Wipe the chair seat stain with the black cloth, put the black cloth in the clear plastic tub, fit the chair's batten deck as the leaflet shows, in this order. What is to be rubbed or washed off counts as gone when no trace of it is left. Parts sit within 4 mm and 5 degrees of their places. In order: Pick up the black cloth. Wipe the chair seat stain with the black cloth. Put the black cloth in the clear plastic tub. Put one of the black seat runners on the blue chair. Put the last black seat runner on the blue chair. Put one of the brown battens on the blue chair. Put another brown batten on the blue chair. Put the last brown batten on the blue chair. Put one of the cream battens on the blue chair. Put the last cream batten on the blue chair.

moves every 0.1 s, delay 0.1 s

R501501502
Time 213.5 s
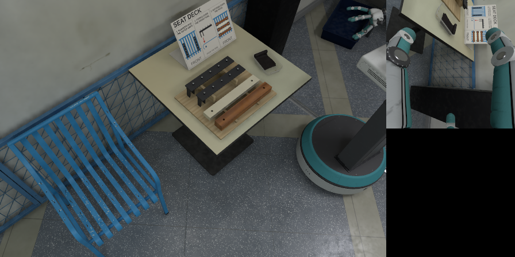C558 R732800607412548505494479598158t500410647i585472647m553573647r447573647l415472647e781676572

R493501501498499499500t500504500i496501500m498497500r502497500l504501500
R481500501496497498500t500507500i493502500m496494500r504494500l507502500
R470500500497495494500t500510500i491503500m494492500r506492500l509503500
R463500499499493489500t500510500i490503500m494492500r506492500l510503500
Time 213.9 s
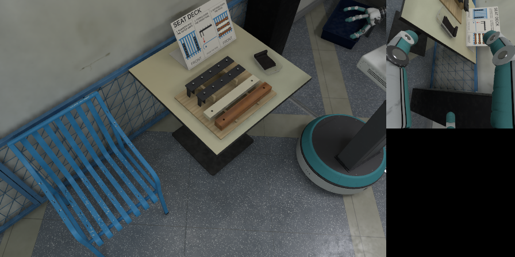C558 R724800607415552500489483598149t500417647i578474647m549567647r451567647l421474647e776675571

R462499498502493486500t500509500i490503500m494492500r506492500l510503500
R464499498506493485500t500506500i490504500m494491500r506491500l510504500
R468499499508492485500t500505500i490504500m494491500r506491500l510504500
R470500499509491486500t500505500i490504500m494491500r506491500l510504500
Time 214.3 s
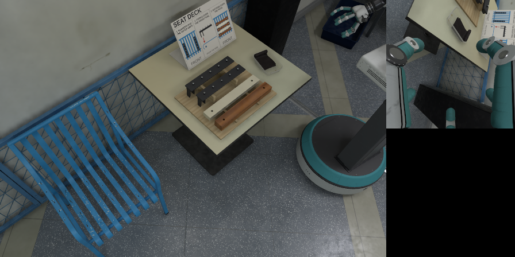C558 R709800605429570495474480594126t500427647i566479647m541556647r459556647l434479647e767670559

R471500499510491488500t500507500i490503500m493491500r507491500l510503500
R472501498511490489500t500507500i489503500m493491500r507491500l511503500
R472501498512490489500t500508500i489503500m493491500r507491500l511503500
R473501498512490489500t500508500i489503500m493491500r507491500l511503500
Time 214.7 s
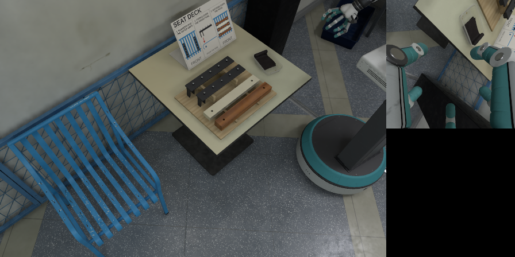C558 R696801604443582498456472585103t500435647i554482647m533546647r467546647l446482647e763669553

R473502497512490490500t500509500i489504500m493491500r507491500l511504500
R473503497513490491500t500509500i489504500m493491500r507491500l511504500
R473503497513490491500t500509500i489504500m493490500r507490500l511504500
R473503496513490491500t500510500i489504500m493490500r507490500l511504500
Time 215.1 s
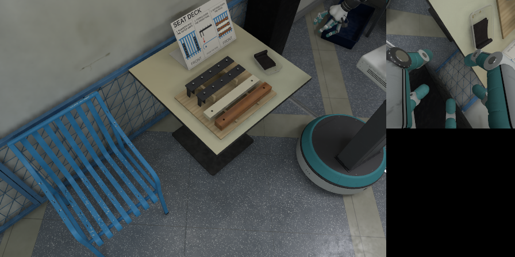C558 R685802602456589507439464571078t500446647i542487647m526536647r474536647l458487647e759669550

R474503496513491492500t500510500i494502500m497495500r503495500l506502500
R477504496512492494500t500511500i495502500m497496500r503496500l505502500
R478504497510491495500t500511500
R474506496510489495500t500504499i494502498m496495498r504495498l506502498
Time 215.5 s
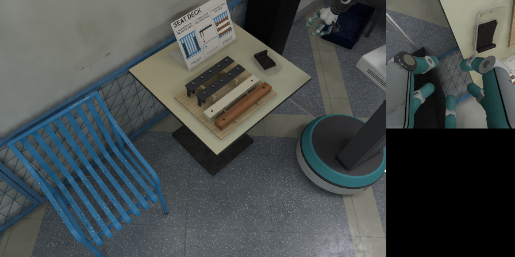C558 R674803600464591518427460555059t500459647i534489647m521529647r479529647l466489647e753670549

R468507496510486495500t500512496i482505493m489485493r511485493l518505493
R465508494507484496500t500503500i500499500m500500499r500500499l500499500
R465509494505482497500t500506498i495501498m497496498r503496498l505501498
R465510494504481497500t500498502i509497503m506508503r494508503l491497503
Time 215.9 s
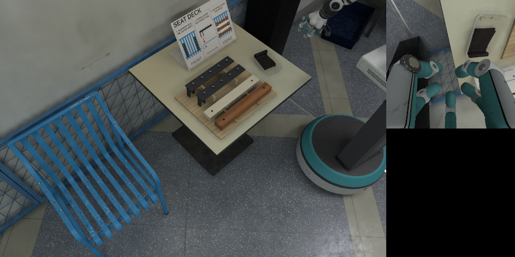C558 R659806597465591521414460531044t500466646i527491645m517523644r483523644l473491645e742674551

R465511495503482496500
R465512495502483494500
R466513494502483493500
R467514495501483493500
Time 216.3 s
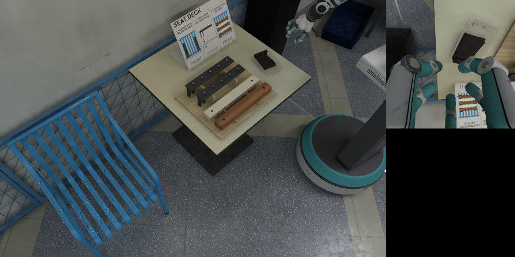C558 R643810593469594516406467506053t500465647i532489646m520528646r480528646l468489646e730681554

R468515496501483492500
R470517497500483491500
R471519498500483491500
R473522499499484490500
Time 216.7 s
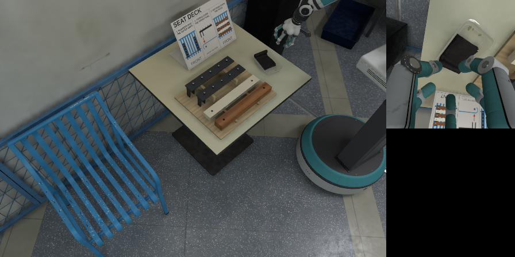C558 R630818591478597510404480481054t500465647i533489646m521528646r479528646l467489646e717691557

R474525500498485490500
R475531501497486489500
R476537503497487488500
R482540503497490491500
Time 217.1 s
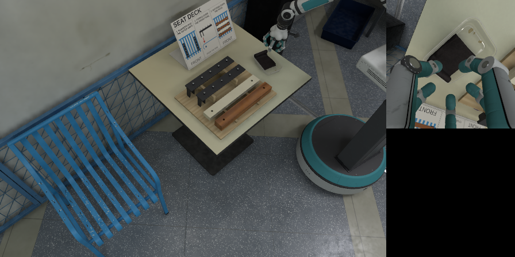C558 R619831591495600503408496461054t500465647i533489646m521528646r479528646l467489646e702710561

R489540503497494494500
R495532502
R499523502
R500512501
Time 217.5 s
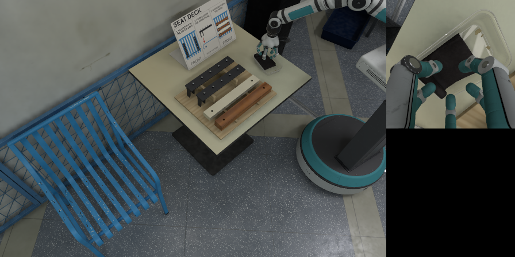C558 R616844591500600500410500456054t500465647i533489646m521528646r479528646l467489646e696724563

R501504501500500500500
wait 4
R501501502
hold
R501501502
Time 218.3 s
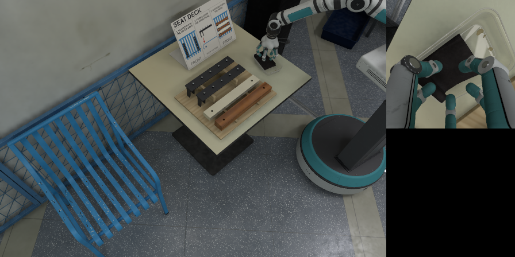C558 R616845592500600500410500456054t500465647i533489646m521528646r479528646l467489646e696725563

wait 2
R501502501
R501505501
R500507501
R500507501
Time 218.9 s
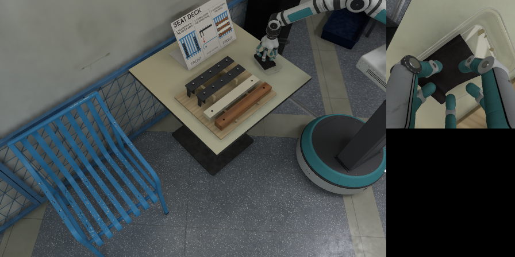C558 R616847592501600500410501456054t500465647i533489646m521528646r479528646l467489646e696726563

R501506501500499501500
R501506501
R500506501
R500506501
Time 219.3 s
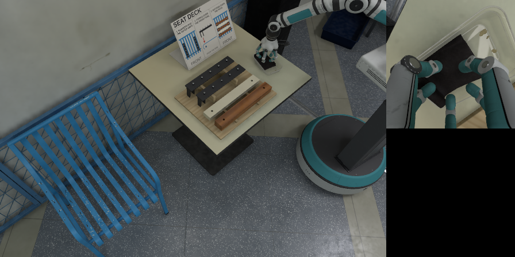C558 R616849592500600500411500455054t500465647i533489646m521528646r479528646l467489646e695727564

R501507501
R501507501
R501506501
R501506501
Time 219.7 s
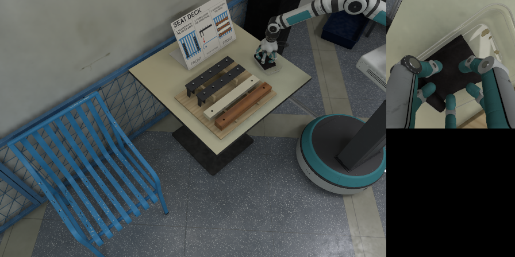C558 R616852592500600500411500455054t500465647i533489646m521528646r479528646l467489646e695729564

R501506501
R501507501
R501507501
R501507501
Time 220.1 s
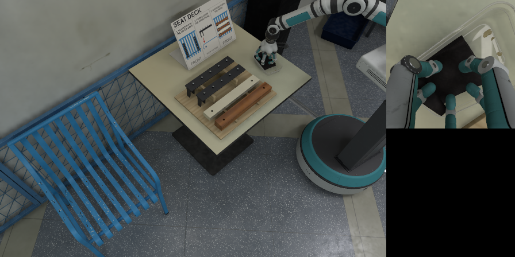C558 R616854591500600500411500455054t500465647i533489646m521528646r479528646l467489646e694731564

R500506501
R500506501
R501506501
R501507501
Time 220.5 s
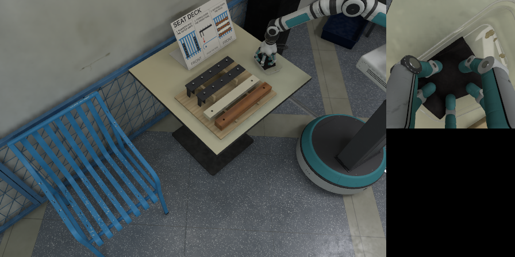C558 R616856592500600500411500455054t500465647i533489646m521528646r479528646l468489646e694732564

R501501501l499500501
Rm500500501r500500501l498500501
hold
hold
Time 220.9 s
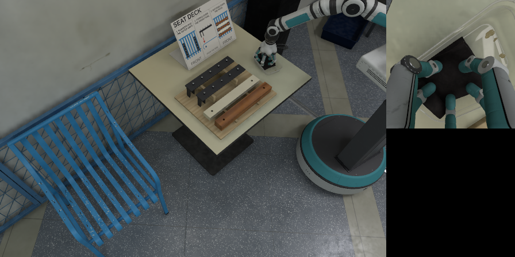C558 R616856592500600500411500455053t500465647i533489646m520528647r479528647l467489647e694732564

hold
Ri501500501
Rt500503500i499501501m499498500r502498500l501501501
Rt500506500i496502500m497495500r503495500l505502500
Ri495502500r503495500
Rt500506500i494502500m497495500r503495500l506502500
R501503501t500506500i495502500m496495500r504495500l505502500
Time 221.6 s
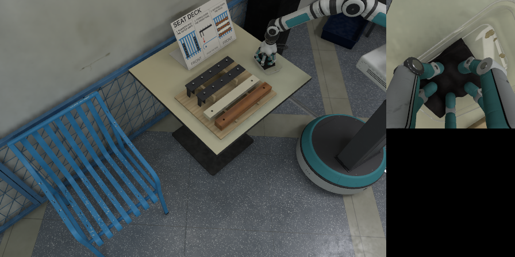C558 R616856591500600500411500455044t500470647i529490647m518524647r482524647l471491647e694732564

Rt500506500i495502500r504495500l505502500
Rt500506500i494502500m496495500r504495500l506502500
Rt500506499m496495499r504495499l506502499
Rt500506499i494502499m496495499r504495499l506502499
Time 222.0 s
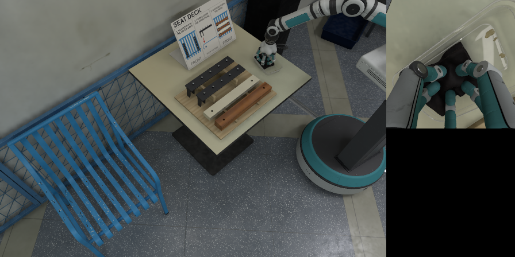C558 R615856592499600500411500455032t500477647i524492647m515520647r485520648l476492647e694732564

Rt500506499i494502499m496495499r504495499l506502499
R502502501t500505500i494502500r504495500
Rt500505500m496496500l505502500
Rt500505500i494502499m496495499r504495499l505502500
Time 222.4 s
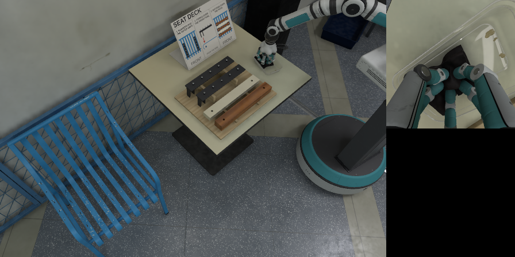C558 R616856591500600500411500455023t500482647i519494647m512517647r488516648l481494647e694732564

R501503501t500506499i493502499m496494499r505494499l505502500
Rt500507499i493502499m498497499r505494499l506502499
Rt500502499i494502499r505494499l507502499
Ri497501498r502497498l508502498
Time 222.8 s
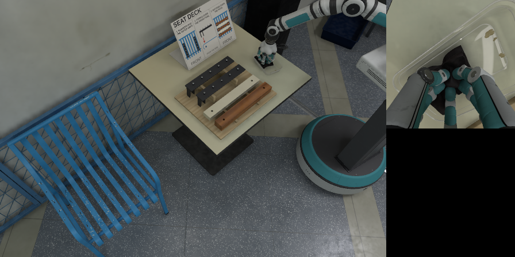C558 R615855592499600500411500455019t500484649i517495649m512516649r490513649l484495648e694732564

R502503501l506502498
Rt500516491i478506487m487482488r513482487l519507487
Rt500527483i465511474m479471475r521471474l532511474
Rt500532476i458513463m475465464r525466463l540513462
Rt500531477i460512464m477468466l538513464
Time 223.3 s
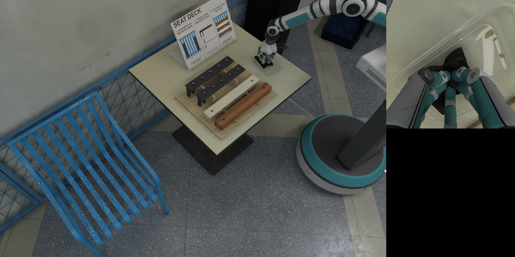C558 R616856592500600500411500455010t500487646i514496647m508513646r493510646l488496647e694732564

Rt500530478i461512465m478468467r524468465
Rl537512465
hold
hold
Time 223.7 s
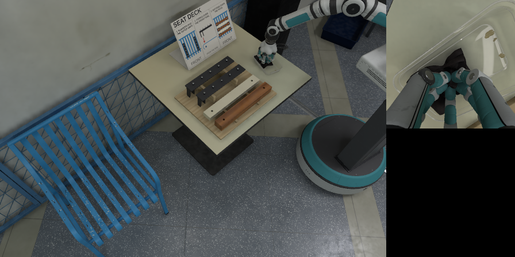C558 R616856592500600500411500455009t500488646i513497646m508512646r493509646l488496647e694732564

hold
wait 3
R501491501
R501481501
R501473501
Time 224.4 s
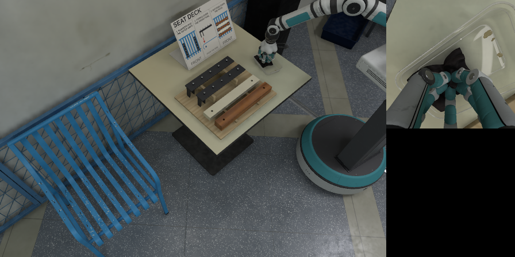C558 R616851592500600500411500455009t500488646i513497646m508512646r493509646l488496647e695729564

R501470501
R500466501
R501464501
R501460501500501500500
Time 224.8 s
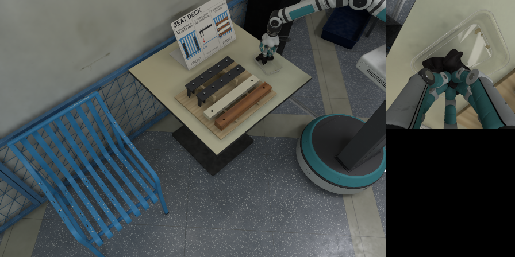C558 R616839591499600500411500455009t500488646i513497646m508512646r493509646l488496646e697722563

R501459502500503501500
R503462504500508502500
R504467507501514504500
R505475507501517505500
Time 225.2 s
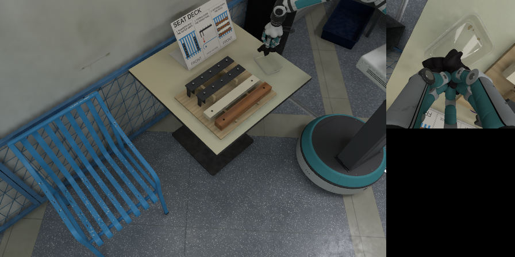C558 R616820593496600502406497466009t500488646i513497646m508512646r493509646l488496646e704708561

R505481507500518505500
R505485508500518506500
R505486508500518506500
R505487508500518506500
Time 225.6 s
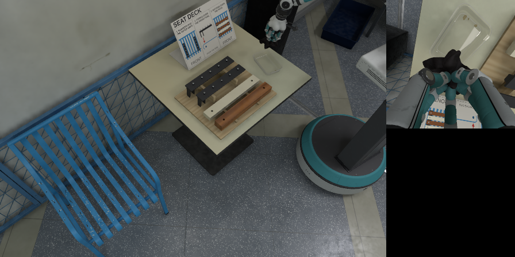C558 R618812595488599504401488492009t500488646i513497646m508512646r493509646l488496646e710700560

R505488509500518506500
R506488510500518506500
R507488510499518506500
R507489510499518507500
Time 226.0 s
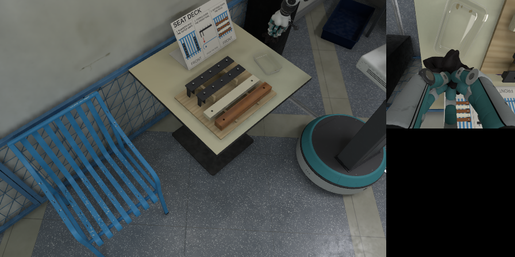C558 R620807599481598508404479519009t500488646i512496646m508512646r494509646l488496646e715694560

R506489511499518507500
R506489511498518507500
R507490512498518507500
R508491512498518507500
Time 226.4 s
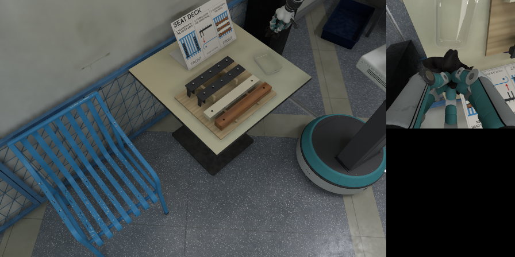C558 R623802603473596513415470544009t500489646i512496646m509512646r494509646l488497646e720689559

R507491512498517507500
R507491513498517508500
R508492513497517508500
R508492513497517508500
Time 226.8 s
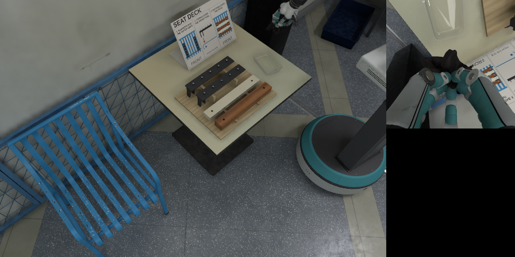C558 R625797608466593517433464565008t500489646i512496646m509512646r494510646l488497646e725686559

R507492513497517508500
R508493514497517508500
R508493514497517508500
R508493514496517508500
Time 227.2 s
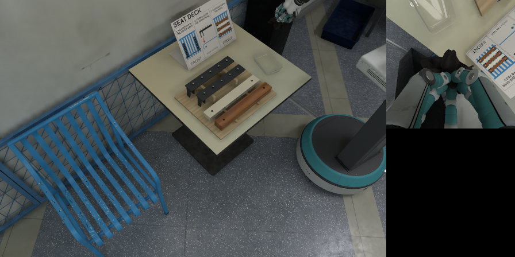C558 R628793613460589523457460581008t500489646i512496646m509511646r494510646l488497646e729683559

R508494514496517509500
R509494515496517509500
R509494515496516509500
R509493516496516509500
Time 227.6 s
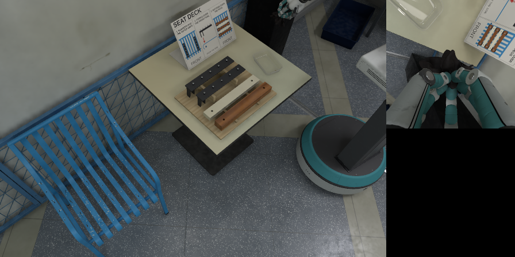C558 R631790619455585528483461591008t500489646i512496646m510511646r495510646l488497646e733680559

R510494517496516509500
R511494519496515508500
R512493521496513506500
R511493521498509504500
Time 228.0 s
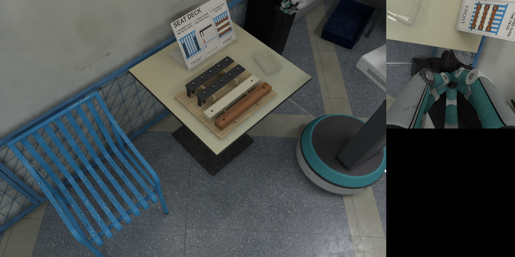C558 R636787626452581534508466594008t500489646i512496646m510511646r495510646l489497646e737679559

R510495519500505502500
R506498512
R503500506
hold
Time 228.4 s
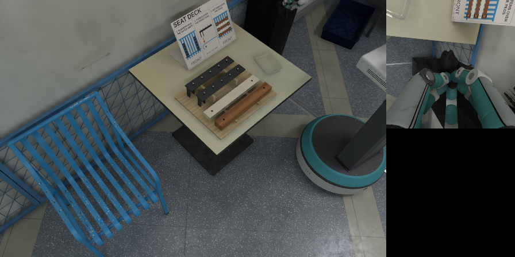C558 R638785631452580536512466593008t500489646i512496646m510511646r495510646l489497646e738678560

hold
R502501503499501500500
hold
hold
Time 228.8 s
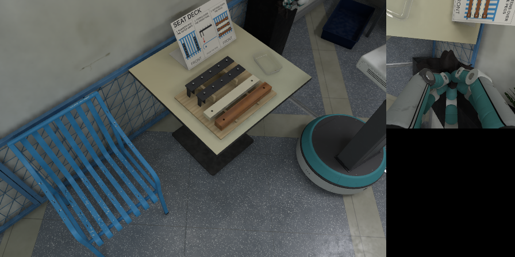C558 R638785631453581536513466593008t500489646i512496646m510511646r495510646l489497646e738678560

hold
R501501502
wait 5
B500502500
B500504500
B500507501
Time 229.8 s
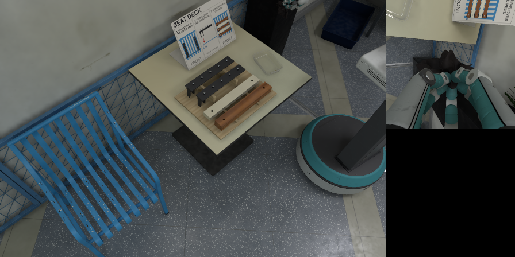C558 R638785630453581536513466593008t500489646i512496646m510511646r495510646l489497646e738678560

B500510501
B500512501
B500514501
B500517501
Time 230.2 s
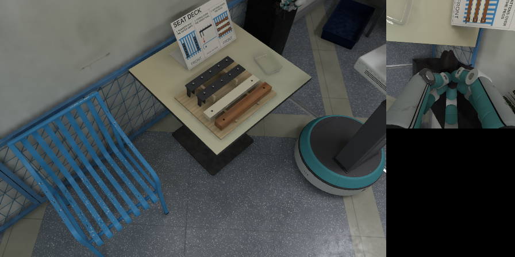C558 R633785628453581535513467593008t500489646i512496646m510511646r495510646l489497646e732678557

B500520501
B500523502
B500526503
B499529503
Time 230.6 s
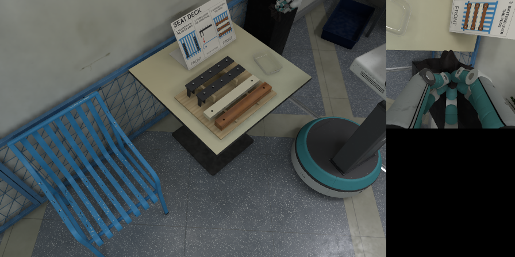C558 R625785623453581535512467594008t500489646i512496646m510511646r495510646l489497646e726679553

B499532502
B499534502
B500536503
B500538503
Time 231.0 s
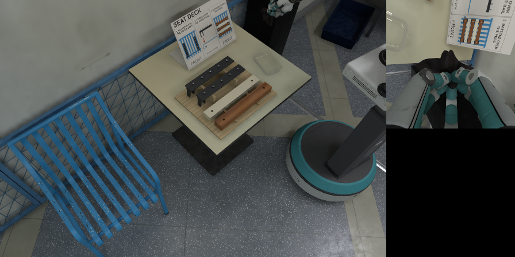C558 R610786613452581535511467594008t500489646i512496646m510511646r495510646l489497646e710679543

B500540503
B499543504
B499545504
B499547504
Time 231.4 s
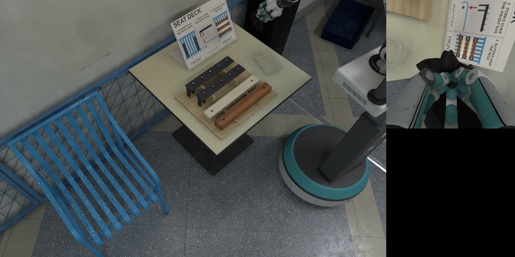C558 R593786602452581534510467594008t500489646i512496646m510511646r495510646l489497646e694679533

B499548504
B500550504
B500552504
R501499500 B499554504
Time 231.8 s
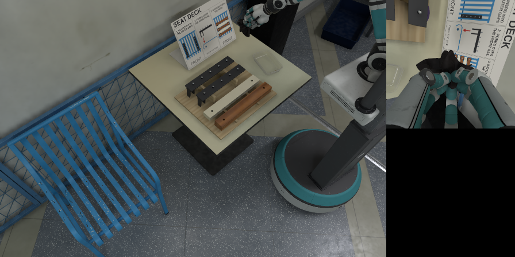C558 R574786589452581533509467594008t500489646i512496646m510511646r495510646l489497646e676679521

B499556505
B499558505
B499559505
B499560505
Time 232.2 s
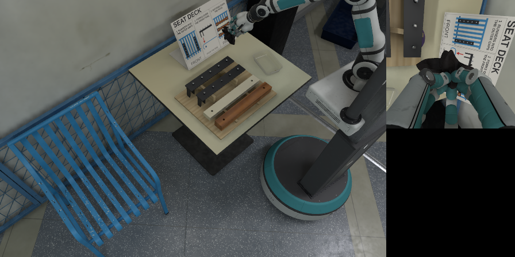C558 R551786573451581533508467594008t500489646i512496646m510511646r495510646l489497646e654679507

B499561505
B499562505
B499563505
B500565505
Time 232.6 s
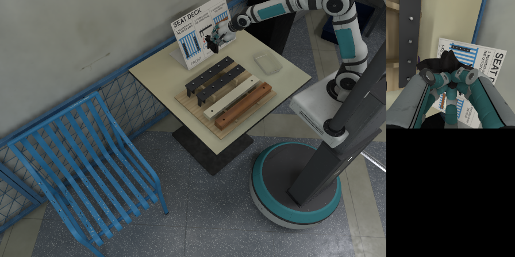C558 R528786556451581532506467594008t500489646i512496646m510511646r495510646l489497646e631679491

B500565505
B499566505
B499566506
B499567506
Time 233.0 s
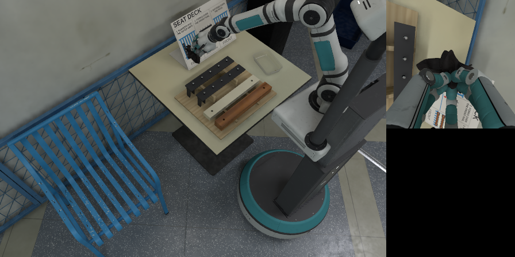C558 R502786537450581531505467594008t500489646i512496646m510511646r495510646l489497646e607679474

B499567506
B499568505
B499568505
B499568505
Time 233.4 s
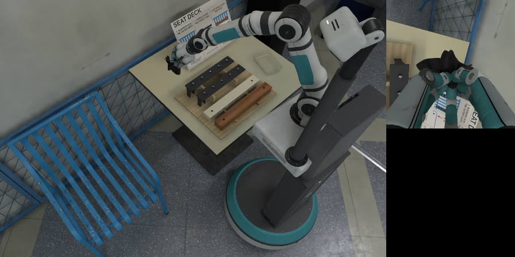C558 R480786520450581531503467594008t500489646i512496646m510511646r495510646l489497646e589679460

B499567506
B499567506
B499567505
B499567505
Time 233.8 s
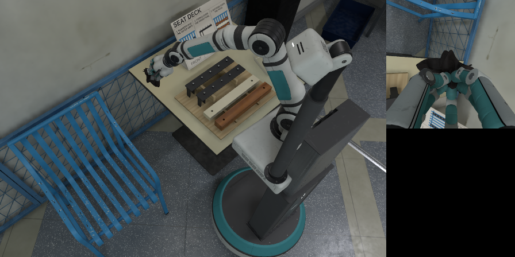C558 R452786497449581530502467594008t500489646i512496646m510511646r495510646l489497646e559679438

B499566506
B499565506
B499564505
B499564505
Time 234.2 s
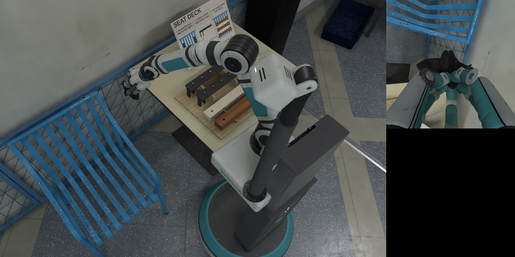C558 R428786477449581529500467594008t500489646i512496646m510511646r495510646l489497646e536679419

B499563505
B499561505
B499560505
B499559505
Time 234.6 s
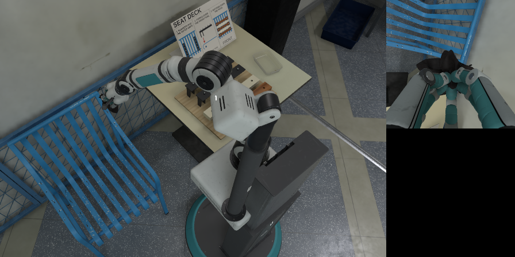C558 R406786458448581528499467594008t500489646i512496646m510511646r495510646l489497646e514679402

B500558504
B500556504
B499554505
B499553505
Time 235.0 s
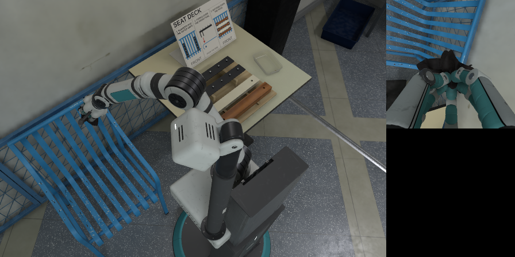C558 R385786440448581527497467594008t500489646i512496646m510511646r495510646l489497646e495679386

B499551504
B500549504
B500547504
B499545504
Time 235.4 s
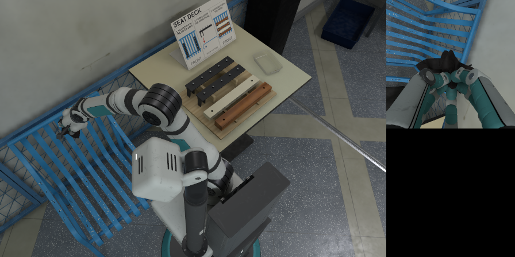C558 R368786424448581527496467594008t500489646i512496646m510511646r495510646l489497646e478679371

B499543503
B500541503
B500539503
R501499500500499500500 B499536503
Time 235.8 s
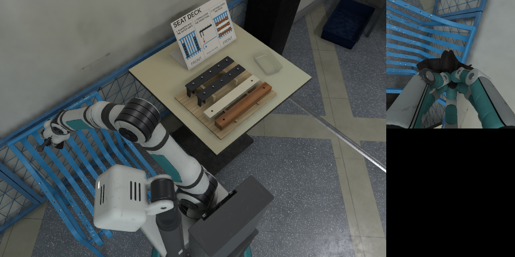C558 R353786411447581526495467594008t500489646i512496646m510511646r495510646l489497646e464679359

B499534503
B500531503
B500529502
B500526502
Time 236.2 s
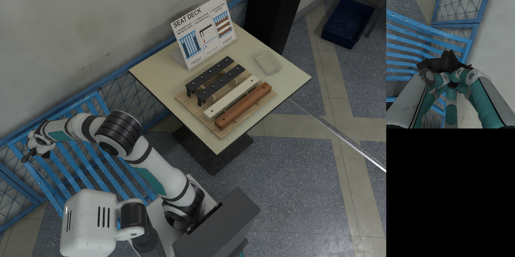C558 R343785401447581525494466594008t500489646i512496646m510511646r495510646l489497646e456679351

B500524502
B500521502
B499518501
B499516501
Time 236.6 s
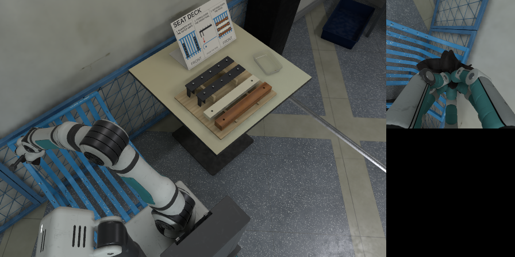C558 R335786393447581525493466594008t500489646i512496646m510511646r495510646l489497646e446679343

B500513501
B500510501
B500507501
B500505500
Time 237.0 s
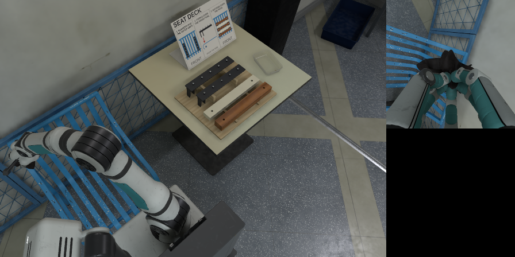C558 R331786390447581525493466594008t500489646i512496646m510511646r495510646l489497646e443679340

hold
hold
hold
hold
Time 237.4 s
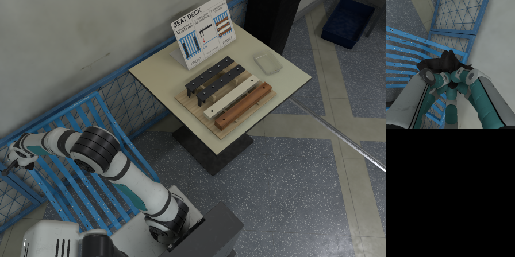C558 R331785390447581525493467594008t500489646i512496646m510511646r495510646l489497646e443679339

hold
hold
R502501500
R502505500e499507500
R502510500e500513500
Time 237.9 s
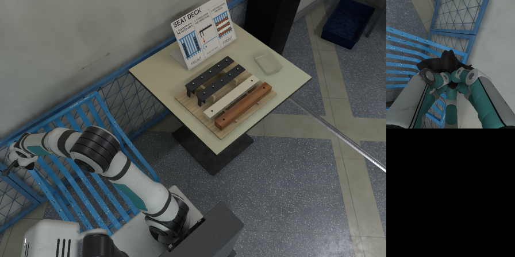C558 R331787389447581525493467594008t500489646i512496646m510511646r495510646l489497646e442680339

R501514500e500517500
R501518500e499519500
R502523500e498522501
R502525500e497523501
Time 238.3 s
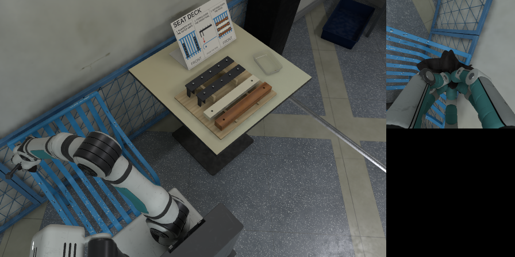C558 R331795389447581525493467594008t500489646i512496646m510511646r495510646l489497646e442688339

R501522500e498522501
R501519500e499521500
R502518500e500521500
R502519500e500521500
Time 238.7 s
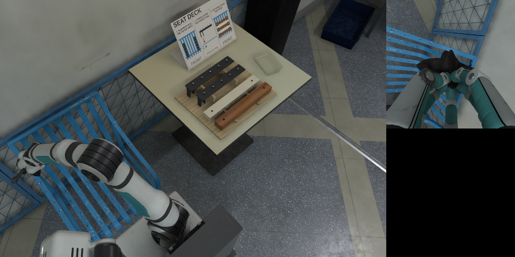C558 R331804389447581525493466594008t500489646i512496646m510511646r495510646l489497646e442695340

R502520500e499521500
R501519500e499521500
R501519500e499521500
R502518500e500521500
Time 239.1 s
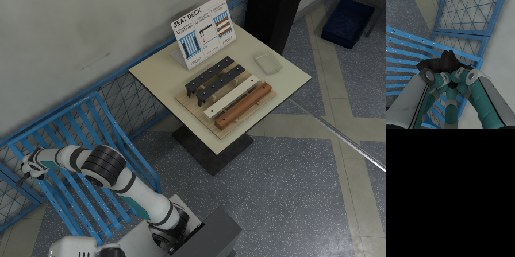C558 R331814390447581525493467594008t500489646i512496646m510511646r495510646l489497646e442706340

R502519500e500521500
R501519500e500521500
R501520500e499521500
R501518499e500520500
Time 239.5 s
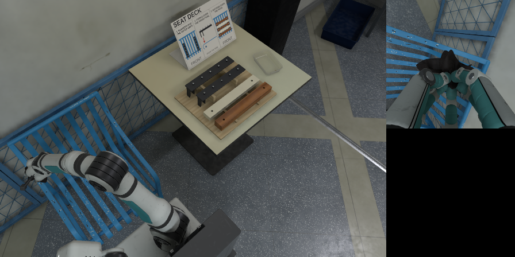C558 R331823390447581525493467594008t500489646i512496646m510511646r495510646l489497646e442715340

R502518500e500520500
R502519500e500521500
R501521500e499522500
R501520500e499522500
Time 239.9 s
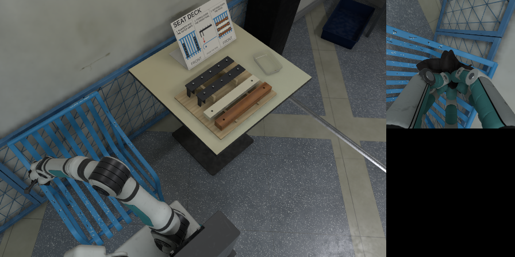C558 R331832389447581525493467594008t500489646i512496646m510511646r495510646l489497646e442724340

R501519500e500521500
R502519500e500521500
R502520500e499521500
R501518500e500520500
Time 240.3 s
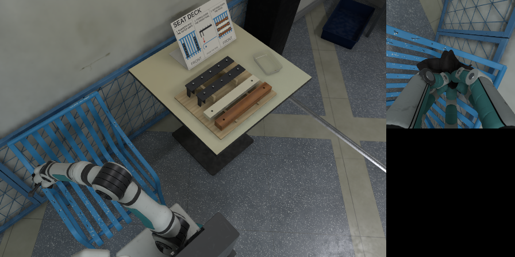C558 R331841389447581525493466594008t500489646i512496646m510511646r495510646l489497646e442733340

R501515500e501519499
R501510500e502516499
R501505500e501509499
hold
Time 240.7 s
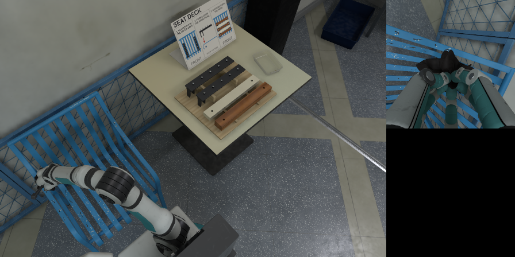C558 R331846389447581525493466594008t500489646i512496646m510511646r495510646l489497646e443740339

R501499500
hold
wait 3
R499510504499501501500
R497521509498504501500
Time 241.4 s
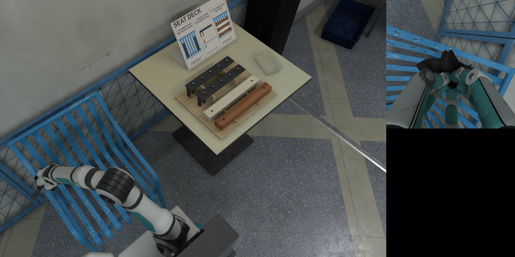C558 R331847390447581525493467594008t500489646i512496646m510511646r495510646l489497646e441740340

R495529514496508502500
R494530515494512504500
R495528513492515505500
R495523511491516506500
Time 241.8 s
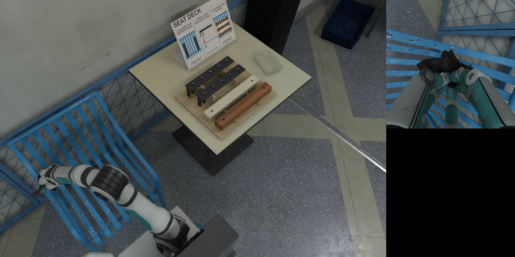C558 R328858395447581526505472596008t500489646i512496646m510511646r495510646l489497646e435745344

R496521510490516506500
R497520510490516506500
R497520510491516506500
R496521509491515506500
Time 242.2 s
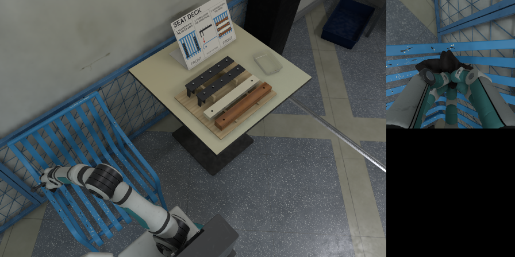C558 R326869400447580527532489594008t500489646i512496646m510511646r495510646l489498646e428753349

R496521509491515507500
R496520510491515507500
R496520509491515507500
R497519508492514507500
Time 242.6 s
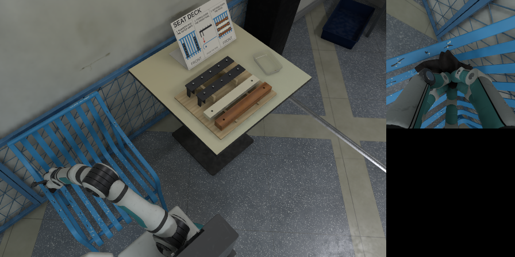C558 R323879404446579528552506585008t500489646i512496646m510511646r496510646l489498646e423760353

R498516507493512506500
R498512506494510505500
R498510506495508505500
R498511506495509505500
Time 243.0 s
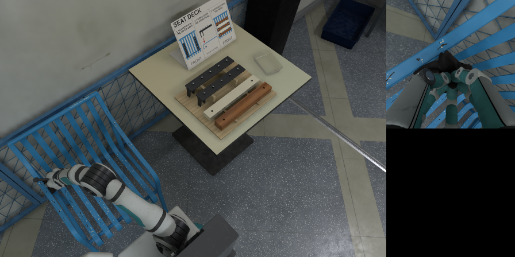C558 R322886407444577530565518574008t500489646i512496646m511511646r496510646l489498646e420765355

R497515507493511506500
R496519508492513507500
R496521508491514508500
R496521508490515508500
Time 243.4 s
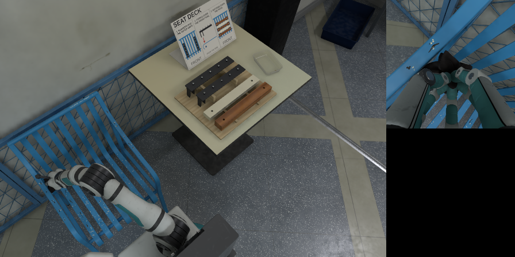C558 R319893410443576532574532559008t500489646i512496646m511511646r496510646l489498646e416772358

R495521508490515508500
R495520507490514508500l536510466
R495520506490514508500
R494521506490514508500
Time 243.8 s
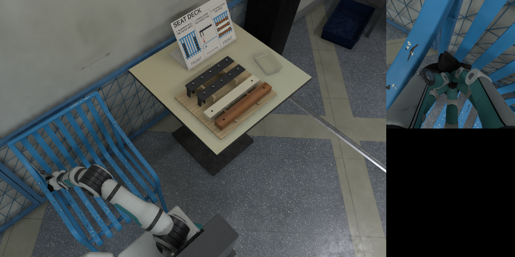C558 R317903413441574533580548536008t500489645i512495646m511510646r496510646l489498646e412781360

R494522505490514508500
R494524505490514509500
R494530503490513509500
R495536502491511508500
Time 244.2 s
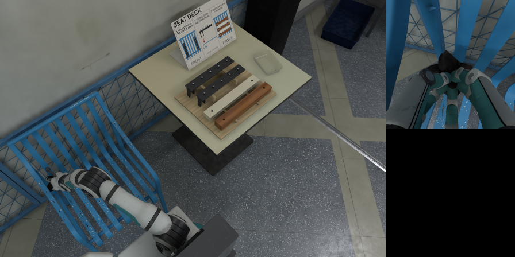C558 R314914416439572534578561511008t500489645i512495646m511510646r496510645l489498646e409792362

R497538501494507505500
R499538500497504503500
R500535499
R501531499
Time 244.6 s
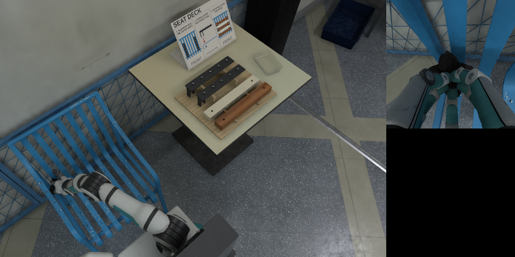C558 R312931416438570535575566499008t500490645i512495646m511510646r497510645l489498646e406808364

R501527500
R501524500
R501520500
R501516500
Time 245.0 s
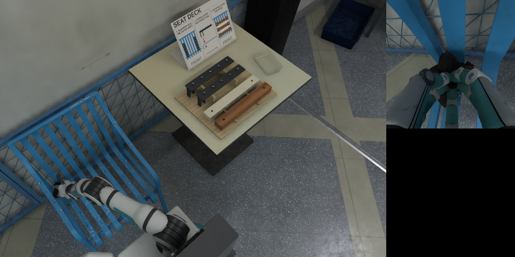C558 R312943416438570535575567499008t500490645i512495646m511510646r497510645l489498646e406819364

R501508500
hold
hold
hold
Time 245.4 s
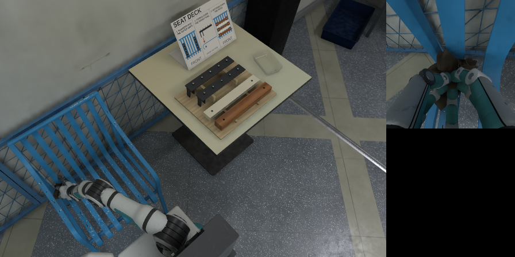C558 R312945416437570535574567499008t500490645i512495646m511510646r497510645l489498646e406821364

hold
R501503500
R499503502
R492503511501501503500
R488503515502502504500
R501503500499501500500
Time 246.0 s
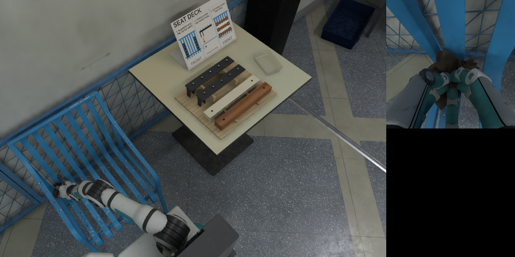C558 R309945419436567536572569500008t500490645i512495646m511510646r497510645l489498646e407825364

R517504482496499494500
R528503468495498491500
R536499459495497491500r520468466
R538501456495496492500
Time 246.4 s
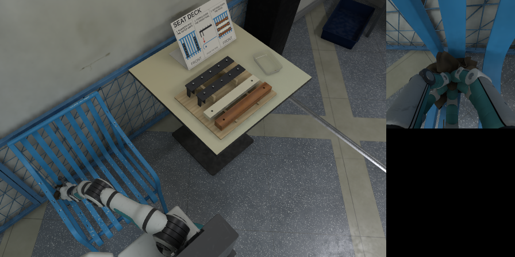C558 R317946410441574532578563498008t500490645i512495646m511510646r497510645l489498646e405813362

R538502457496496493500
R538502457497497494500
R539503457498497495500
R539503456498496496500
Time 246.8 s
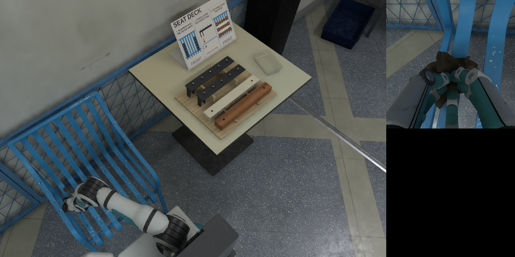C558 R333946391446580526583556500008t500490645i512495646m511510646r497510645l489498646e404801357

R539503456498495497500
R539503456498495497500
R539503457498495497500
R539503456499494497500
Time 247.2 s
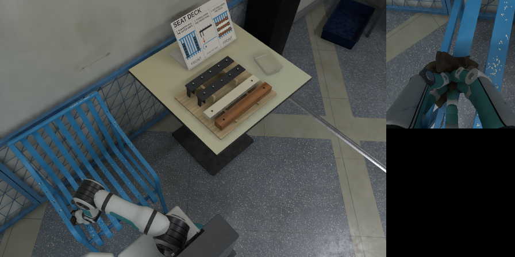C558 R348946373447582521584554505008t500490645i512495646m511510646r497510645l490498646e403795351

R539503456499493498500
R540503456499493498500
R539503458499493497500
R534503463499493497500
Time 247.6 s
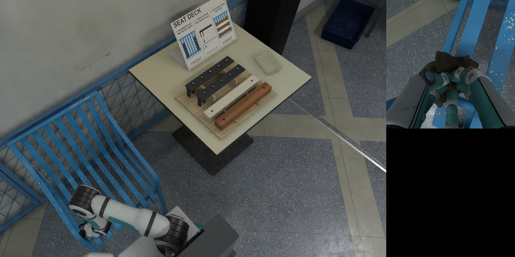C558 R364946354447583516584552512007t500490645i512495647m511510646r497510645l490498646e401792342

R529502475499495498500
R521499507501499498500
R515497537503503498500
R511499552504505498500
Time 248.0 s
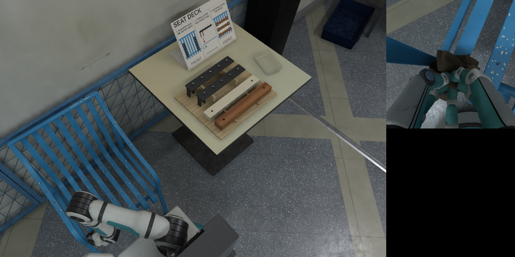C558 R373946351448584515585550517008t500490645i512495647m511510646r496510645l490498646e402791346

R511502545504504498500
R512503513502501499500
R515504482501497499500
R520503470500496499500
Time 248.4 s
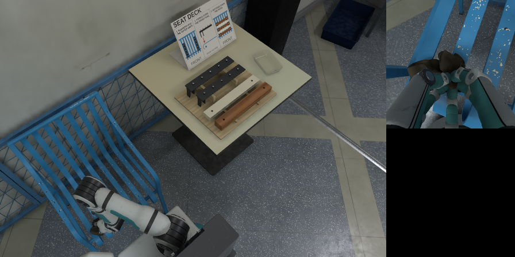C558 R378947363450584520586548515008t500490645i512495646m511510646r497510645l490498646e404793352

R519501475499496499500
R503502497500499499500
R484502519500503500500
R471501534500506501500
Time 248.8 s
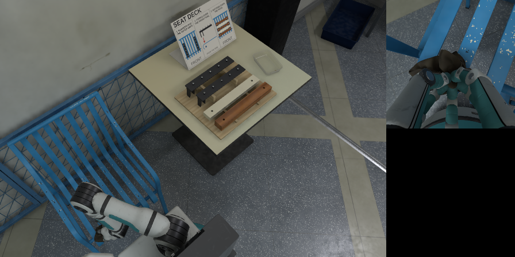C558 R381947358450584519586547518007t500490645i512495646m511510646r497510645l490498646e403793351

R465502541500506501500
R464502543500506501500
R464502543501506501500
R464502542501505501500
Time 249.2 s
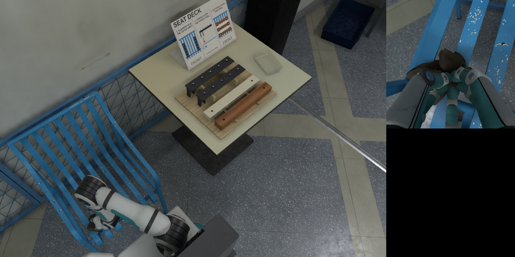C558 R367947375450583523586549511007t500490645i512495646m511510646r497510645l490498646e406794358

R464502542501505501500
R464502543501505501500
R464502542501504501500
R464502542501504502500
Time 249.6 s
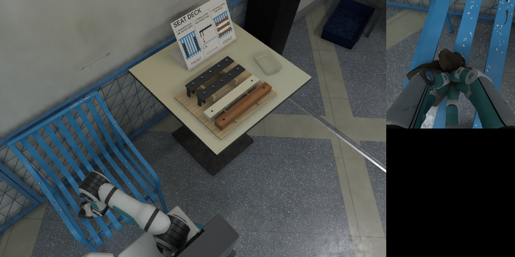C558 R351947394450582528586551506007t500490645i512495646m511510646r497510645l490498646e408799363

R464502542501504502500
R464502543502504503500
R464502542502503504500
R465502541503503506500
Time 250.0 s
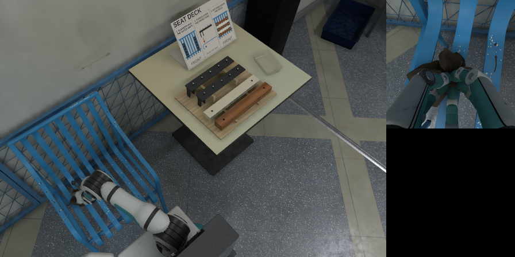C558 R335947412448579532584554503007t500490645i512495647m511510646r497509645l490498646e409809368

R467502541505503508500
R470502536505503508500
R481501528504502506500
R512499516503500499500
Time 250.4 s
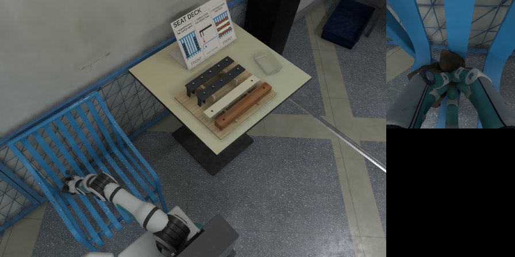C558 R323947427443573538579561503007t500489645i512495647m511510646r497509645l490498646e410820370

R540498509501499492500
R553499504500498490500
R547500503501498492500
R516503509502500497500
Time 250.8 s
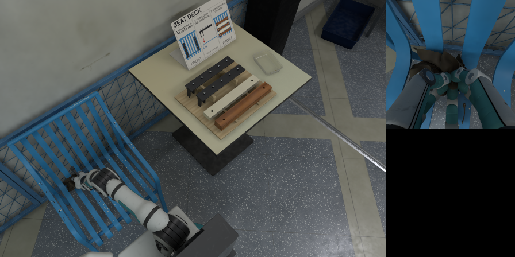C558 R338946432449577539584553506007t500490645i512495647m511510646r497509645l490498646e414811375

R486505516502501502500
R475506521503501505500
R478505522504502505500
R487505514
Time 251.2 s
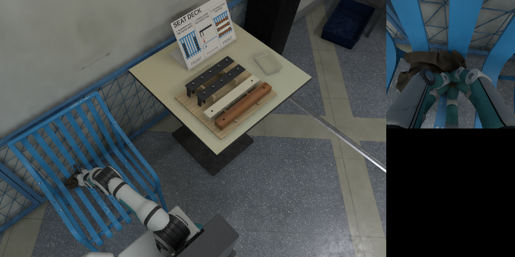C558 R334947439446573542582556508007t500490645i512495646m511510646r497509645l490498646e414819376

R493507509
R494508508500500501500
hold
hold
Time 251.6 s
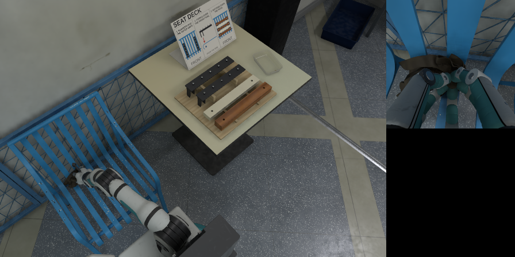C558 R333946440445571544581558509007t500490645i512495646m511510646r497510645l490498646e414820376

hold
R496507505499500499500m475471468
R505504494497500497500
R516502482495500495500
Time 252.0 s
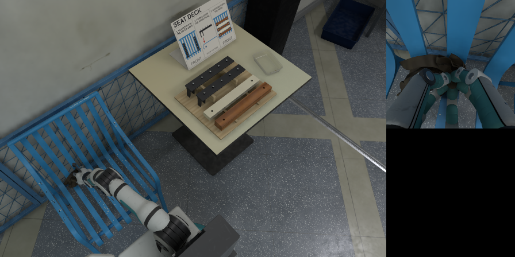C558 R334946439446572543582557508007t500490645i512495646m511510646r497509645l490498646e414818376

R526501469495499493500
R533499460495498494500
R536500457496498495500
R536501457497498496500
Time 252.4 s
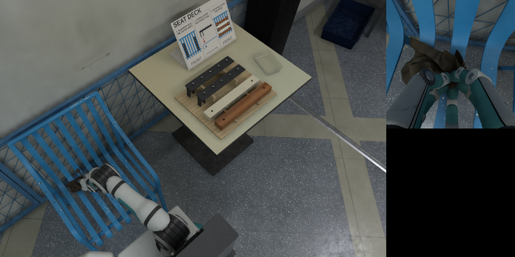C558 R347947424451579537586550507007t500490645i512495646m511510646r497509645l490498646e413806374

R536502457497498497500
R536502457498498497500
R536502457498497497500
R537503457498497498500
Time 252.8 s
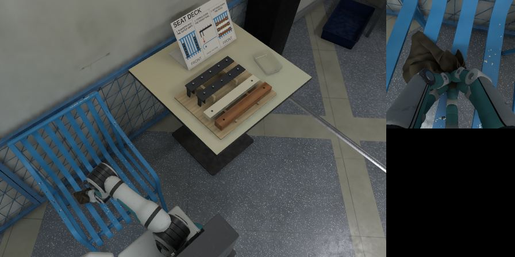C558 R362947406453582533588547509007t500490645i512495646m511510646r497509645l490497646e413797370

R537503458498497498500
R537502457499497498500
R537503457499496498500
R537503457498496498500
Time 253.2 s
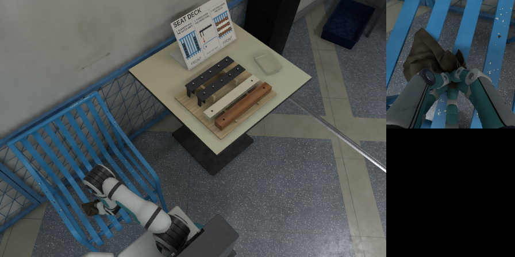C558 R377947388453583530588546512007t500490645i512495646m511510646r497509645l490497646e411794367

R538503457498495498500
R537503458499495498500
R532503462499495498500
R527502475499497498500
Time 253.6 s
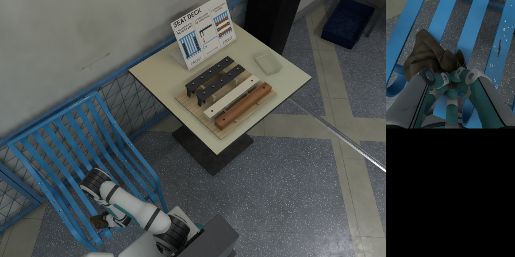C558 R391947371453584526588544518007t500490645i512495646m511510646r497509645l490497646e408794362

R520499507501501498500
R515498538503504497500
R511500552504506497500
R510502546504505497500t500525482i465512470m476473472r518471471l533510471
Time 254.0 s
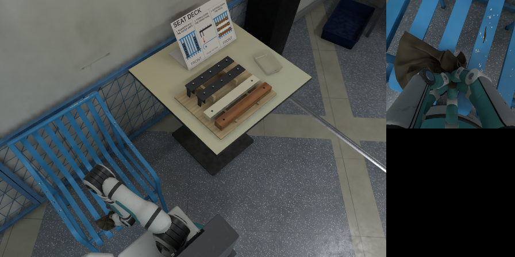C558 R398947383457585531590541515007t500490645i512495646m511510646r497509645l490497646e414793371

R512504514502502498500t500520487i472510478m480479480r514476479l526508479
R515505482500499499500t500519488i473510480m481480482r513477481l525507481
R520504468499497499500t500522486i469511476m479477478r515474477l528509477
R520503473t500524483i466512472m477474474r517472473l532510473
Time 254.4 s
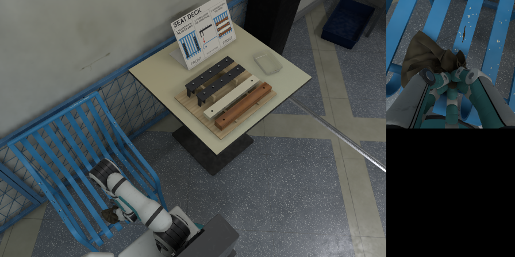C558 R404947381457585532590539516008t500489646i513495647m512510646r497509645l489497646e415794373

R504503496500500499500t500527480i463513467m475472469r519469468l534511468
R485503519500502500500t500528478i462513464m474471467r520468466l536511466
R471502534500503501500t500528479i462513465
R465502540501503501500
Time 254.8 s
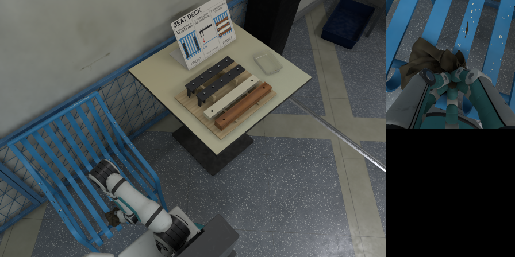C558 R400947386457584533590540514007t500490645i512495646m511510646r497509645l490497646e416794374

R462502542501503500500
R463502543501503500500
R463502543501502501500
R463502543501502501500
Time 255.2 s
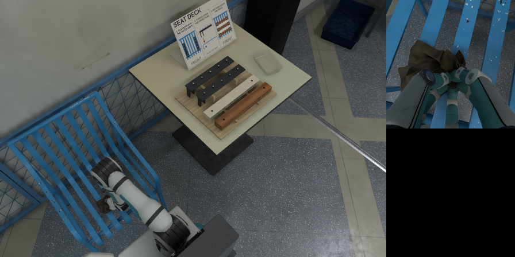C558 R384947405458583536590541512007t500490645i512495646m511510646r497509645l490497646e418794376

R463502542501502501500
R464502542501502501500
R464502542501502502500
R463502542502502502500
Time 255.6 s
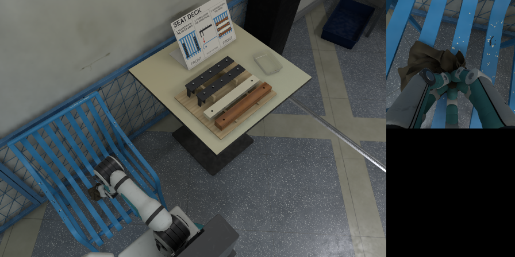C558 R368947424457582538590543510007t500490645i512495647m511510646r497509645l490497646e419799379

R463502541502502502500
R464502541503501503500
R464502541504501504500
R465502540504501505500
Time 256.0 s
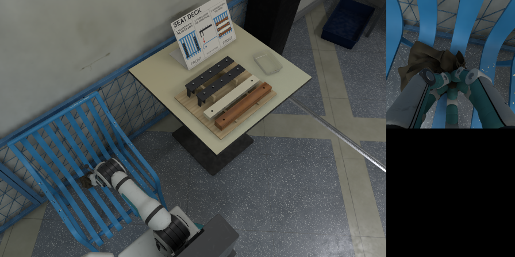C558 R352947442454578542588546510007t500490645i512495647m511510646r497509645l490497646e419810381

R469502535505501506500
R481501528505501505500
R510499516503500499500m475471468
R534499512501500493500
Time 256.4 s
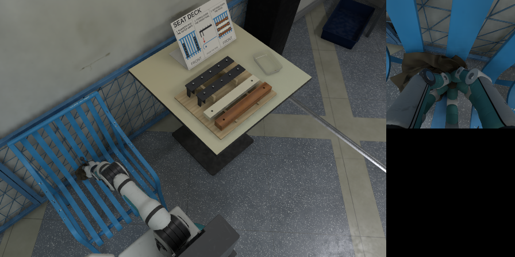C558 R348945452452574547586549513007t500490645i512495646m511510646r497509645l490497646e420816382

R549500507500499491500
R546499503501499493500t500525482i465512470m476473472r518470471l533510471
R516502508502500498500t500526481i464513468m476472470r519469469l534510469
R486506515502500502500t500527479i462513465m475471467r520468466l535511466
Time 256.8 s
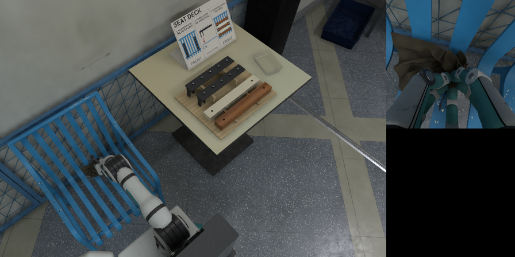C558 R363946457458577547590541514007t500490645i512495646m511510646r497509645l490497646e425811387

R474506522504500504500t500522484i468511474m478476476r516473475l530509475
R480506520504501504500t500517490i475509482m482482484r512479483l523507483
R497507502500500500500t500520487i471510478m480478480r514475479l526508479
R511505486496500497500t500522485i468511474m478475476r516472475l530508475
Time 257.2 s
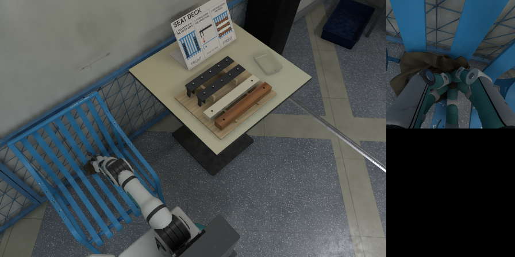C558 R357946461455574550589544516008t500490646i513495647m511511646r497510646l489497646e424816387

R524503471495500495500t500525481i464512469m476472471r518470470l533510470
R534500460495500495500t500527479i462513465m474470467r520468466l536511467
R538500456495500496500
R538501456496500497500
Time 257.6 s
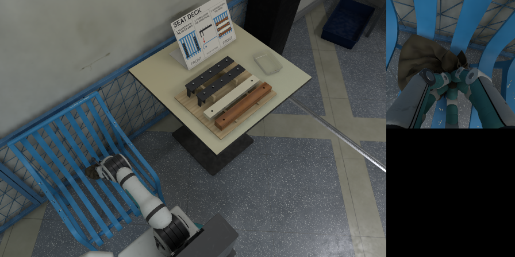C558 R369947446460580545591539513007t500490645i512495646m511510646r497510645l490497645e424805386

R538502456497500497500
R538502455
R538502455498499498500
R538502455498499498500
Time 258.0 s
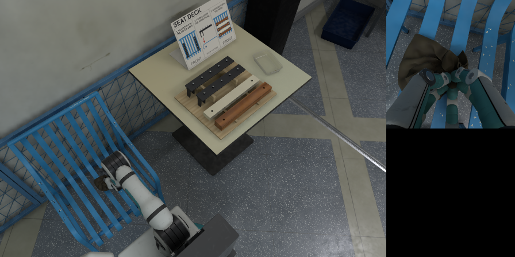C558 R385947428462582542592537512007t500490645i512495646m511510646r497509645l490497645e425796384

R538503456498499498500
R538503455
R538503455498500498500
R538502455498500498500l535511467
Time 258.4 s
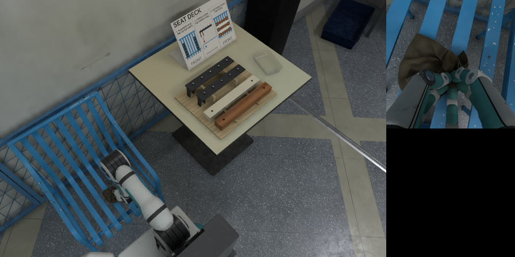C558 R401947410463583541593536512007t500490645i512495646m511510646r497509645l490497645e425793383

R538503455498499498500
R538503456498499498500
R534502461498499498500
R527502468
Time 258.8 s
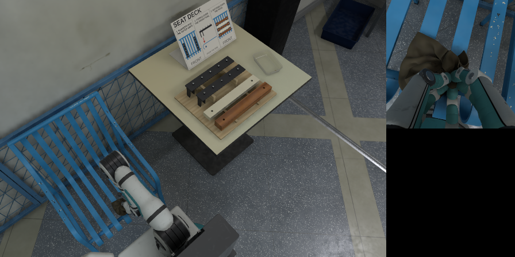C558 R415947392464585539593534513007t500490645i512495646m511510646r497509645l490497645e424795383

R516503481
R507502493
hold
hold
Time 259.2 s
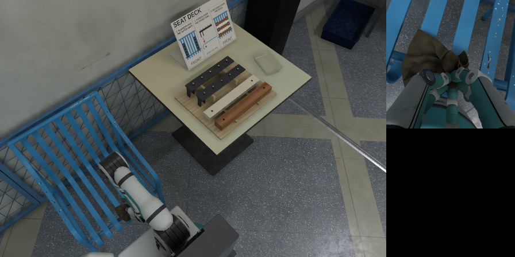C558 R419947388464585538593534513007t500490645i512495646m511510646r497509645l490497645e423796383

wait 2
R504501502
R510498518501502498500
R516497536503503496500
R515499548503504496500
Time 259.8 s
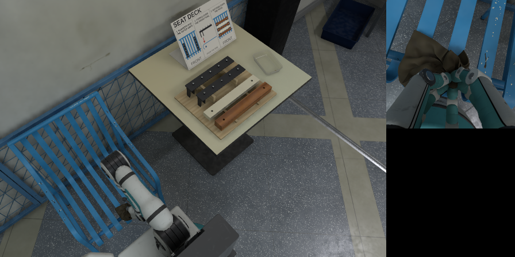C558 R422947393466585540594532512007t500490645i512495646m511510646r497509645l490497645e429794388

R513501544503503497500t500525482i465512470m476473472r518470471l532510471
R513503513t500520487i471510478m480479480r514476479l526508479
R515504481499501499500t500514492i478508486m485484487r510482487l519506487
R519503468t500517489i474509482m482481483r512478483l523507483
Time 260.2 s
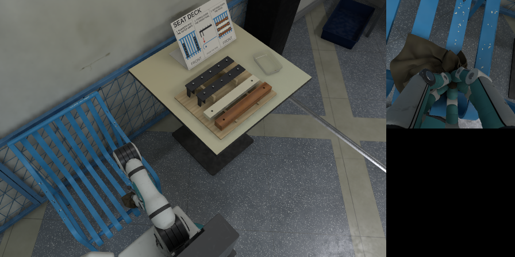C558 R427947405470585544595529510008t500489646i513495647m511510646r497510645l490497646e436794393

R519503473t500520487i471510478m480478480r514475479l527508479
R503503495t500523484i467511473m478475475r516472474l530509475
R484502518500499499500t500526481i464512469m476473471r518470470l533510470
R470502534501499500500t500528479i462513465m474470467r520468466l536511467
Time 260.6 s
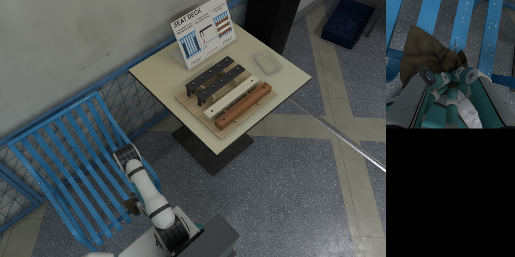C558 R431947399471585543595528509008t500489646i513495647m511510646r497510646l490497646e436795392

R464502541501499501500
R463502542501499501500l535511467
R463502543501498500500
R463502542501498500500
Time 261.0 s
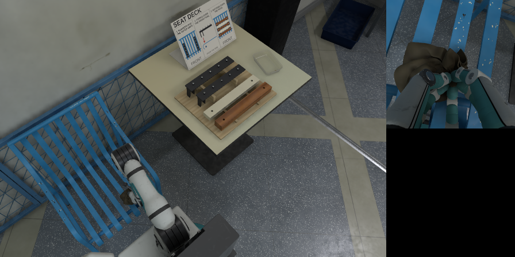C558 R416947416469584544595529511007t500490646i512495646m511510646r497509645l490497645e434793391

R463502542501499501500
R463502542502499501500
R463502542
R463502541501499501500
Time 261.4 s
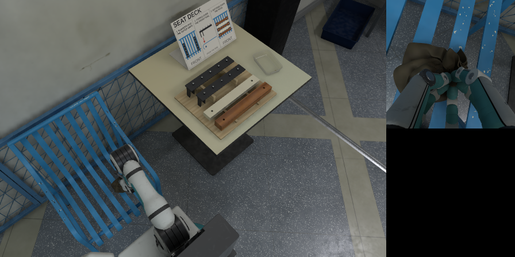C558 R401947435467583545594530514007t500490646i512495646m511510646r497509645l490497645e433796391

R463502541502499502500
R463502541
R463502541503500502500
R463503540504499503500
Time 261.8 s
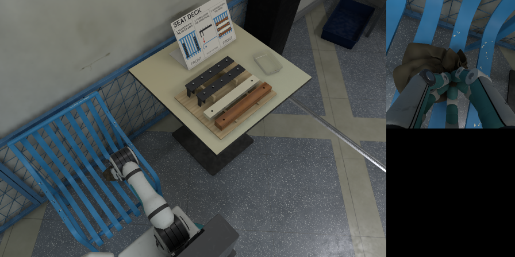C558 R385947454465581547594532515007t500490646i512495646m511510646r497509645l490497645e431804391

R464502539505499504500
R469503535506500504500
R480502527505500503500
R510498513503499499500
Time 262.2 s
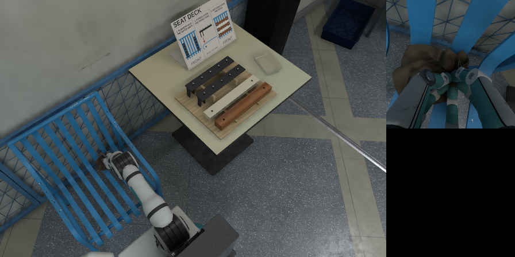C558 R371947470461576552592535518007t500490645i513495646m511510646r497509645l490497645e430815392

R537499506501499495500
R550500501500500493500
R545500501500500493500t500525482i465512470m476473472r518470471l532510471
R515503508501500497500t500521485i469511476m479477477r515474477l528508477
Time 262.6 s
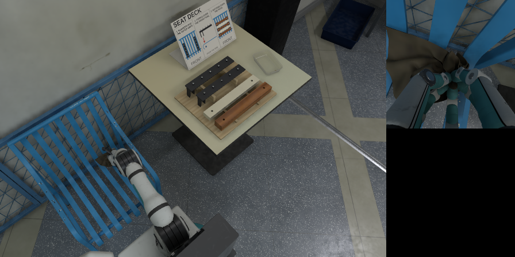C558 R386946472466578553594528519007t500490646i513495646m511510646r497509645l490497645e437809396

R487506517503500502500t500524483i466512472m477474474r517472473l531510473
R475505522505499503500t500526480i463513467m475472469r519469468l534511469
R480504519504499503500t500528479i462513465m475471467r519468466l535511467
R498504500500500500500
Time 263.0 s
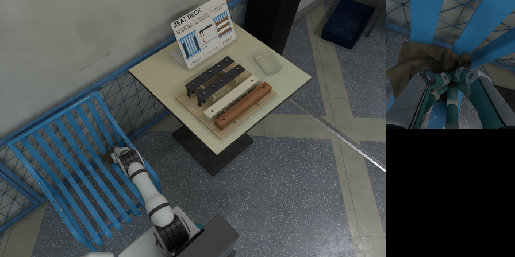C558 R382947480464574557593529521007t500490645i513495646m511510646r497509645l490497645e436817396

R515504481496501497500t500527479
R527503467494501496500
R535501458494501496500
R537502455495501496500
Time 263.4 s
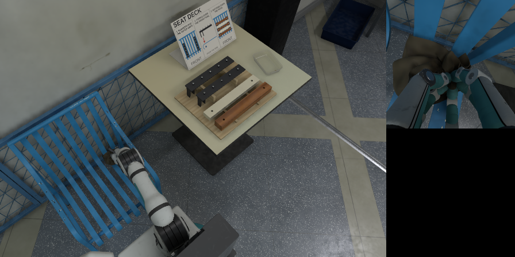C558 R390947471467578553594527519007t500490645i512495646m511510646r497509645l490497645e437807396

R537502455496502497500
R537503455496502498500
R538503455497502498500
R538503455497502498500
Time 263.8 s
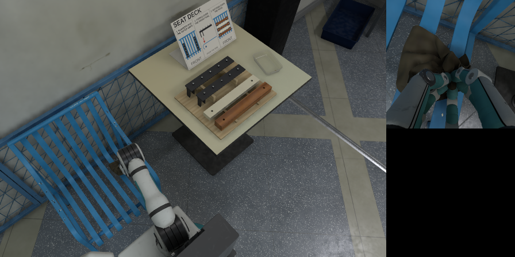C558 R405947453471582549596525515007t500490645i512495646m511510646r497509645l490497645e440798396

R537503455
R537504455498502499500
R538503455498503499500
R538503454497503498500
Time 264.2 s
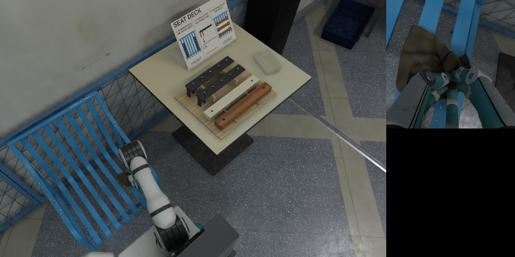C558 R421947434473583549596524512007t500490645i512495646m511510646r497509645l490497645e443793396

R537503454498503498500
R537503455498503498500
R537503457498504499500
R534503461498504499500
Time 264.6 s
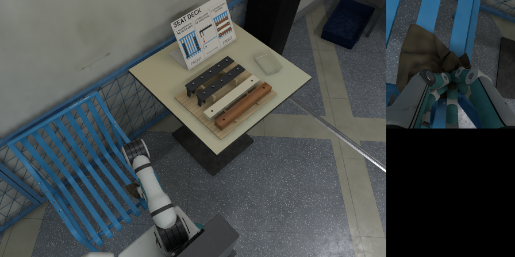C558 R436947416477585548597523508007t500489646i512495646m511509646r497509645l490497645e446794398

R529503468498503499500
R516503481498502499500
hold
hold
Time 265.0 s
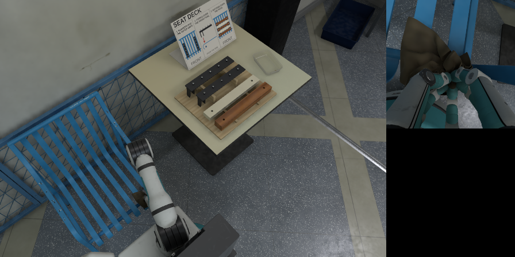C558 R446948405479586547597522504007t500490646i512495646m511510646r497509645l490497645e448796400

hold
hold
R500490500
R500480500
R500472500t500526481i465512469m476473471r518470470l533510470
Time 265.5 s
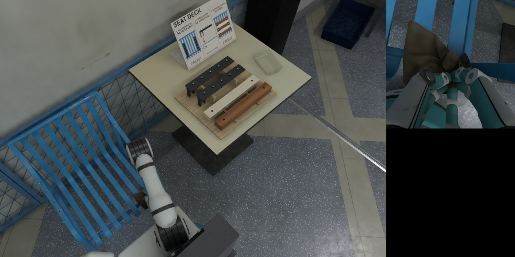C558 R446944405479586547598522503007t500490646i512495646m511509646r497509645l490497645e449791399

R500468499t500520487i471510478m480479480r514476479l526508479
R500464500t500515491i478508485m485485486r510482486l519506486
R500461500t500513492i480507487m486486488r508483488l517505488
R497456503500500501500
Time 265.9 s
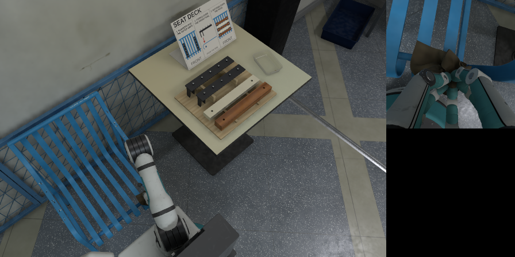C558 R446929405479586547598522503008t500489646i513495647m512510646r497510646l489497646e451775392

R492453506r509483488
R486453512499501502500t500517490i475509483m483482485r511480485l522507485
R480454517499502503500t500516490i477508484m484483485l521506485
R476455521499503504500t500514492i479507487m485486488r509483488l518506488
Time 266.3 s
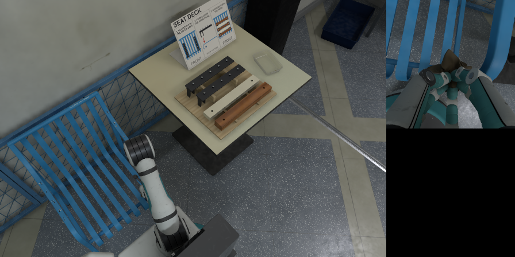C558 R440909410477586546597525502008t500489646i513495647m512510646r497510646l489497646e456753377

R474457524499504504500
R474459526499504505500
R474460527499505505500
R474460528499505505500
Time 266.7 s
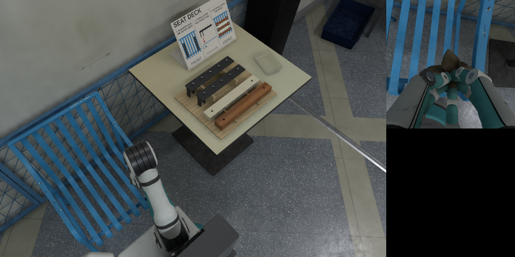C558 R428891421475585547595531495009t500489646i513495647m512510646r497510646l489497646e460741363

R475460528500505506500
R477460529500505506500
R478460530499506505500
R480459531499506504500
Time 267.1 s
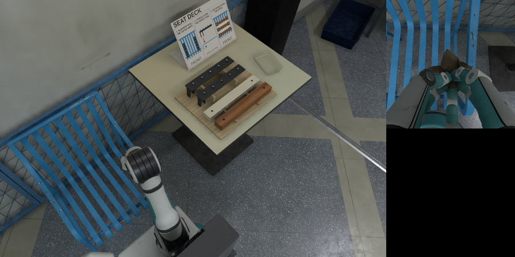C558 R418873434472583548592538487009t500489646i513495647m512510646r497510646l489497646e464737355

R482459531499506504500
R485457532499506504500
R488456532500506503500
R492455531500506503500
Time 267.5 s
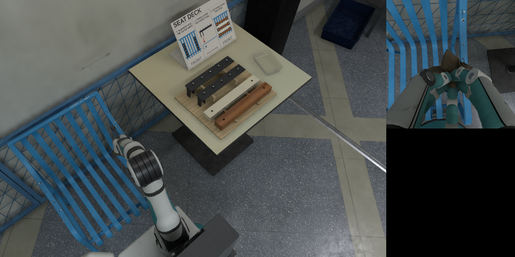C558 R410855448472582549588543479009t500489646i513495647m512510646r497510646l489497646e466735352

R496455531500506503500
R501454530500506503500
R505454529500506503500
R510454528500507502500
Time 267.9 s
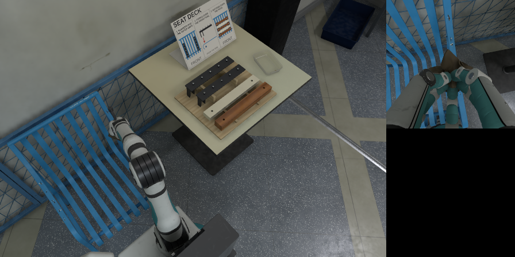C558 R410836461473581551584546471009t500489646i513495647m512510646r497510646l489497646e468734350

R515454527500507501500
R520454525500507501500
R525455522500507501500
R528457520500507501500
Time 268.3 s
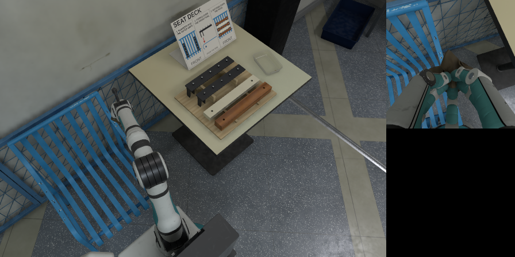C558 R418816472477581554579547462009t500489646i513495647m512510646r497510646l489497646e471733350

R531458518501507501500
R534459516501507500500
R537461514500507500500
R539463513500506500500
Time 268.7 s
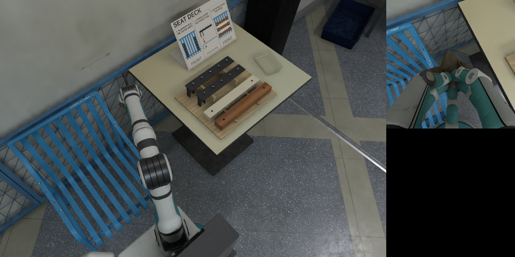C558 R433799479482581556575548454009t500489646i513495647m512510646r497510646l489497646e475732348

R540464511500506499500
R542465509501505498500
R542466508501505497500
R539471506501504497500
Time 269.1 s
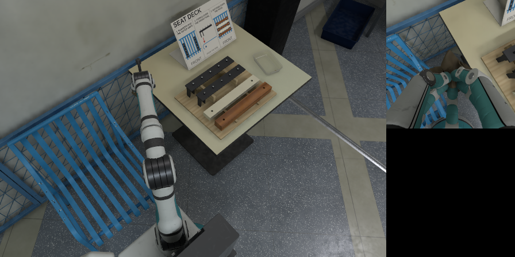C558 R448785483487581557572547450009t500489646i513495647m512511646r497510646l489497646e478732348

R534476504500502497500t500515490i477508484m484484486r510481486l520506486
R526482502500502498500t500514491i478508485m485485487r509482487l519506487
R519487502501501498500t500514492i479508486m485485488l518505488
R510493501
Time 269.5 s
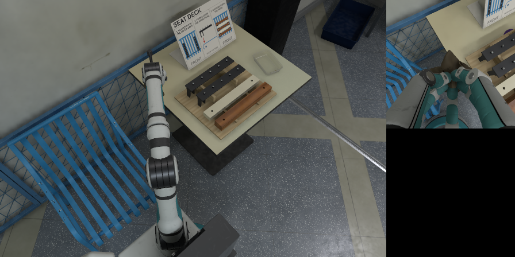C558 R462776485492581558572545447009t500489646i513495647m512510646r497510646l489497646e480732348

hold
R500499499
hold
Rr509482488
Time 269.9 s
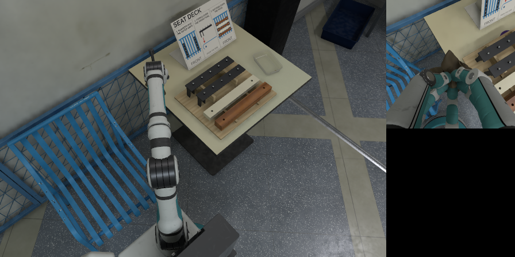C558 R463775485493581558573544448009t500489646i513495647m512511647r497510646l489497646e480732348

hold
R501499498
R501498497
hold
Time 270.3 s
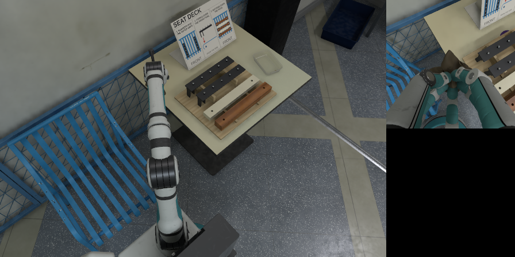C558 R463775485493581558573544448009t500489646i513495647m512511647r497510646l489497646e480731347

hold
hold
hold
hold
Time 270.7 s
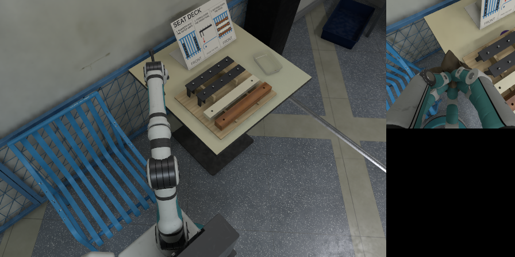C558 R463775485493581558573544448009t500489646i513495647m512511647r497510646l489497646e480731347

hold
hold
hold
hold
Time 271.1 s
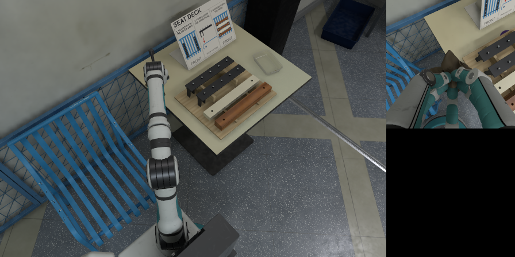C558 R463775485493581558573544448009t500489646i513495647m512511647r497510646l489497646e480731347

hold
hold
hold
hold
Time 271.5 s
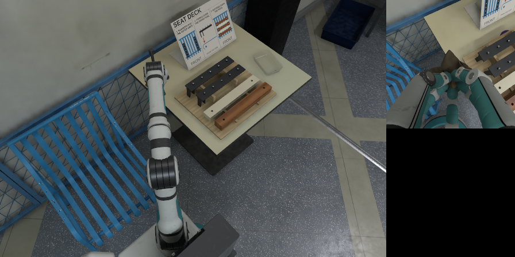C558 R463775485493581558573544448009t500489646i513495647m512511647r497510646l489497646e480731347

hold
hold
B501497499
B502491497
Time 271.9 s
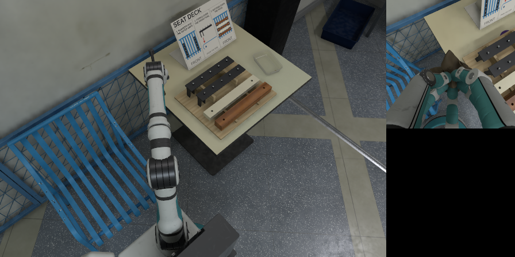C558 R463775485493581559573544448009t500489646i513495647m512511647r497510646l489497646e481731348

B504482495
B505473492
B507465490
B509458487
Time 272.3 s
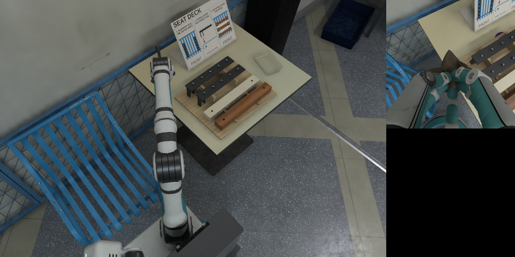C558 R474775494494581559572544446009t500489646i513495647m512511647r497510646l489497646e488731357

B510451485
B511445484
B512440483
B513437481
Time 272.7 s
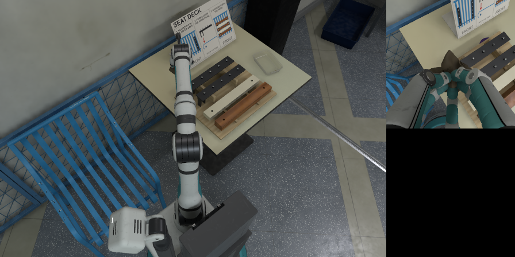C558 R497775514497581559569544443009t500489646i513495647m512511647r497510646l489497646e505731376

B513434480
B513431479
B513430479
R502499499 B514431479
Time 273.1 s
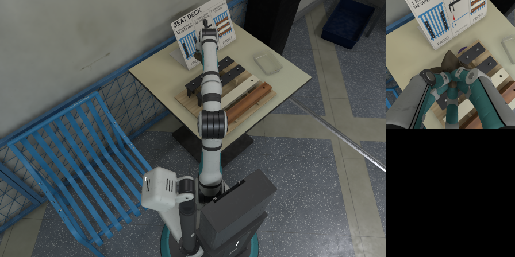C558 R529775537501581559565544438009t500489646i513495647m512511647r497510646l489497646e528731398

B514433480
B513436481
B512439482
B511444483
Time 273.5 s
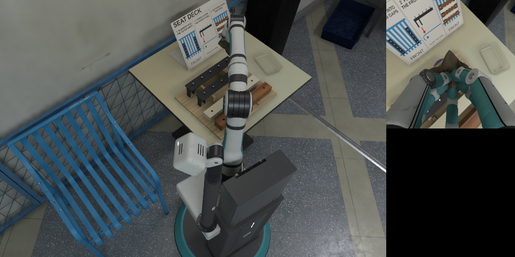C558 R560775557504581559561544435009t500489646i513495647m512511647r497510646l489497646e550731419

B510449485
B509456487
B508463489
B506471491
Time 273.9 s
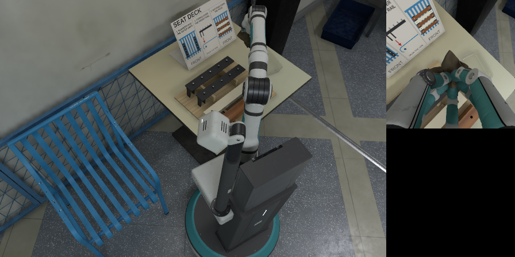C558 R582775570506581558559544432009t500489646i513495647m512511647r497510646l489497646e567731432

B504479494
B503488496
hold
hold
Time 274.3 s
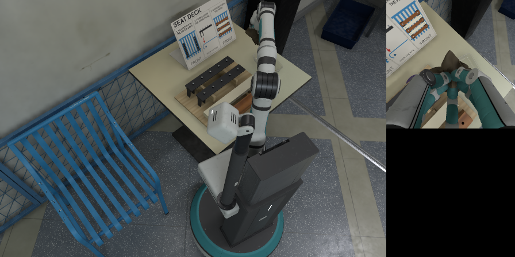C558 R589775574507581558558544431009t500489646i513495647m512511647r497510646l489497646e572731436

hold
hold
hold
hold
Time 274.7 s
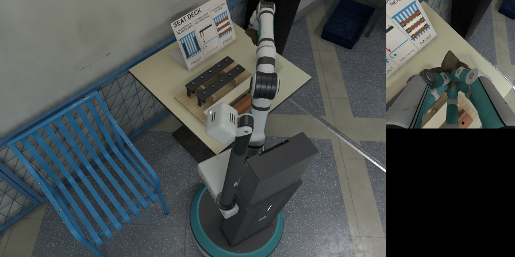C558 R589775574507581558558544431009t500489646i513495647m512511647r497510646l489497646e572731437

hold
hold
hold
hold
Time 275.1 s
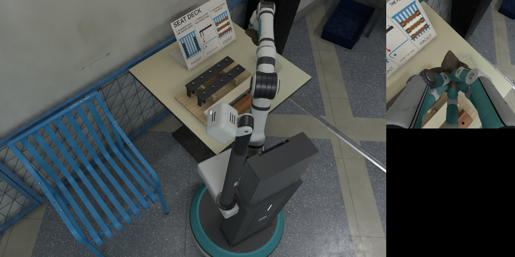C558 R589775574507581558558544431009t500489646i513495647m512511647r497510646l489497646e572731437

hold
hold
R509506502500500499500
R518514505499501499500
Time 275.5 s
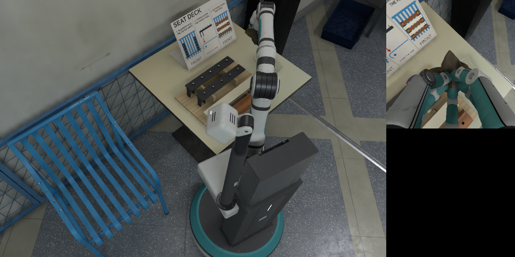C558 R590776574508581559558544432009t500489646i513495647m512511647r497510646l489497646e572731437

R526524509497501499500
R532530512495502498500
R534537513494502498500
R533539512493502499500
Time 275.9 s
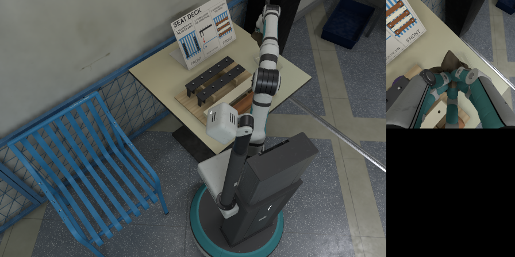C558 R603789579511584553557538427009t500489646i513495647m512511647r497510646l489497646e576735446

R530542511493501500500
R527544510493501500500
R523546509493501500500
R518548507494501501500
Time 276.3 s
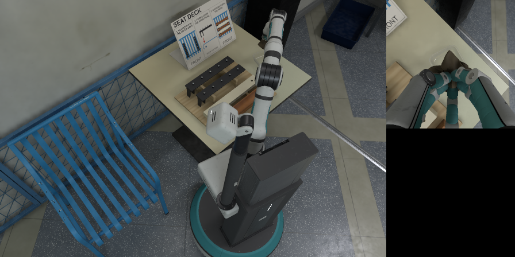C558 R615809584511590542556529423009t500489646i513495647m512511647r497510646l489497646e582743459

R512548504496501501500
R506545501498501500500
R501541499
R500537498
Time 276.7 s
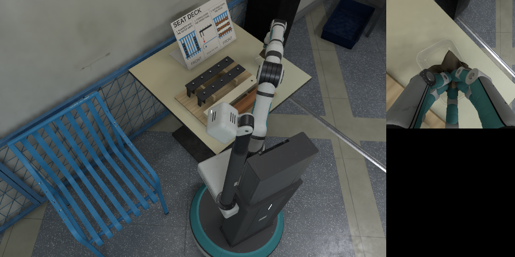C558 R618829585511592538555526421009t500489646i513495647m512511647r497510646l489497646e584749466

R500533499
R500531499
R499528498
R499524499
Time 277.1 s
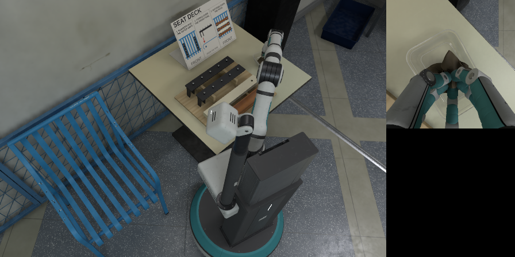C558 R618843585511592538555527421009t500489646i513495647m512511647r497510646l489497646e585751469

R500521499
R500517499
R500509498
hold
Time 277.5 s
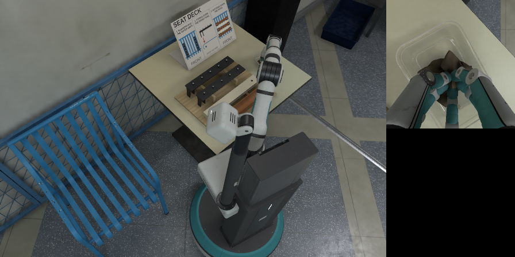C558 R618851585511592538555527421009t500489646i513495647m512511647r497510646l489497646e586753471

R500499499
hold
Rm485485488r508483488
Rt500507495i486505491m489491492r504489492l511503492
Rt500496499i499501497m496501497r496500498l499499498
Rt500488500i508498499m501508499r490508500l490496500
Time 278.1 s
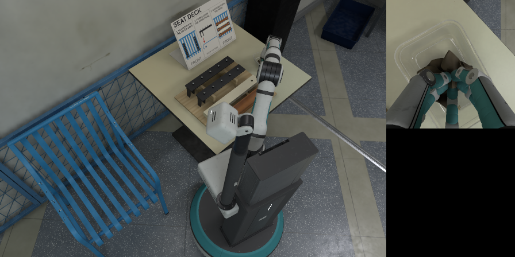C558 R618851585511592538555527421010t500488646i514495647m512511646r496510645l488496646e586753471

Rt500487501i510498500m502509501r489510501l488496501
Rt500488501i510497500m504509501r490510502l488496501
Rt500496500i505499500m502504501r496505501l495498501
Ri501499500m501501500
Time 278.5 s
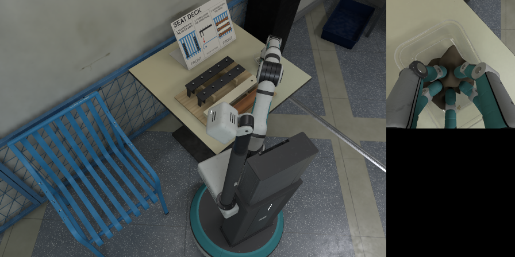C558 R618851585511592538555527421034t500474646i523493646m514520646r485520646l476492646e586753471

R499497499i499500500m500499500r501499500l501500500
R499488499t500506498i493502497m496493497r505493497l507503497
R500477499t500510495i487504493m492488493r509488493l513505493
R500468499t500511495i485505492m490487492r510487492l515505492
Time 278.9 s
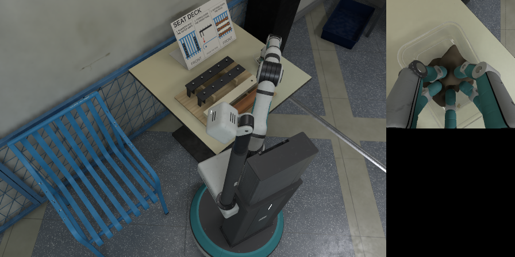C558 R618846585511592538555527421021t500480644i518494644m511515644r489515644l482494644e585752469

R500462499t500496502i505498503m503505503r497505503l495498503
R497456497i510497506
R492452493501499500500
R484451487503499500500
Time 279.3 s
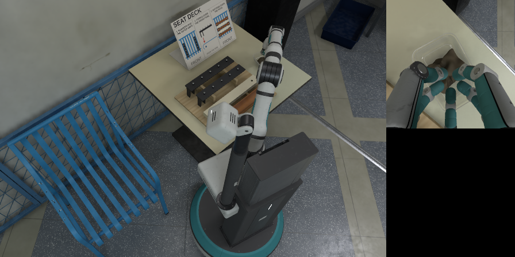C558 R616828584511591539556527421029t500477646i521493646m513518646r487518646l479493646e583747464

R476454481503498500500
R469459477504498500500
R464466474504497500500
R461473471505497500500
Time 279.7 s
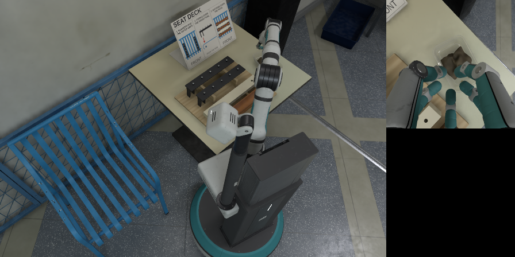C558 R604811575510589545558532425031t500476646i522493647m514519647r486519647l477492647e577737449

R460479470506497501500
R463484471505497501500
R468488475504497501500
R475493481503498502500
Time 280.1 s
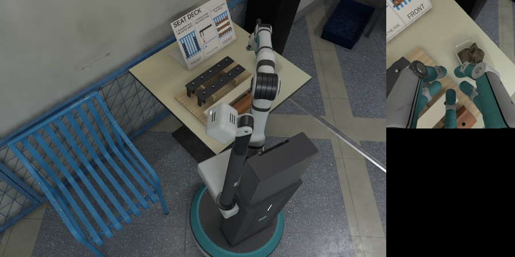C558 R587804564507585553561538431031t500476646i522493647m514519647r486519647l477492647e571730432

R483496487501498502500
R492498493
hold
hold
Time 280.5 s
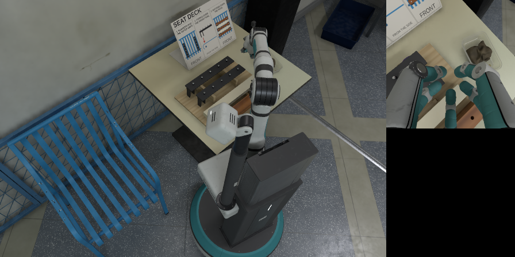C558 R583803560505584554562540432031t500476646i522493647m514519647r486519647l477492647e570729427

hold
hold
Ri501500500l499500500
Rt500490504i514496504m506508503r494508503l486496504
Rt500470507i544486506m518525506r481525506l457486505
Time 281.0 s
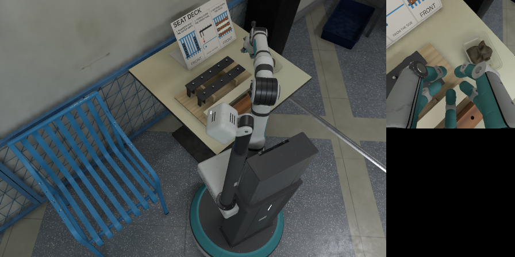C558 R583803560505584553562540432034t500474647i525492647m515521647r485521647l475492648e570729427

Rt500448503i565479498m531542503r469542503l436479498
Rt500448497i574476480m530541498r468544497l426476480
Rt500464494m524532494r477532494
Rt500480494
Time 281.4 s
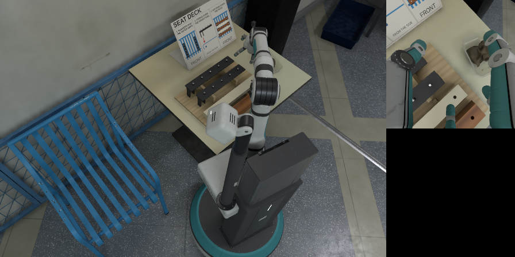C558 R583803560505584553562540432136t500422650i593470644m544560651r455561651l407470644e570729427

Rt500491497i512496490r495507497l488496491
Rt500496499i506498495l494498495
Rt500500501
R499499499t500507501m499499500r501499500
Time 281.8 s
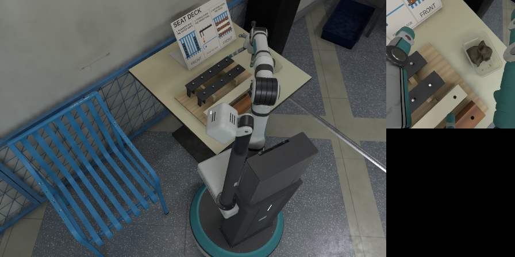C558 R583803560505584553562540432158t500409646i613463629m553572647r447572647l387463629e570729427

R494498495499500500500t500512500m497496500r503496500
R487498490498499501500t500512500m495494500r505493500
R480498485496498502500t500509499m494492499r506492499
R476499481494498502500t500507499m494492499r506492499
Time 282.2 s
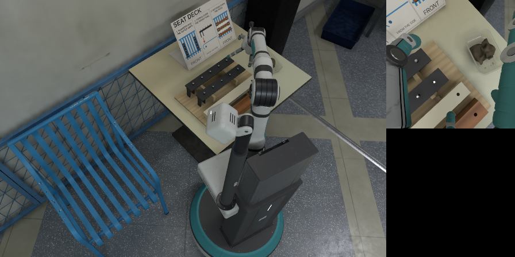C558 R577802557503586551562538432143t500422647i613463629m548566647r453565647l387463629e570728425

R472500480492498502500t500506500m494492500r506492500
R470502479489498502500t500505500m494492500r506492500
R469504479487497502500t500505500m494491500r506491500
R470507479487497502500t500506500m493491500r507491500
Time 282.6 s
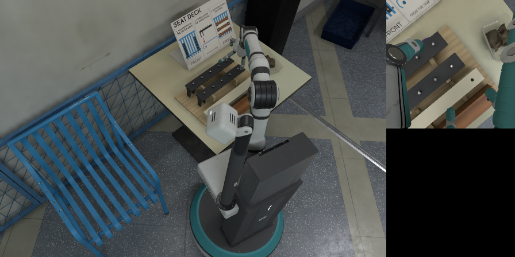C558 R564803547499593538564529429122t500429647i613463629m540555647r460556647l387463629e568728424

R471511480486498501500t500507500m493491500r507490500
R473515481486498500500t500507500m493491500r507490500
R476519484486498500500t500507500m493491500r507490500
R479523486486499499500t500507500m493491500r506491500
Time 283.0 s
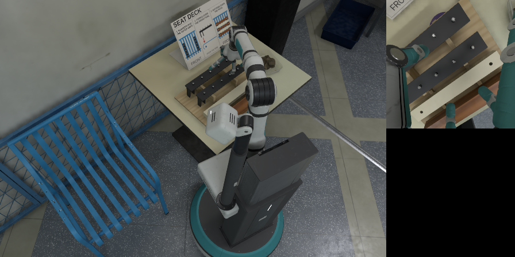C558 R552810539498598518566515426098t500438647i613463629m532545647r468544646l387463629e566729428

R482525488488499499500t500508500m497496500r503496500
R486525490490499499500t500508500m497496500r503497500
R490524493492499500500t500509500
R494523496495500500500t500505500r501498500
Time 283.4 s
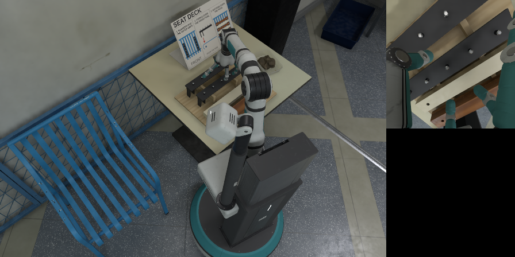C558 R546820535500600504567503426085t500446647i613463629m529540647r472540647l387463629e564731435

R497519497497500500500t500505500
R499514498i499500500m498497499r502497499l501500501
R500507499t500508498i497501502m496493498r505494498l503501503
Rt500501500i500500499m500499500r501500500l501500500
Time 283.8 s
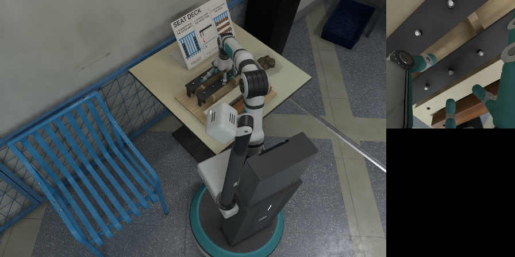C558 R544828534500600500567500426074t500453646i611464630m526536646r474536646l388463630e563732439

R501499499m502502501r499502501
Ri502499499r497503501l498500498
Ri500500501m501502500l496499496
Ri500500501l496499496
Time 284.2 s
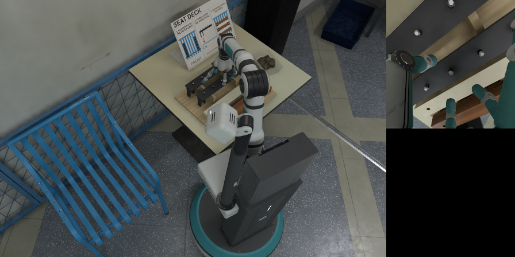C558 R544828534500600500567500426077t500453647i613463629m528538647r473538646l390465632e563732439

R501500499
R502506500l496499496
R502512500i501500499l496499496
R502515500
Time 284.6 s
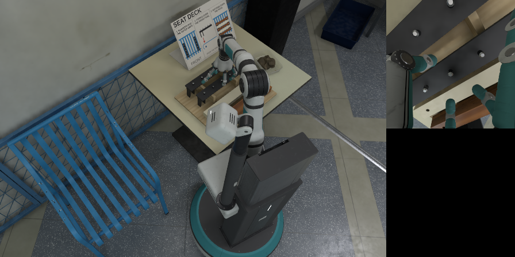C558 R545831534500600500567500426078t500453647i612464630m527538646r472538646l390465632e563733440

R502514500
R502512500i502499498
R501511499
R501510499
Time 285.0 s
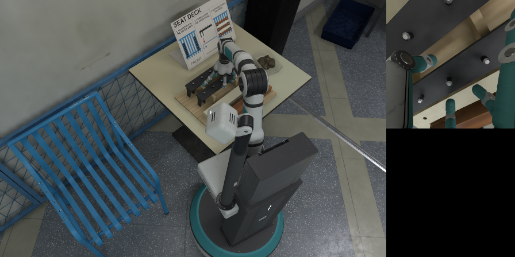C558 R545836534500600500567500426078t500453647i612464630m527538646r472538646l390465632e563733442

R501508499i500500499
R501504499
hold
Ri504499497
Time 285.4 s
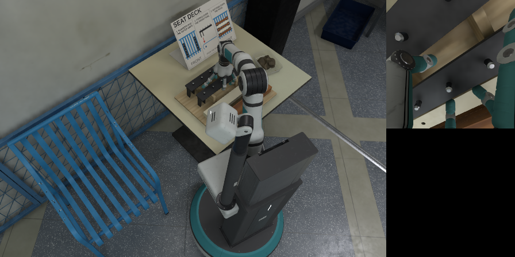C558 R545839534500600500567500426078t500453647i609465632m527538646r472538646l390465632e562734443

Rt500502500i504499497m499499500r501499500l497499497
Rt500505500m497496500r503496500
Rt500509500m495493500r505493500
Rt500511500m494491500r506491500
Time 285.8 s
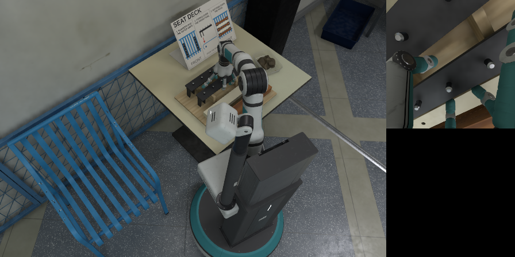C558 R545839534500600500567500426072t500456647i612464630m526536646r474536646l390465632e562734443

Rt500511500m493491500r507491500
Rt500502499m499499499r501498499
R500500500t500512494i499500501m494491495r507491495l500500499
Rt500524487i496501503m488482490r512482490l502500502
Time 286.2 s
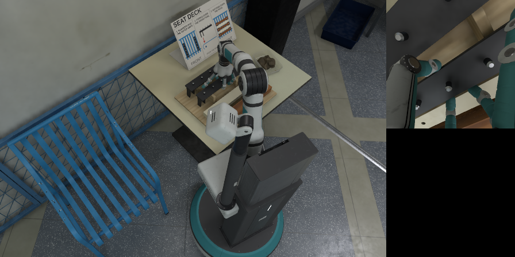C558 R545839534500600500567500426060t500463646i611464631m522531646r478531646l390465632e562734443

R501498500t500528485i493502506m486479489r515479489l505501504
R501490499i493502505r513479490l505501504
R501481499t500528486i494502505m487477489r513477489l506502504
R501473499i494502505l506502504
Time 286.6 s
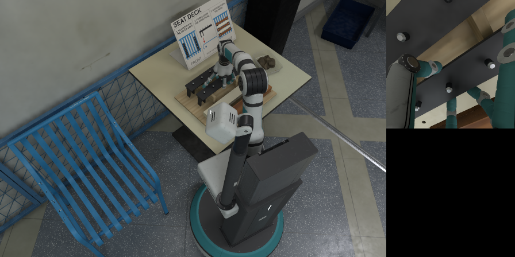C558 R545836534500600500567500426056t500465645i606465635m520531645r480531645l395465636e563733442

R500469499i494502505l505502504
R499464499501500500500l506503504
R496461497502499500500
R486459491505499501500
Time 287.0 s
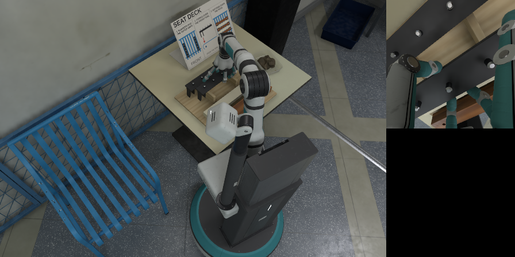C558 R544821534500600502567501426056t500465645i605465636m520531645r480531645l397465637e564731436

R475461484510498503500i495503504m488477489r511476489l506503504
R467467477514496505500
R461475473515495506500
R458486471515494507500m489476489r511475489l506504504
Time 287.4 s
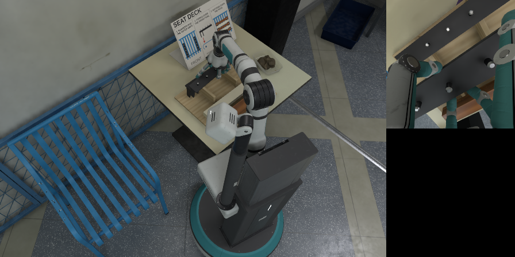C558 R530808525494598520570519431056t500465645i605465636m520531645r480531645l398465638e566728418

R458496470515492508500
R462505469515491509500
R464512469514490509500r510475489l506504504
R465517469511489508500
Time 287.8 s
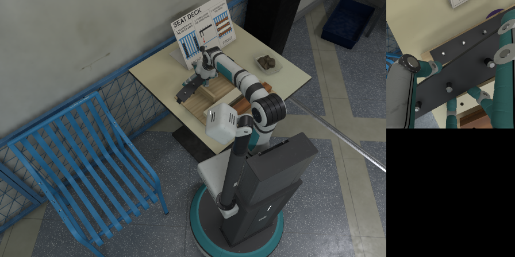C558 R512809513479589540575541447056t500465645i604465636m520530645r480531645l400465639e573728402

R465521469509488507500
R464523469505488504500m490476489r509474489l506504504
R463523468502487502500
R462522468500487501500
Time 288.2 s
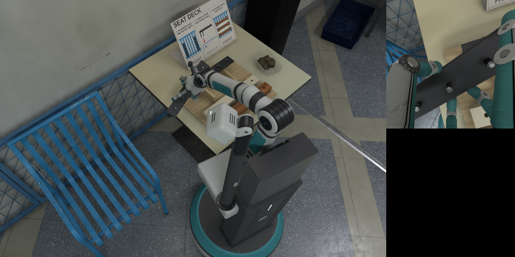C558 R495819499466584543580549466056t500465645i604465636m521530645r480531645l401465639e577728400

R462520468499487501500
R460517468499487501500
R459515468499487501500
R458511468499487501500r508474489
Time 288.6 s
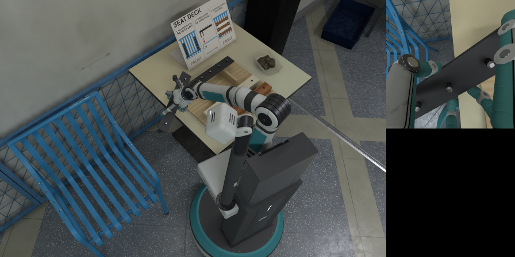C558 R477827485459584536585550481056t500465645i604465636m521530645r480531645l401465639e574727406

R457507468499487501500
R456504468500487501500
R456503468500488501500t500528486m491475490l506505504
R456503469500488501500
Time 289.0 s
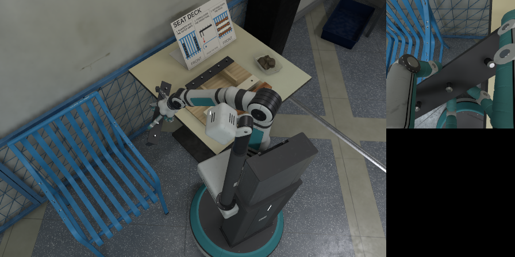C558 R458829471453584528586550497056t500465645i604465636m521530645r480531645l401465639e566727412

R456505470501487501500
R456509470501487501500r507473489
R456514470501488500500
R458520472501488500500
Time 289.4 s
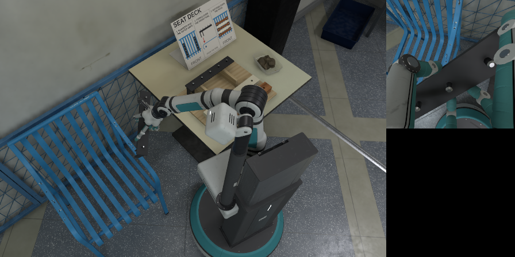C558 R438833458448583520586550513056t500465645i604465637m521530646r479531645l402465640e553729416

R461527475502488500500
R466534478503488499500
R470539480503488497500
R474544483503489496500
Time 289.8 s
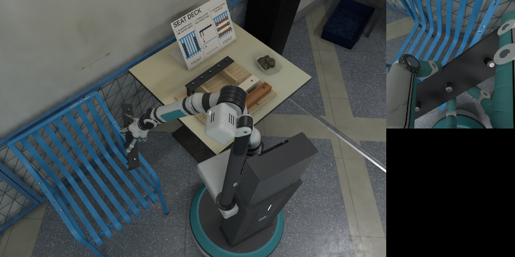C558 R423848448448584514583546530056t500465645i604465637m521530646r479531645l402465640e535734419

R477547486503489495500m491475489r506473489l506505504
R482550488502489493500
R485550491502489490500
R488548493501489487500
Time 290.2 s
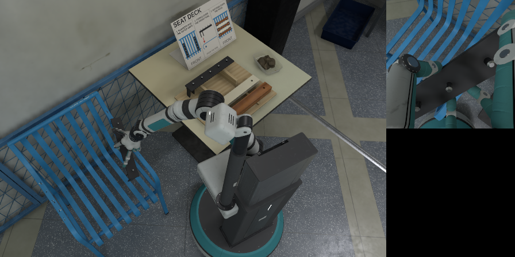C558 R414869442456589510582535545056t500465645i604465637m521530646r479531645l402465640e516745421

R491545494501490485500
R493546495500491484500
R493548496499491485500t500529485m492475489r505473489
R494551497499492486500
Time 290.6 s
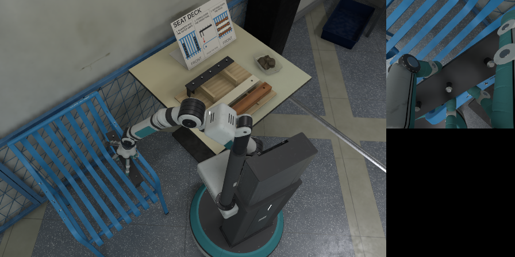C558 R410891440477597505580516557056t500465645i604465637m521530646r479531645l402465640e500762423

R495552497499493486500
R497553498498495488500
R498552498498496490500
R499546499499498493500
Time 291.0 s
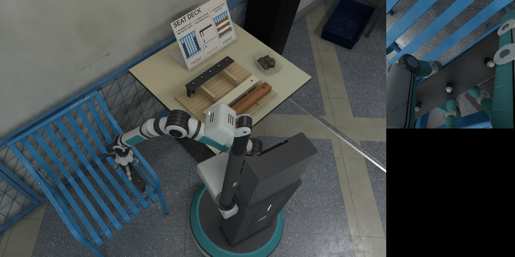C558 R409915439496600501577502564056t500465645i604465637m521530646r479531645l402465640e487784425

R500539499500499496500
R501529500r504472489
R501520500
R500509500
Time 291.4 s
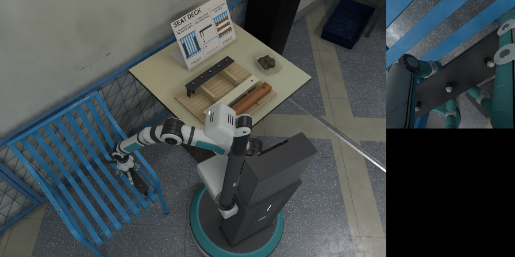C558 R409929439500600501576499565056t500465645i604465637m521530646r479531645l402465640e483797425

hold
hold
R501497500
hold
hold
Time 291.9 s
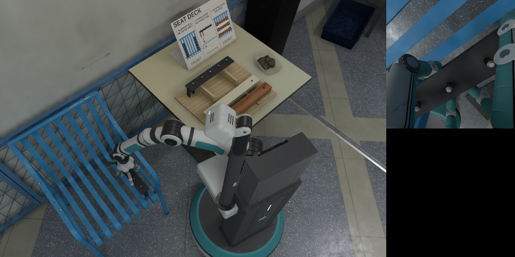C558 R409930439500600501576500564056t500465645i604465637m521530646r479531646l402465640e483798425

R501497500
R501497501
Rm493475489r503472489
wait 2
R502501497
R503504495500501500500
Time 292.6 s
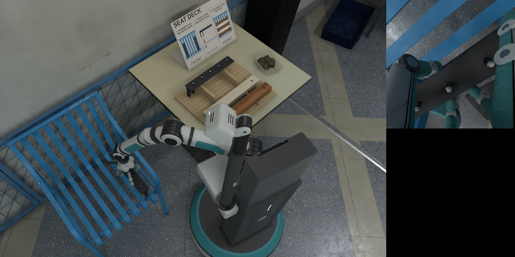C558 R409930439500600501576500564056t500465645i604465637m521530646r479531646l402465640e483798425

R503507496
R502508499
R501509500
R501509500
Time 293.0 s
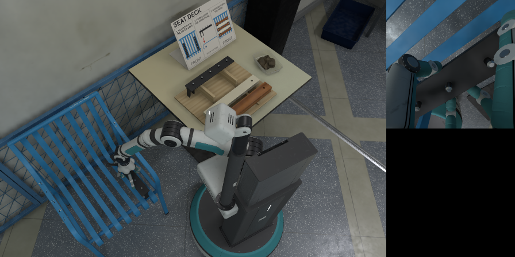C558 R409935438500600501577499564056t500465645i604465637m521530646r479531646l402465640e482801425

R501509500
R501509500t500528486m494475489r502472489
R500508500
R501509500
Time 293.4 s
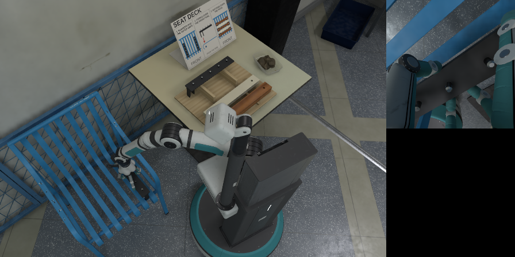C558 R409939438500600501577499564056t500465645i604465637m521530646r479530646l402465640e482805425

R501509500
R500508500
R501509499
R501509499
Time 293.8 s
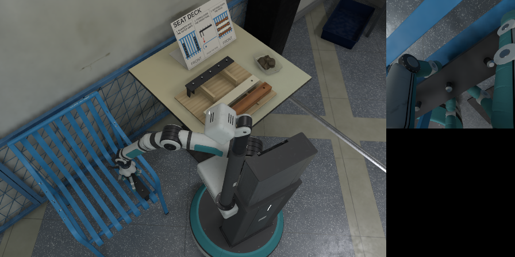C558 R409945438500600501577499564056t500465645i604465637m521530646r479530645l402465640e481810425

R501508500
R501508500
hold
hold
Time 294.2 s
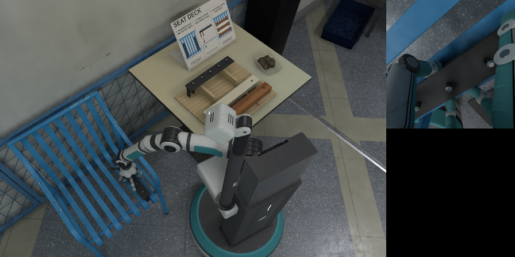C558 R409948438500600501577499564056t500465645i604465637m521530646r479530645l402465640e481814425

R501498500
hold
Rt500529485r501472489
hold
Rt500516494i498501502m495488496r502485496l503503502
Rt500500501i500499500m500499500r501500500l500501500
Rt500499500i500501500m501500500r500501500l500501500
Ri501500499m501500500r499500500l500501500
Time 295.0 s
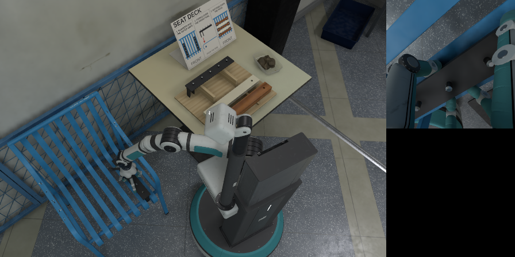C558 R409948438500600501577500564060t500463646i603464637m522531646r479532646l402464639e481814425

Rt500500499i501500500m501500499r498500499
R501499499t500500499
Rt500496500m503504500r496503500l499500500
Rt500494500i506499495m504505500r495504500l493499496
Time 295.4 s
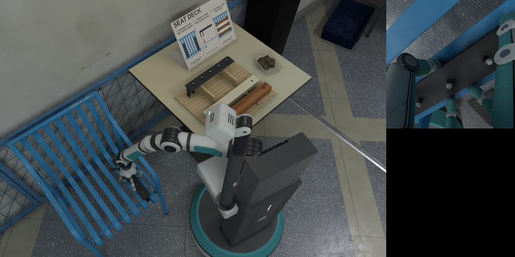C558 R409948438500600501577500564063t500461646i603465637m523532646r477533645l402465639e481814425

Rt500494501i507499494m504504501r496504501l489499493
Rt500497501i507499494m502502501r499502501l490499493
R501494500i505499496l492499494
R501485500i504499497l495499496
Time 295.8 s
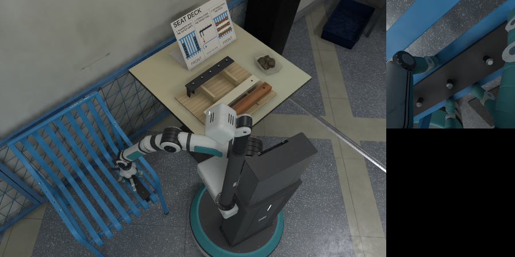C558 R410948438500600501577500564073t500456647i611464631m526536647r474537646l391464632e481813425

R500473500
R498462499500500501500l499500499
R496454496501499503500
R492450492501498505500
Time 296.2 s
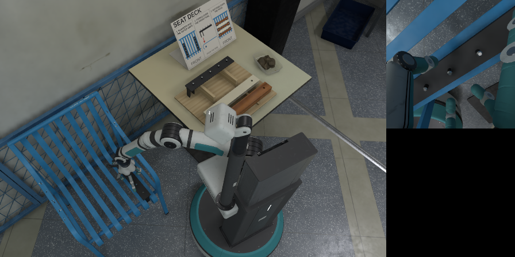C558 R408933437497600501577501564073t500456647i613463629m526536647r474536646l389464631e483799424

R491448490501497508500t500497500m501502500r498502500l498499498
R492447491502495510500l497499497
R496445496503493512500
R503446502503492512500l499500499
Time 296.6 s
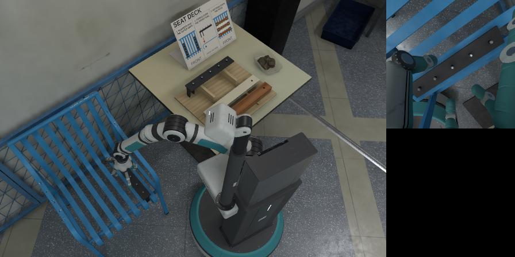C558 R404910434483598504571510570077t500453647i613463629m527538647r472538646l388463630e489778421

R510448509504491513500l499500499
R515451514506490513500
R520454518507490511500
R524456522508489509500
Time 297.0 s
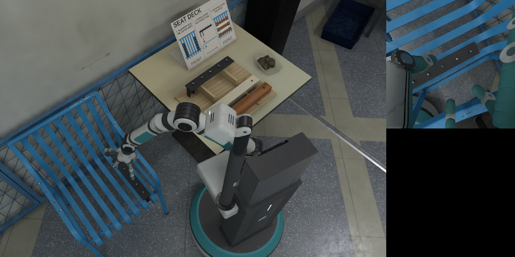C558 R410889440464593508557516580078t500453647i613463629m527538647r472538646l389464631e503758422

R526458524508489506500
R528460525508489503500
R529462526509489501500
R530463528509490500500
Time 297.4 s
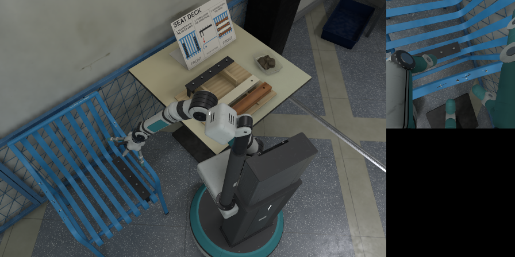C558 R421872451456589512542508590078t500453647i613463629m527538647r472538646l389464631e519744424

R530464528510490500500
R531465529510490500500
R532465529510490499500
R532466530511491499500
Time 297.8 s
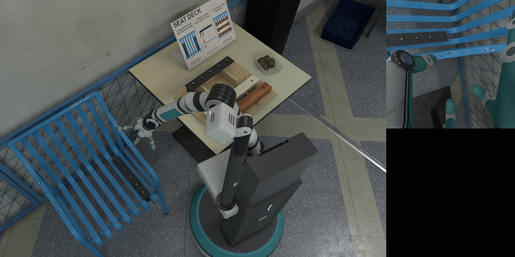C558 R434857463454587518527495596078t500453647i613463629m527538647r472538646l389464631e535735424

R532467530512491499500
R532468530512491498500
R533469531511491497500
R534470531511491495500
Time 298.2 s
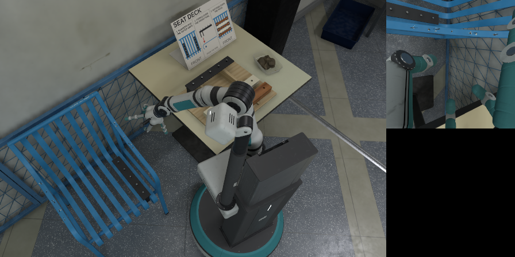C558 R448843477452584526513477597078t500453647i613463629m527538647r472538646l389464631e550730420

R534470532511491494500
R534471532511491494500
R535472532511491493500
R535473533511492492500
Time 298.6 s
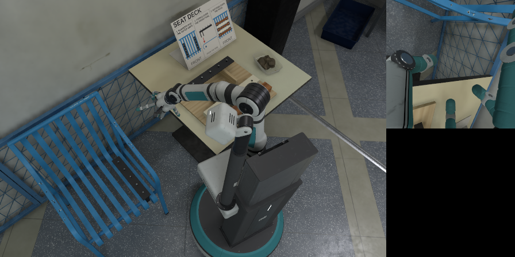C558 R463831490455583533497461592078t500453647i613463629m527538647r472538646l389464631e561728416

R535474534510492492500
R535475534510492491500
R536477534510492490500
R537479535509492490500
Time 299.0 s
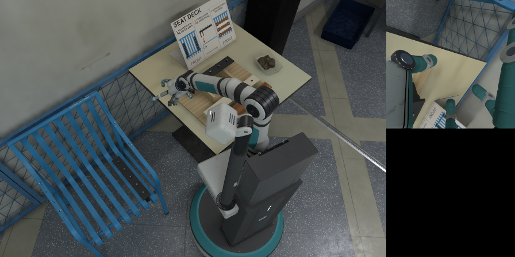C558 R478820505461583540480450584078t500453647i613463629m527538647r472538646l389464631e567727412

R537480535507492489500
R537482535505492487500
R536485535501492486500
R534489534497492485500
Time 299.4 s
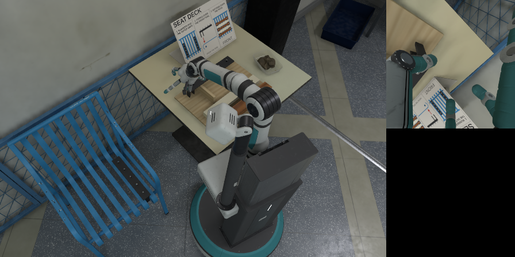C558 R494813520471586541460450577078t500453647i613463629m527538647r472538646l389464631e566727414

R532493533493492485500
R533496533491493485500
R535499534490493486500
R536503535488494488500
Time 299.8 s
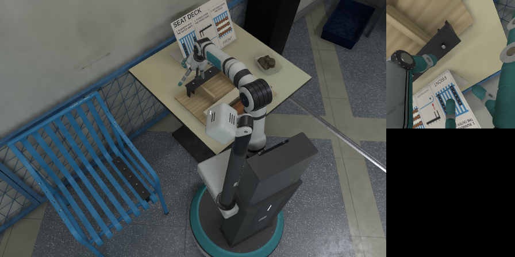C558 R509811534486595527442470576078t500453647i613463629m527538647r472538646l389464631e561729427

R536509536486495490500
R535516535485495491500
R531523530487496493500
R525528523491498496500
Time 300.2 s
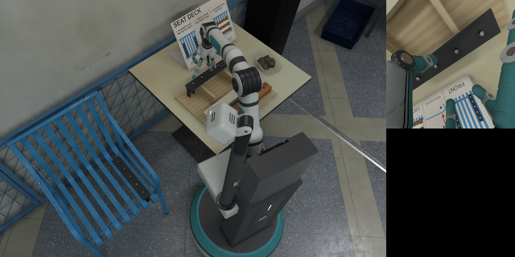C558 R524818548498600505434495575078t500453647i613463629m527538647r472538646l389464631e556737449

R516526514495499498500
R508521506498500499500
R503514501
R501506499500500499500
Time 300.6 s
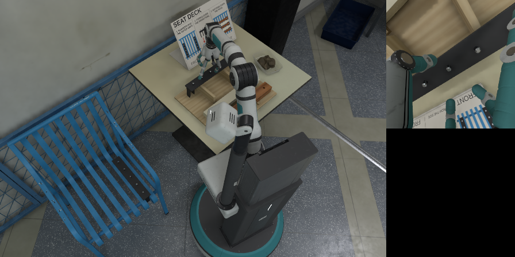C558 R528827552500600500433500574078t500453647i613463629m527538647r472538646l389464631e556741456

hold
R500499500
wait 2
R501499499
hold
R501500499
hold
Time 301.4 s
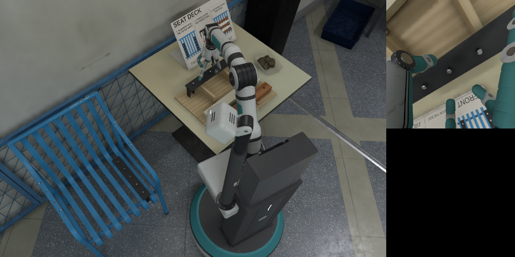C558 R528828552500600500433500574078t500453647i613463629m527538647r472538646l389464631e556741456

hold
hold
R501507499
R502516498500500501500
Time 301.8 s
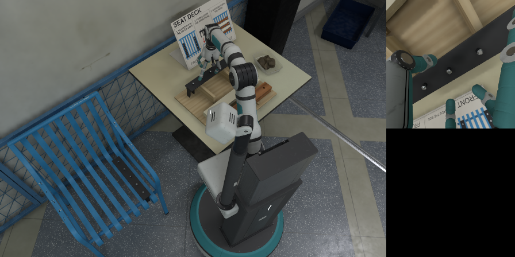C558 R528829552500600500433500574078t500453647i613463629m527538647r472538646l389464631e555742457

R502519499
R501517499
R501514499
R501512499
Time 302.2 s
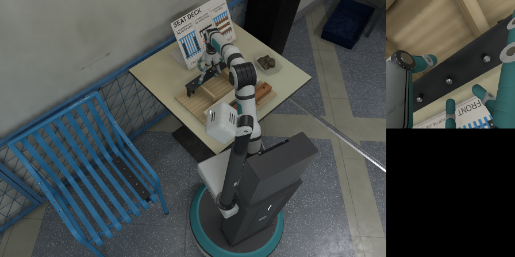C558 R529837551500600500433500574078t500453647i613463629m527538647r472538646l389464631e555743458

R501506499
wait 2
Rt500502500m499498500r501499500
Rt500505500m497495500r503496500
R501500500t500509500m495493500r505493500
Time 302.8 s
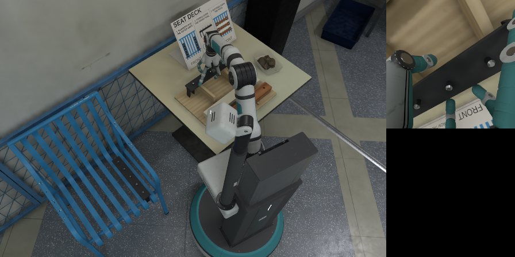C558 R529839551500600500433500574076t500454647i613463629m527537647r472538646l389464631e555743459

Rt500511500m494491500r506491500
Rt500511500m493491500r507491500
Rt500503499m498497499r501498499
Rt500514494i498501502m493490495r506491496l501500500
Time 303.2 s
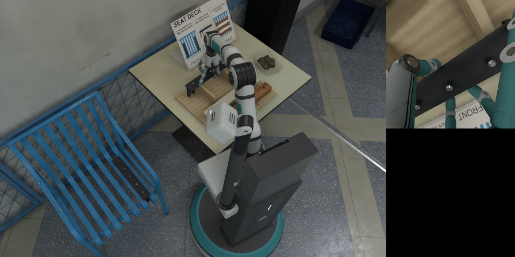C558 R529839551500600500433500574059t500462648i613463629m522531648r478531647l389464631e555743459

Rt500525487i495502505m487481490r512483491l503501503
R501497499t500530484i493503506m485478488r515479489l506502505
R501489499i493502506r513479489l506502505
R500481499t500530485i494502505m486475488r513477489l506502505
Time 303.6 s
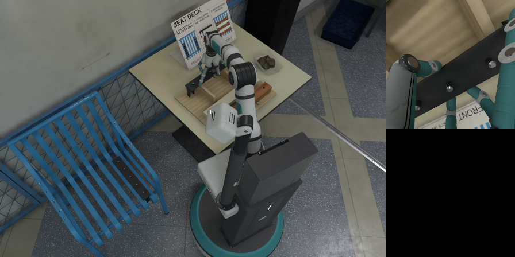C558 R529839551500600500433500574056t500465646i608465634m520530646r480531646l393465635e555743458

R500474500t500529485i494502505m486475487l506502505
R501468499i494502505m487475487
R500463498
R497461495502500501500i494502504r512476488l505503504
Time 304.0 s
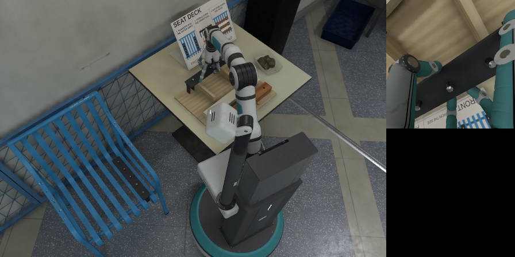C558 R529827551500600500433500574055t500465646i606465636m519530646r480531646l395465636e556741455

R490461486506498502500
R484462476511495503500
R477469469514493505500i494503504m488474487r511475488
R473478465515493506500
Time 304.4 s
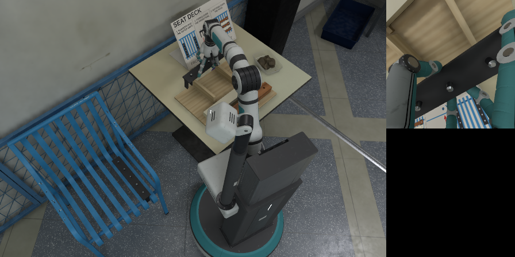C558 R523812545496599512430489570055t500465645i604465636m520530646r480531646l396465637e559733439

R470490463515493507500
R469499462515492508500
R470509463515492509500
R472516465514492509500i494503504m488474487r510475488
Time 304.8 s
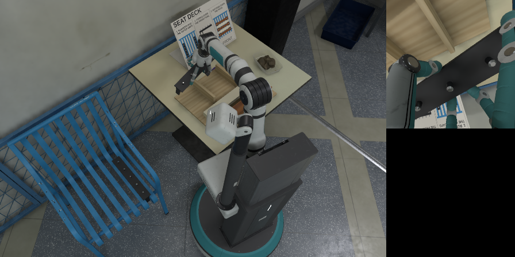C558 R509809529483593533425466557055t500465646i603465637m520530646r480531646l396465637e565728418

R475521470511493508500
R478522475508495507500
R484519482504497506500i494504504r509474489l504503503
R490514488
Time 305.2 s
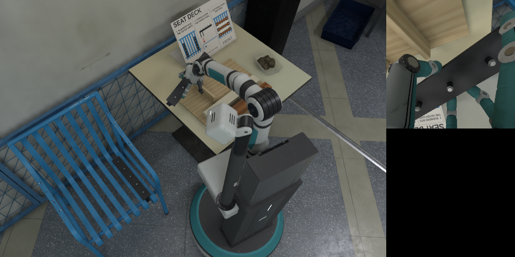C558 R498818518470584545425450543055t500465646i602465637m520530646r481530645l396465637e568727410

R495506494
R499501498i494503504m488474487r508474489l506504504
R501498500500499501500
hold
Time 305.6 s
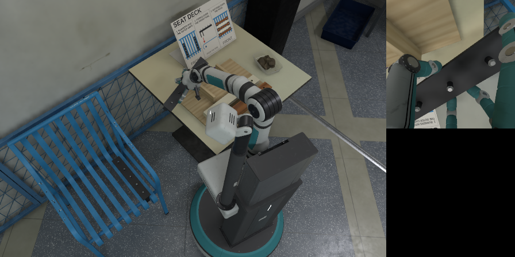C558 R495821516469583545426449543055t500465646i601466638m520530646r481530645l398465637e568727411

Rm489474487l506504504
hold
B500506503
Ri494504504r507474489l506504504 B499516508
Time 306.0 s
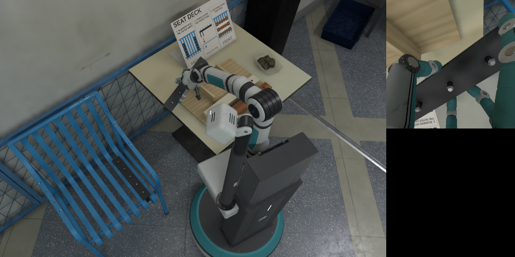C558 R495821516468583545426448542055t500464646i601466638m521529646r481530645l399465638e568727410

B498528514
B498539519
B497547524
Ri494503504r506473489l506504504 B496554528
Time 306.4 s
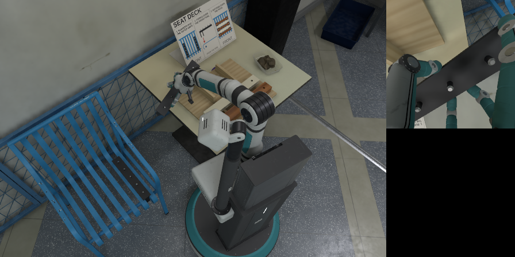C558 R478821505465583543424448539055t500464646i600467638m521529646r481530645l400465639e554727402

B496558530
B496561531
B496561532
B495559531
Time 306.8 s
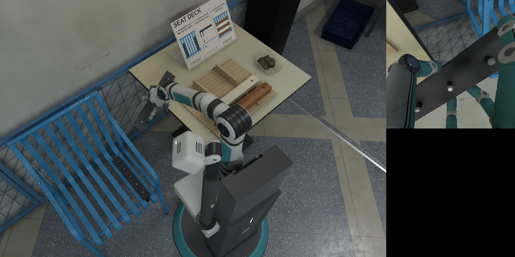C558 R447821482462583540420448531055t500464646i600467639m521529646r481530645l401465639e531727386

Ri494503504r505473489l506505504 B496555528
B497549525
B498540521
B498530515
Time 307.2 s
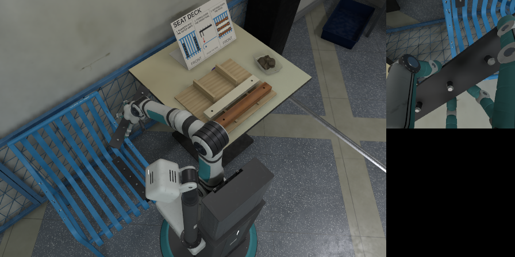C558 R421821458459583537418448525055t500464646i600467639m521529646r481530645l402465639e514727371

B499519510
Rt500529485m489474487r504473489l506505504
hold
hold
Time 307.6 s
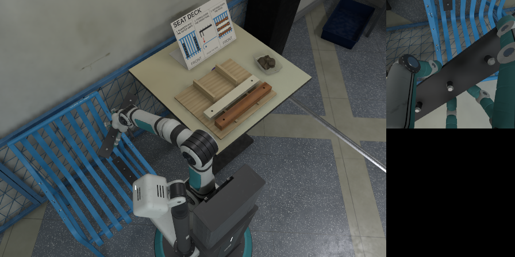C558 R414821451458583536417448523055t500464646i600467639m521529646r480530645l402465639e510727367

hold
Ri494503504r503473489
hold
hold
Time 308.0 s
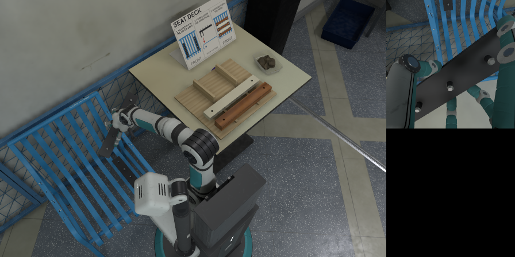C558 R414821451458583536418448523055t500464646i599467639m521529646r480530645l402465639e510727368

hold
R498508495
R493519489499499501500m490475488r502472490
R486529482498497501500
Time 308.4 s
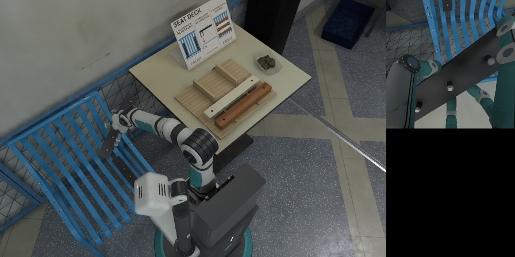C558 R412825449457583535418448523055t500464646i599467639m521529646r480530645l402465639e509727369

R481534478499494500500
R477537475500492499500
R475539473500490498500
R474539473499488496500
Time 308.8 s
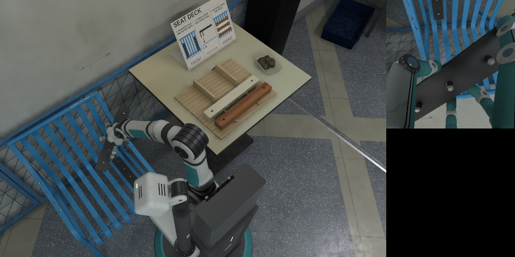C558 R402842439455584530415450514056t500464646i599467639m521529646r480530646l402465639e499728375

R474538473500486494500
R474538473500486494500
R474537473500486494500
R474537473500486494500
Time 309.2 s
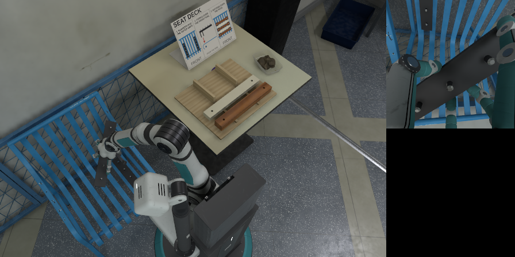C558 R390859427459589521409458496056t500464646i599467639m521529646r480530646l402465639e482733381

R473537473500486494500r501472490
R473538473500486494500
R473537473500486494500
R473537473500486493500
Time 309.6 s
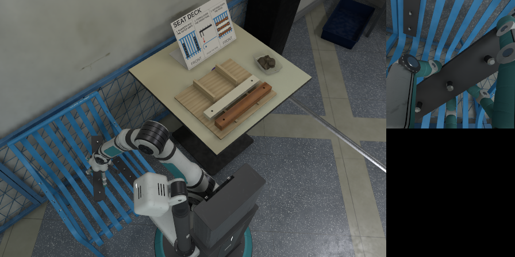C558 R378877415464592513408468476056t500464646i599467639m521529646r480530646l402465639e464742384

R473536474499486492500
R474536475498487490500
R474535475498487488500
R474536475498486488500
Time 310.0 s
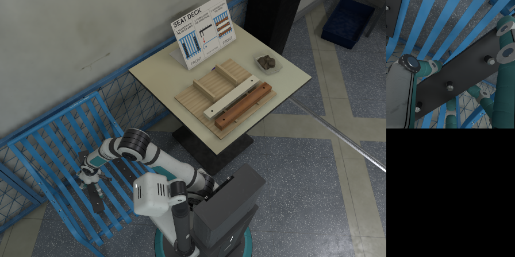C558 R366894404477597505411481458056t500464646i599467639m521529646r480530646l402465639e447757384

R474537475498486488500r500471490
R473538475498487489500
R473538475498488490500
R476537477498491491500
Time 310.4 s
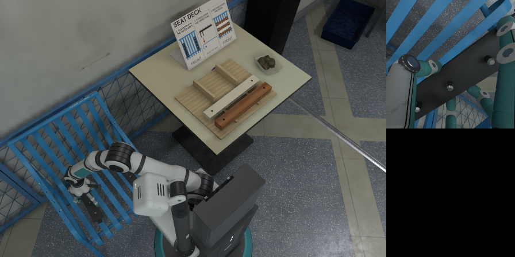C558 R355911393495600499419495442056t500464646i599467640m521529646r479530646l402465639e432779381

R478535479498494493500
R484530484499497496500
R490524490500499498500
R495518495
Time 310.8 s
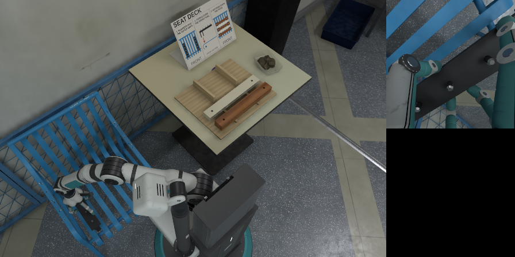C558 R347925386504600498422501437056t500464646i599467640m521529646r479530646l402465639e425799378

R498515499
R500508500
hold
hold
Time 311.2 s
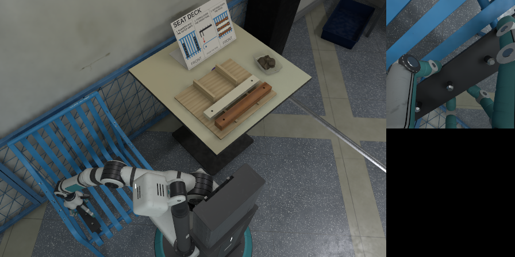C558 R347930385503600498422501437056t500464646i599467640m521529646r479530646l402465639e424803377

hold
R502503500499500500500
R503508500498500500500t501530486i494503504m491475488r500471489
R502510500498500500500
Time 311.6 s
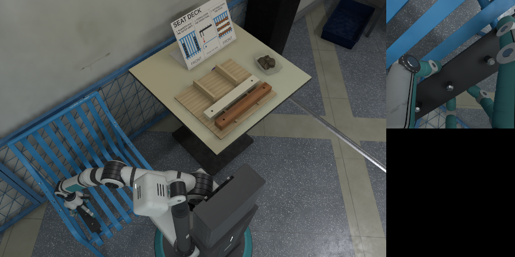C558 R347932385503600497422500437056t500464646i599467640m521529646r479530646l402464639e424805378

R501509500t501530485r499471489
R501510500t501532483i494503504
R501510500
R501511500t501531484
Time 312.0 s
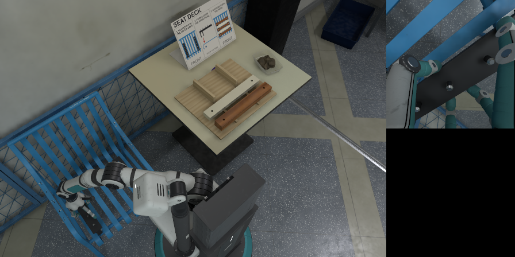C558 R347938385503600496422500437056t500464646i599468640m521529646r479530646l402464639e423809378

R501510500
R501510500
R501510500
R501510500
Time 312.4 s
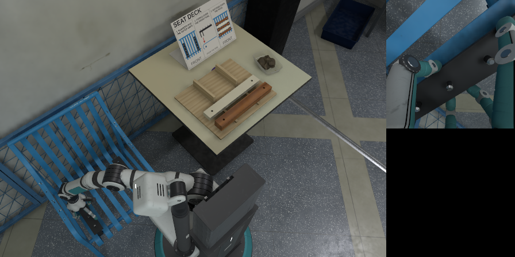C558 R347943385503600496422500437056t500464646i599468640m521529646r479530646l402464639e423815378

R501510500
R501510500
R501509500
R501504500
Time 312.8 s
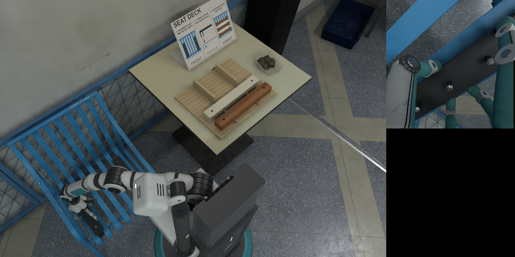C558 R347948385503600496422500437056t500464646i599468640m521529646r479530646l402464639e423819378

Rt501530485m492475488
hold
hold
R501498500
hold
hold
Rt501530485i494502503r498472490
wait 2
Rt501530485i494503504
hold
Rt501522491i496502503m492483493r502480494l504504503
Rt500507498i499500500m498495498r500494499l501501501
Rt500499500i501500499m501500500r499500500l500501500
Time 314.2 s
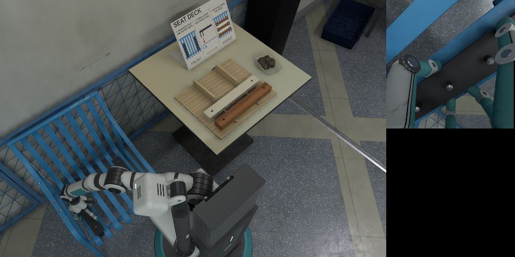C558 R347948385503600496422500437056t500463647i598468640m521529646r479530646l402463639e423820378

Rm501500500r499500500l500501500
Ri499500500m501500500r499500500
Rt500500499i499500500m501500500r498500500
R501499500t500498500m502502500r497502500
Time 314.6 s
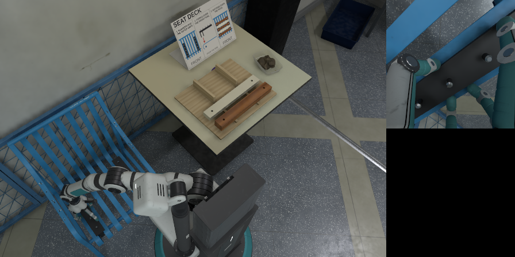C558 R347948385503600496422500437060t500461647i598468640m522530647r479531646l402464639e423820378

Rt500494500i506498497m504506500r494505501l495500497
Rt500494500i508498495r493506501l491500495
Rt500497500i509497493r493507501l488500493
Ri509498493r494506501l491500494
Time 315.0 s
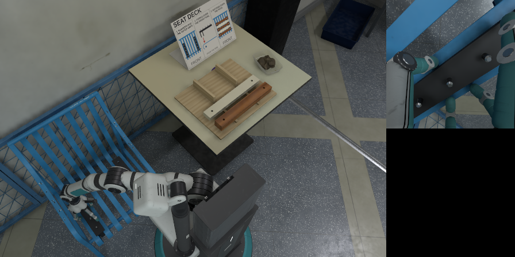C558 R347948385503600496422500437071t500455647i604466637m525535647r475534646l395464636e423820378

Rr495506501l495500496
R501498500i505499496l497500497
R501490499r497504501
R501482499l497499497
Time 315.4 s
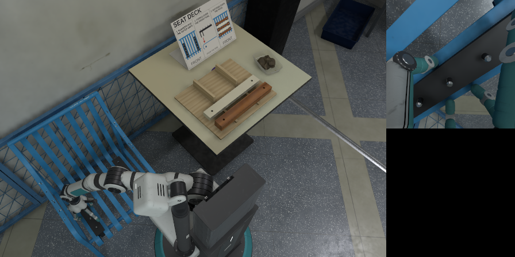C558 R347947385503600496422500437076t500456647i611464631m526536647r470540647l390464632e423818378

R502476500i502499498r503498500l498499498
R504475502r504496500
R511474507500500501500l496499496
R520474513500501503500t500497500i501500499m502502500r501499500
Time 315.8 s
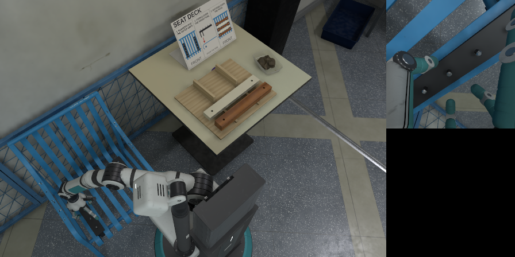C558 R349937387502600496422499437074t500456647i613463629m526536647r473537647l390464632e424806379

R529472518501502505500
R536470522502502506500
R539469524502503507500
R541470525502505507500i502499498
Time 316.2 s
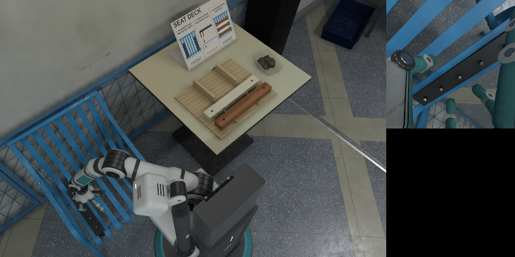C558 R363924396493600498421493440077t500453647i611464631m528538647r473538647l389464631e431782384

R542471525502506506500
R542472525502506505500
R542473526502507505500i501500499
R543473526502509504500
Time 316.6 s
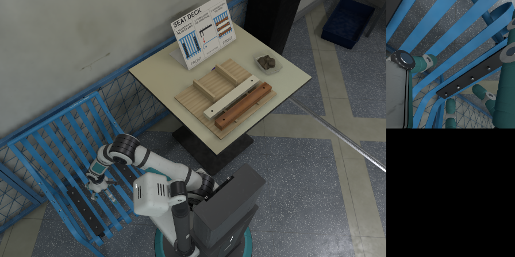C558 R379914405484599502417488446077t500453647i613463629m528538647r473538647l389464631e439768388

R543473526502509503500
R542473526501510501500
R542473526500510500500
R542474526500510499500i502499498
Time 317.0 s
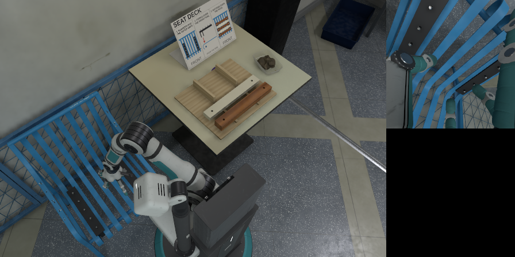C558 R399901418481598506410485460077t500453647i611464631m528538647r473538647l389464631e457751393

R542474525501510500500
R543474525502510500500
R543474526502511500500
R543474526502511501500
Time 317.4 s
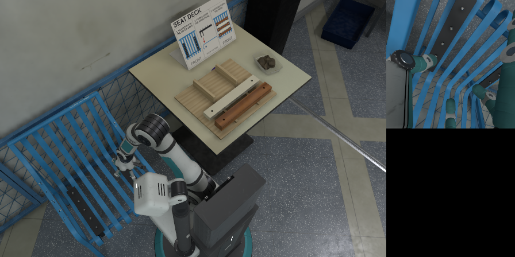C558 R417890429481598511405485474077t500453647i613463629m528538647r473538647l389464631e472741393

R543474526502510501500
R543474526503510501500
R543475526504511502500
R543475526505511502500
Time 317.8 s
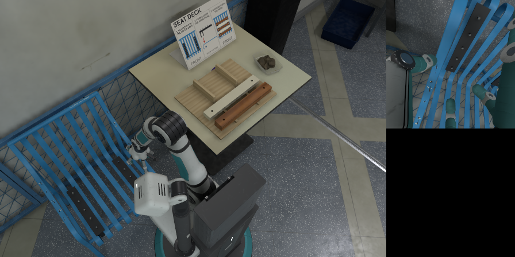C558 R436879440480596518402482488077t500453647i613463629m528538647r473538647l389464631e488733390

R543474525505510502500
R543474525505510502500
R543474526506511502500
R544474526506511501500
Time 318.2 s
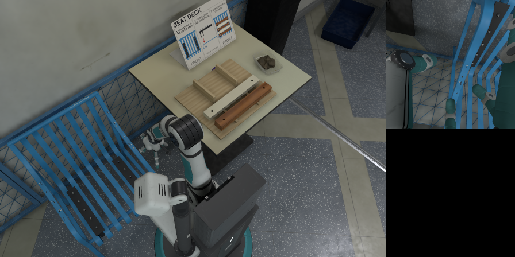C558 R454868451480594528402479502077t500453647i613463629m528538647r473538647l389464631e501729381

R544474525507510501500
R544474525507511501500
R543473524507511501500
R543473524507511500500
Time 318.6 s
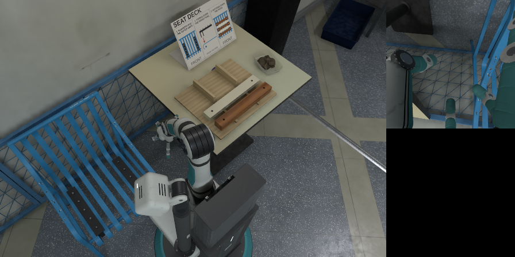C558 R472857462483590540404475515077t500453647i613463629m528538647r473538647l389464631e509727371

R544473524507511500500
R544473525506511499500
R544472524505511499500
R544472523504511499500
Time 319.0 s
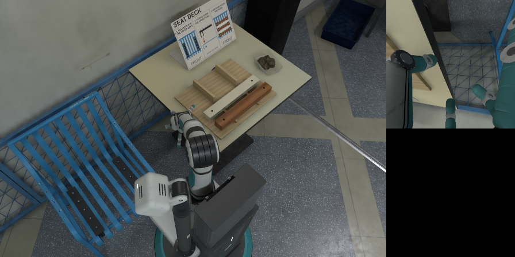C558 R491845472490586550408473528077t500453647i613463629m528538647r473538647l389464631e512727363

R545471522503511499500
R545472522502511498500
R544471521502511498500
R545471520501510499500
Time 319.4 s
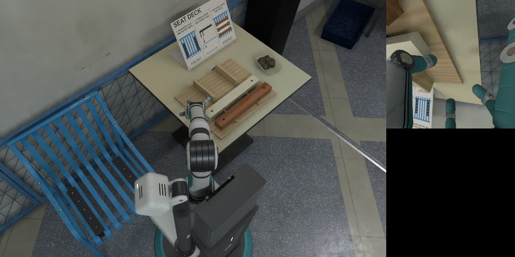C558 R510833480500585553413473541077t500453647i613463629m528538647r473538647l389464631e511728360

R546471519500510499500
R546472518499511499500
R546473516494511500500
R548476515489510500500
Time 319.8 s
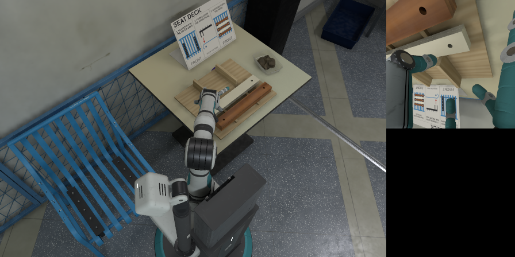C558 R530821487507586550420475555077t500453647i613463629m528538647r473538647l389464631e510727364

R550481516485508501500
R551486516484508502500
R552495517483507503500i499500500
R552504518483506504500
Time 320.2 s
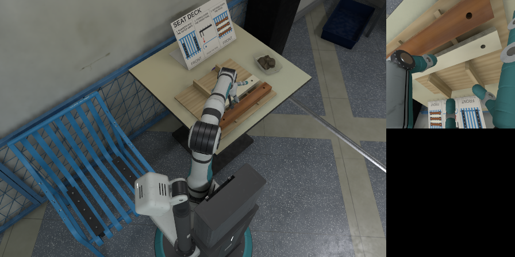C558 R552815493508596527428487568077t500453647i613463629m528538647r473538647l389464631e516729383

R549515519483504505500
R544523518484503505500i503499497
R534529515487502504500i504499496
R523531510492501503500i504499496
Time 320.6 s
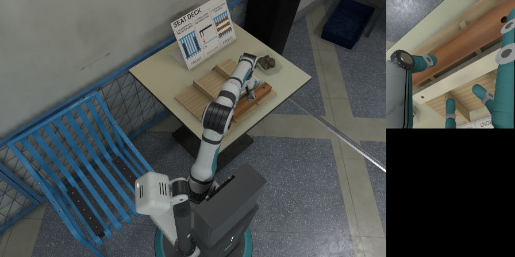C558 R571825500501600503432498573077t500453647i610464632m528538647r473538647l389464631e529739408

R512527505496501501500i504499496
R505520501
R500511500i504499496
hold
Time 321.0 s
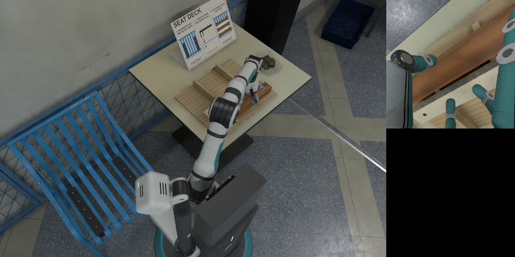C558 R575834502500600499433500574077t500453647i610464631m528538647r473538647l389464631e533743413

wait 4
R499499499
hold
hold
R499507498
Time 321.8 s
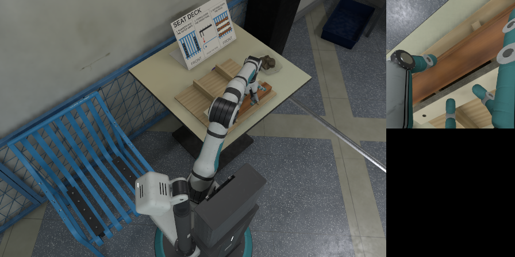C558 R574835502500600500433500574077t500453647i611464631m528538647r473538647l389464631e533743413

R499515498500500501500
R499518499
R500517499
R500514499
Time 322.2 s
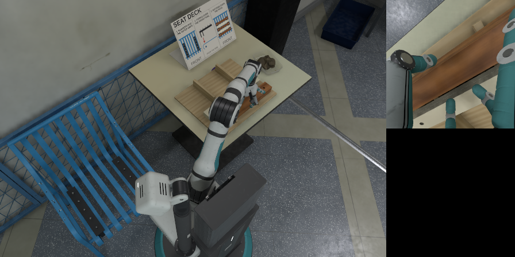C558 R574842501499600500433500574077t500453647i611464631m528538647r473538647l389464631e534745415

R500511499
R499506499
hold
hold
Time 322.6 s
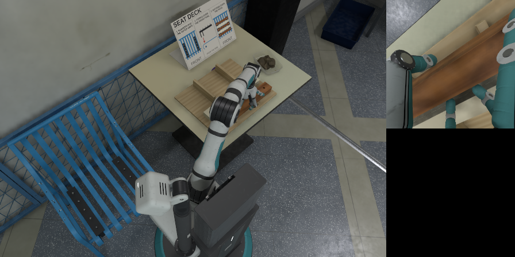C558 R574845501499600500433500574077t500453647i611464631m528538647r473538647l389464631e534745416

Rt500502500i502499498m499499500r501498500l498499498
Rt500505500m497496500r503495500
R500499499t500508500m495493500r505493500
Rt500510500m493491500r507491500
Rt500511500m493491500r507491500
Rt500504499m498497499r503496499l499500499
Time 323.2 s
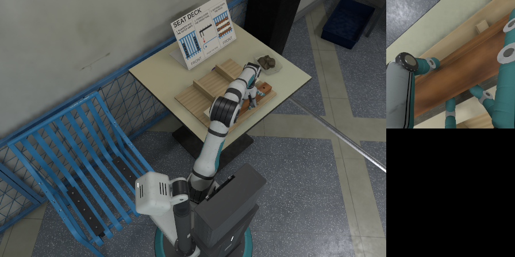C558 R574845501499600500433500574059t500462647i611464631m522531647r478530647l388464630e534745416

Rt500513495i499500500m494491496r507490495l501500501
Rt500524488i497501503m488482491r512481490l504501503
R500497499t500530484i495502505m485478488r515477487l506502505
R500488499i495502504m487479489r513478488l507502505
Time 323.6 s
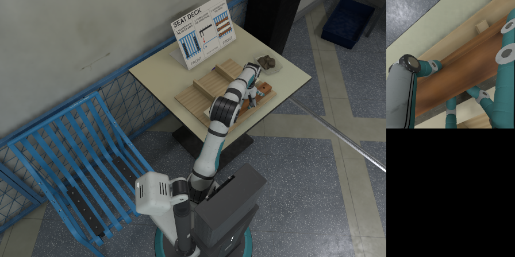C558 R574845501499600500433500574054t500464646i608465634m520529646r481529646l390464632e534746416

R499479499t500530484i494502505m489477489r512476488l506502505
R497475498i495502504m490477489l506502505
R494476498i496502503m491476489r510475488l506503505
R483479495503501499500
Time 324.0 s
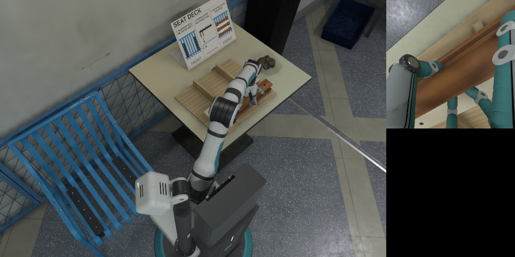C558 R573837501499600500433500574052t500465646i604465637m517529645r483529646l395464636e532743413

R470481492506501497500i496503503r509474488l506504505
R458483487511500496500
R451486486515499496500i494503504m492475489r508474488
R447488484517500497500l504503503
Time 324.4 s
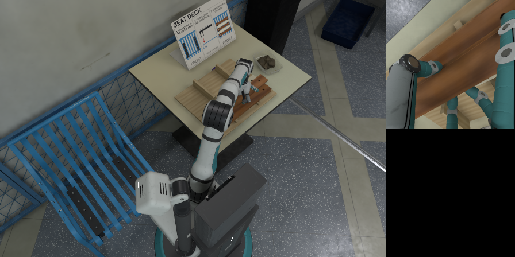C558 R559830498504599512433494574052t500465646i604465637m518529646r483529646l397464637e522733397

R447491484517500498500
R447494483517500499500i494504504m492475488r507473488
R447495484517499500500i494504504m493475488r506473488l504504503
R448496484517499503500t500530484i494504504l505504504
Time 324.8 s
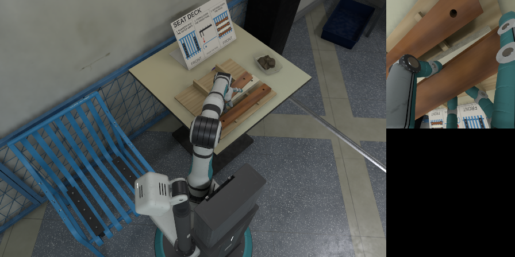C558 R536827492508592537433477570051t500465646i601465638m518528646r483529646l398464638e512728375

R448497484515498505500
R448499484509498506500i494504504m493475489r505473489l506505504
R448499484504498507500
R448500485501498508500
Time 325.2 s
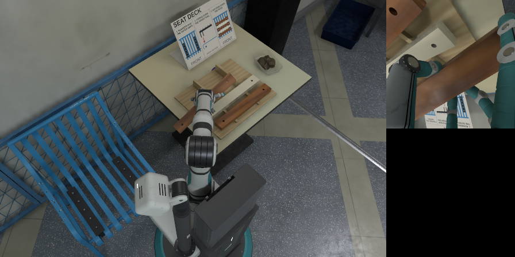C558 R513826486501584554433461563052t500465646i600465638m518528646r483529646l400465639e511727360

R449501485499498508500i494504504m494475489r503472489l506505504
R449502485498497508500
R448502484498497508500
R448503483497497508500
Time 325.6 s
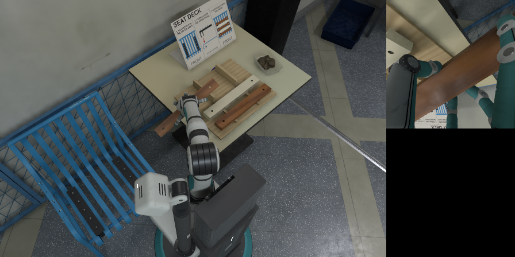C558 R490827479490584554436454561052t500465646i600466639m519528646r483529646l402465640e513728356

R449504483497497508500t500530485i494504504m495475489r501472489l506505504
R450506483497498508500
R450507483496498508500
R450508482496497507500
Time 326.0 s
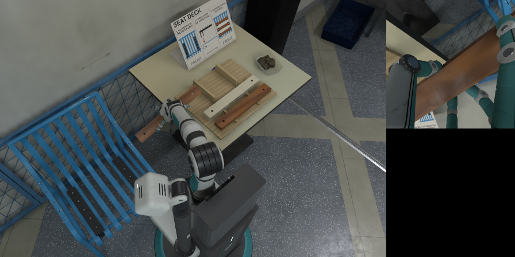C558 R468829471480584550440449561052t500464646i599467640m519527646r483528645l403465640e515728358

R450509481496497507500t500531484i494503504m495476489r499472489l506505504
R450511481496497507500
R451512481495498506500
R452513480495498506500
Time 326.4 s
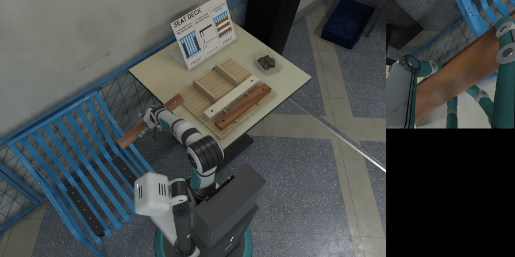C558 R446834463470584545443446562052t500464646i598467640m519527646r483528645l403465640e513727364

R452514479495497506500i494503504m496476490r498472490
R452516479495497505500
R453518479494498504500r497471490
R454519479494498504500
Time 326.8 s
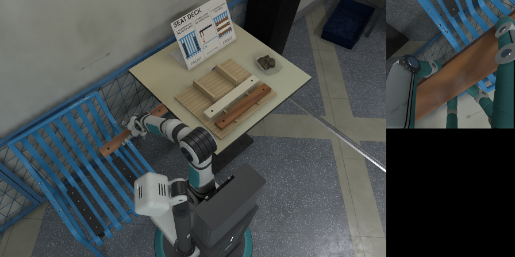C558 R425841454463585538445447564052t500464646i598467640m520527646r483528645l404465641e505728373

R455520479494498503500
R455521479494498502500m497476490r496471489
R455523479494498501500
R456525480494499501500
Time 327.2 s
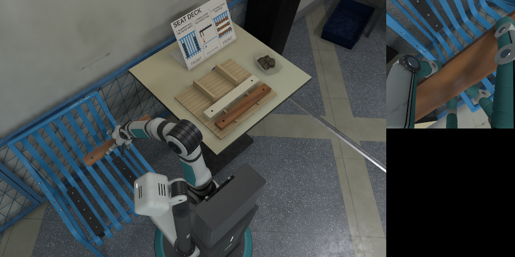C558 R405850444459586530445451568052t500464646i598467640m520527646r483528646l404465641e491730381

R457526481494499500500m498477490r495471489
R457528482495499500500
R458530483495499500500r494470489
R459532486496499500500
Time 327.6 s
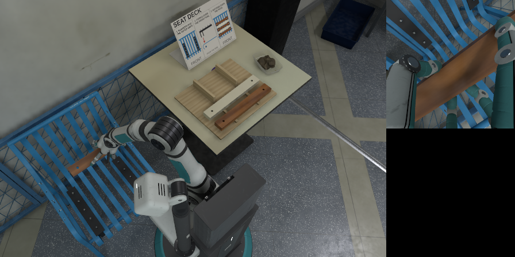C558 R386862436459588523445456571052t500464646i598467641m520527646r483528646l404465641e474738387

R460534490496499499500
R462537495496499498500m499477490r493470489
R465541499496499496500
R469544504496500493500
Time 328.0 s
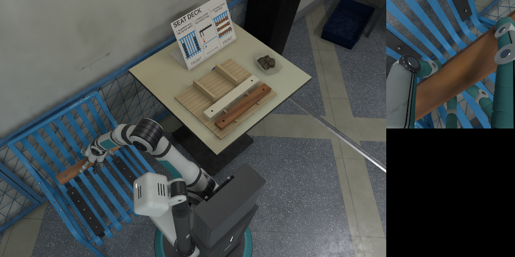C558 R369878432461591517443462573052t500464646i598467641m520527646r482528646l404464641e456750392

R474547508495500489500
R480549509494500487500
R486551508494500487500
R491552508494500488500
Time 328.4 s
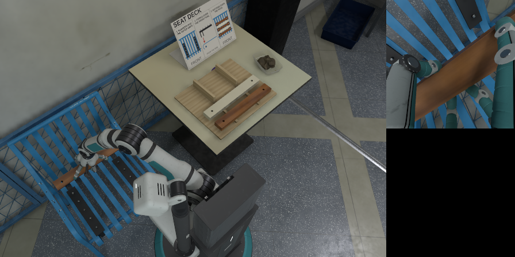C558 R359899434478597510438478575052t500464646i598467641m520527646r482528646l404464641e440773399

R493552507495500489500
R495552506495500490500m500476490r492471490
R497551504496500491500
R500547502497500494500
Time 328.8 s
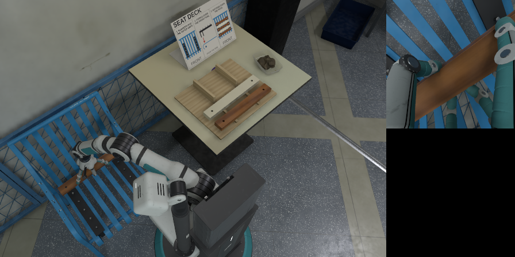C558 R356920437493600502435494576052t500464646i598467641m520527646r482528646l404464641e433793402

R500540501499500497500
R500529501500500499500
R500519500
R501509500
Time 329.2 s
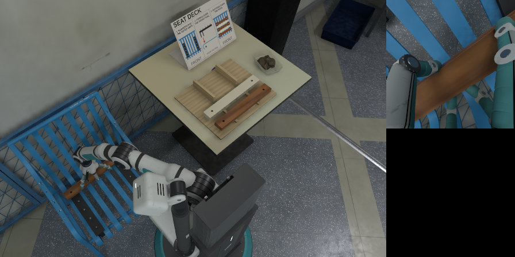C558 R356939437500600500435501576052t500464646i598467641m520527646r482528646l404464641e430816404

hold
hold
hold
hold
hold
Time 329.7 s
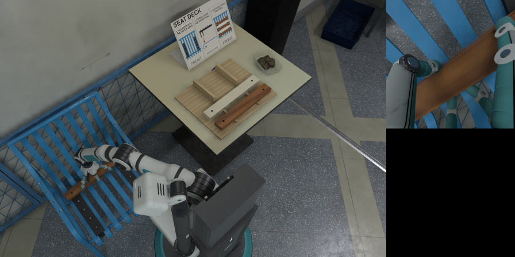C558 R356941437499600499435500576052t500464646i598467640m520527646r482528646l404464641e430816404

R502499500
hold
R502499501
hold
Rm501475490r491472491l505506504
R502499499500500499500
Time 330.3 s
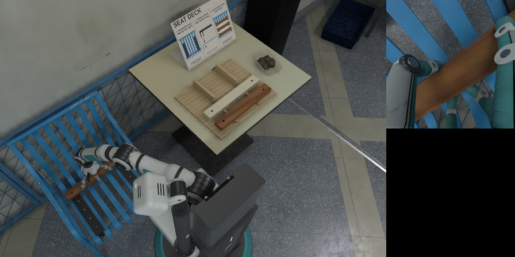C558 R356941438499600499435500576052t500464646i598467640m520527646r482528646l404464641e430816404

R502500500498501500500
R502501501496502501500
R502502501496503501500
R502502501497502501500
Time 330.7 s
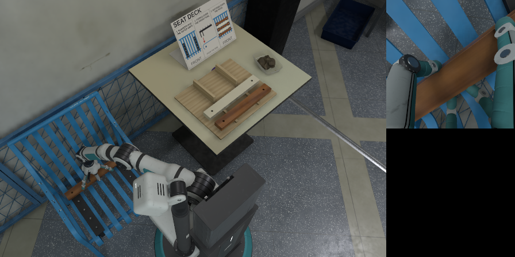C558 R357942438498600494437503578052t500464646i598467641m520527646r482528646l404464641e431818406

R501502501
R501503501
R501504500
R501504500
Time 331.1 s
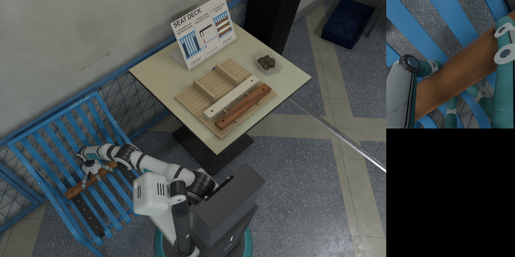C558 R357944438498600493438504578052t500464646i598467641m520527646r482528646l404464641e431820406

R501504499500500500500
R501503500
R501503500
hold
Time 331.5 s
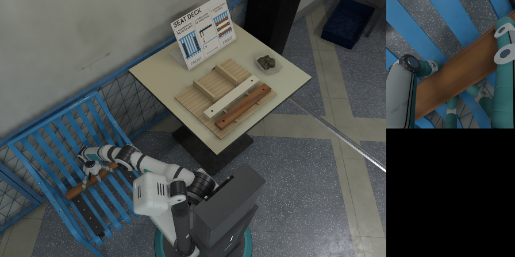C558 R357946438498600493438504578052t500464646i598467641m520527646r482528646l404465641e432822406

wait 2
Rt500520491i497502502m497485494r499484495l502503502
Rt500504499i499500500m500497500r499497500l500501500
Rt500499500i499500500m501500500r499500500l501500500
R501500499i500500501m501500500r499500500l500501500
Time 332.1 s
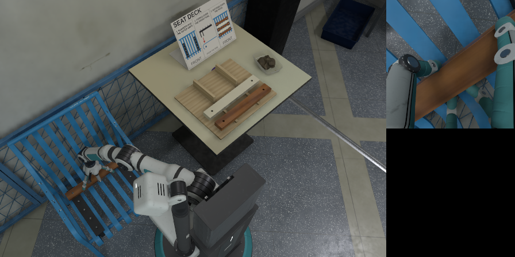C558 R357947438497600493438504578053t500463646i598467640m520527646r483528646l404464641e432822406

Rt500500499i499501501m501500500r498500500
Rt500500499i499501501m501500500r499500500
Rt500497500i500501500m503503500r497502500
Rt500492500i504500497m506508500r492507500l493501496
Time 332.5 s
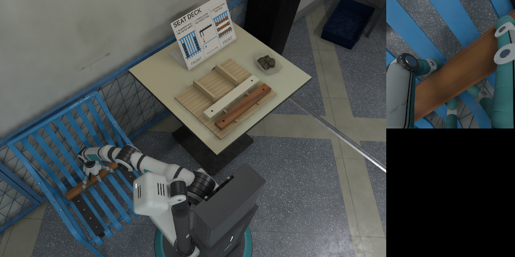C558 R357947438498600493438504578058t500461646i599467640m521529647r481531646l404464641e432823406

Ri509498493m507509500r491507500l486500491
R501499500t500497500i511497492m504505500r494505500l485500490
Ri511497491m501502500r498501500l487500490
Ri506498495l495499495
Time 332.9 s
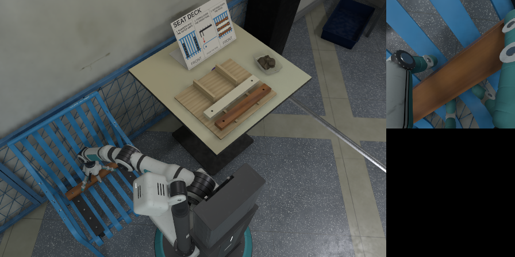C558 R357947438498600493438504578075t500455646i610464631m527537647r473537646l389464631e432823406

R501495500l498499498
R501486500i503499497m499499500
R501475500i503499497
R502465500
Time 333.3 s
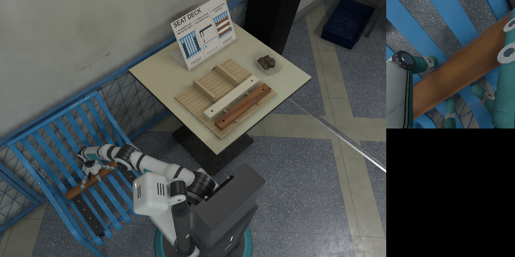C558 R357942438498600493438504578073t500455646i611464631m526536647r473536646l387463629e431817406

R503457501501500502500
R507451502502500505500
R513448503504501507500t500498500m502502500r499502500
R519448504505501508500
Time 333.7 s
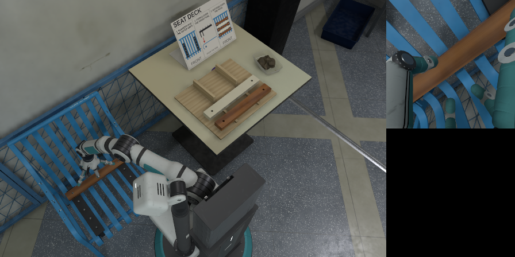C558 R360922439491600497438497579073t500455646i611464630m526536647r473536646l387463629e435793406

R524450505506500509500m501502500
R529453506506500509500
R533456508506500509500
R537460509507500509500
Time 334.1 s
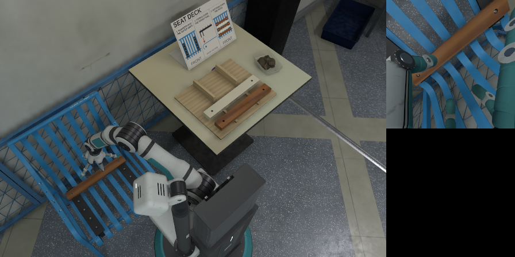C558 R371901442477597506440481578077t500453646i611464630m527538647r473538646l387463629e447766403

R540463510508500508500
R542466510507500505500
R543468511506500503500
R544471512504501500500
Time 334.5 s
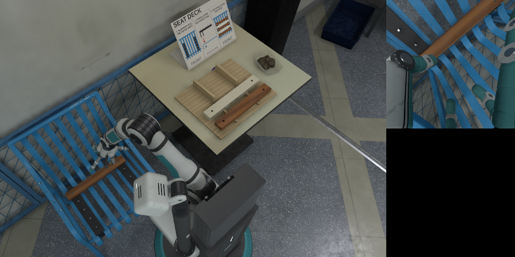C558 R388886447468593517442467575077t500453646i611464630m527538647r472538646l387463629e462749400

R546472512504501498500
R546473512504500498500
R547474513504500498500
R547474513504501498500
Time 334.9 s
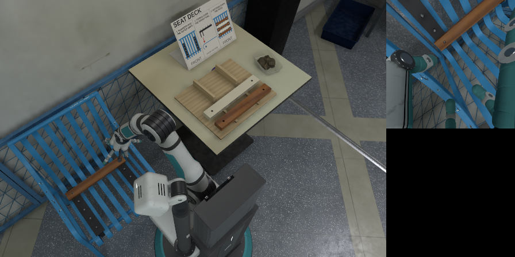C558 R408875452470593522442463573077t500453646i611464630m527538647r472538646l387463629e478739395

R546473512505501498500
R545471512506501499500
R543468512507501499500
R541466512507501499500
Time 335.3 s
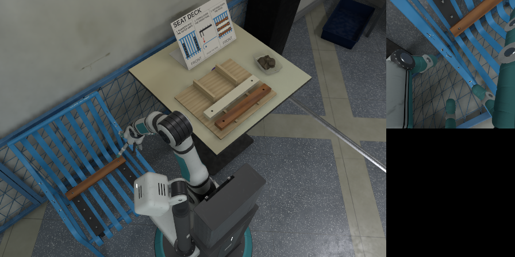C558 R427862457471590531443457570077t500453646i611464630m527538647r472538646l387463629e493731386

R541466512508501499500
R543468513508501499500
R545471514507501498500
R548476515506502496500
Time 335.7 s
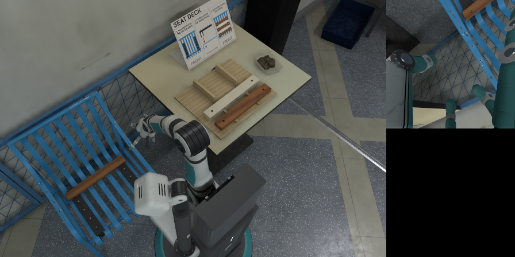C558 R445849462472587541443451565077t500453646i611464630m527538647r472538646l387463629e507728373

R549481515506502495500
R550484516505502494500
R551486517504502494500
R552488517504502493500
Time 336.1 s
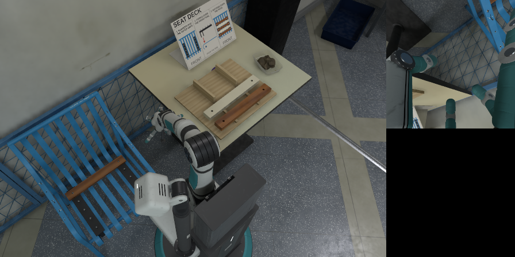C558 R467841469479585548441450563077t500453646i612464630m527538647r472538646l387463629e512727364

R552489516503502492500
R552490516503502492500
R552491517502503492500
R552492517502503492500
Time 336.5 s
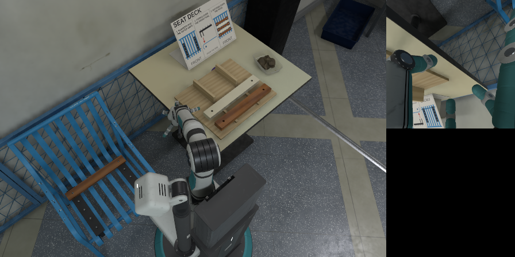C558 R489837475489585552437454562077t500453646i612464630m527538647r472538646l387463629e512728360

R552492517502502492500
R552492518501502492500
R553493518500502492500
R553494517497502492500
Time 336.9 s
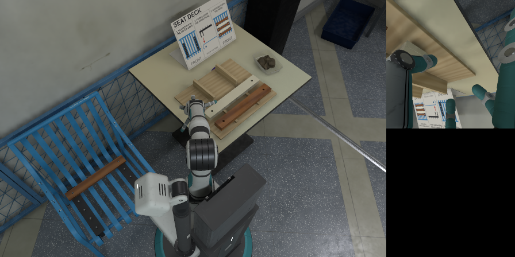C558 R511834482500584554434460563077t500453646i612464630m527538647r473538646l387463629e511727363

R553494517494502493500
R553495518489502494500
R553495519484502496500
R553496519482501498500
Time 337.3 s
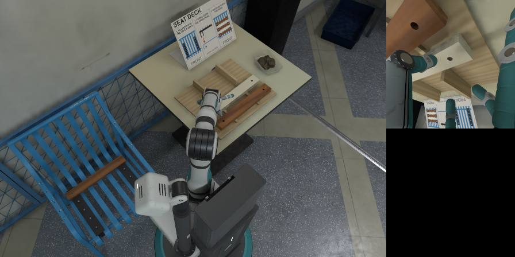C558 R534832489507591540433475569077t500453646i612464630m527538647r472538646l387463629e513728376

R553497519482501500500
R553498519483501501500
R552500518483500502500
R550502517484500503500
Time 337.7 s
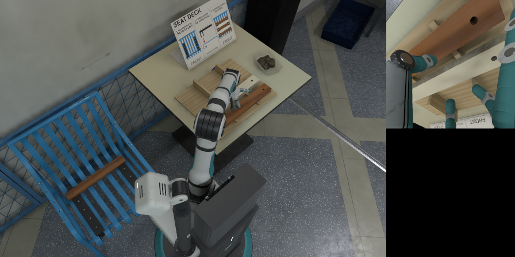C558 R557832496505599515433492574077t500453646i612464630m527538647r472538646l387463629e522733397

R546505515487500504500
R537507511492500503500
R526509508496500501500
R514511504
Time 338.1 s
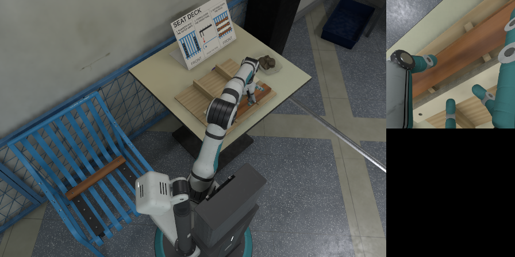C558 R573835501500600500433500574077t500453646i612464630m527538647r472538646l387463629e532743412

R506510501
R501505500
R499501499500500500500
R499499499
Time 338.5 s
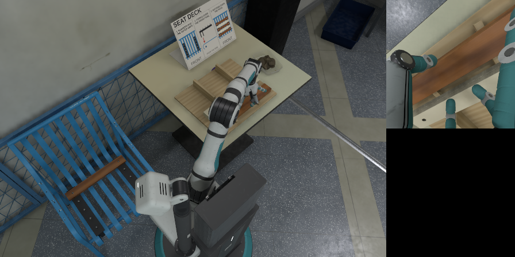C558 R575838502500600500433500574077t500453646i612464630m527538647r472538646l387463629e533744414

hold
R499502499
R499510499
R499516499
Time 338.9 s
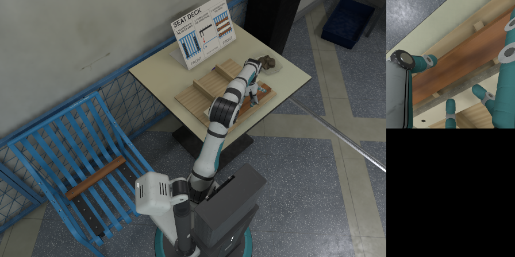C558 R574840502500600500433500574077t500453646i612464630m527538647r472538646l387463629e533744414

R499518499
R499516499
R499513499
R499509499
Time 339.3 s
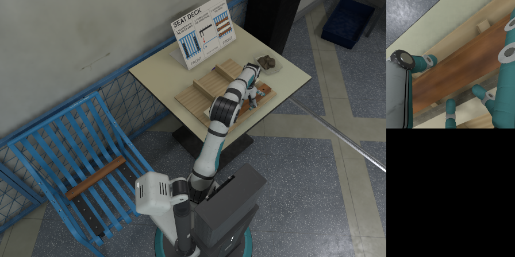C558 R574847502500600500433500574077t500453646i612464630m527538647r472538646l387463629e534746416

hold
hold
R500499499i501500499m500499500r500499500
Rt500504500m497496500r502496500
Rt500507500m495493500r505494500
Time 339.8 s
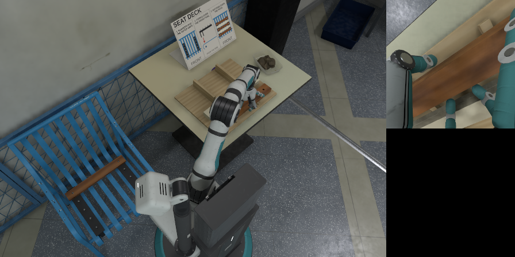C558 R574848502500600500433500574077t500453646i611464631m527537647r472538646l387463629e534746416

Rt500510500m494491500r506492500
Rt500511500m493491500r507491500
Rt500502500m499498500r501498500
Rt500510496i500500499m494492496r505493497l502501502
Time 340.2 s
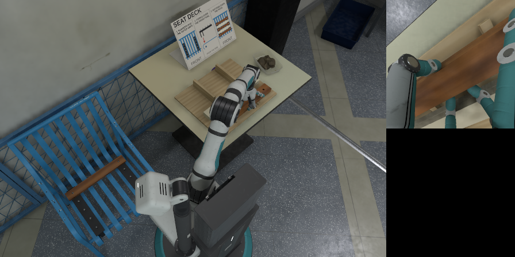C558 R574848502500600500433500574058t500463647i610464631m521530647r478530647l387463629e534746416

Rt500521490i498501502m489484491r511485492l504502504
Rt500530485i495502504m485477487r515478488l506502505
R499490499t500528485i495502504r513479489l506502505
R499480499t500529485i494502505m489477489r510479490l506502505
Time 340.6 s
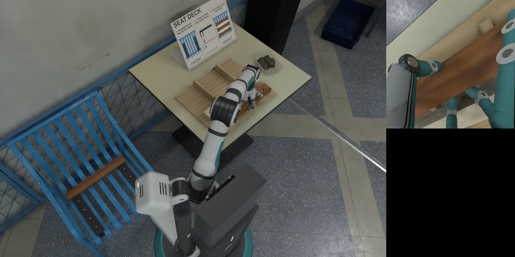C558 R574847502500600500433500574051t500465646i606465635m517528645r483528645l392465634e534746416

R498474499i494502505l506502505
R495472498t500529485m491477489r509479490
R483472496503500498500m491476489r508478490l506502505
R470474492507500497500
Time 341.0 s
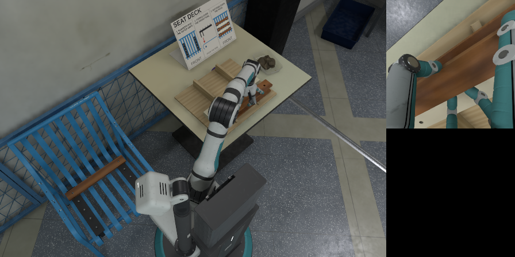C558 R572838501501600501433500574051t500465645i604465637m517529645r483528645l394465635e532744414

R458476488512500496500m492475489l506503505
R452479486516500496500
R449483485517500496500m494475489r507477490
R448486484517500498500
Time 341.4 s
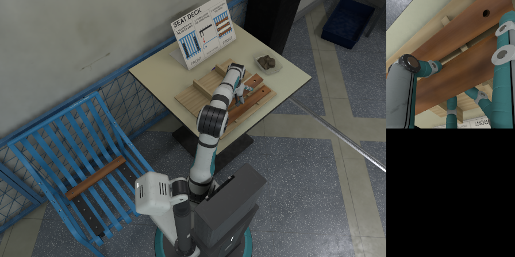C558 R551828497508597523433488573051t500465645i603465638m517528645r482528645l396466637e518731391

R448489484518499500500
R448491483518499501500m495474489r506477490l504502503
R448494482516499502500
R448496482513499504500
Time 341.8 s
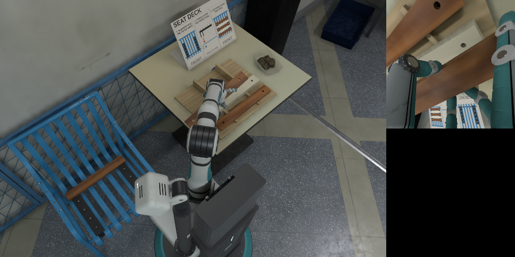C558 R528824490508587548432469567051t500465645i602465638m517528645r482528645l397466637e511727368

R449498482508498506500t500530484m496474489r506477490
R449499482503498507500
R450502482500498508500m497474490r505477491l504502503
R450504481499497508500
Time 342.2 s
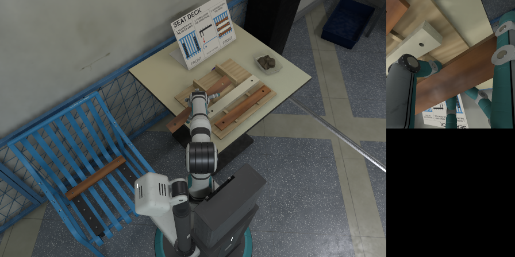C558 R509824483500584555434459563051t500465645i602465638m517528645r482528645l397466637e511728358

R450506480498497508500
R451507479497498508500m498473489r504477490
R452509479497498508500
R452512478497497508500
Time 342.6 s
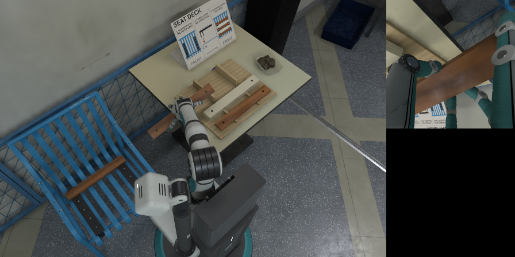C558 R484828473488584553437453562051t500464645i602465638m517528645r482527645l397466637e515728353

R453513477497497508500t500530485m499473490r503477491l504502503
R454514476496497508500
R455516475495497507500
R455518475495498507500t500530484m500473490r502477491
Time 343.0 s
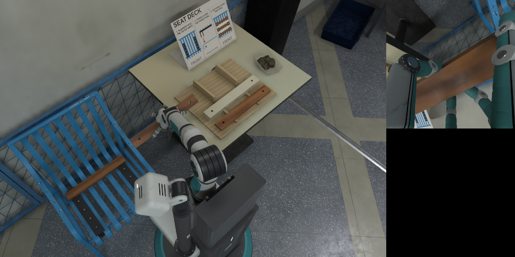C558 R464834463477585548440449562051t500464646i602464638m517528645r482527646l397466638e517728355

R456518475495498507500
R456519475495497506500
R457520474494497505500m502473490r502478491l504502503
R457520474493498504500
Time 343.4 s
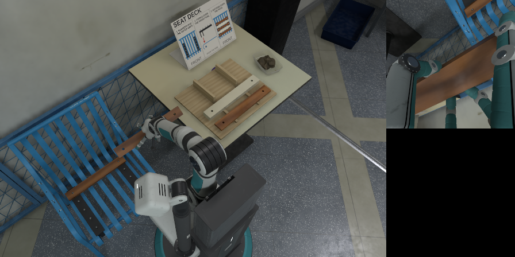C558 R444843451469586541443448564051t500464646i602464638m517528645r481527646l397466638e515727362

R457520474492498504500
R457521474492498503500
R457521474492498502500m503473490r501478491
R457521473492498501500
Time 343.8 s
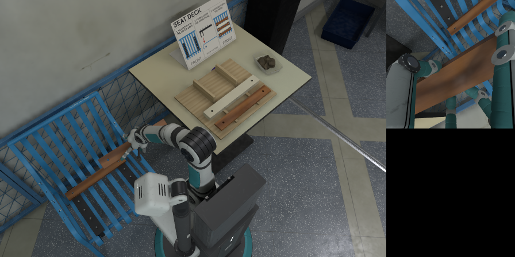C558 R426852440465588531444453568051t500464646i602464638m518528645r481527645l397466638e505728372

R457520474493498501500
R456520474493498500500m504472490r500478491
R456520474493499500500
R456521474494499500500
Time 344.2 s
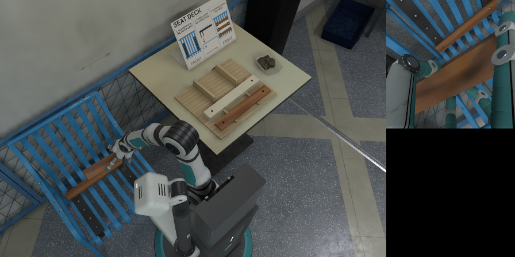C558 R407861428464591522443460571052t500464646i602464638m518528645r481527645l397466638e490731379

R458524476495499500500m505472490r499478492
R460528478495499499500
R464534481495499497500
R469540484495499495500
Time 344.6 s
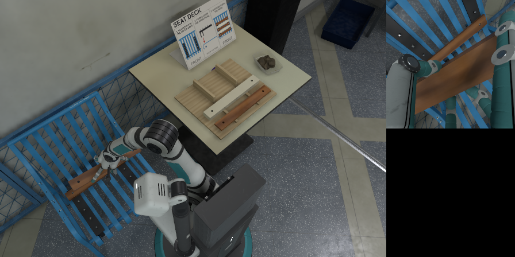C558 R389873418466593515441467574052t500464646i602464638m518527645r481527646l397466638e472738383

R475546488494500492500
R481549492494500489500m506472490r498478492
R486551495494500488500
R490552495495500488500
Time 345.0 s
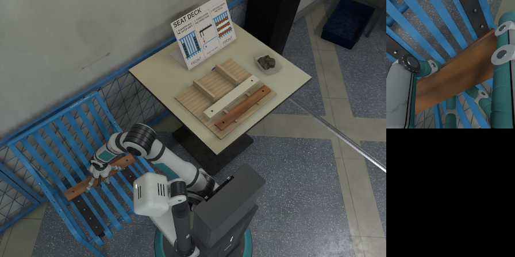C558 R380895414481598507437483576052t500464646i602464638m518527645r481527646l397466638e452753388

R493553496496500489500
R494553498496500491500
R496552499497500493500r497477492
R498552499498500494500
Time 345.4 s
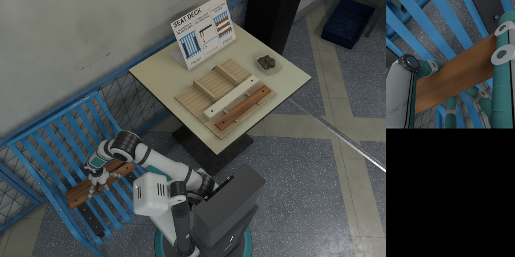C558 R378919413496600501436497577052t500464646i602464638m518527645r481527646l397466638e437774392

R499547499499500496500
R500541500499500498500
R500531500
R501522500
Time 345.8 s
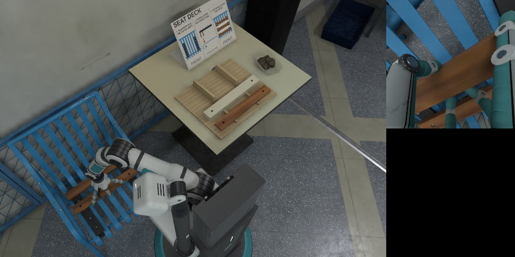C558 R377938412501600500436501577052t500464646i602464638m518527645r481527646l397466638e431790394

R501511500m507472491r496477492
hold
hold
hold
hold
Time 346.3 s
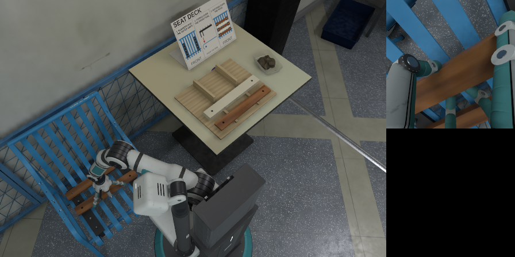C558 R377941413500600500436500577052t500464646i602464638m518527646r480527646l397466638e430793395

hold
hold
R500498500
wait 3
R501500501501499499500
R502502501501498497500
R502503500501498497500
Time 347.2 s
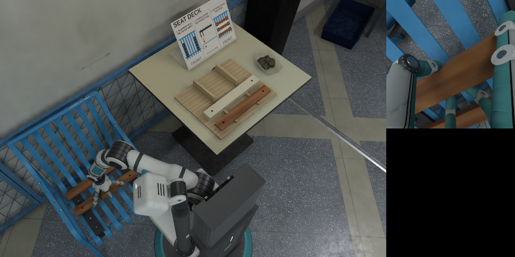C558 R378942413503600501434501576052t500464646i602464638m518527646r480527646l397466638e430794394

R502504500
R501504500
R500504500
R500504500m508473490r496476491
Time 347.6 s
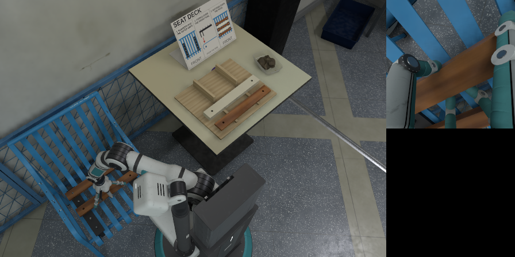C558 R378944413504600501434502575052t500464646i602464638m518527646r480527646l397466638e429796394

R501504500
R501504500
R501502500
hold
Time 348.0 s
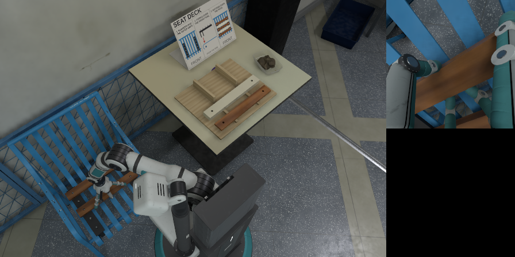C558 R378946413504600501434502575052t500464646i602464638m518527646r480526646l398466638e428798395

hold
R500499500t500521491i499502501m501483495r498484495l502501502
Rt500505498i500501500m501496499r499496499l501500500
Rt500499500i500501500m501500500r500501500l501500500
Ri499501501m501500500r499501500l498500499
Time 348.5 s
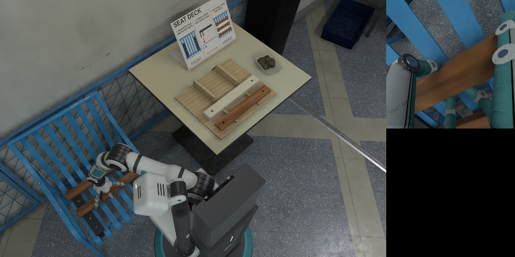C558 R378946413504600501434502575053t500462646i602464637m518528646r480527646l399466639e428798395

Ri502500499m502500500
Rt500500499i501500499m502500500r499500500l496499497
Rt500497500i499501501m503502500r497502500l498500499
R501499500t500493500i502501499m507507500r494508500l496499497
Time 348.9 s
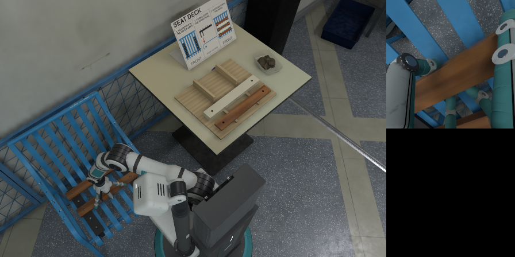C558 R378946413504600501434502575057t500460646i603463637m519529646r479529646l398466638e428798394

Rt500493500i508501494m508508500r494508500l496499496
Rt500496500i509501494m505505500r496505500l495499496
R501496500t500500501i507502494r499502500l496499496
R501487500i506501495l494499495
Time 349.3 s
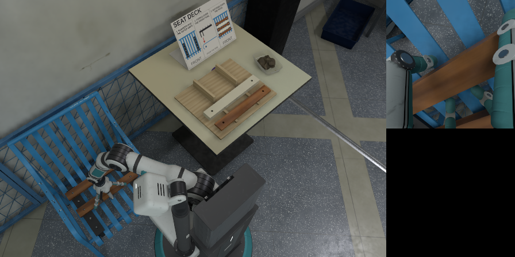C558 R378946413504600501434502575074t500454646i608464634m526536646r474536646l395466636e429798395

R501477500i505499495l495499496
R502466501t500501500i503498497
R505458503500500501500
R512452507501500503500l496498496
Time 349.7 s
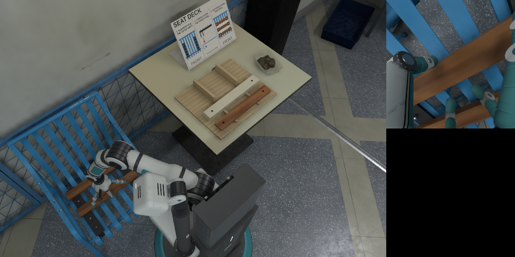C558 R378935413503600501434501575073t500455647i613464629m526536646r474536646l391465633e432786394

R519451512502500505500t500498500m502502501r498502501l496498496
R524453516502500506500
R528456518502499506500r499502500
R531458519503500506500
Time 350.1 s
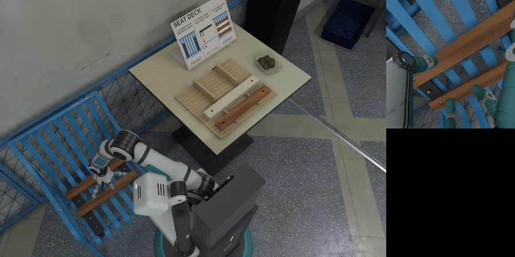C558 R386915419495600504434494575077t500454647i613464629m528538647r473537647l389464630e444765395

R533460520504500507500
R535462521505500507500
R537464521505500507500
R537466521505500505500
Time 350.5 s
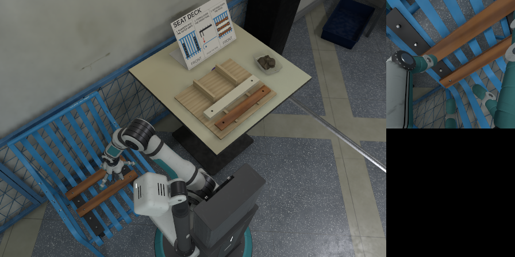C558 R401898428484598510435482574077t500453647i613464629m528538647r473538646l388463630e461748395

R538466522505500504500l499500499
R539467522505500503500
R539468522504501502500
R540469522504501501500
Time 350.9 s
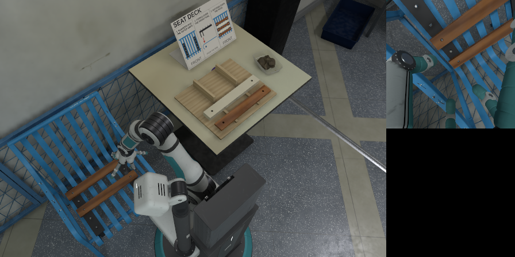C558 R417884437478596517436472572077t500453647i613464629m528538647r473538646l389464631e478737392

R541470522505500500500l498499498
R542470522506500500500
R542471522506501501500
R543472521507501501500l499500499
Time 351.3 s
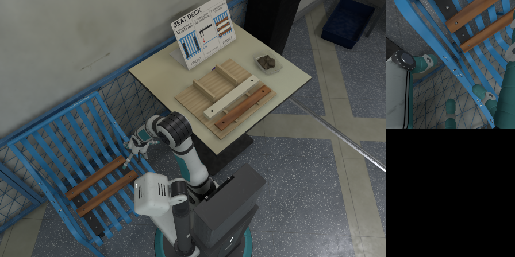C558 R434871447477594525437466570077t500453647i613464629m528538647r473538646l388463630e494731385

R543472520508501500500
R544472520508501499500
R544473520508502498500
R545474520508502498500
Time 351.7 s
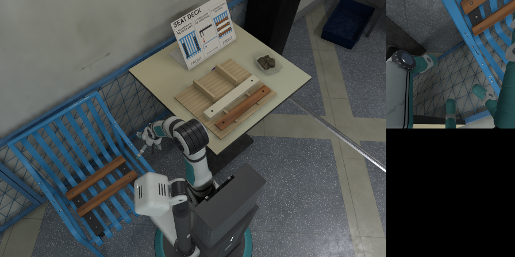C558 R453859456476591535438458566077t500453647i613464629m528538647r473538646l389464631e507728374

R545475520508502497500l498499498
R546475521508502496500
R546476520507502495500
R547477519506502494500l499500499
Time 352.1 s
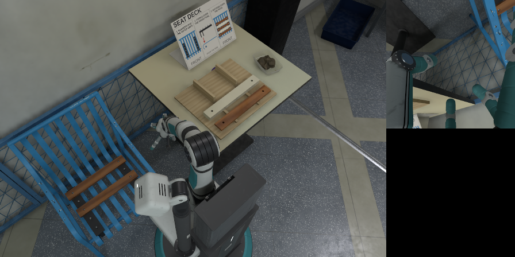C558 R469849463480587545438453563077t500453647i613464629m528538647r473538646l388463630e512727365

R547477520505502493500
R547477520504503493500
R548478519503503493500
R548479519502503493500
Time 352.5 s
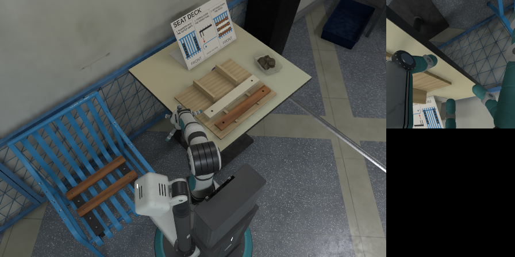C558 R492838472490585552435455561077t500453647i613464629m528538647r473538646l389464631e512728356

R548480520501502492500l498499498
R549481520501502492500
R549482519501503492500
R549483519499503493500
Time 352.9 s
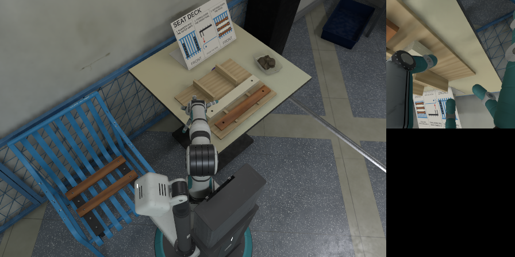C558 R513830480500584554432460562077t500453647i613464629m528538647r473538646l388463630e510728357

R550485520496502494500
R551487520491502495500
R551489521487502496500
R552492521484501498500
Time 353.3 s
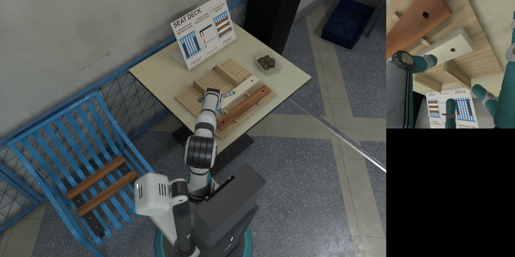C558 R535824487508589546431471567077t500453647i613464629m528538647r473538646l387463629e512727370

R552496521483501500500
R552501521483501501500
R550508520483501503500
R547516519483501504500
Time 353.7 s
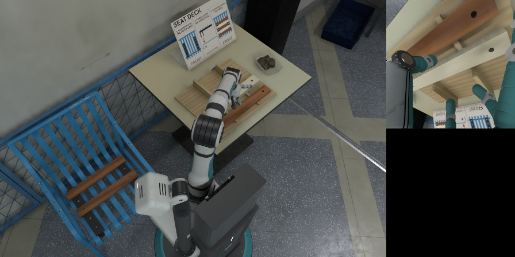C558 R557823495507597522432488573077t500453647i613464629m528538647r473538646l387463629e521732394

R542523516485500504500
R531530512489500504500
R519531507493500503500
R509525502
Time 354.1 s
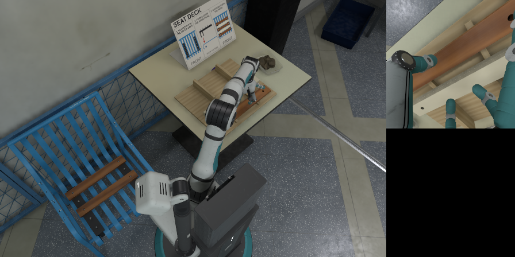C558 R573834501500600502433499574077t500453647i613464629m528538647r473538646l387463629e533743413

R502517500
R499508499500500499500
hold
hold
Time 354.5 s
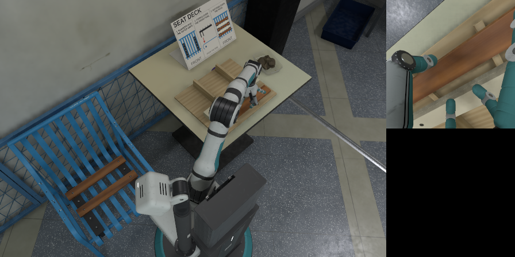C558 R574841502500600500433500574077t500453647i613464629m528538647r473538646l387463629e533745415

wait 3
R499499499
hold
hold
R499508498
R499517498
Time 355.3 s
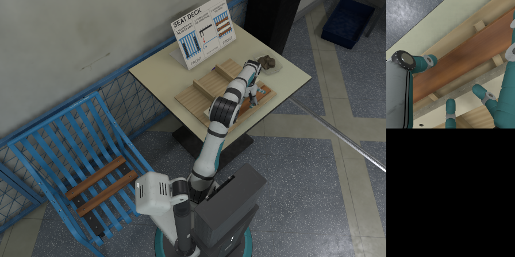C558 R574841502500600500433500574077t500453647i613464629m528538647r473538646l387463629e533745415

R499519499
R500516500501500500500
R499515499
R499512498
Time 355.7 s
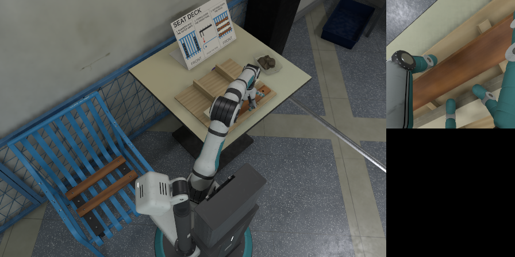C558 R574849502500600500433500574077t500453647i613464629m528538647r473538646l387463629e534746417

R499506499
hold
hold
R500499499t500502500m498498500r501499501
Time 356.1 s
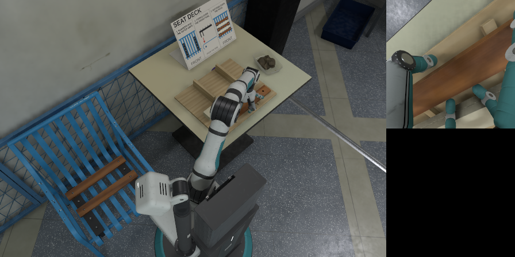C558 R574852501500600500433499574077t500454647i613464629m528538647r473537646l387463629e535747417

Rt500506500m496496500r503496501
Rt500509500m494493500r505493500
Rt500511500m493491500r506491500
Rt500506500m493491500r507491500
Rm497495500r503496500
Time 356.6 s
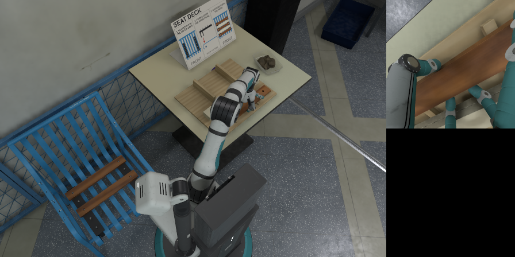C558 R574852501500600500433500574058t500463647i613464629m521530647r478530647l387463629e535747417

Rt500507497i499500501m497495498r503496498l501500501
Rt500520491i496501503m492487493r508487493l503501503
Rt500530485i494502505m486479488r513480488l506502505
Rt500532483i494502505m485477486r514477487l507503507
R499497499i494502505m488477488l506502505
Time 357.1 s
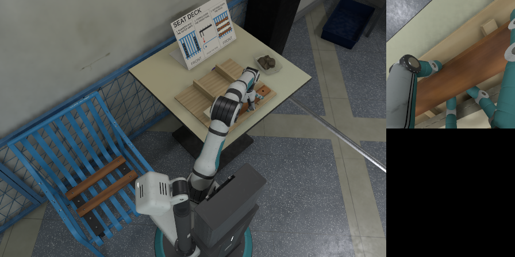C558 R574852501500600500433500574052t500465646i609465632m517528646r482529646l391464633e535747417

R499488499i494502505m492477489r509477489l506502505
R499477499t500532483i494502505m496477491r505477491l506502505
R496467499501500500500i494502504m496476491r504476491
R490463498503500499500
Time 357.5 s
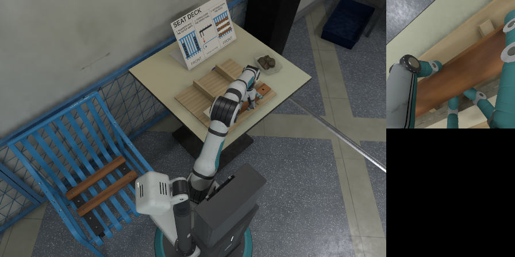C558 R574846501500600501433499574050t500465646i606465635m514528645r485529645l395465636e533744415

R477462495507500497500i494503504m497475490r503475490l505503504
R465465491512500495500i494503504r502474490
R455471488515500495500
R450477486517500496500t500531483i494503504m498475489r500474490
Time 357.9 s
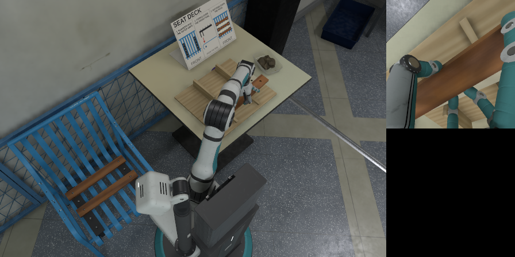C558 R562831500505599514433493573050t500465646i603466637m515528645r485528645l398465638e522734398

R448484485518500498500
R447488483518500499500i494502504m499475490r499474490
R447493482518499500500
R447496482517499502500i494502504m500475490r497474491
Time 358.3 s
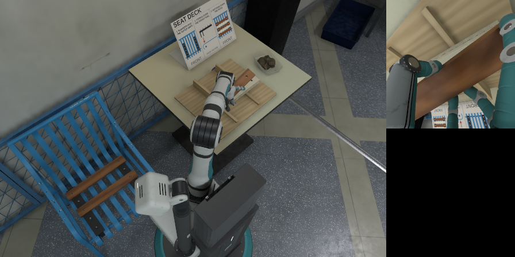C558 R540825494509591540432476569050t500465646i601467638m516527645r486528645l398465638e512728375

R448500481512499505500
R449502480507498506500t500532483i494503504m501475490r495474491
R449505480503498507500
R450507480500498508500i494503504m502475491r494473491
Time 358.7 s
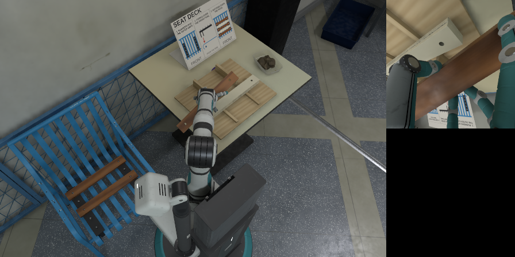C558 R517825486503584555433461563050t500464646i600467639m516527645r485528645l398465638e511728360

R451510479499497508500
R451512479498497507500i494502504m503475491r492473491
R451513478498498507500
R452515477497498508500
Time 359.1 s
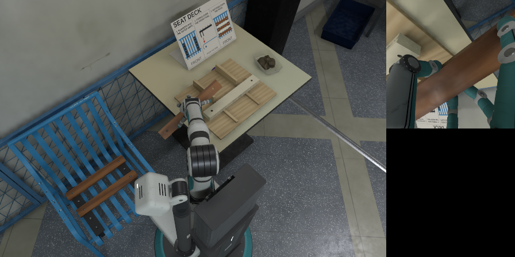C558 R497829478494584554435455562050t500464646i599467639m517527646r485528645l398465638e512728355

R453516476497497508500i494503504m504475491r491473492
R454517476496497508500m505475491r490473492
R455518475496497508500
R455519475495498507500i493502504m505475491r489472491
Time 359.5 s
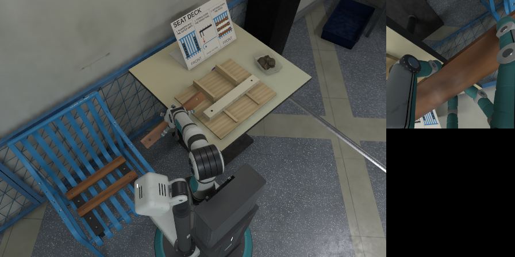C558 R474837466482584550439450562050t500464646i599468640m517527646r484528645l398465638e515728356

R455520475494498506500
R456521474494497506500
R456521473493497505500
R457521473492498504500t500533482m506475491r490473491
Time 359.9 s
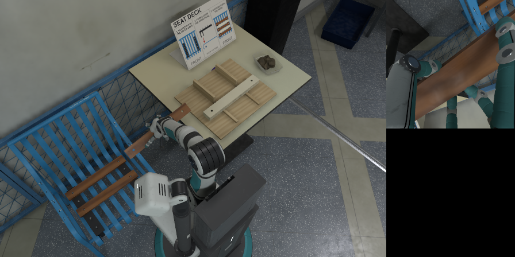C558 R455846455473586544441450563051t500464647i598467640m518526646r483527645l398464638e514727363

R457522473491498503500
R458523472491498502500
R458523471491498501500
R459523470491498501500
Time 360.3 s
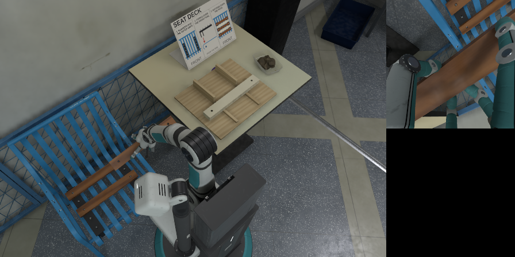C558 R436856442469590532442456568051t500463647i598467640m519526646r483527645l398464638e505728373

R460524469492499500500
R461524468492499499500
R463524466492499499500i494503504m506475491r490474492
R464524465493499499500
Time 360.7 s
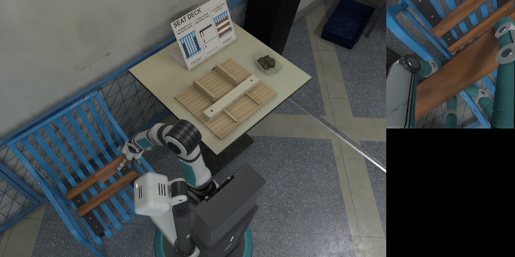C558 R419867429470593522441464572051t500463647i597467641m519526646r483527645l398464638e491731380

R466524463493499498500
R469524461493499498500
R474526459494499497500
R478528458494499496500
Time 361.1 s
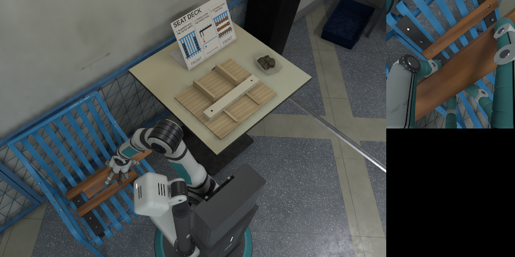C558 R405877412472595513439472574052t500463647i597468641m520526646r482527646l398464638e476736381

R483533460494499492500
R489539464494500489500
R494545471495500489500
R498549477496500490500
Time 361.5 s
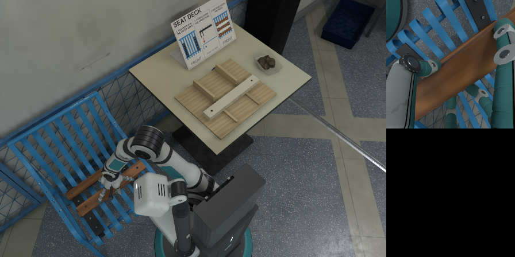C558 R399893395485599505436486576052t500463647i597468642m520526646r482527646l398464638e458746380

R500551483497500491500
R501553487497500493500
R502553492498500495500
R502552495499500497500
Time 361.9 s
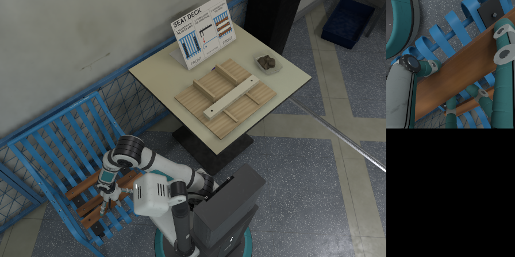C558 R398917388498600501436498576052t500463647i597468642m520526646r482527646l398464638e440764380

R502547497
R501541499
R501530500
R501520500500500500500
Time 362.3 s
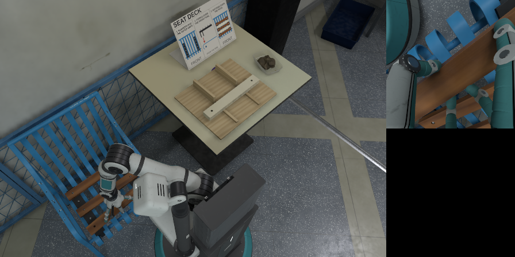C558 R399937387500600500436500576052t500463647i596468642m520526646r482527646l398464638e432779381

R501510500
hold
Ri496502503m504475490r490474491
hold
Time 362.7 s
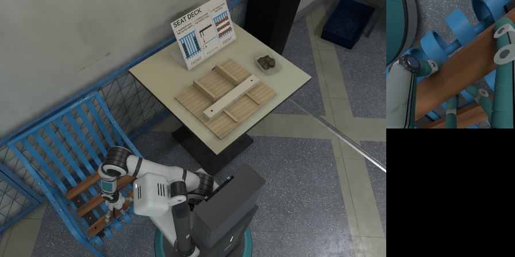C558 R399941387499600500436500577052t500463647i597468641m520526646r482527646l399465638e431781382

hold
R502501500499501501500i498501501m503475490
R503502501498502503500
R503503502499503503500
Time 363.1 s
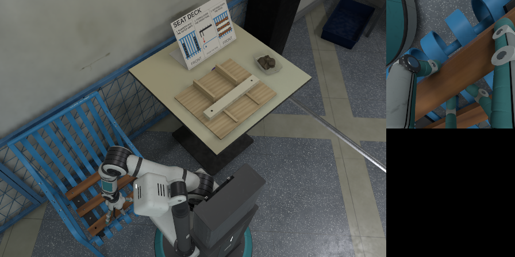C558 R399941387497600498437500577052t500463647i597468642m520526646r481527646l399465638e431781383

R503502502499502502500i497502502
R502503502
R501504501
R501504500
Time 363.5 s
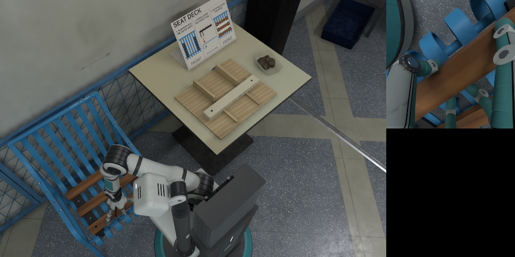C558 R400943388495600497438499579052t500463647i597468642m520526646r481527646l399464638e430783384

R501504500
R501504500
R501504500
R501503500
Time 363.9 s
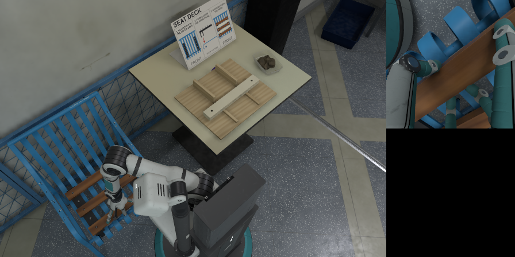C558 R400946388495600497438499579052t500463647i597468642m520526646r481527646l399464638e430785384

R501502500
hold
hold
R502501500501500500500t501530485i498501501m498480492r497479493l501503501
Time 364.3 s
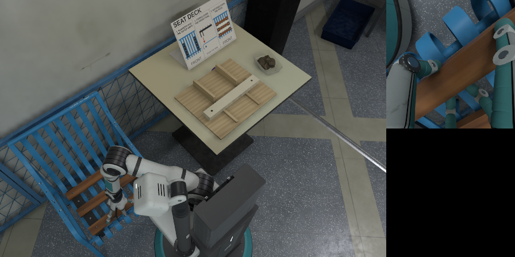C558 R399946388494600496438499579052t500463647i597468641m520526646r480527646l399464638e429786385

Rt500513496i499500501m501491498r499491498l501501501
R502500500t500499500i500500501m501500500r499500500l499500500
Rm501500500r499500500l500501500
Rm501500500r498500500l500501500
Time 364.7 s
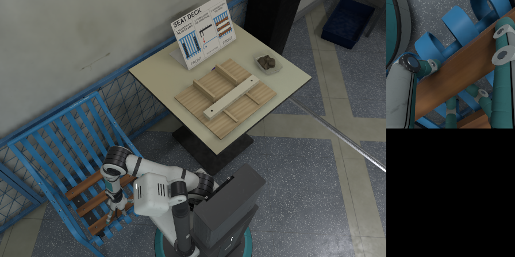C558 R399947388494600497439499579055t500461647i599468641m520527647r481528646l399464638e429786385

Rt500500499i495502503m501500500r498500500l499500499
Rt500499500i495502503m502501500r498501500l498500499
Rt500495500i503499498m505506500r495505500l495500497
Rt500492500i510497493m507510500r493508500l488500491
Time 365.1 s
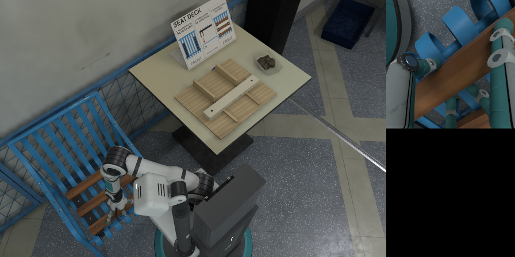C558 R399946388494600497439499579059t500460647i597468642m522528647r479530646l400463639e429785384

Rt500495500i515496488m505507500r495506500l490501493
Rt500499500i513496489m502504500r498503500l491501493
Ri505498495l495500496
R502498500i504499496l498499498
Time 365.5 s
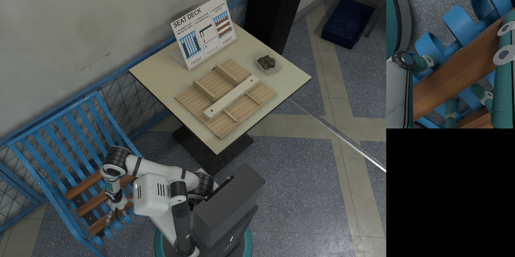C558 R399947388494600497438499579074t500454647i607465635m527536647r474536647l390464631e429786384

R502491500t500501500i504499496
R501482500i505499496
R501470501
R503460503
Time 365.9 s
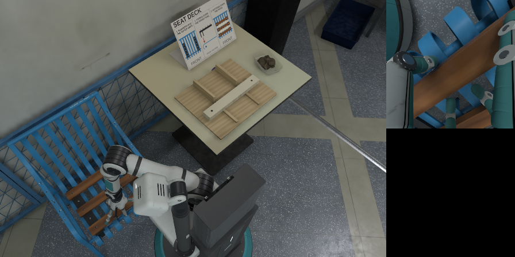C558 R400942388494600497438499579073t500455647i608465634m527536647r474536647l388463630e432779384

R507454508i504499496
R513452514t500499500
R519453520501500500500t500497500i502499498m501502500r498502500
R524456525i503498496
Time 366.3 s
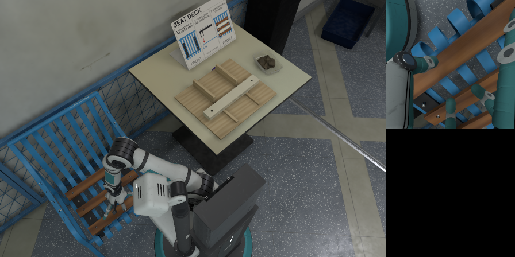C558 R404922393494600498438498579073t500455647i610465632m527536647r474536647l388463630e443761386

R526460528502500501500
R528464531502500502500i502499498
R530466532503500502500
R532468533504500502500
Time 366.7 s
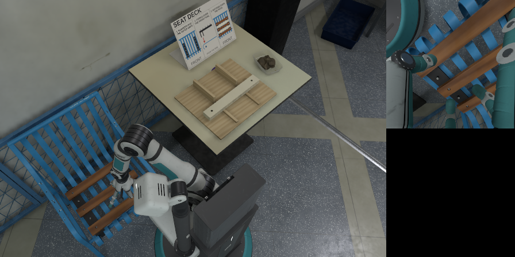C558 R415905405491600500439495579078t500453647i611464631m528538647r472538647l388463630e460747390

R532469533504499503500
R532470533505500503500
R533471534506500503500
R534472535506500503500
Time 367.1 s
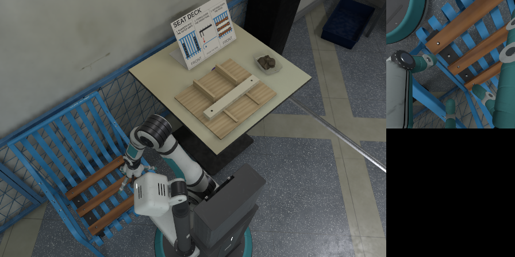C558 R429892419487599506439487578078t500453647i612463630m528538647r472538647l388463630e477737391

R535473535506500502500
R535474535507500501500
R535474535508500501500
R535474534509500501500
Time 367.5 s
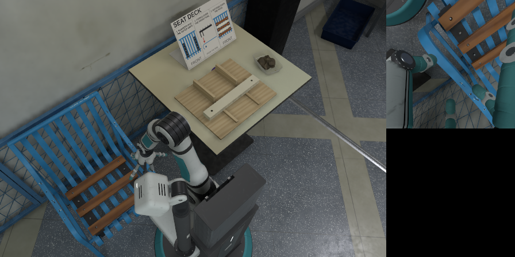C558 R443880435483597515439477576078t500453647i612463629m528538647r472538647l388463630e492731387

R536474534509500500500
R536474534509500500500
R536473534509501500500
R537473534510501499500
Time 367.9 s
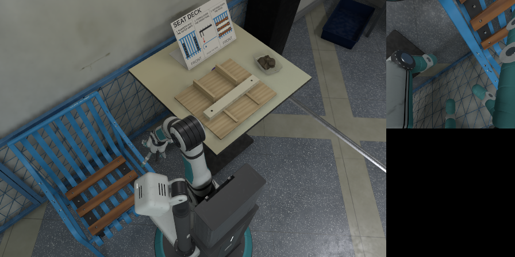C558 R458869449482594528439467572078t500453647i612463629m528538647r472538647l388463630e504728379

R537473533510501498500
R537472532510501497500
R537471532510501497500
R537471531509501497500
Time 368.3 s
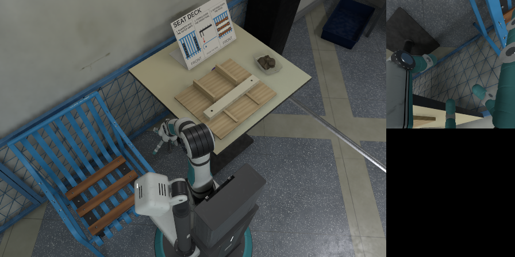C558 R474857463484590541439459567078t500453647i612463629m528538647r472538647l388463630e510727371

R538471530508501496500
R539470529507502495500
R539469529506502494500
R539470528505501494500
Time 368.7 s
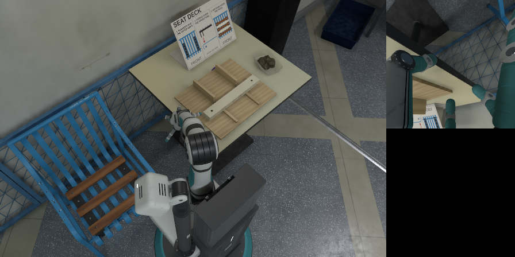C558 R490845475490586550437455564078t500453647i612463629m528538647r472538647l388463630e511727365

R539470528504501494500
R540470527503502494500
R541472526501502494500
R541473525500502494500
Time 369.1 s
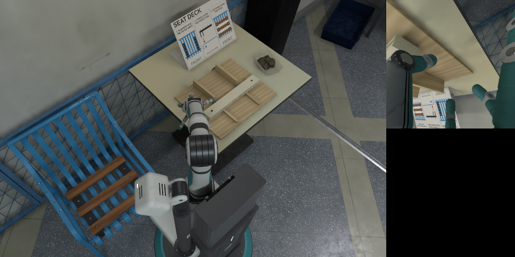C558 R507832487498584555435457563078t500453647i612463629m528538647r472538647l388463630e511727366

R543474526495501494500
R544477527490501495500
R545482528486501496500
R546487528483501498500
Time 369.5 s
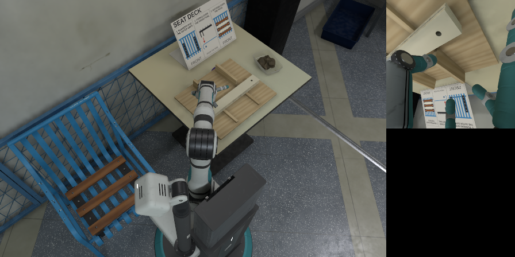C558 R526821498504589546433469567078t500453647i612463629m528538647r472538647l388463630e512728378

R547494529482501499500
R547502530483500500500
R544511528483500502500
R540518526484500503500
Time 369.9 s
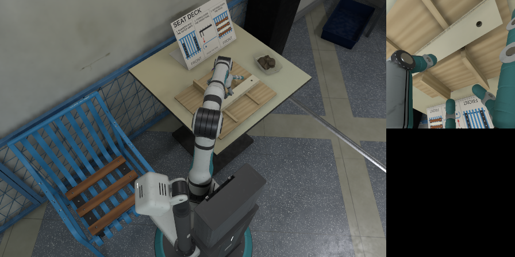C558 R546821509504598520433488573078t500453647i613463629m528538647r472538647l388463630e521736404

R533524522487500502500
R524529516490500502500
R514527510494500501500
R507522504
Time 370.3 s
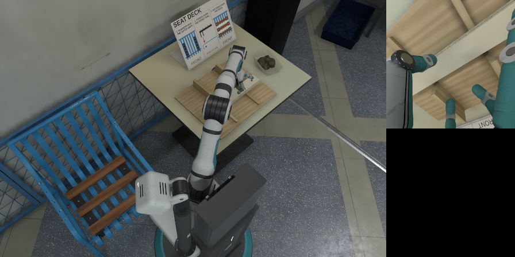C558 R558830517500600502433498574078t500453647i613463629m528538647r472538647l388463630e528747420

R501512500
hold
R500499499
R500499499
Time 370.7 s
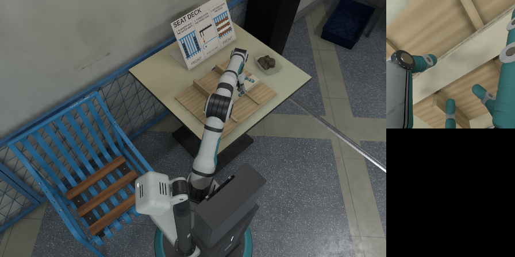C558 R560837518500600501433500574078t500453647i613463629m528538647r472538647l388463630e529750424

hold
R498504499500500501500
R497512499
R498517499
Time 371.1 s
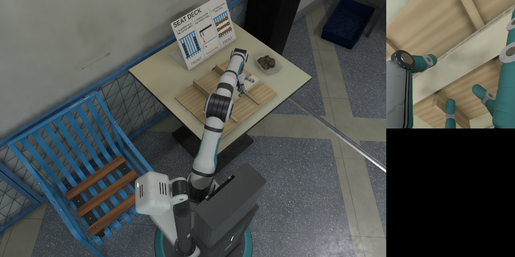C558 R560839518500600501433499574078t500453647i613463629m528538647r472538647l388463630e529751424

R498517499
R499515498
R500513498500500500500
R500508499
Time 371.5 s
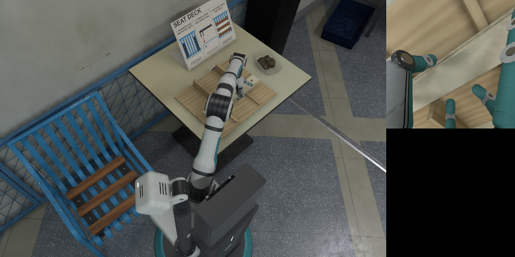C558 R559846518499600500433499574078t500453647i613463629m528538647r472538647l388463630e530752426

hold
hold
Rt500503500m499498500r501498500
Rt500506500m496495500r503496500
Rt500509500m495493500r505493500
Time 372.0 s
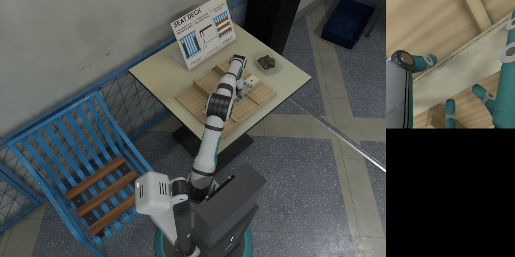C558 R559848518499600500433499574076t500454647i613463629m527537647r472538647l388463630e530753426

Rt500511500m493491500r507491500
Rt500511500m493491500r507490500
Rt500503500m497495500r503496500
Rt500503498m499498499r500499499
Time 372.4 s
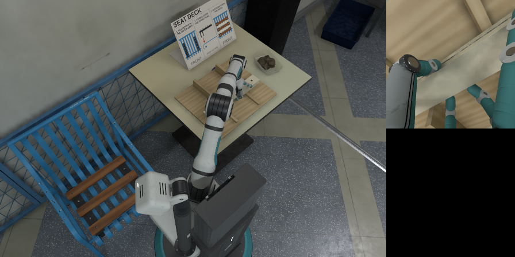C558 R559848518499600500433499574057t500463648i613463629m521530648r479530647l388463630e530752426

Rt500515494i498501501m494489495r506491496l502501501
Rt500526487i496502504m488482490r512483491l504502504
Rt500532483i493503506m485477487r516477488l506502505
R500496499i493502505m486476487r513478488l506502505
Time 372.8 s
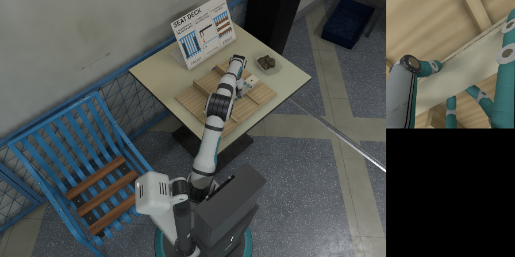C558 R559848518499600500433499574052t500465646i608465634m518529646r482529646l391465633e530753426

R500487499t500531484i494502505r511477489l506502505
R499476498i494502504m490475488r509477489l506502505
R496469497i494502504r508477489l506502505
R490466494503500499500
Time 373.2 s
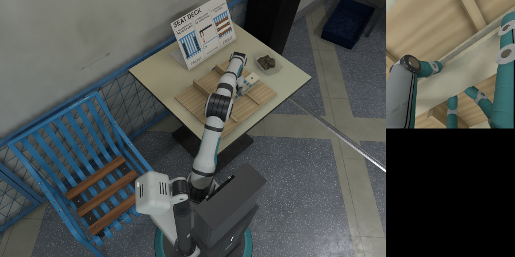C558 R558840518499600500433499574051t500465646i603466638m517529646r483529645l395466636e529750424

R478465488508500498500i494502504m491475488r508476489
R466467482512500497500
R457473477515500497500i494503504m492474488r507475489
R454480474517500498500
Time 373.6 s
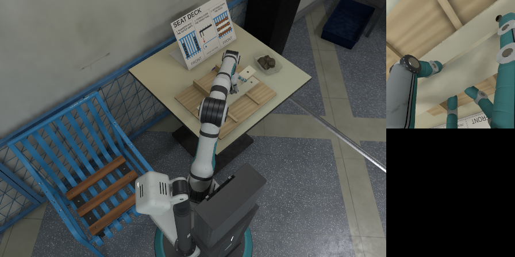C558 R548828513503599514433492574051t500465646i602466638m517529646r483529645l397466637e523741412

R452486472518500499500
R452490472518500500500i494503504m493474488r506475489
R452494471518499502500
R452498471517498504500t500532483m494473488r505475489
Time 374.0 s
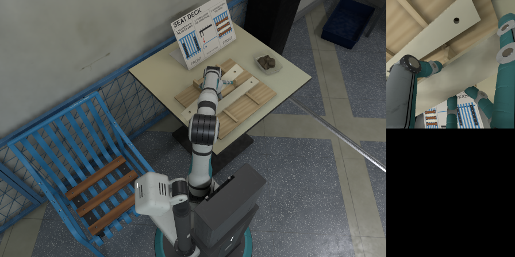C558 R524823501504590544433470568051t500465646i601466638m517529646r483528645l397465637e512728380

R452501471512499505500
R453503471507499506500
R453505472503498507500t500531484m495473489r504475490
R454507472500498507500
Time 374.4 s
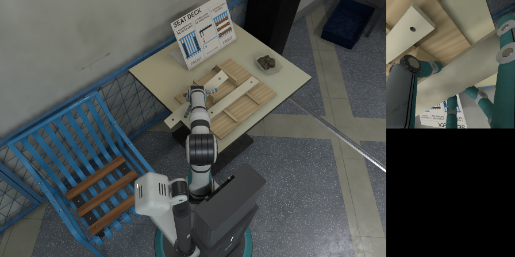C558 R503824489497583555434456561051t500465646i601466638m517528646r483528645l397465637e511727363

R454509471498498507500
R454511471497497507500m496473489r503475490
R455512471497497507500
R456513472496498508500
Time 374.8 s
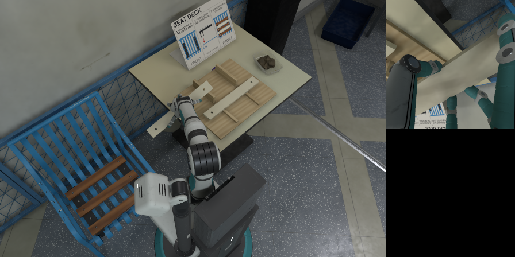C558 R483829476487584553437451561051t500465646i601465638m518528646r482528645l397465637e514728356

R456515472496497508500m497473488r502475490
R456516472496497507500
R456517471495498507500i494504504m498473489r501475490
R456517472495498507500
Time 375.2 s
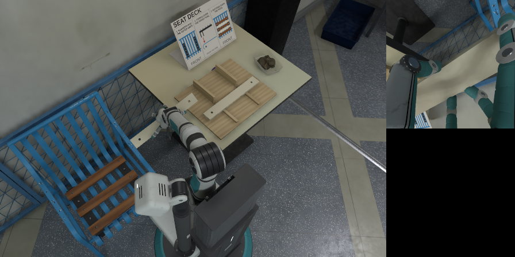C558 R463836464477584548441448562051t500465646i601465639m518528646r482528645l397465637e516728357

R456518472495497506500
R456519472494497506500t500532483i494504504m499473489r500475490
R456520473493498505500
R456520473492498504500
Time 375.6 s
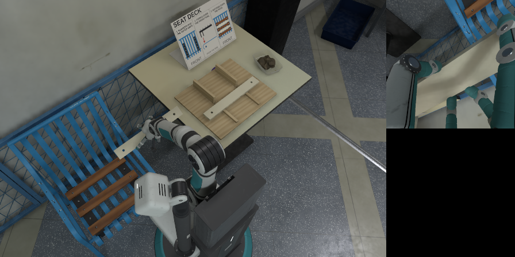C558 R444844451469586541443448564051t500465646i600466639m518528646r482528645l397465637e514727364

R456521473492498503500m500473489r499475491
R456521474492498503500
R456522474492498502500
R456522475492498501500
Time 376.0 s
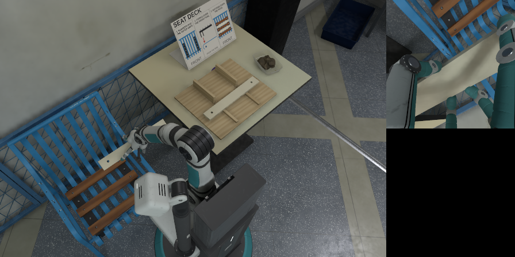C558 R425854440465588531444454568051t500464646i600466639m518528646r482528645l397465637e503728373

R456523475493498500500m501473489r498475491
R456524476493498499500
R456525477493499499500
R456526478494499500500m502472489r497475491
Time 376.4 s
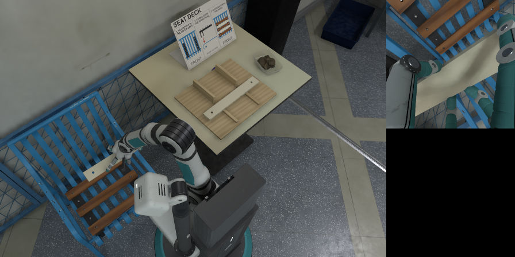C558 R406865429465591521442461572052t500464646i600466639m518528646r482528645l397465637e487732381

R456527480495499500500
R456528483496499499500
R456530487496499499500m503472489r496475491
R457533491496500498500
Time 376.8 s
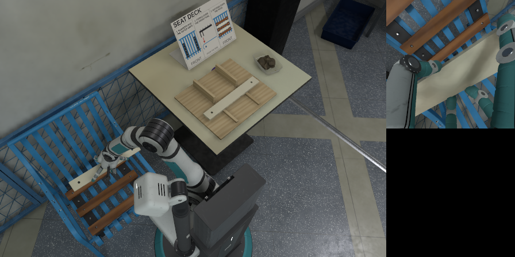C558 R387877421466593515441466573052t500464646i600466639m518528646r482528645l397465637e468741386

R460538497495500494500
R465542502495500491500
R472547506495500489500m504472489r495475491
R480549508495500489500
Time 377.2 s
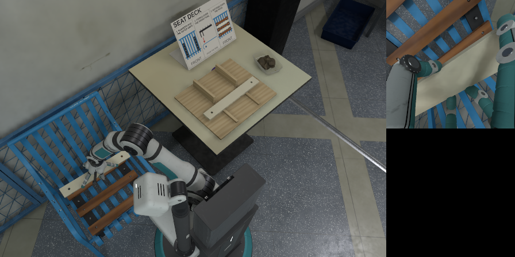C558 R372896421479597509438480576052t500464646i600466639m518528646r482528645l397465637e448758392

R487551508496500490500
R491552508496500490500m505472490r494475492
R495554506496500491500
R497553504497500493500
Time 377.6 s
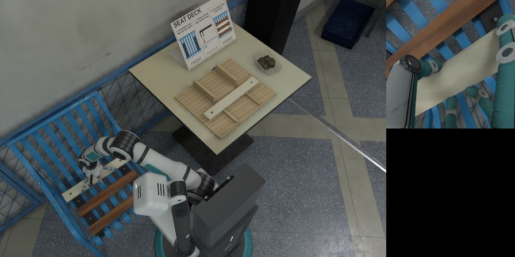C558 R367920424495600502436495576052t500464646i600466639m518528646r481528646l397465637e435782398

R499547502498500495500m506472489r493474491
R500539501
R501529501500500500500
R500519501
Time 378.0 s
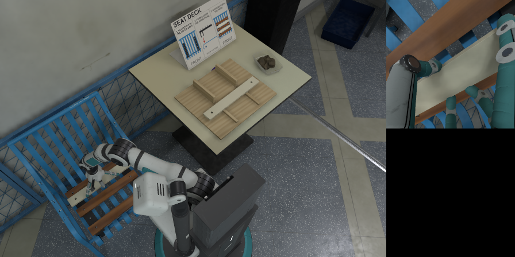C558 R367938425500600500436500576052t500464646i600466639m519527646r481527646l397465637e430799400

R500508500
hold
hold
R501498500
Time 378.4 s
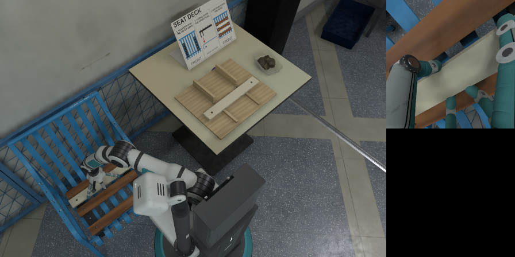C558 R367940425500600500436500576052t500464646i600466639m519527646r481527646l397465637e430801400

hold
hold
R502498500
R502498501
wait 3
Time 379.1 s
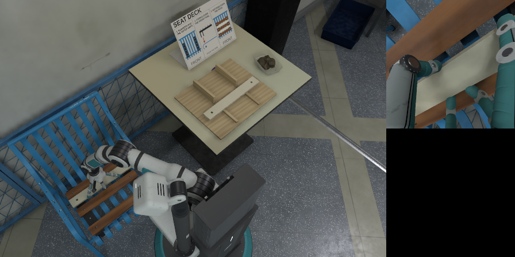C558 R367940425499600500436500576052t500464646i600466639m519527646r481527646l397465637e430801400

R501500500499500499500
R501502500498499499500
R502504501497499499500
R501504501
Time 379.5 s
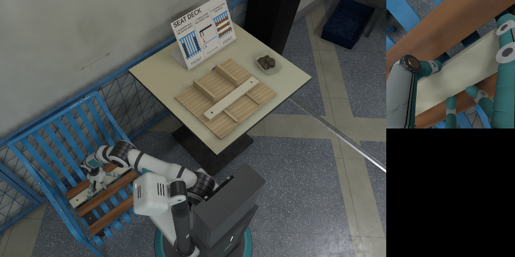C558 R367942425501600498435502576052t500464646i600466639m519527646r481527646l397465637e430803401

R501504500
R501503500
R501504500
R501505500
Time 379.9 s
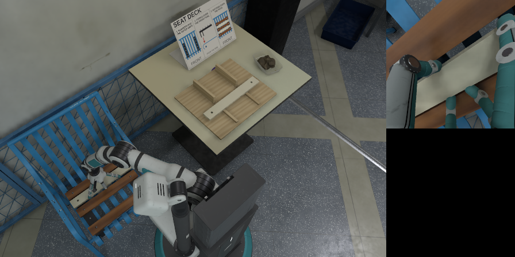C558 R367944426501600497435503576052t500464647i600465639m519527646r481527645l397464637e430805401

R501498500
Rt500534482m506474491r492476492
hold
hold
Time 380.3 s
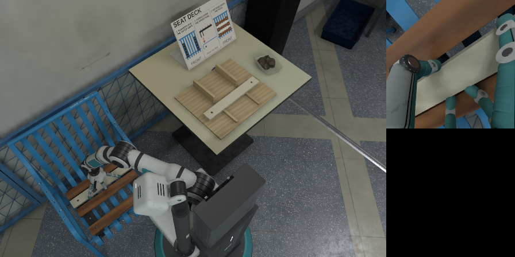C558 R367944426501600497435503576052t500463647i599465639m519527646r481526645l397464637e430805401

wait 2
R501499500t500531484i496503503m503477492r496479493l503503503
Rt500515495i498502502m500489497r499491498l501501501
Rt500499500i500501500m500500501r499500500l499500500
Ri499500500m501500500r499500500
Rm501500500r499500500
Rt500500499r498500500
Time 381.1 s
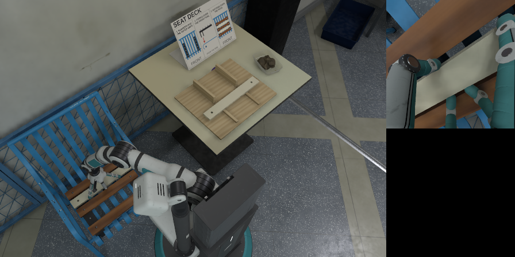C558 R367944426501600497435503576054t500461647i599465639m518528646r481528646l397464637e430805401

Rt500499500i501500500m503502500r498502500
Rt500495500i503500499m506506500r495505500l498500498
Rt500492500i508499495m509509500r492509501l494499495
Rt500491499i509499493m510511500r491511501l495500496
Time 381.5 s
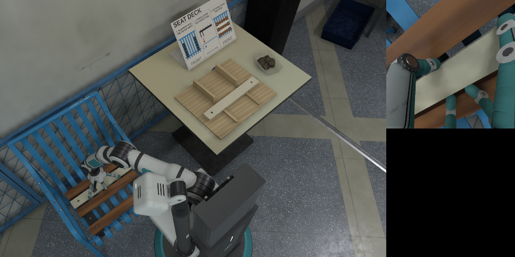C558 R368944425501600497435503576057t500460647i601465638m521529645r479528645l398465638e430805401

Ri509499493m509511501r492512502
Ri507499495m507510501r493511501l490498492
Rt500502501m506509502r493511502
R500494501i502500498m505509502r494511502l492498493
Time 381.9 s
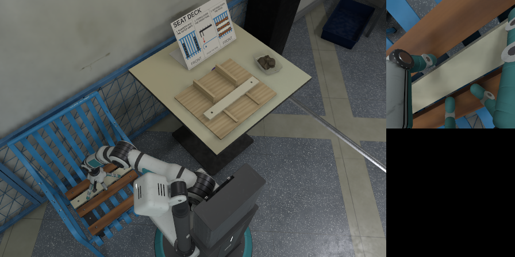C558 R368943425501600497435503576072t500452646i612464630m526534645r475533645l394465635e430804401

R500484501i501500499m505509502r494511502
R501471501t500502500m502505502r497507502l497499497
R503460501i504499496m497497500r503497500
R509452503502500503500i503499497m495494500r504494500
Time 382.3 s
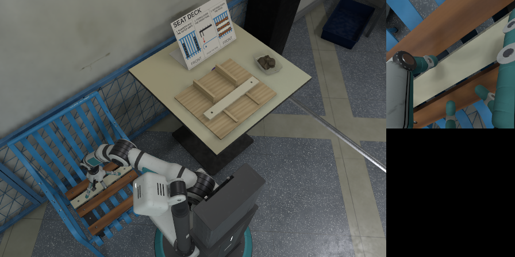C558 R368935426501600497435503576084t500455647i611464631m531542647r469543647l390464631e432795401

R517449506503500505500t500497499m497497499r503496499
R525450509503501507500t500497500m499499500
R530454512504500508500t500498500
R535457515505500508500
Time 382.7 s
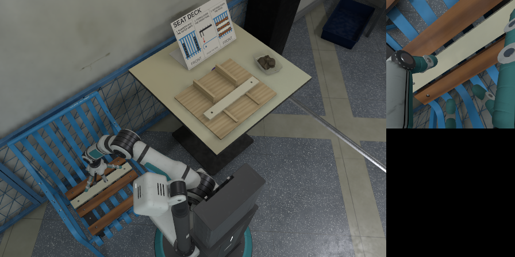C558 R375914429492600502436494576078t500453646i611464631m527538647r473538646l389464631e442770400

R538460516505500507500
R540464517506500507500
R542466517507500507500
R543468518506500506500
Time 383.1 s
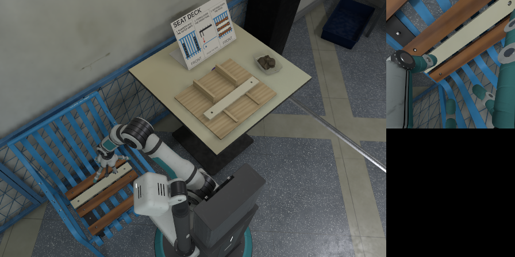C558 R392897436480597510437479575078t500453647i611464631m528538647r473538646l389464631e458752399

R544469518505500503500
R544471519505501501500
R544471520505501500500
R545472520504501499500
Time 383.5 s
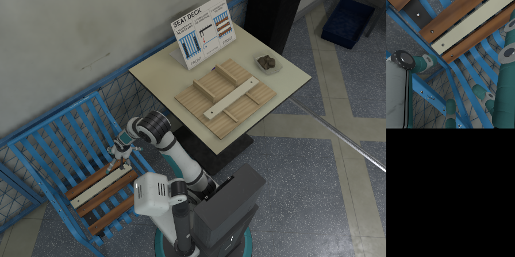C558 R410884444475595518439470573078t500453647i611464631m528538647r473539646l389464631e475740396

R546473520504500499500
R546474521505500499500
R546474521506501499500
R546474521506501499500
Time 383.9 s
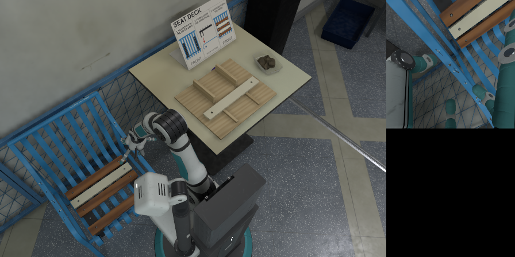C558 R430873453476594525439465571078t500453647i611464631m528538647r473539646l389464631e490733391

R546474521507501499500
R546474521507501498500
R545474522507502498500
R545474523508502497500
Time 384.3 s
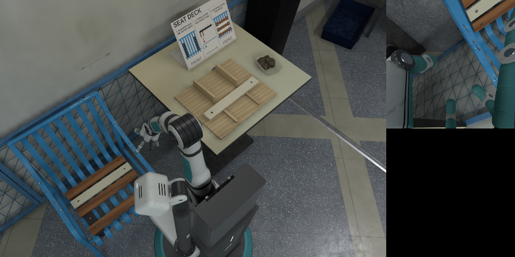C558 R449861462477591534439459568078t500453647i611464631m528538647r473539646l389464631e502729382

R546474522508501497500
R545473522508501496500
R545473523507502496500
R545473524507502495500
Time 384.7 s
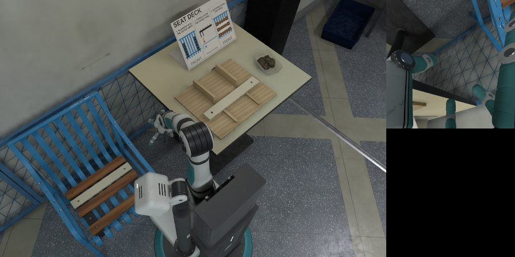C558 R468850472482587545438454564078t500453647i611464631m528538647r473539646l389464631e509727372

R545473524506502494500
R545474524505502494500
R545474524504502494500
R545474524503502494500
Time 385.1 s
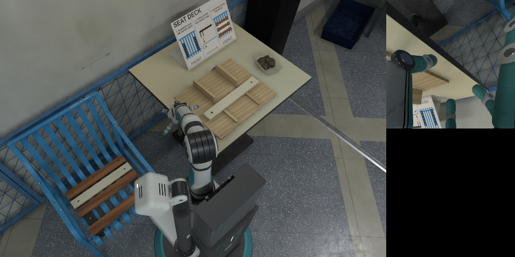C558 R488839482489584552436454561078t500453647i611464631m528538647r473539646l389464631e511727367

R544475525502503493500
R545476526501503493500
R546477526501502493500
R547479526497502494500
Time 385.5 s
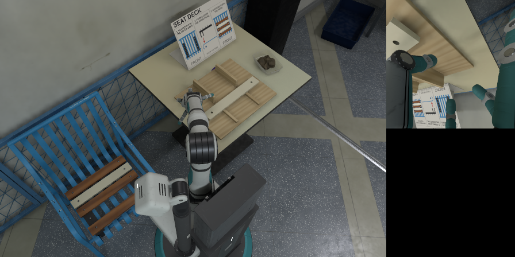C558 R507828492498584555434458562078t500453647i611464631m528538647r473539646l389464631e511727369

R547481527491502495500
R548486528486501496500
R549491528483501497500
R549497527482501498500
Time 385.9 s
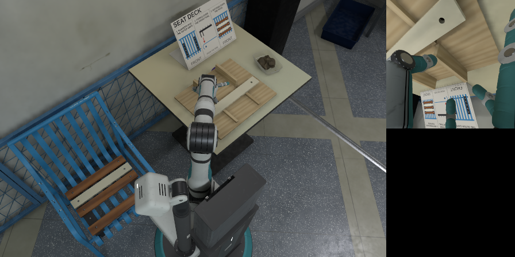C558 R528822503504591541432472568078t500453647i611464631m528538647r473539646l389464631e514729386

R549503527482501500500
R548512525482500501500
R545520523483500502500
R537526518486500503500
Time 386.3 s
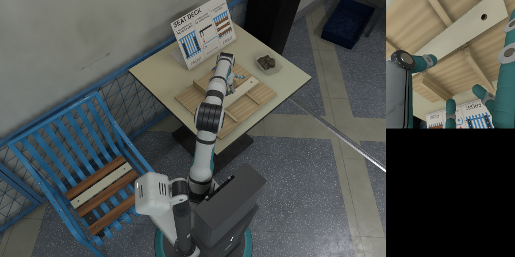C558 R549825513503599515433492574078t500453647i611464631m528538647r473539646l389464631e523740412

R527530513489500502500
R516528508494500501500
R507523503
R502513499
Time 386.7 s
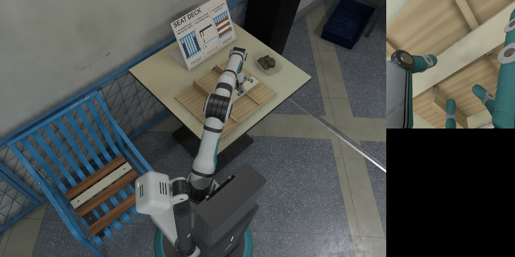C558 R559838518500600500433500574078t500453647i611464631m528538647r473539646l389464631e529750424

R500504499500500500500
R500500499
hold
hold
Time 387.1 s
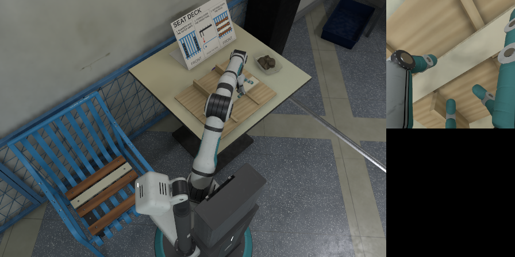C558 R559840518500600500433500574078t500453647i611464631m528538647r473539646l389464631e529751424

hold
hold
R498498498
hold
hold
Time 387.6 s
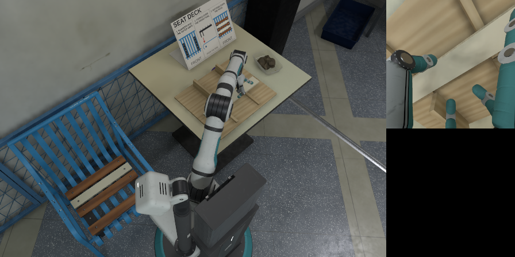C558 R559840518500600500433500574078t500453647i611464631m528538647r473539646l389464631e529751424

hold
R501506498
R501513498
R501515499
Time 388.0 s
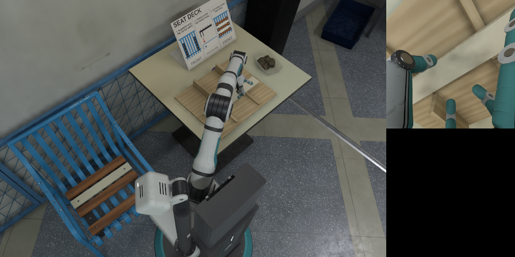C558 R559843518500600500433500574078t500453647i611464631m528538647r473539646l389464631e530751425

R501514499
R500513498
R500511498
R499509499
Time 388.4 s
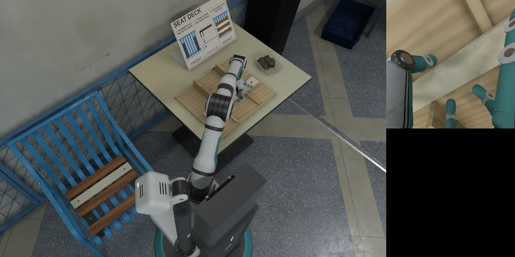C558 R560849518500600500433500574078t500453647i611464631m528538647r473539646l389464631e530753426

R500508499
R500504499
hold
Rt500502500i501499498m499498500r500499500l498500498
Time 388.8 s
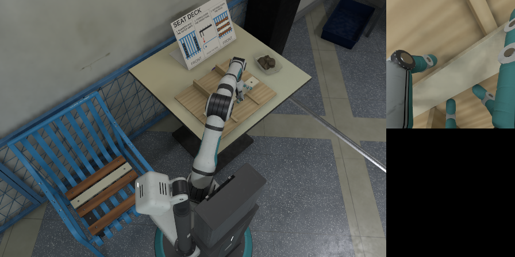C558 R560851518500600500433500574078t500453647i611464631m528538647r473539646l389464631e530753427

Rt500505500m497495500r502496500
Rt500508500m495492500r505493500
Rt500510500m494491500r506491500
Rt500511500m493491500r507491500
Rt500505500m496495499r504495500
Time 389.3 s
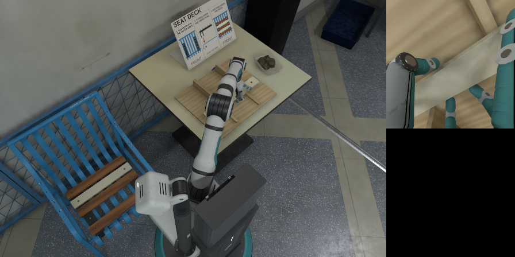C558 R560851518500600500433500574060t500462647i609464633m523531647r477532646l390464632e530753427

Rt500505498m497495498r502497499
Rt500517492i502500498m491486493r507488494l500500499
Rt500528485i499501501m486478488r513480489l503501502
Rt500531484i496501503m485476487r515478488l505501504
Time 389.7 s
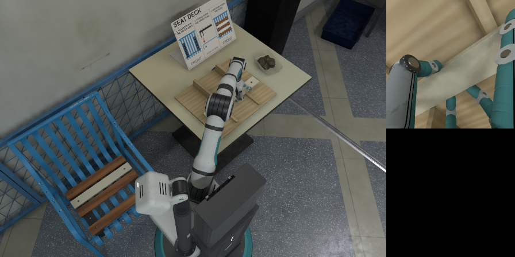C558 R560852518500600500433500574054t500465646i607465635m519529646r481529646l393465634e530753427

R499497499t500530484i495501504r513478489l505501504
R499488499i496501503m489475488r510477489l504501503
R499479499r509477490
R499475498i497502502m490475488l503502503
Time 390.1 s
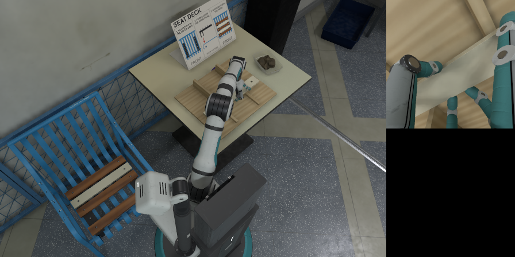C558 R559848518500600500433500574052t500466646i603465637m517529646r483529645l397465637e530752426

R495476496501500499500
R485480491503500499500i496502503m491474488r508476490
R473483486505500499500i494503504r507476489l503502502
R462485480510500498500
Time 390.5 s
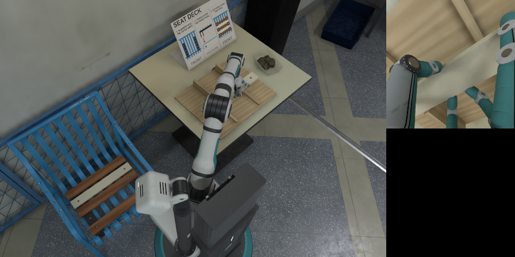C558 R553839515501600504433498574052t500465646i603465637m518529646r483529645l398466638e526745419

R455488476515500497500t500530484m492474488
R452491473517500498500i494504504m493473488r506476489
R452493472517500499500
R452496472517500501500
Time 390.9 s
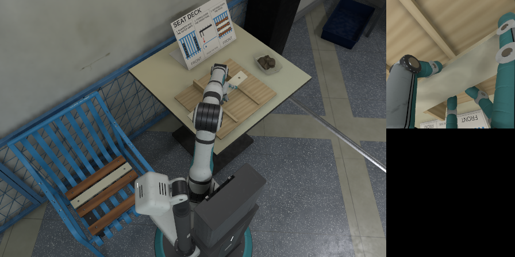C558 R533836505505596528433482572052t500465646i601465638m518529646r482529645l400465639e516732396

R452497472517499502500
R452499472516499503500t500531483i494504504m494473488r505475489
R452500472514499505500
R453501473509499506500
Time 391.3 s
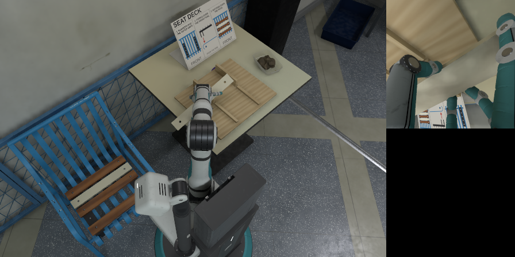C558 R512835494501586551433463565052t500465646i599465639m518529646r482529645l401465640e511728376

R454501473504498507500t500530484i494505504m496473489r504475490
R454502473500498507500
R454503473498498507500
R454504473497498507500
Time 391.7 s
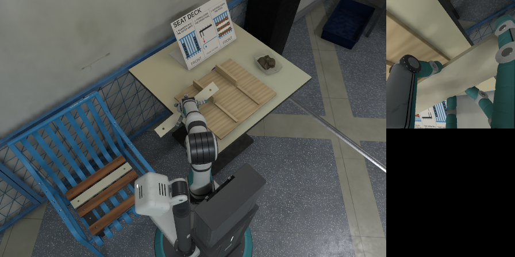C558 R491837482492584553436455562052t500465646i598465640m518529646r482529646l401466640e511727365

R454505472497498508500t500531483i494505504m497472489r503475490
R455506471497497508500
R456506471496497507500
R456508471496498507500t500530484m499472489r503475490l499502500
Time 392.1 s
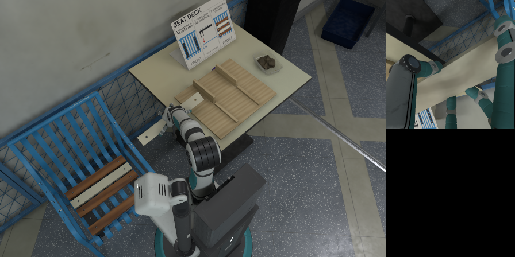C558 R471839469482585550439450562052t500465646i597465640m518529646r481528646l401466640e513727361

R456509470495498507500
R457510469495497507500
R458511467494497506500
R459513467493498505500i494505504m500472489r502475490
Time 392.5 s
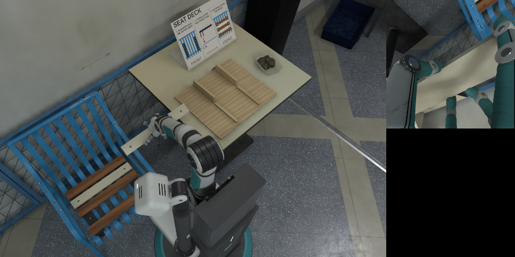C558 R452844456472586544442449564052t500465646i596465641m518529646r481528646l400465640e514727362

R460514467493498505500
R461515466493498504500m501471489r501476490
R462516465492498503500
R463518464491498502500
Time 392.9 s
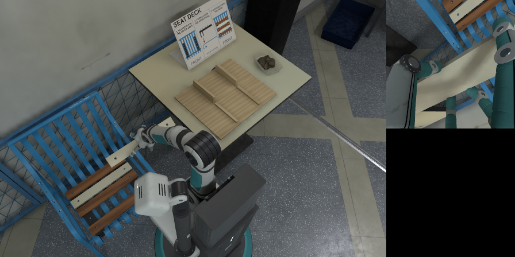C558 R435851441467588535443452567052t500465646i595465641m518529646r481528646l400465640e511727367

R465520464491498501500m502471490
R465521464491498500500
R466523465491498499500m503471490r500476491
R468525465492498498500
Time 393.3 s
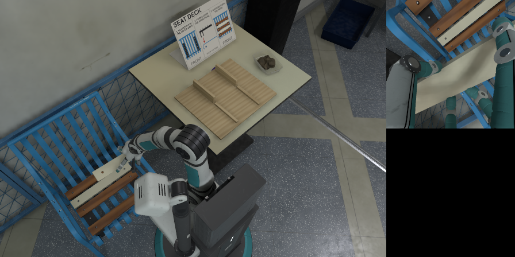C558 R420861425466591523442461571052t500465646i595465641m518529646r481528646l400465640e500728374

R469526465492499498500
R469528465493499497500m504471490
R471531466493499496500
R472534469493499495500m505470490r499476491
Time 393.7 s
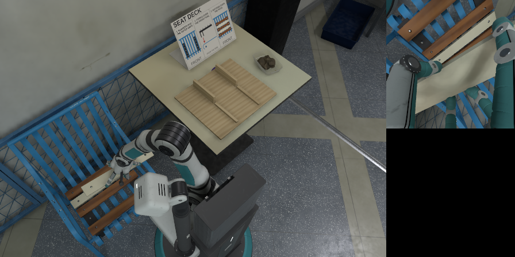C558 R407873410471595513439471574052t500465646i595465641m518529646r480528646l400466640e483733378

R472537472494500494500
R473540477495500492500
R475543483495500490500m506470489
R478547490495500490500
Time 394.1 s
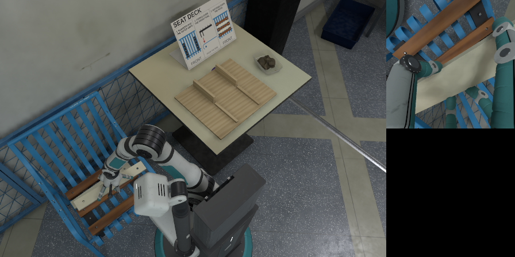C558 R396891399483598506437484576052t500465646i595465641m518529646r480528646l400466640e461744381

R482550496496500491500
R487551501497500492500
R491552503498500493500
R494552504498500495500
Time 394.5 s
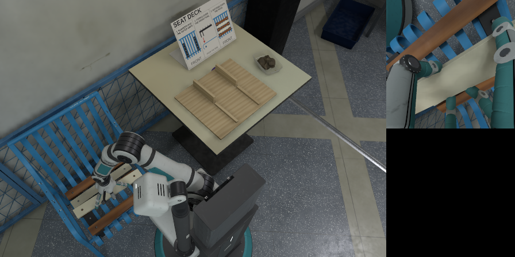C558 R390914399496600501436497577052t500465646i595465641m518529646r480528646l400466640e442763385

R496551504499500496500m507470489r498475491
R499546503
R500539501500500499500
R501528500
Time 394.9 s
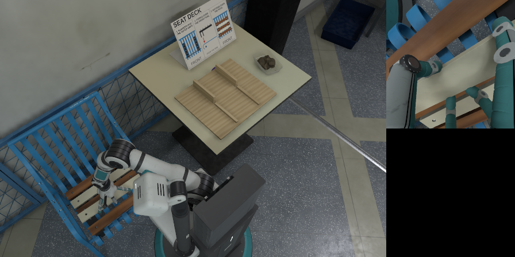C558 R389933400501600500436501577052t500465646i595465641m518529646r480528646l400466640e434777388

R501519500
R501509500
hold
hold
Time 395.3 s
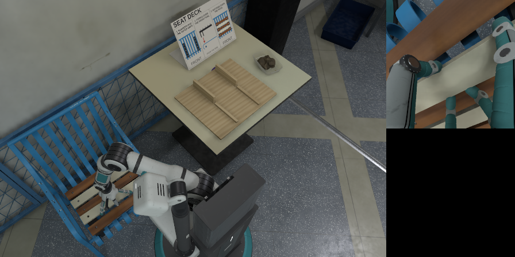C558 R388941400501600500436501577052t500465646i595465641m518529646r480528646l400466640e430786389

hold
Rr497475490
hold
R501499501
hold
hold
R501498500m508471490
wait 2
R501500500500498499500
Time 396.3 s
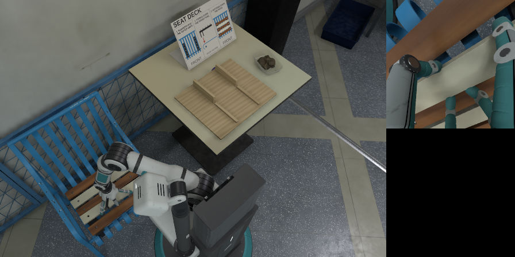C558 R389941400501600500436501577052t500465646i595465641m518528646r480528646l400466640e430786389

R502503500500497497500
R501504500
R501504500500499499500r496474490
R500504500
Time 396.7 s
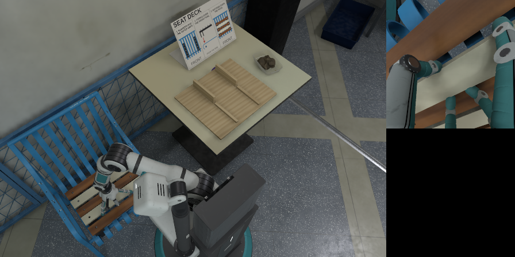C558 R389942400504600500434502575052t500465646i595465641m518528646r480528646l400466640e430788389

R501504500
R501504500
R502506500
R501498500m510473492
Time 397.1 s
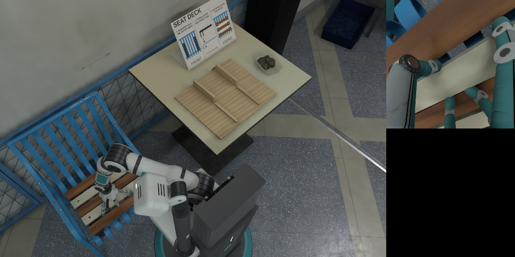C558 R389944400503600500433502574052t500463646i595465641m517527645r479526645l400466640e429789389

hold
hold
hold
hold
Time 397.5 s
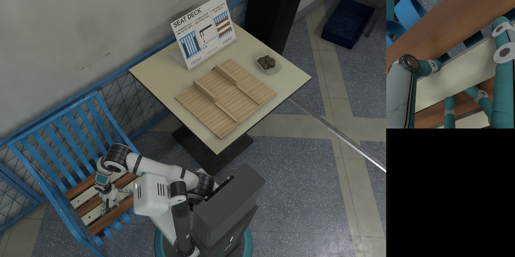C558 R389943400503600500433502574052t500463646i595465642m518527646r479526645l400467640e429789389

hold
R502500499t500524489i497504502m503481494r503485494
Rt500507498i499501501m501495499r500495499
R502499500t500499500i500501500m501500500r499500500l500499500
Ri500501500m501500500l500499500
Rt500499500m501500500r498500500
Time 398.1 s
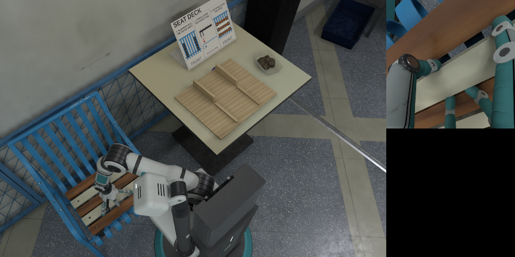C558 R389944400504600500433502574055t500462647i595464641m518529646r479528646l400467640e429789389

Rm502500500
Rt500497500m503502500r497502500
Rt500494500i506500497m506507500r496506500l495499496
Rt500493500i511499494m506507501r497507501l491498493
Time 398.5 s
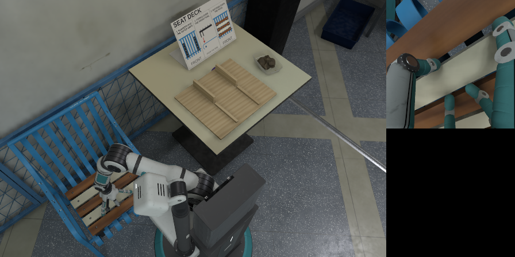C558 R389944400504600500433503575058t500460647i595465641m520529646r477529646l400467640e429789389

Rt500493500i512499492m507508501r498506501
Ri511499492m506508502r498506501l494499495
Ri505500496m506508501r498506501l496499497
R499498500t500500501m506508501r497506501l496499497
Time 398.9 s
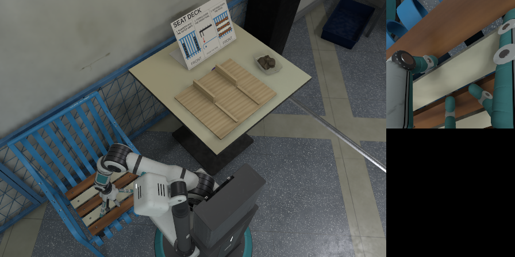C558 R389943400504600500434503575069t500453646i607465634m524533646r475533646l394466635e429789389

R499489500t500502500i504499496m507508502r497506501
R500478501m505508502r498506501
R501465500500500501500m501501501r500501500l496499496
R504456499500500503500t500501500i502499498m497497500r501498500l497499497
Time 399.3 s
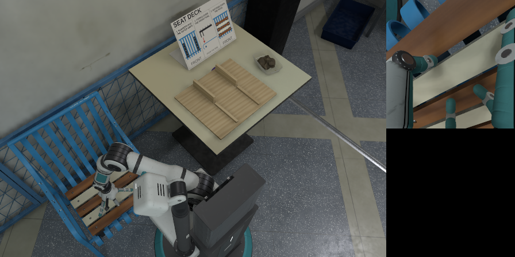C558 R389937400504600500434502575079t500455647i608465633m530541647r473539647l390464632e432781388

R508449498501500506500m496496499
R513446497502500509500
R517445496502500510500i504499496
R519446496502500509500m499499500
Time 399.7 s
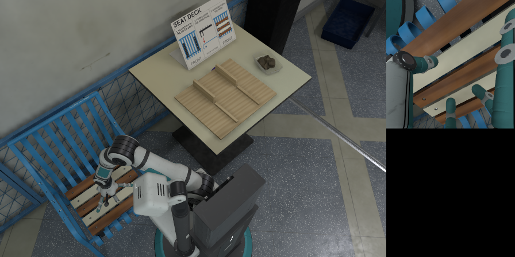C558 R393915399493600502434493575074t500455647i608464634m526537647r474536647l388464630e445759385

R520447495502500509500m500499500
R521448494502500508500i502500498
R522448494502500509500
R522449495503500509500
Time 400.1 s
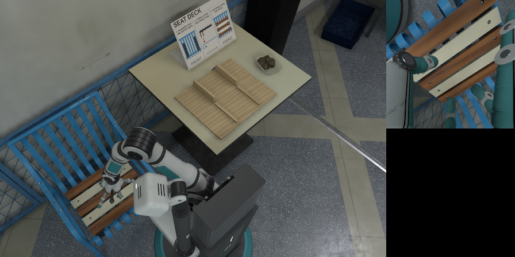C558 R401892397479598505435482574073t500456647i607465634m526536647r474536647l388464629e466740379

R520454495502500508500
R516461495501500505500
R512471497501500503500
R508480498
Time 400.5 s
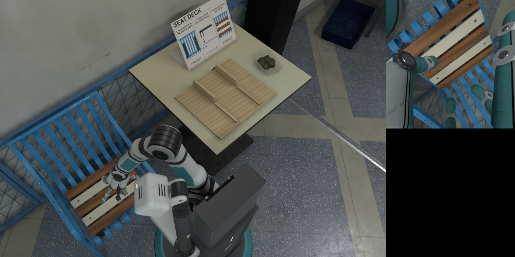C558 R408873395469595508438473573073t500456647i606466636m526536647r474536647l388464629e487731374

R504490499
hold
R501499501
hold
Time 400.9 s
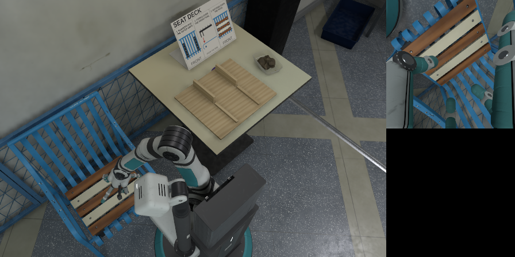C558 R410870394468594509438472573073t500456647i606466636m526536647r474536647l388464629e490730373

hold
hold
hold
hold
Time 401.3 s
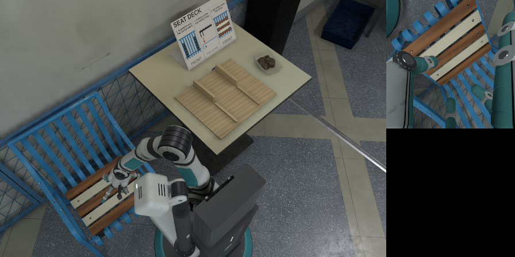C558 R410870395468594509438473573073t500456647i606466636m526536647r474536647l388464629e490730373

hold
hold
hold
hold
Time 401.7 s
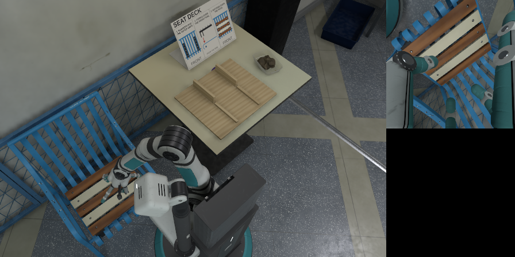C558 R410870395468594509438473573073t500456647i606466636m526536647r474536647l388464629e490730373

done
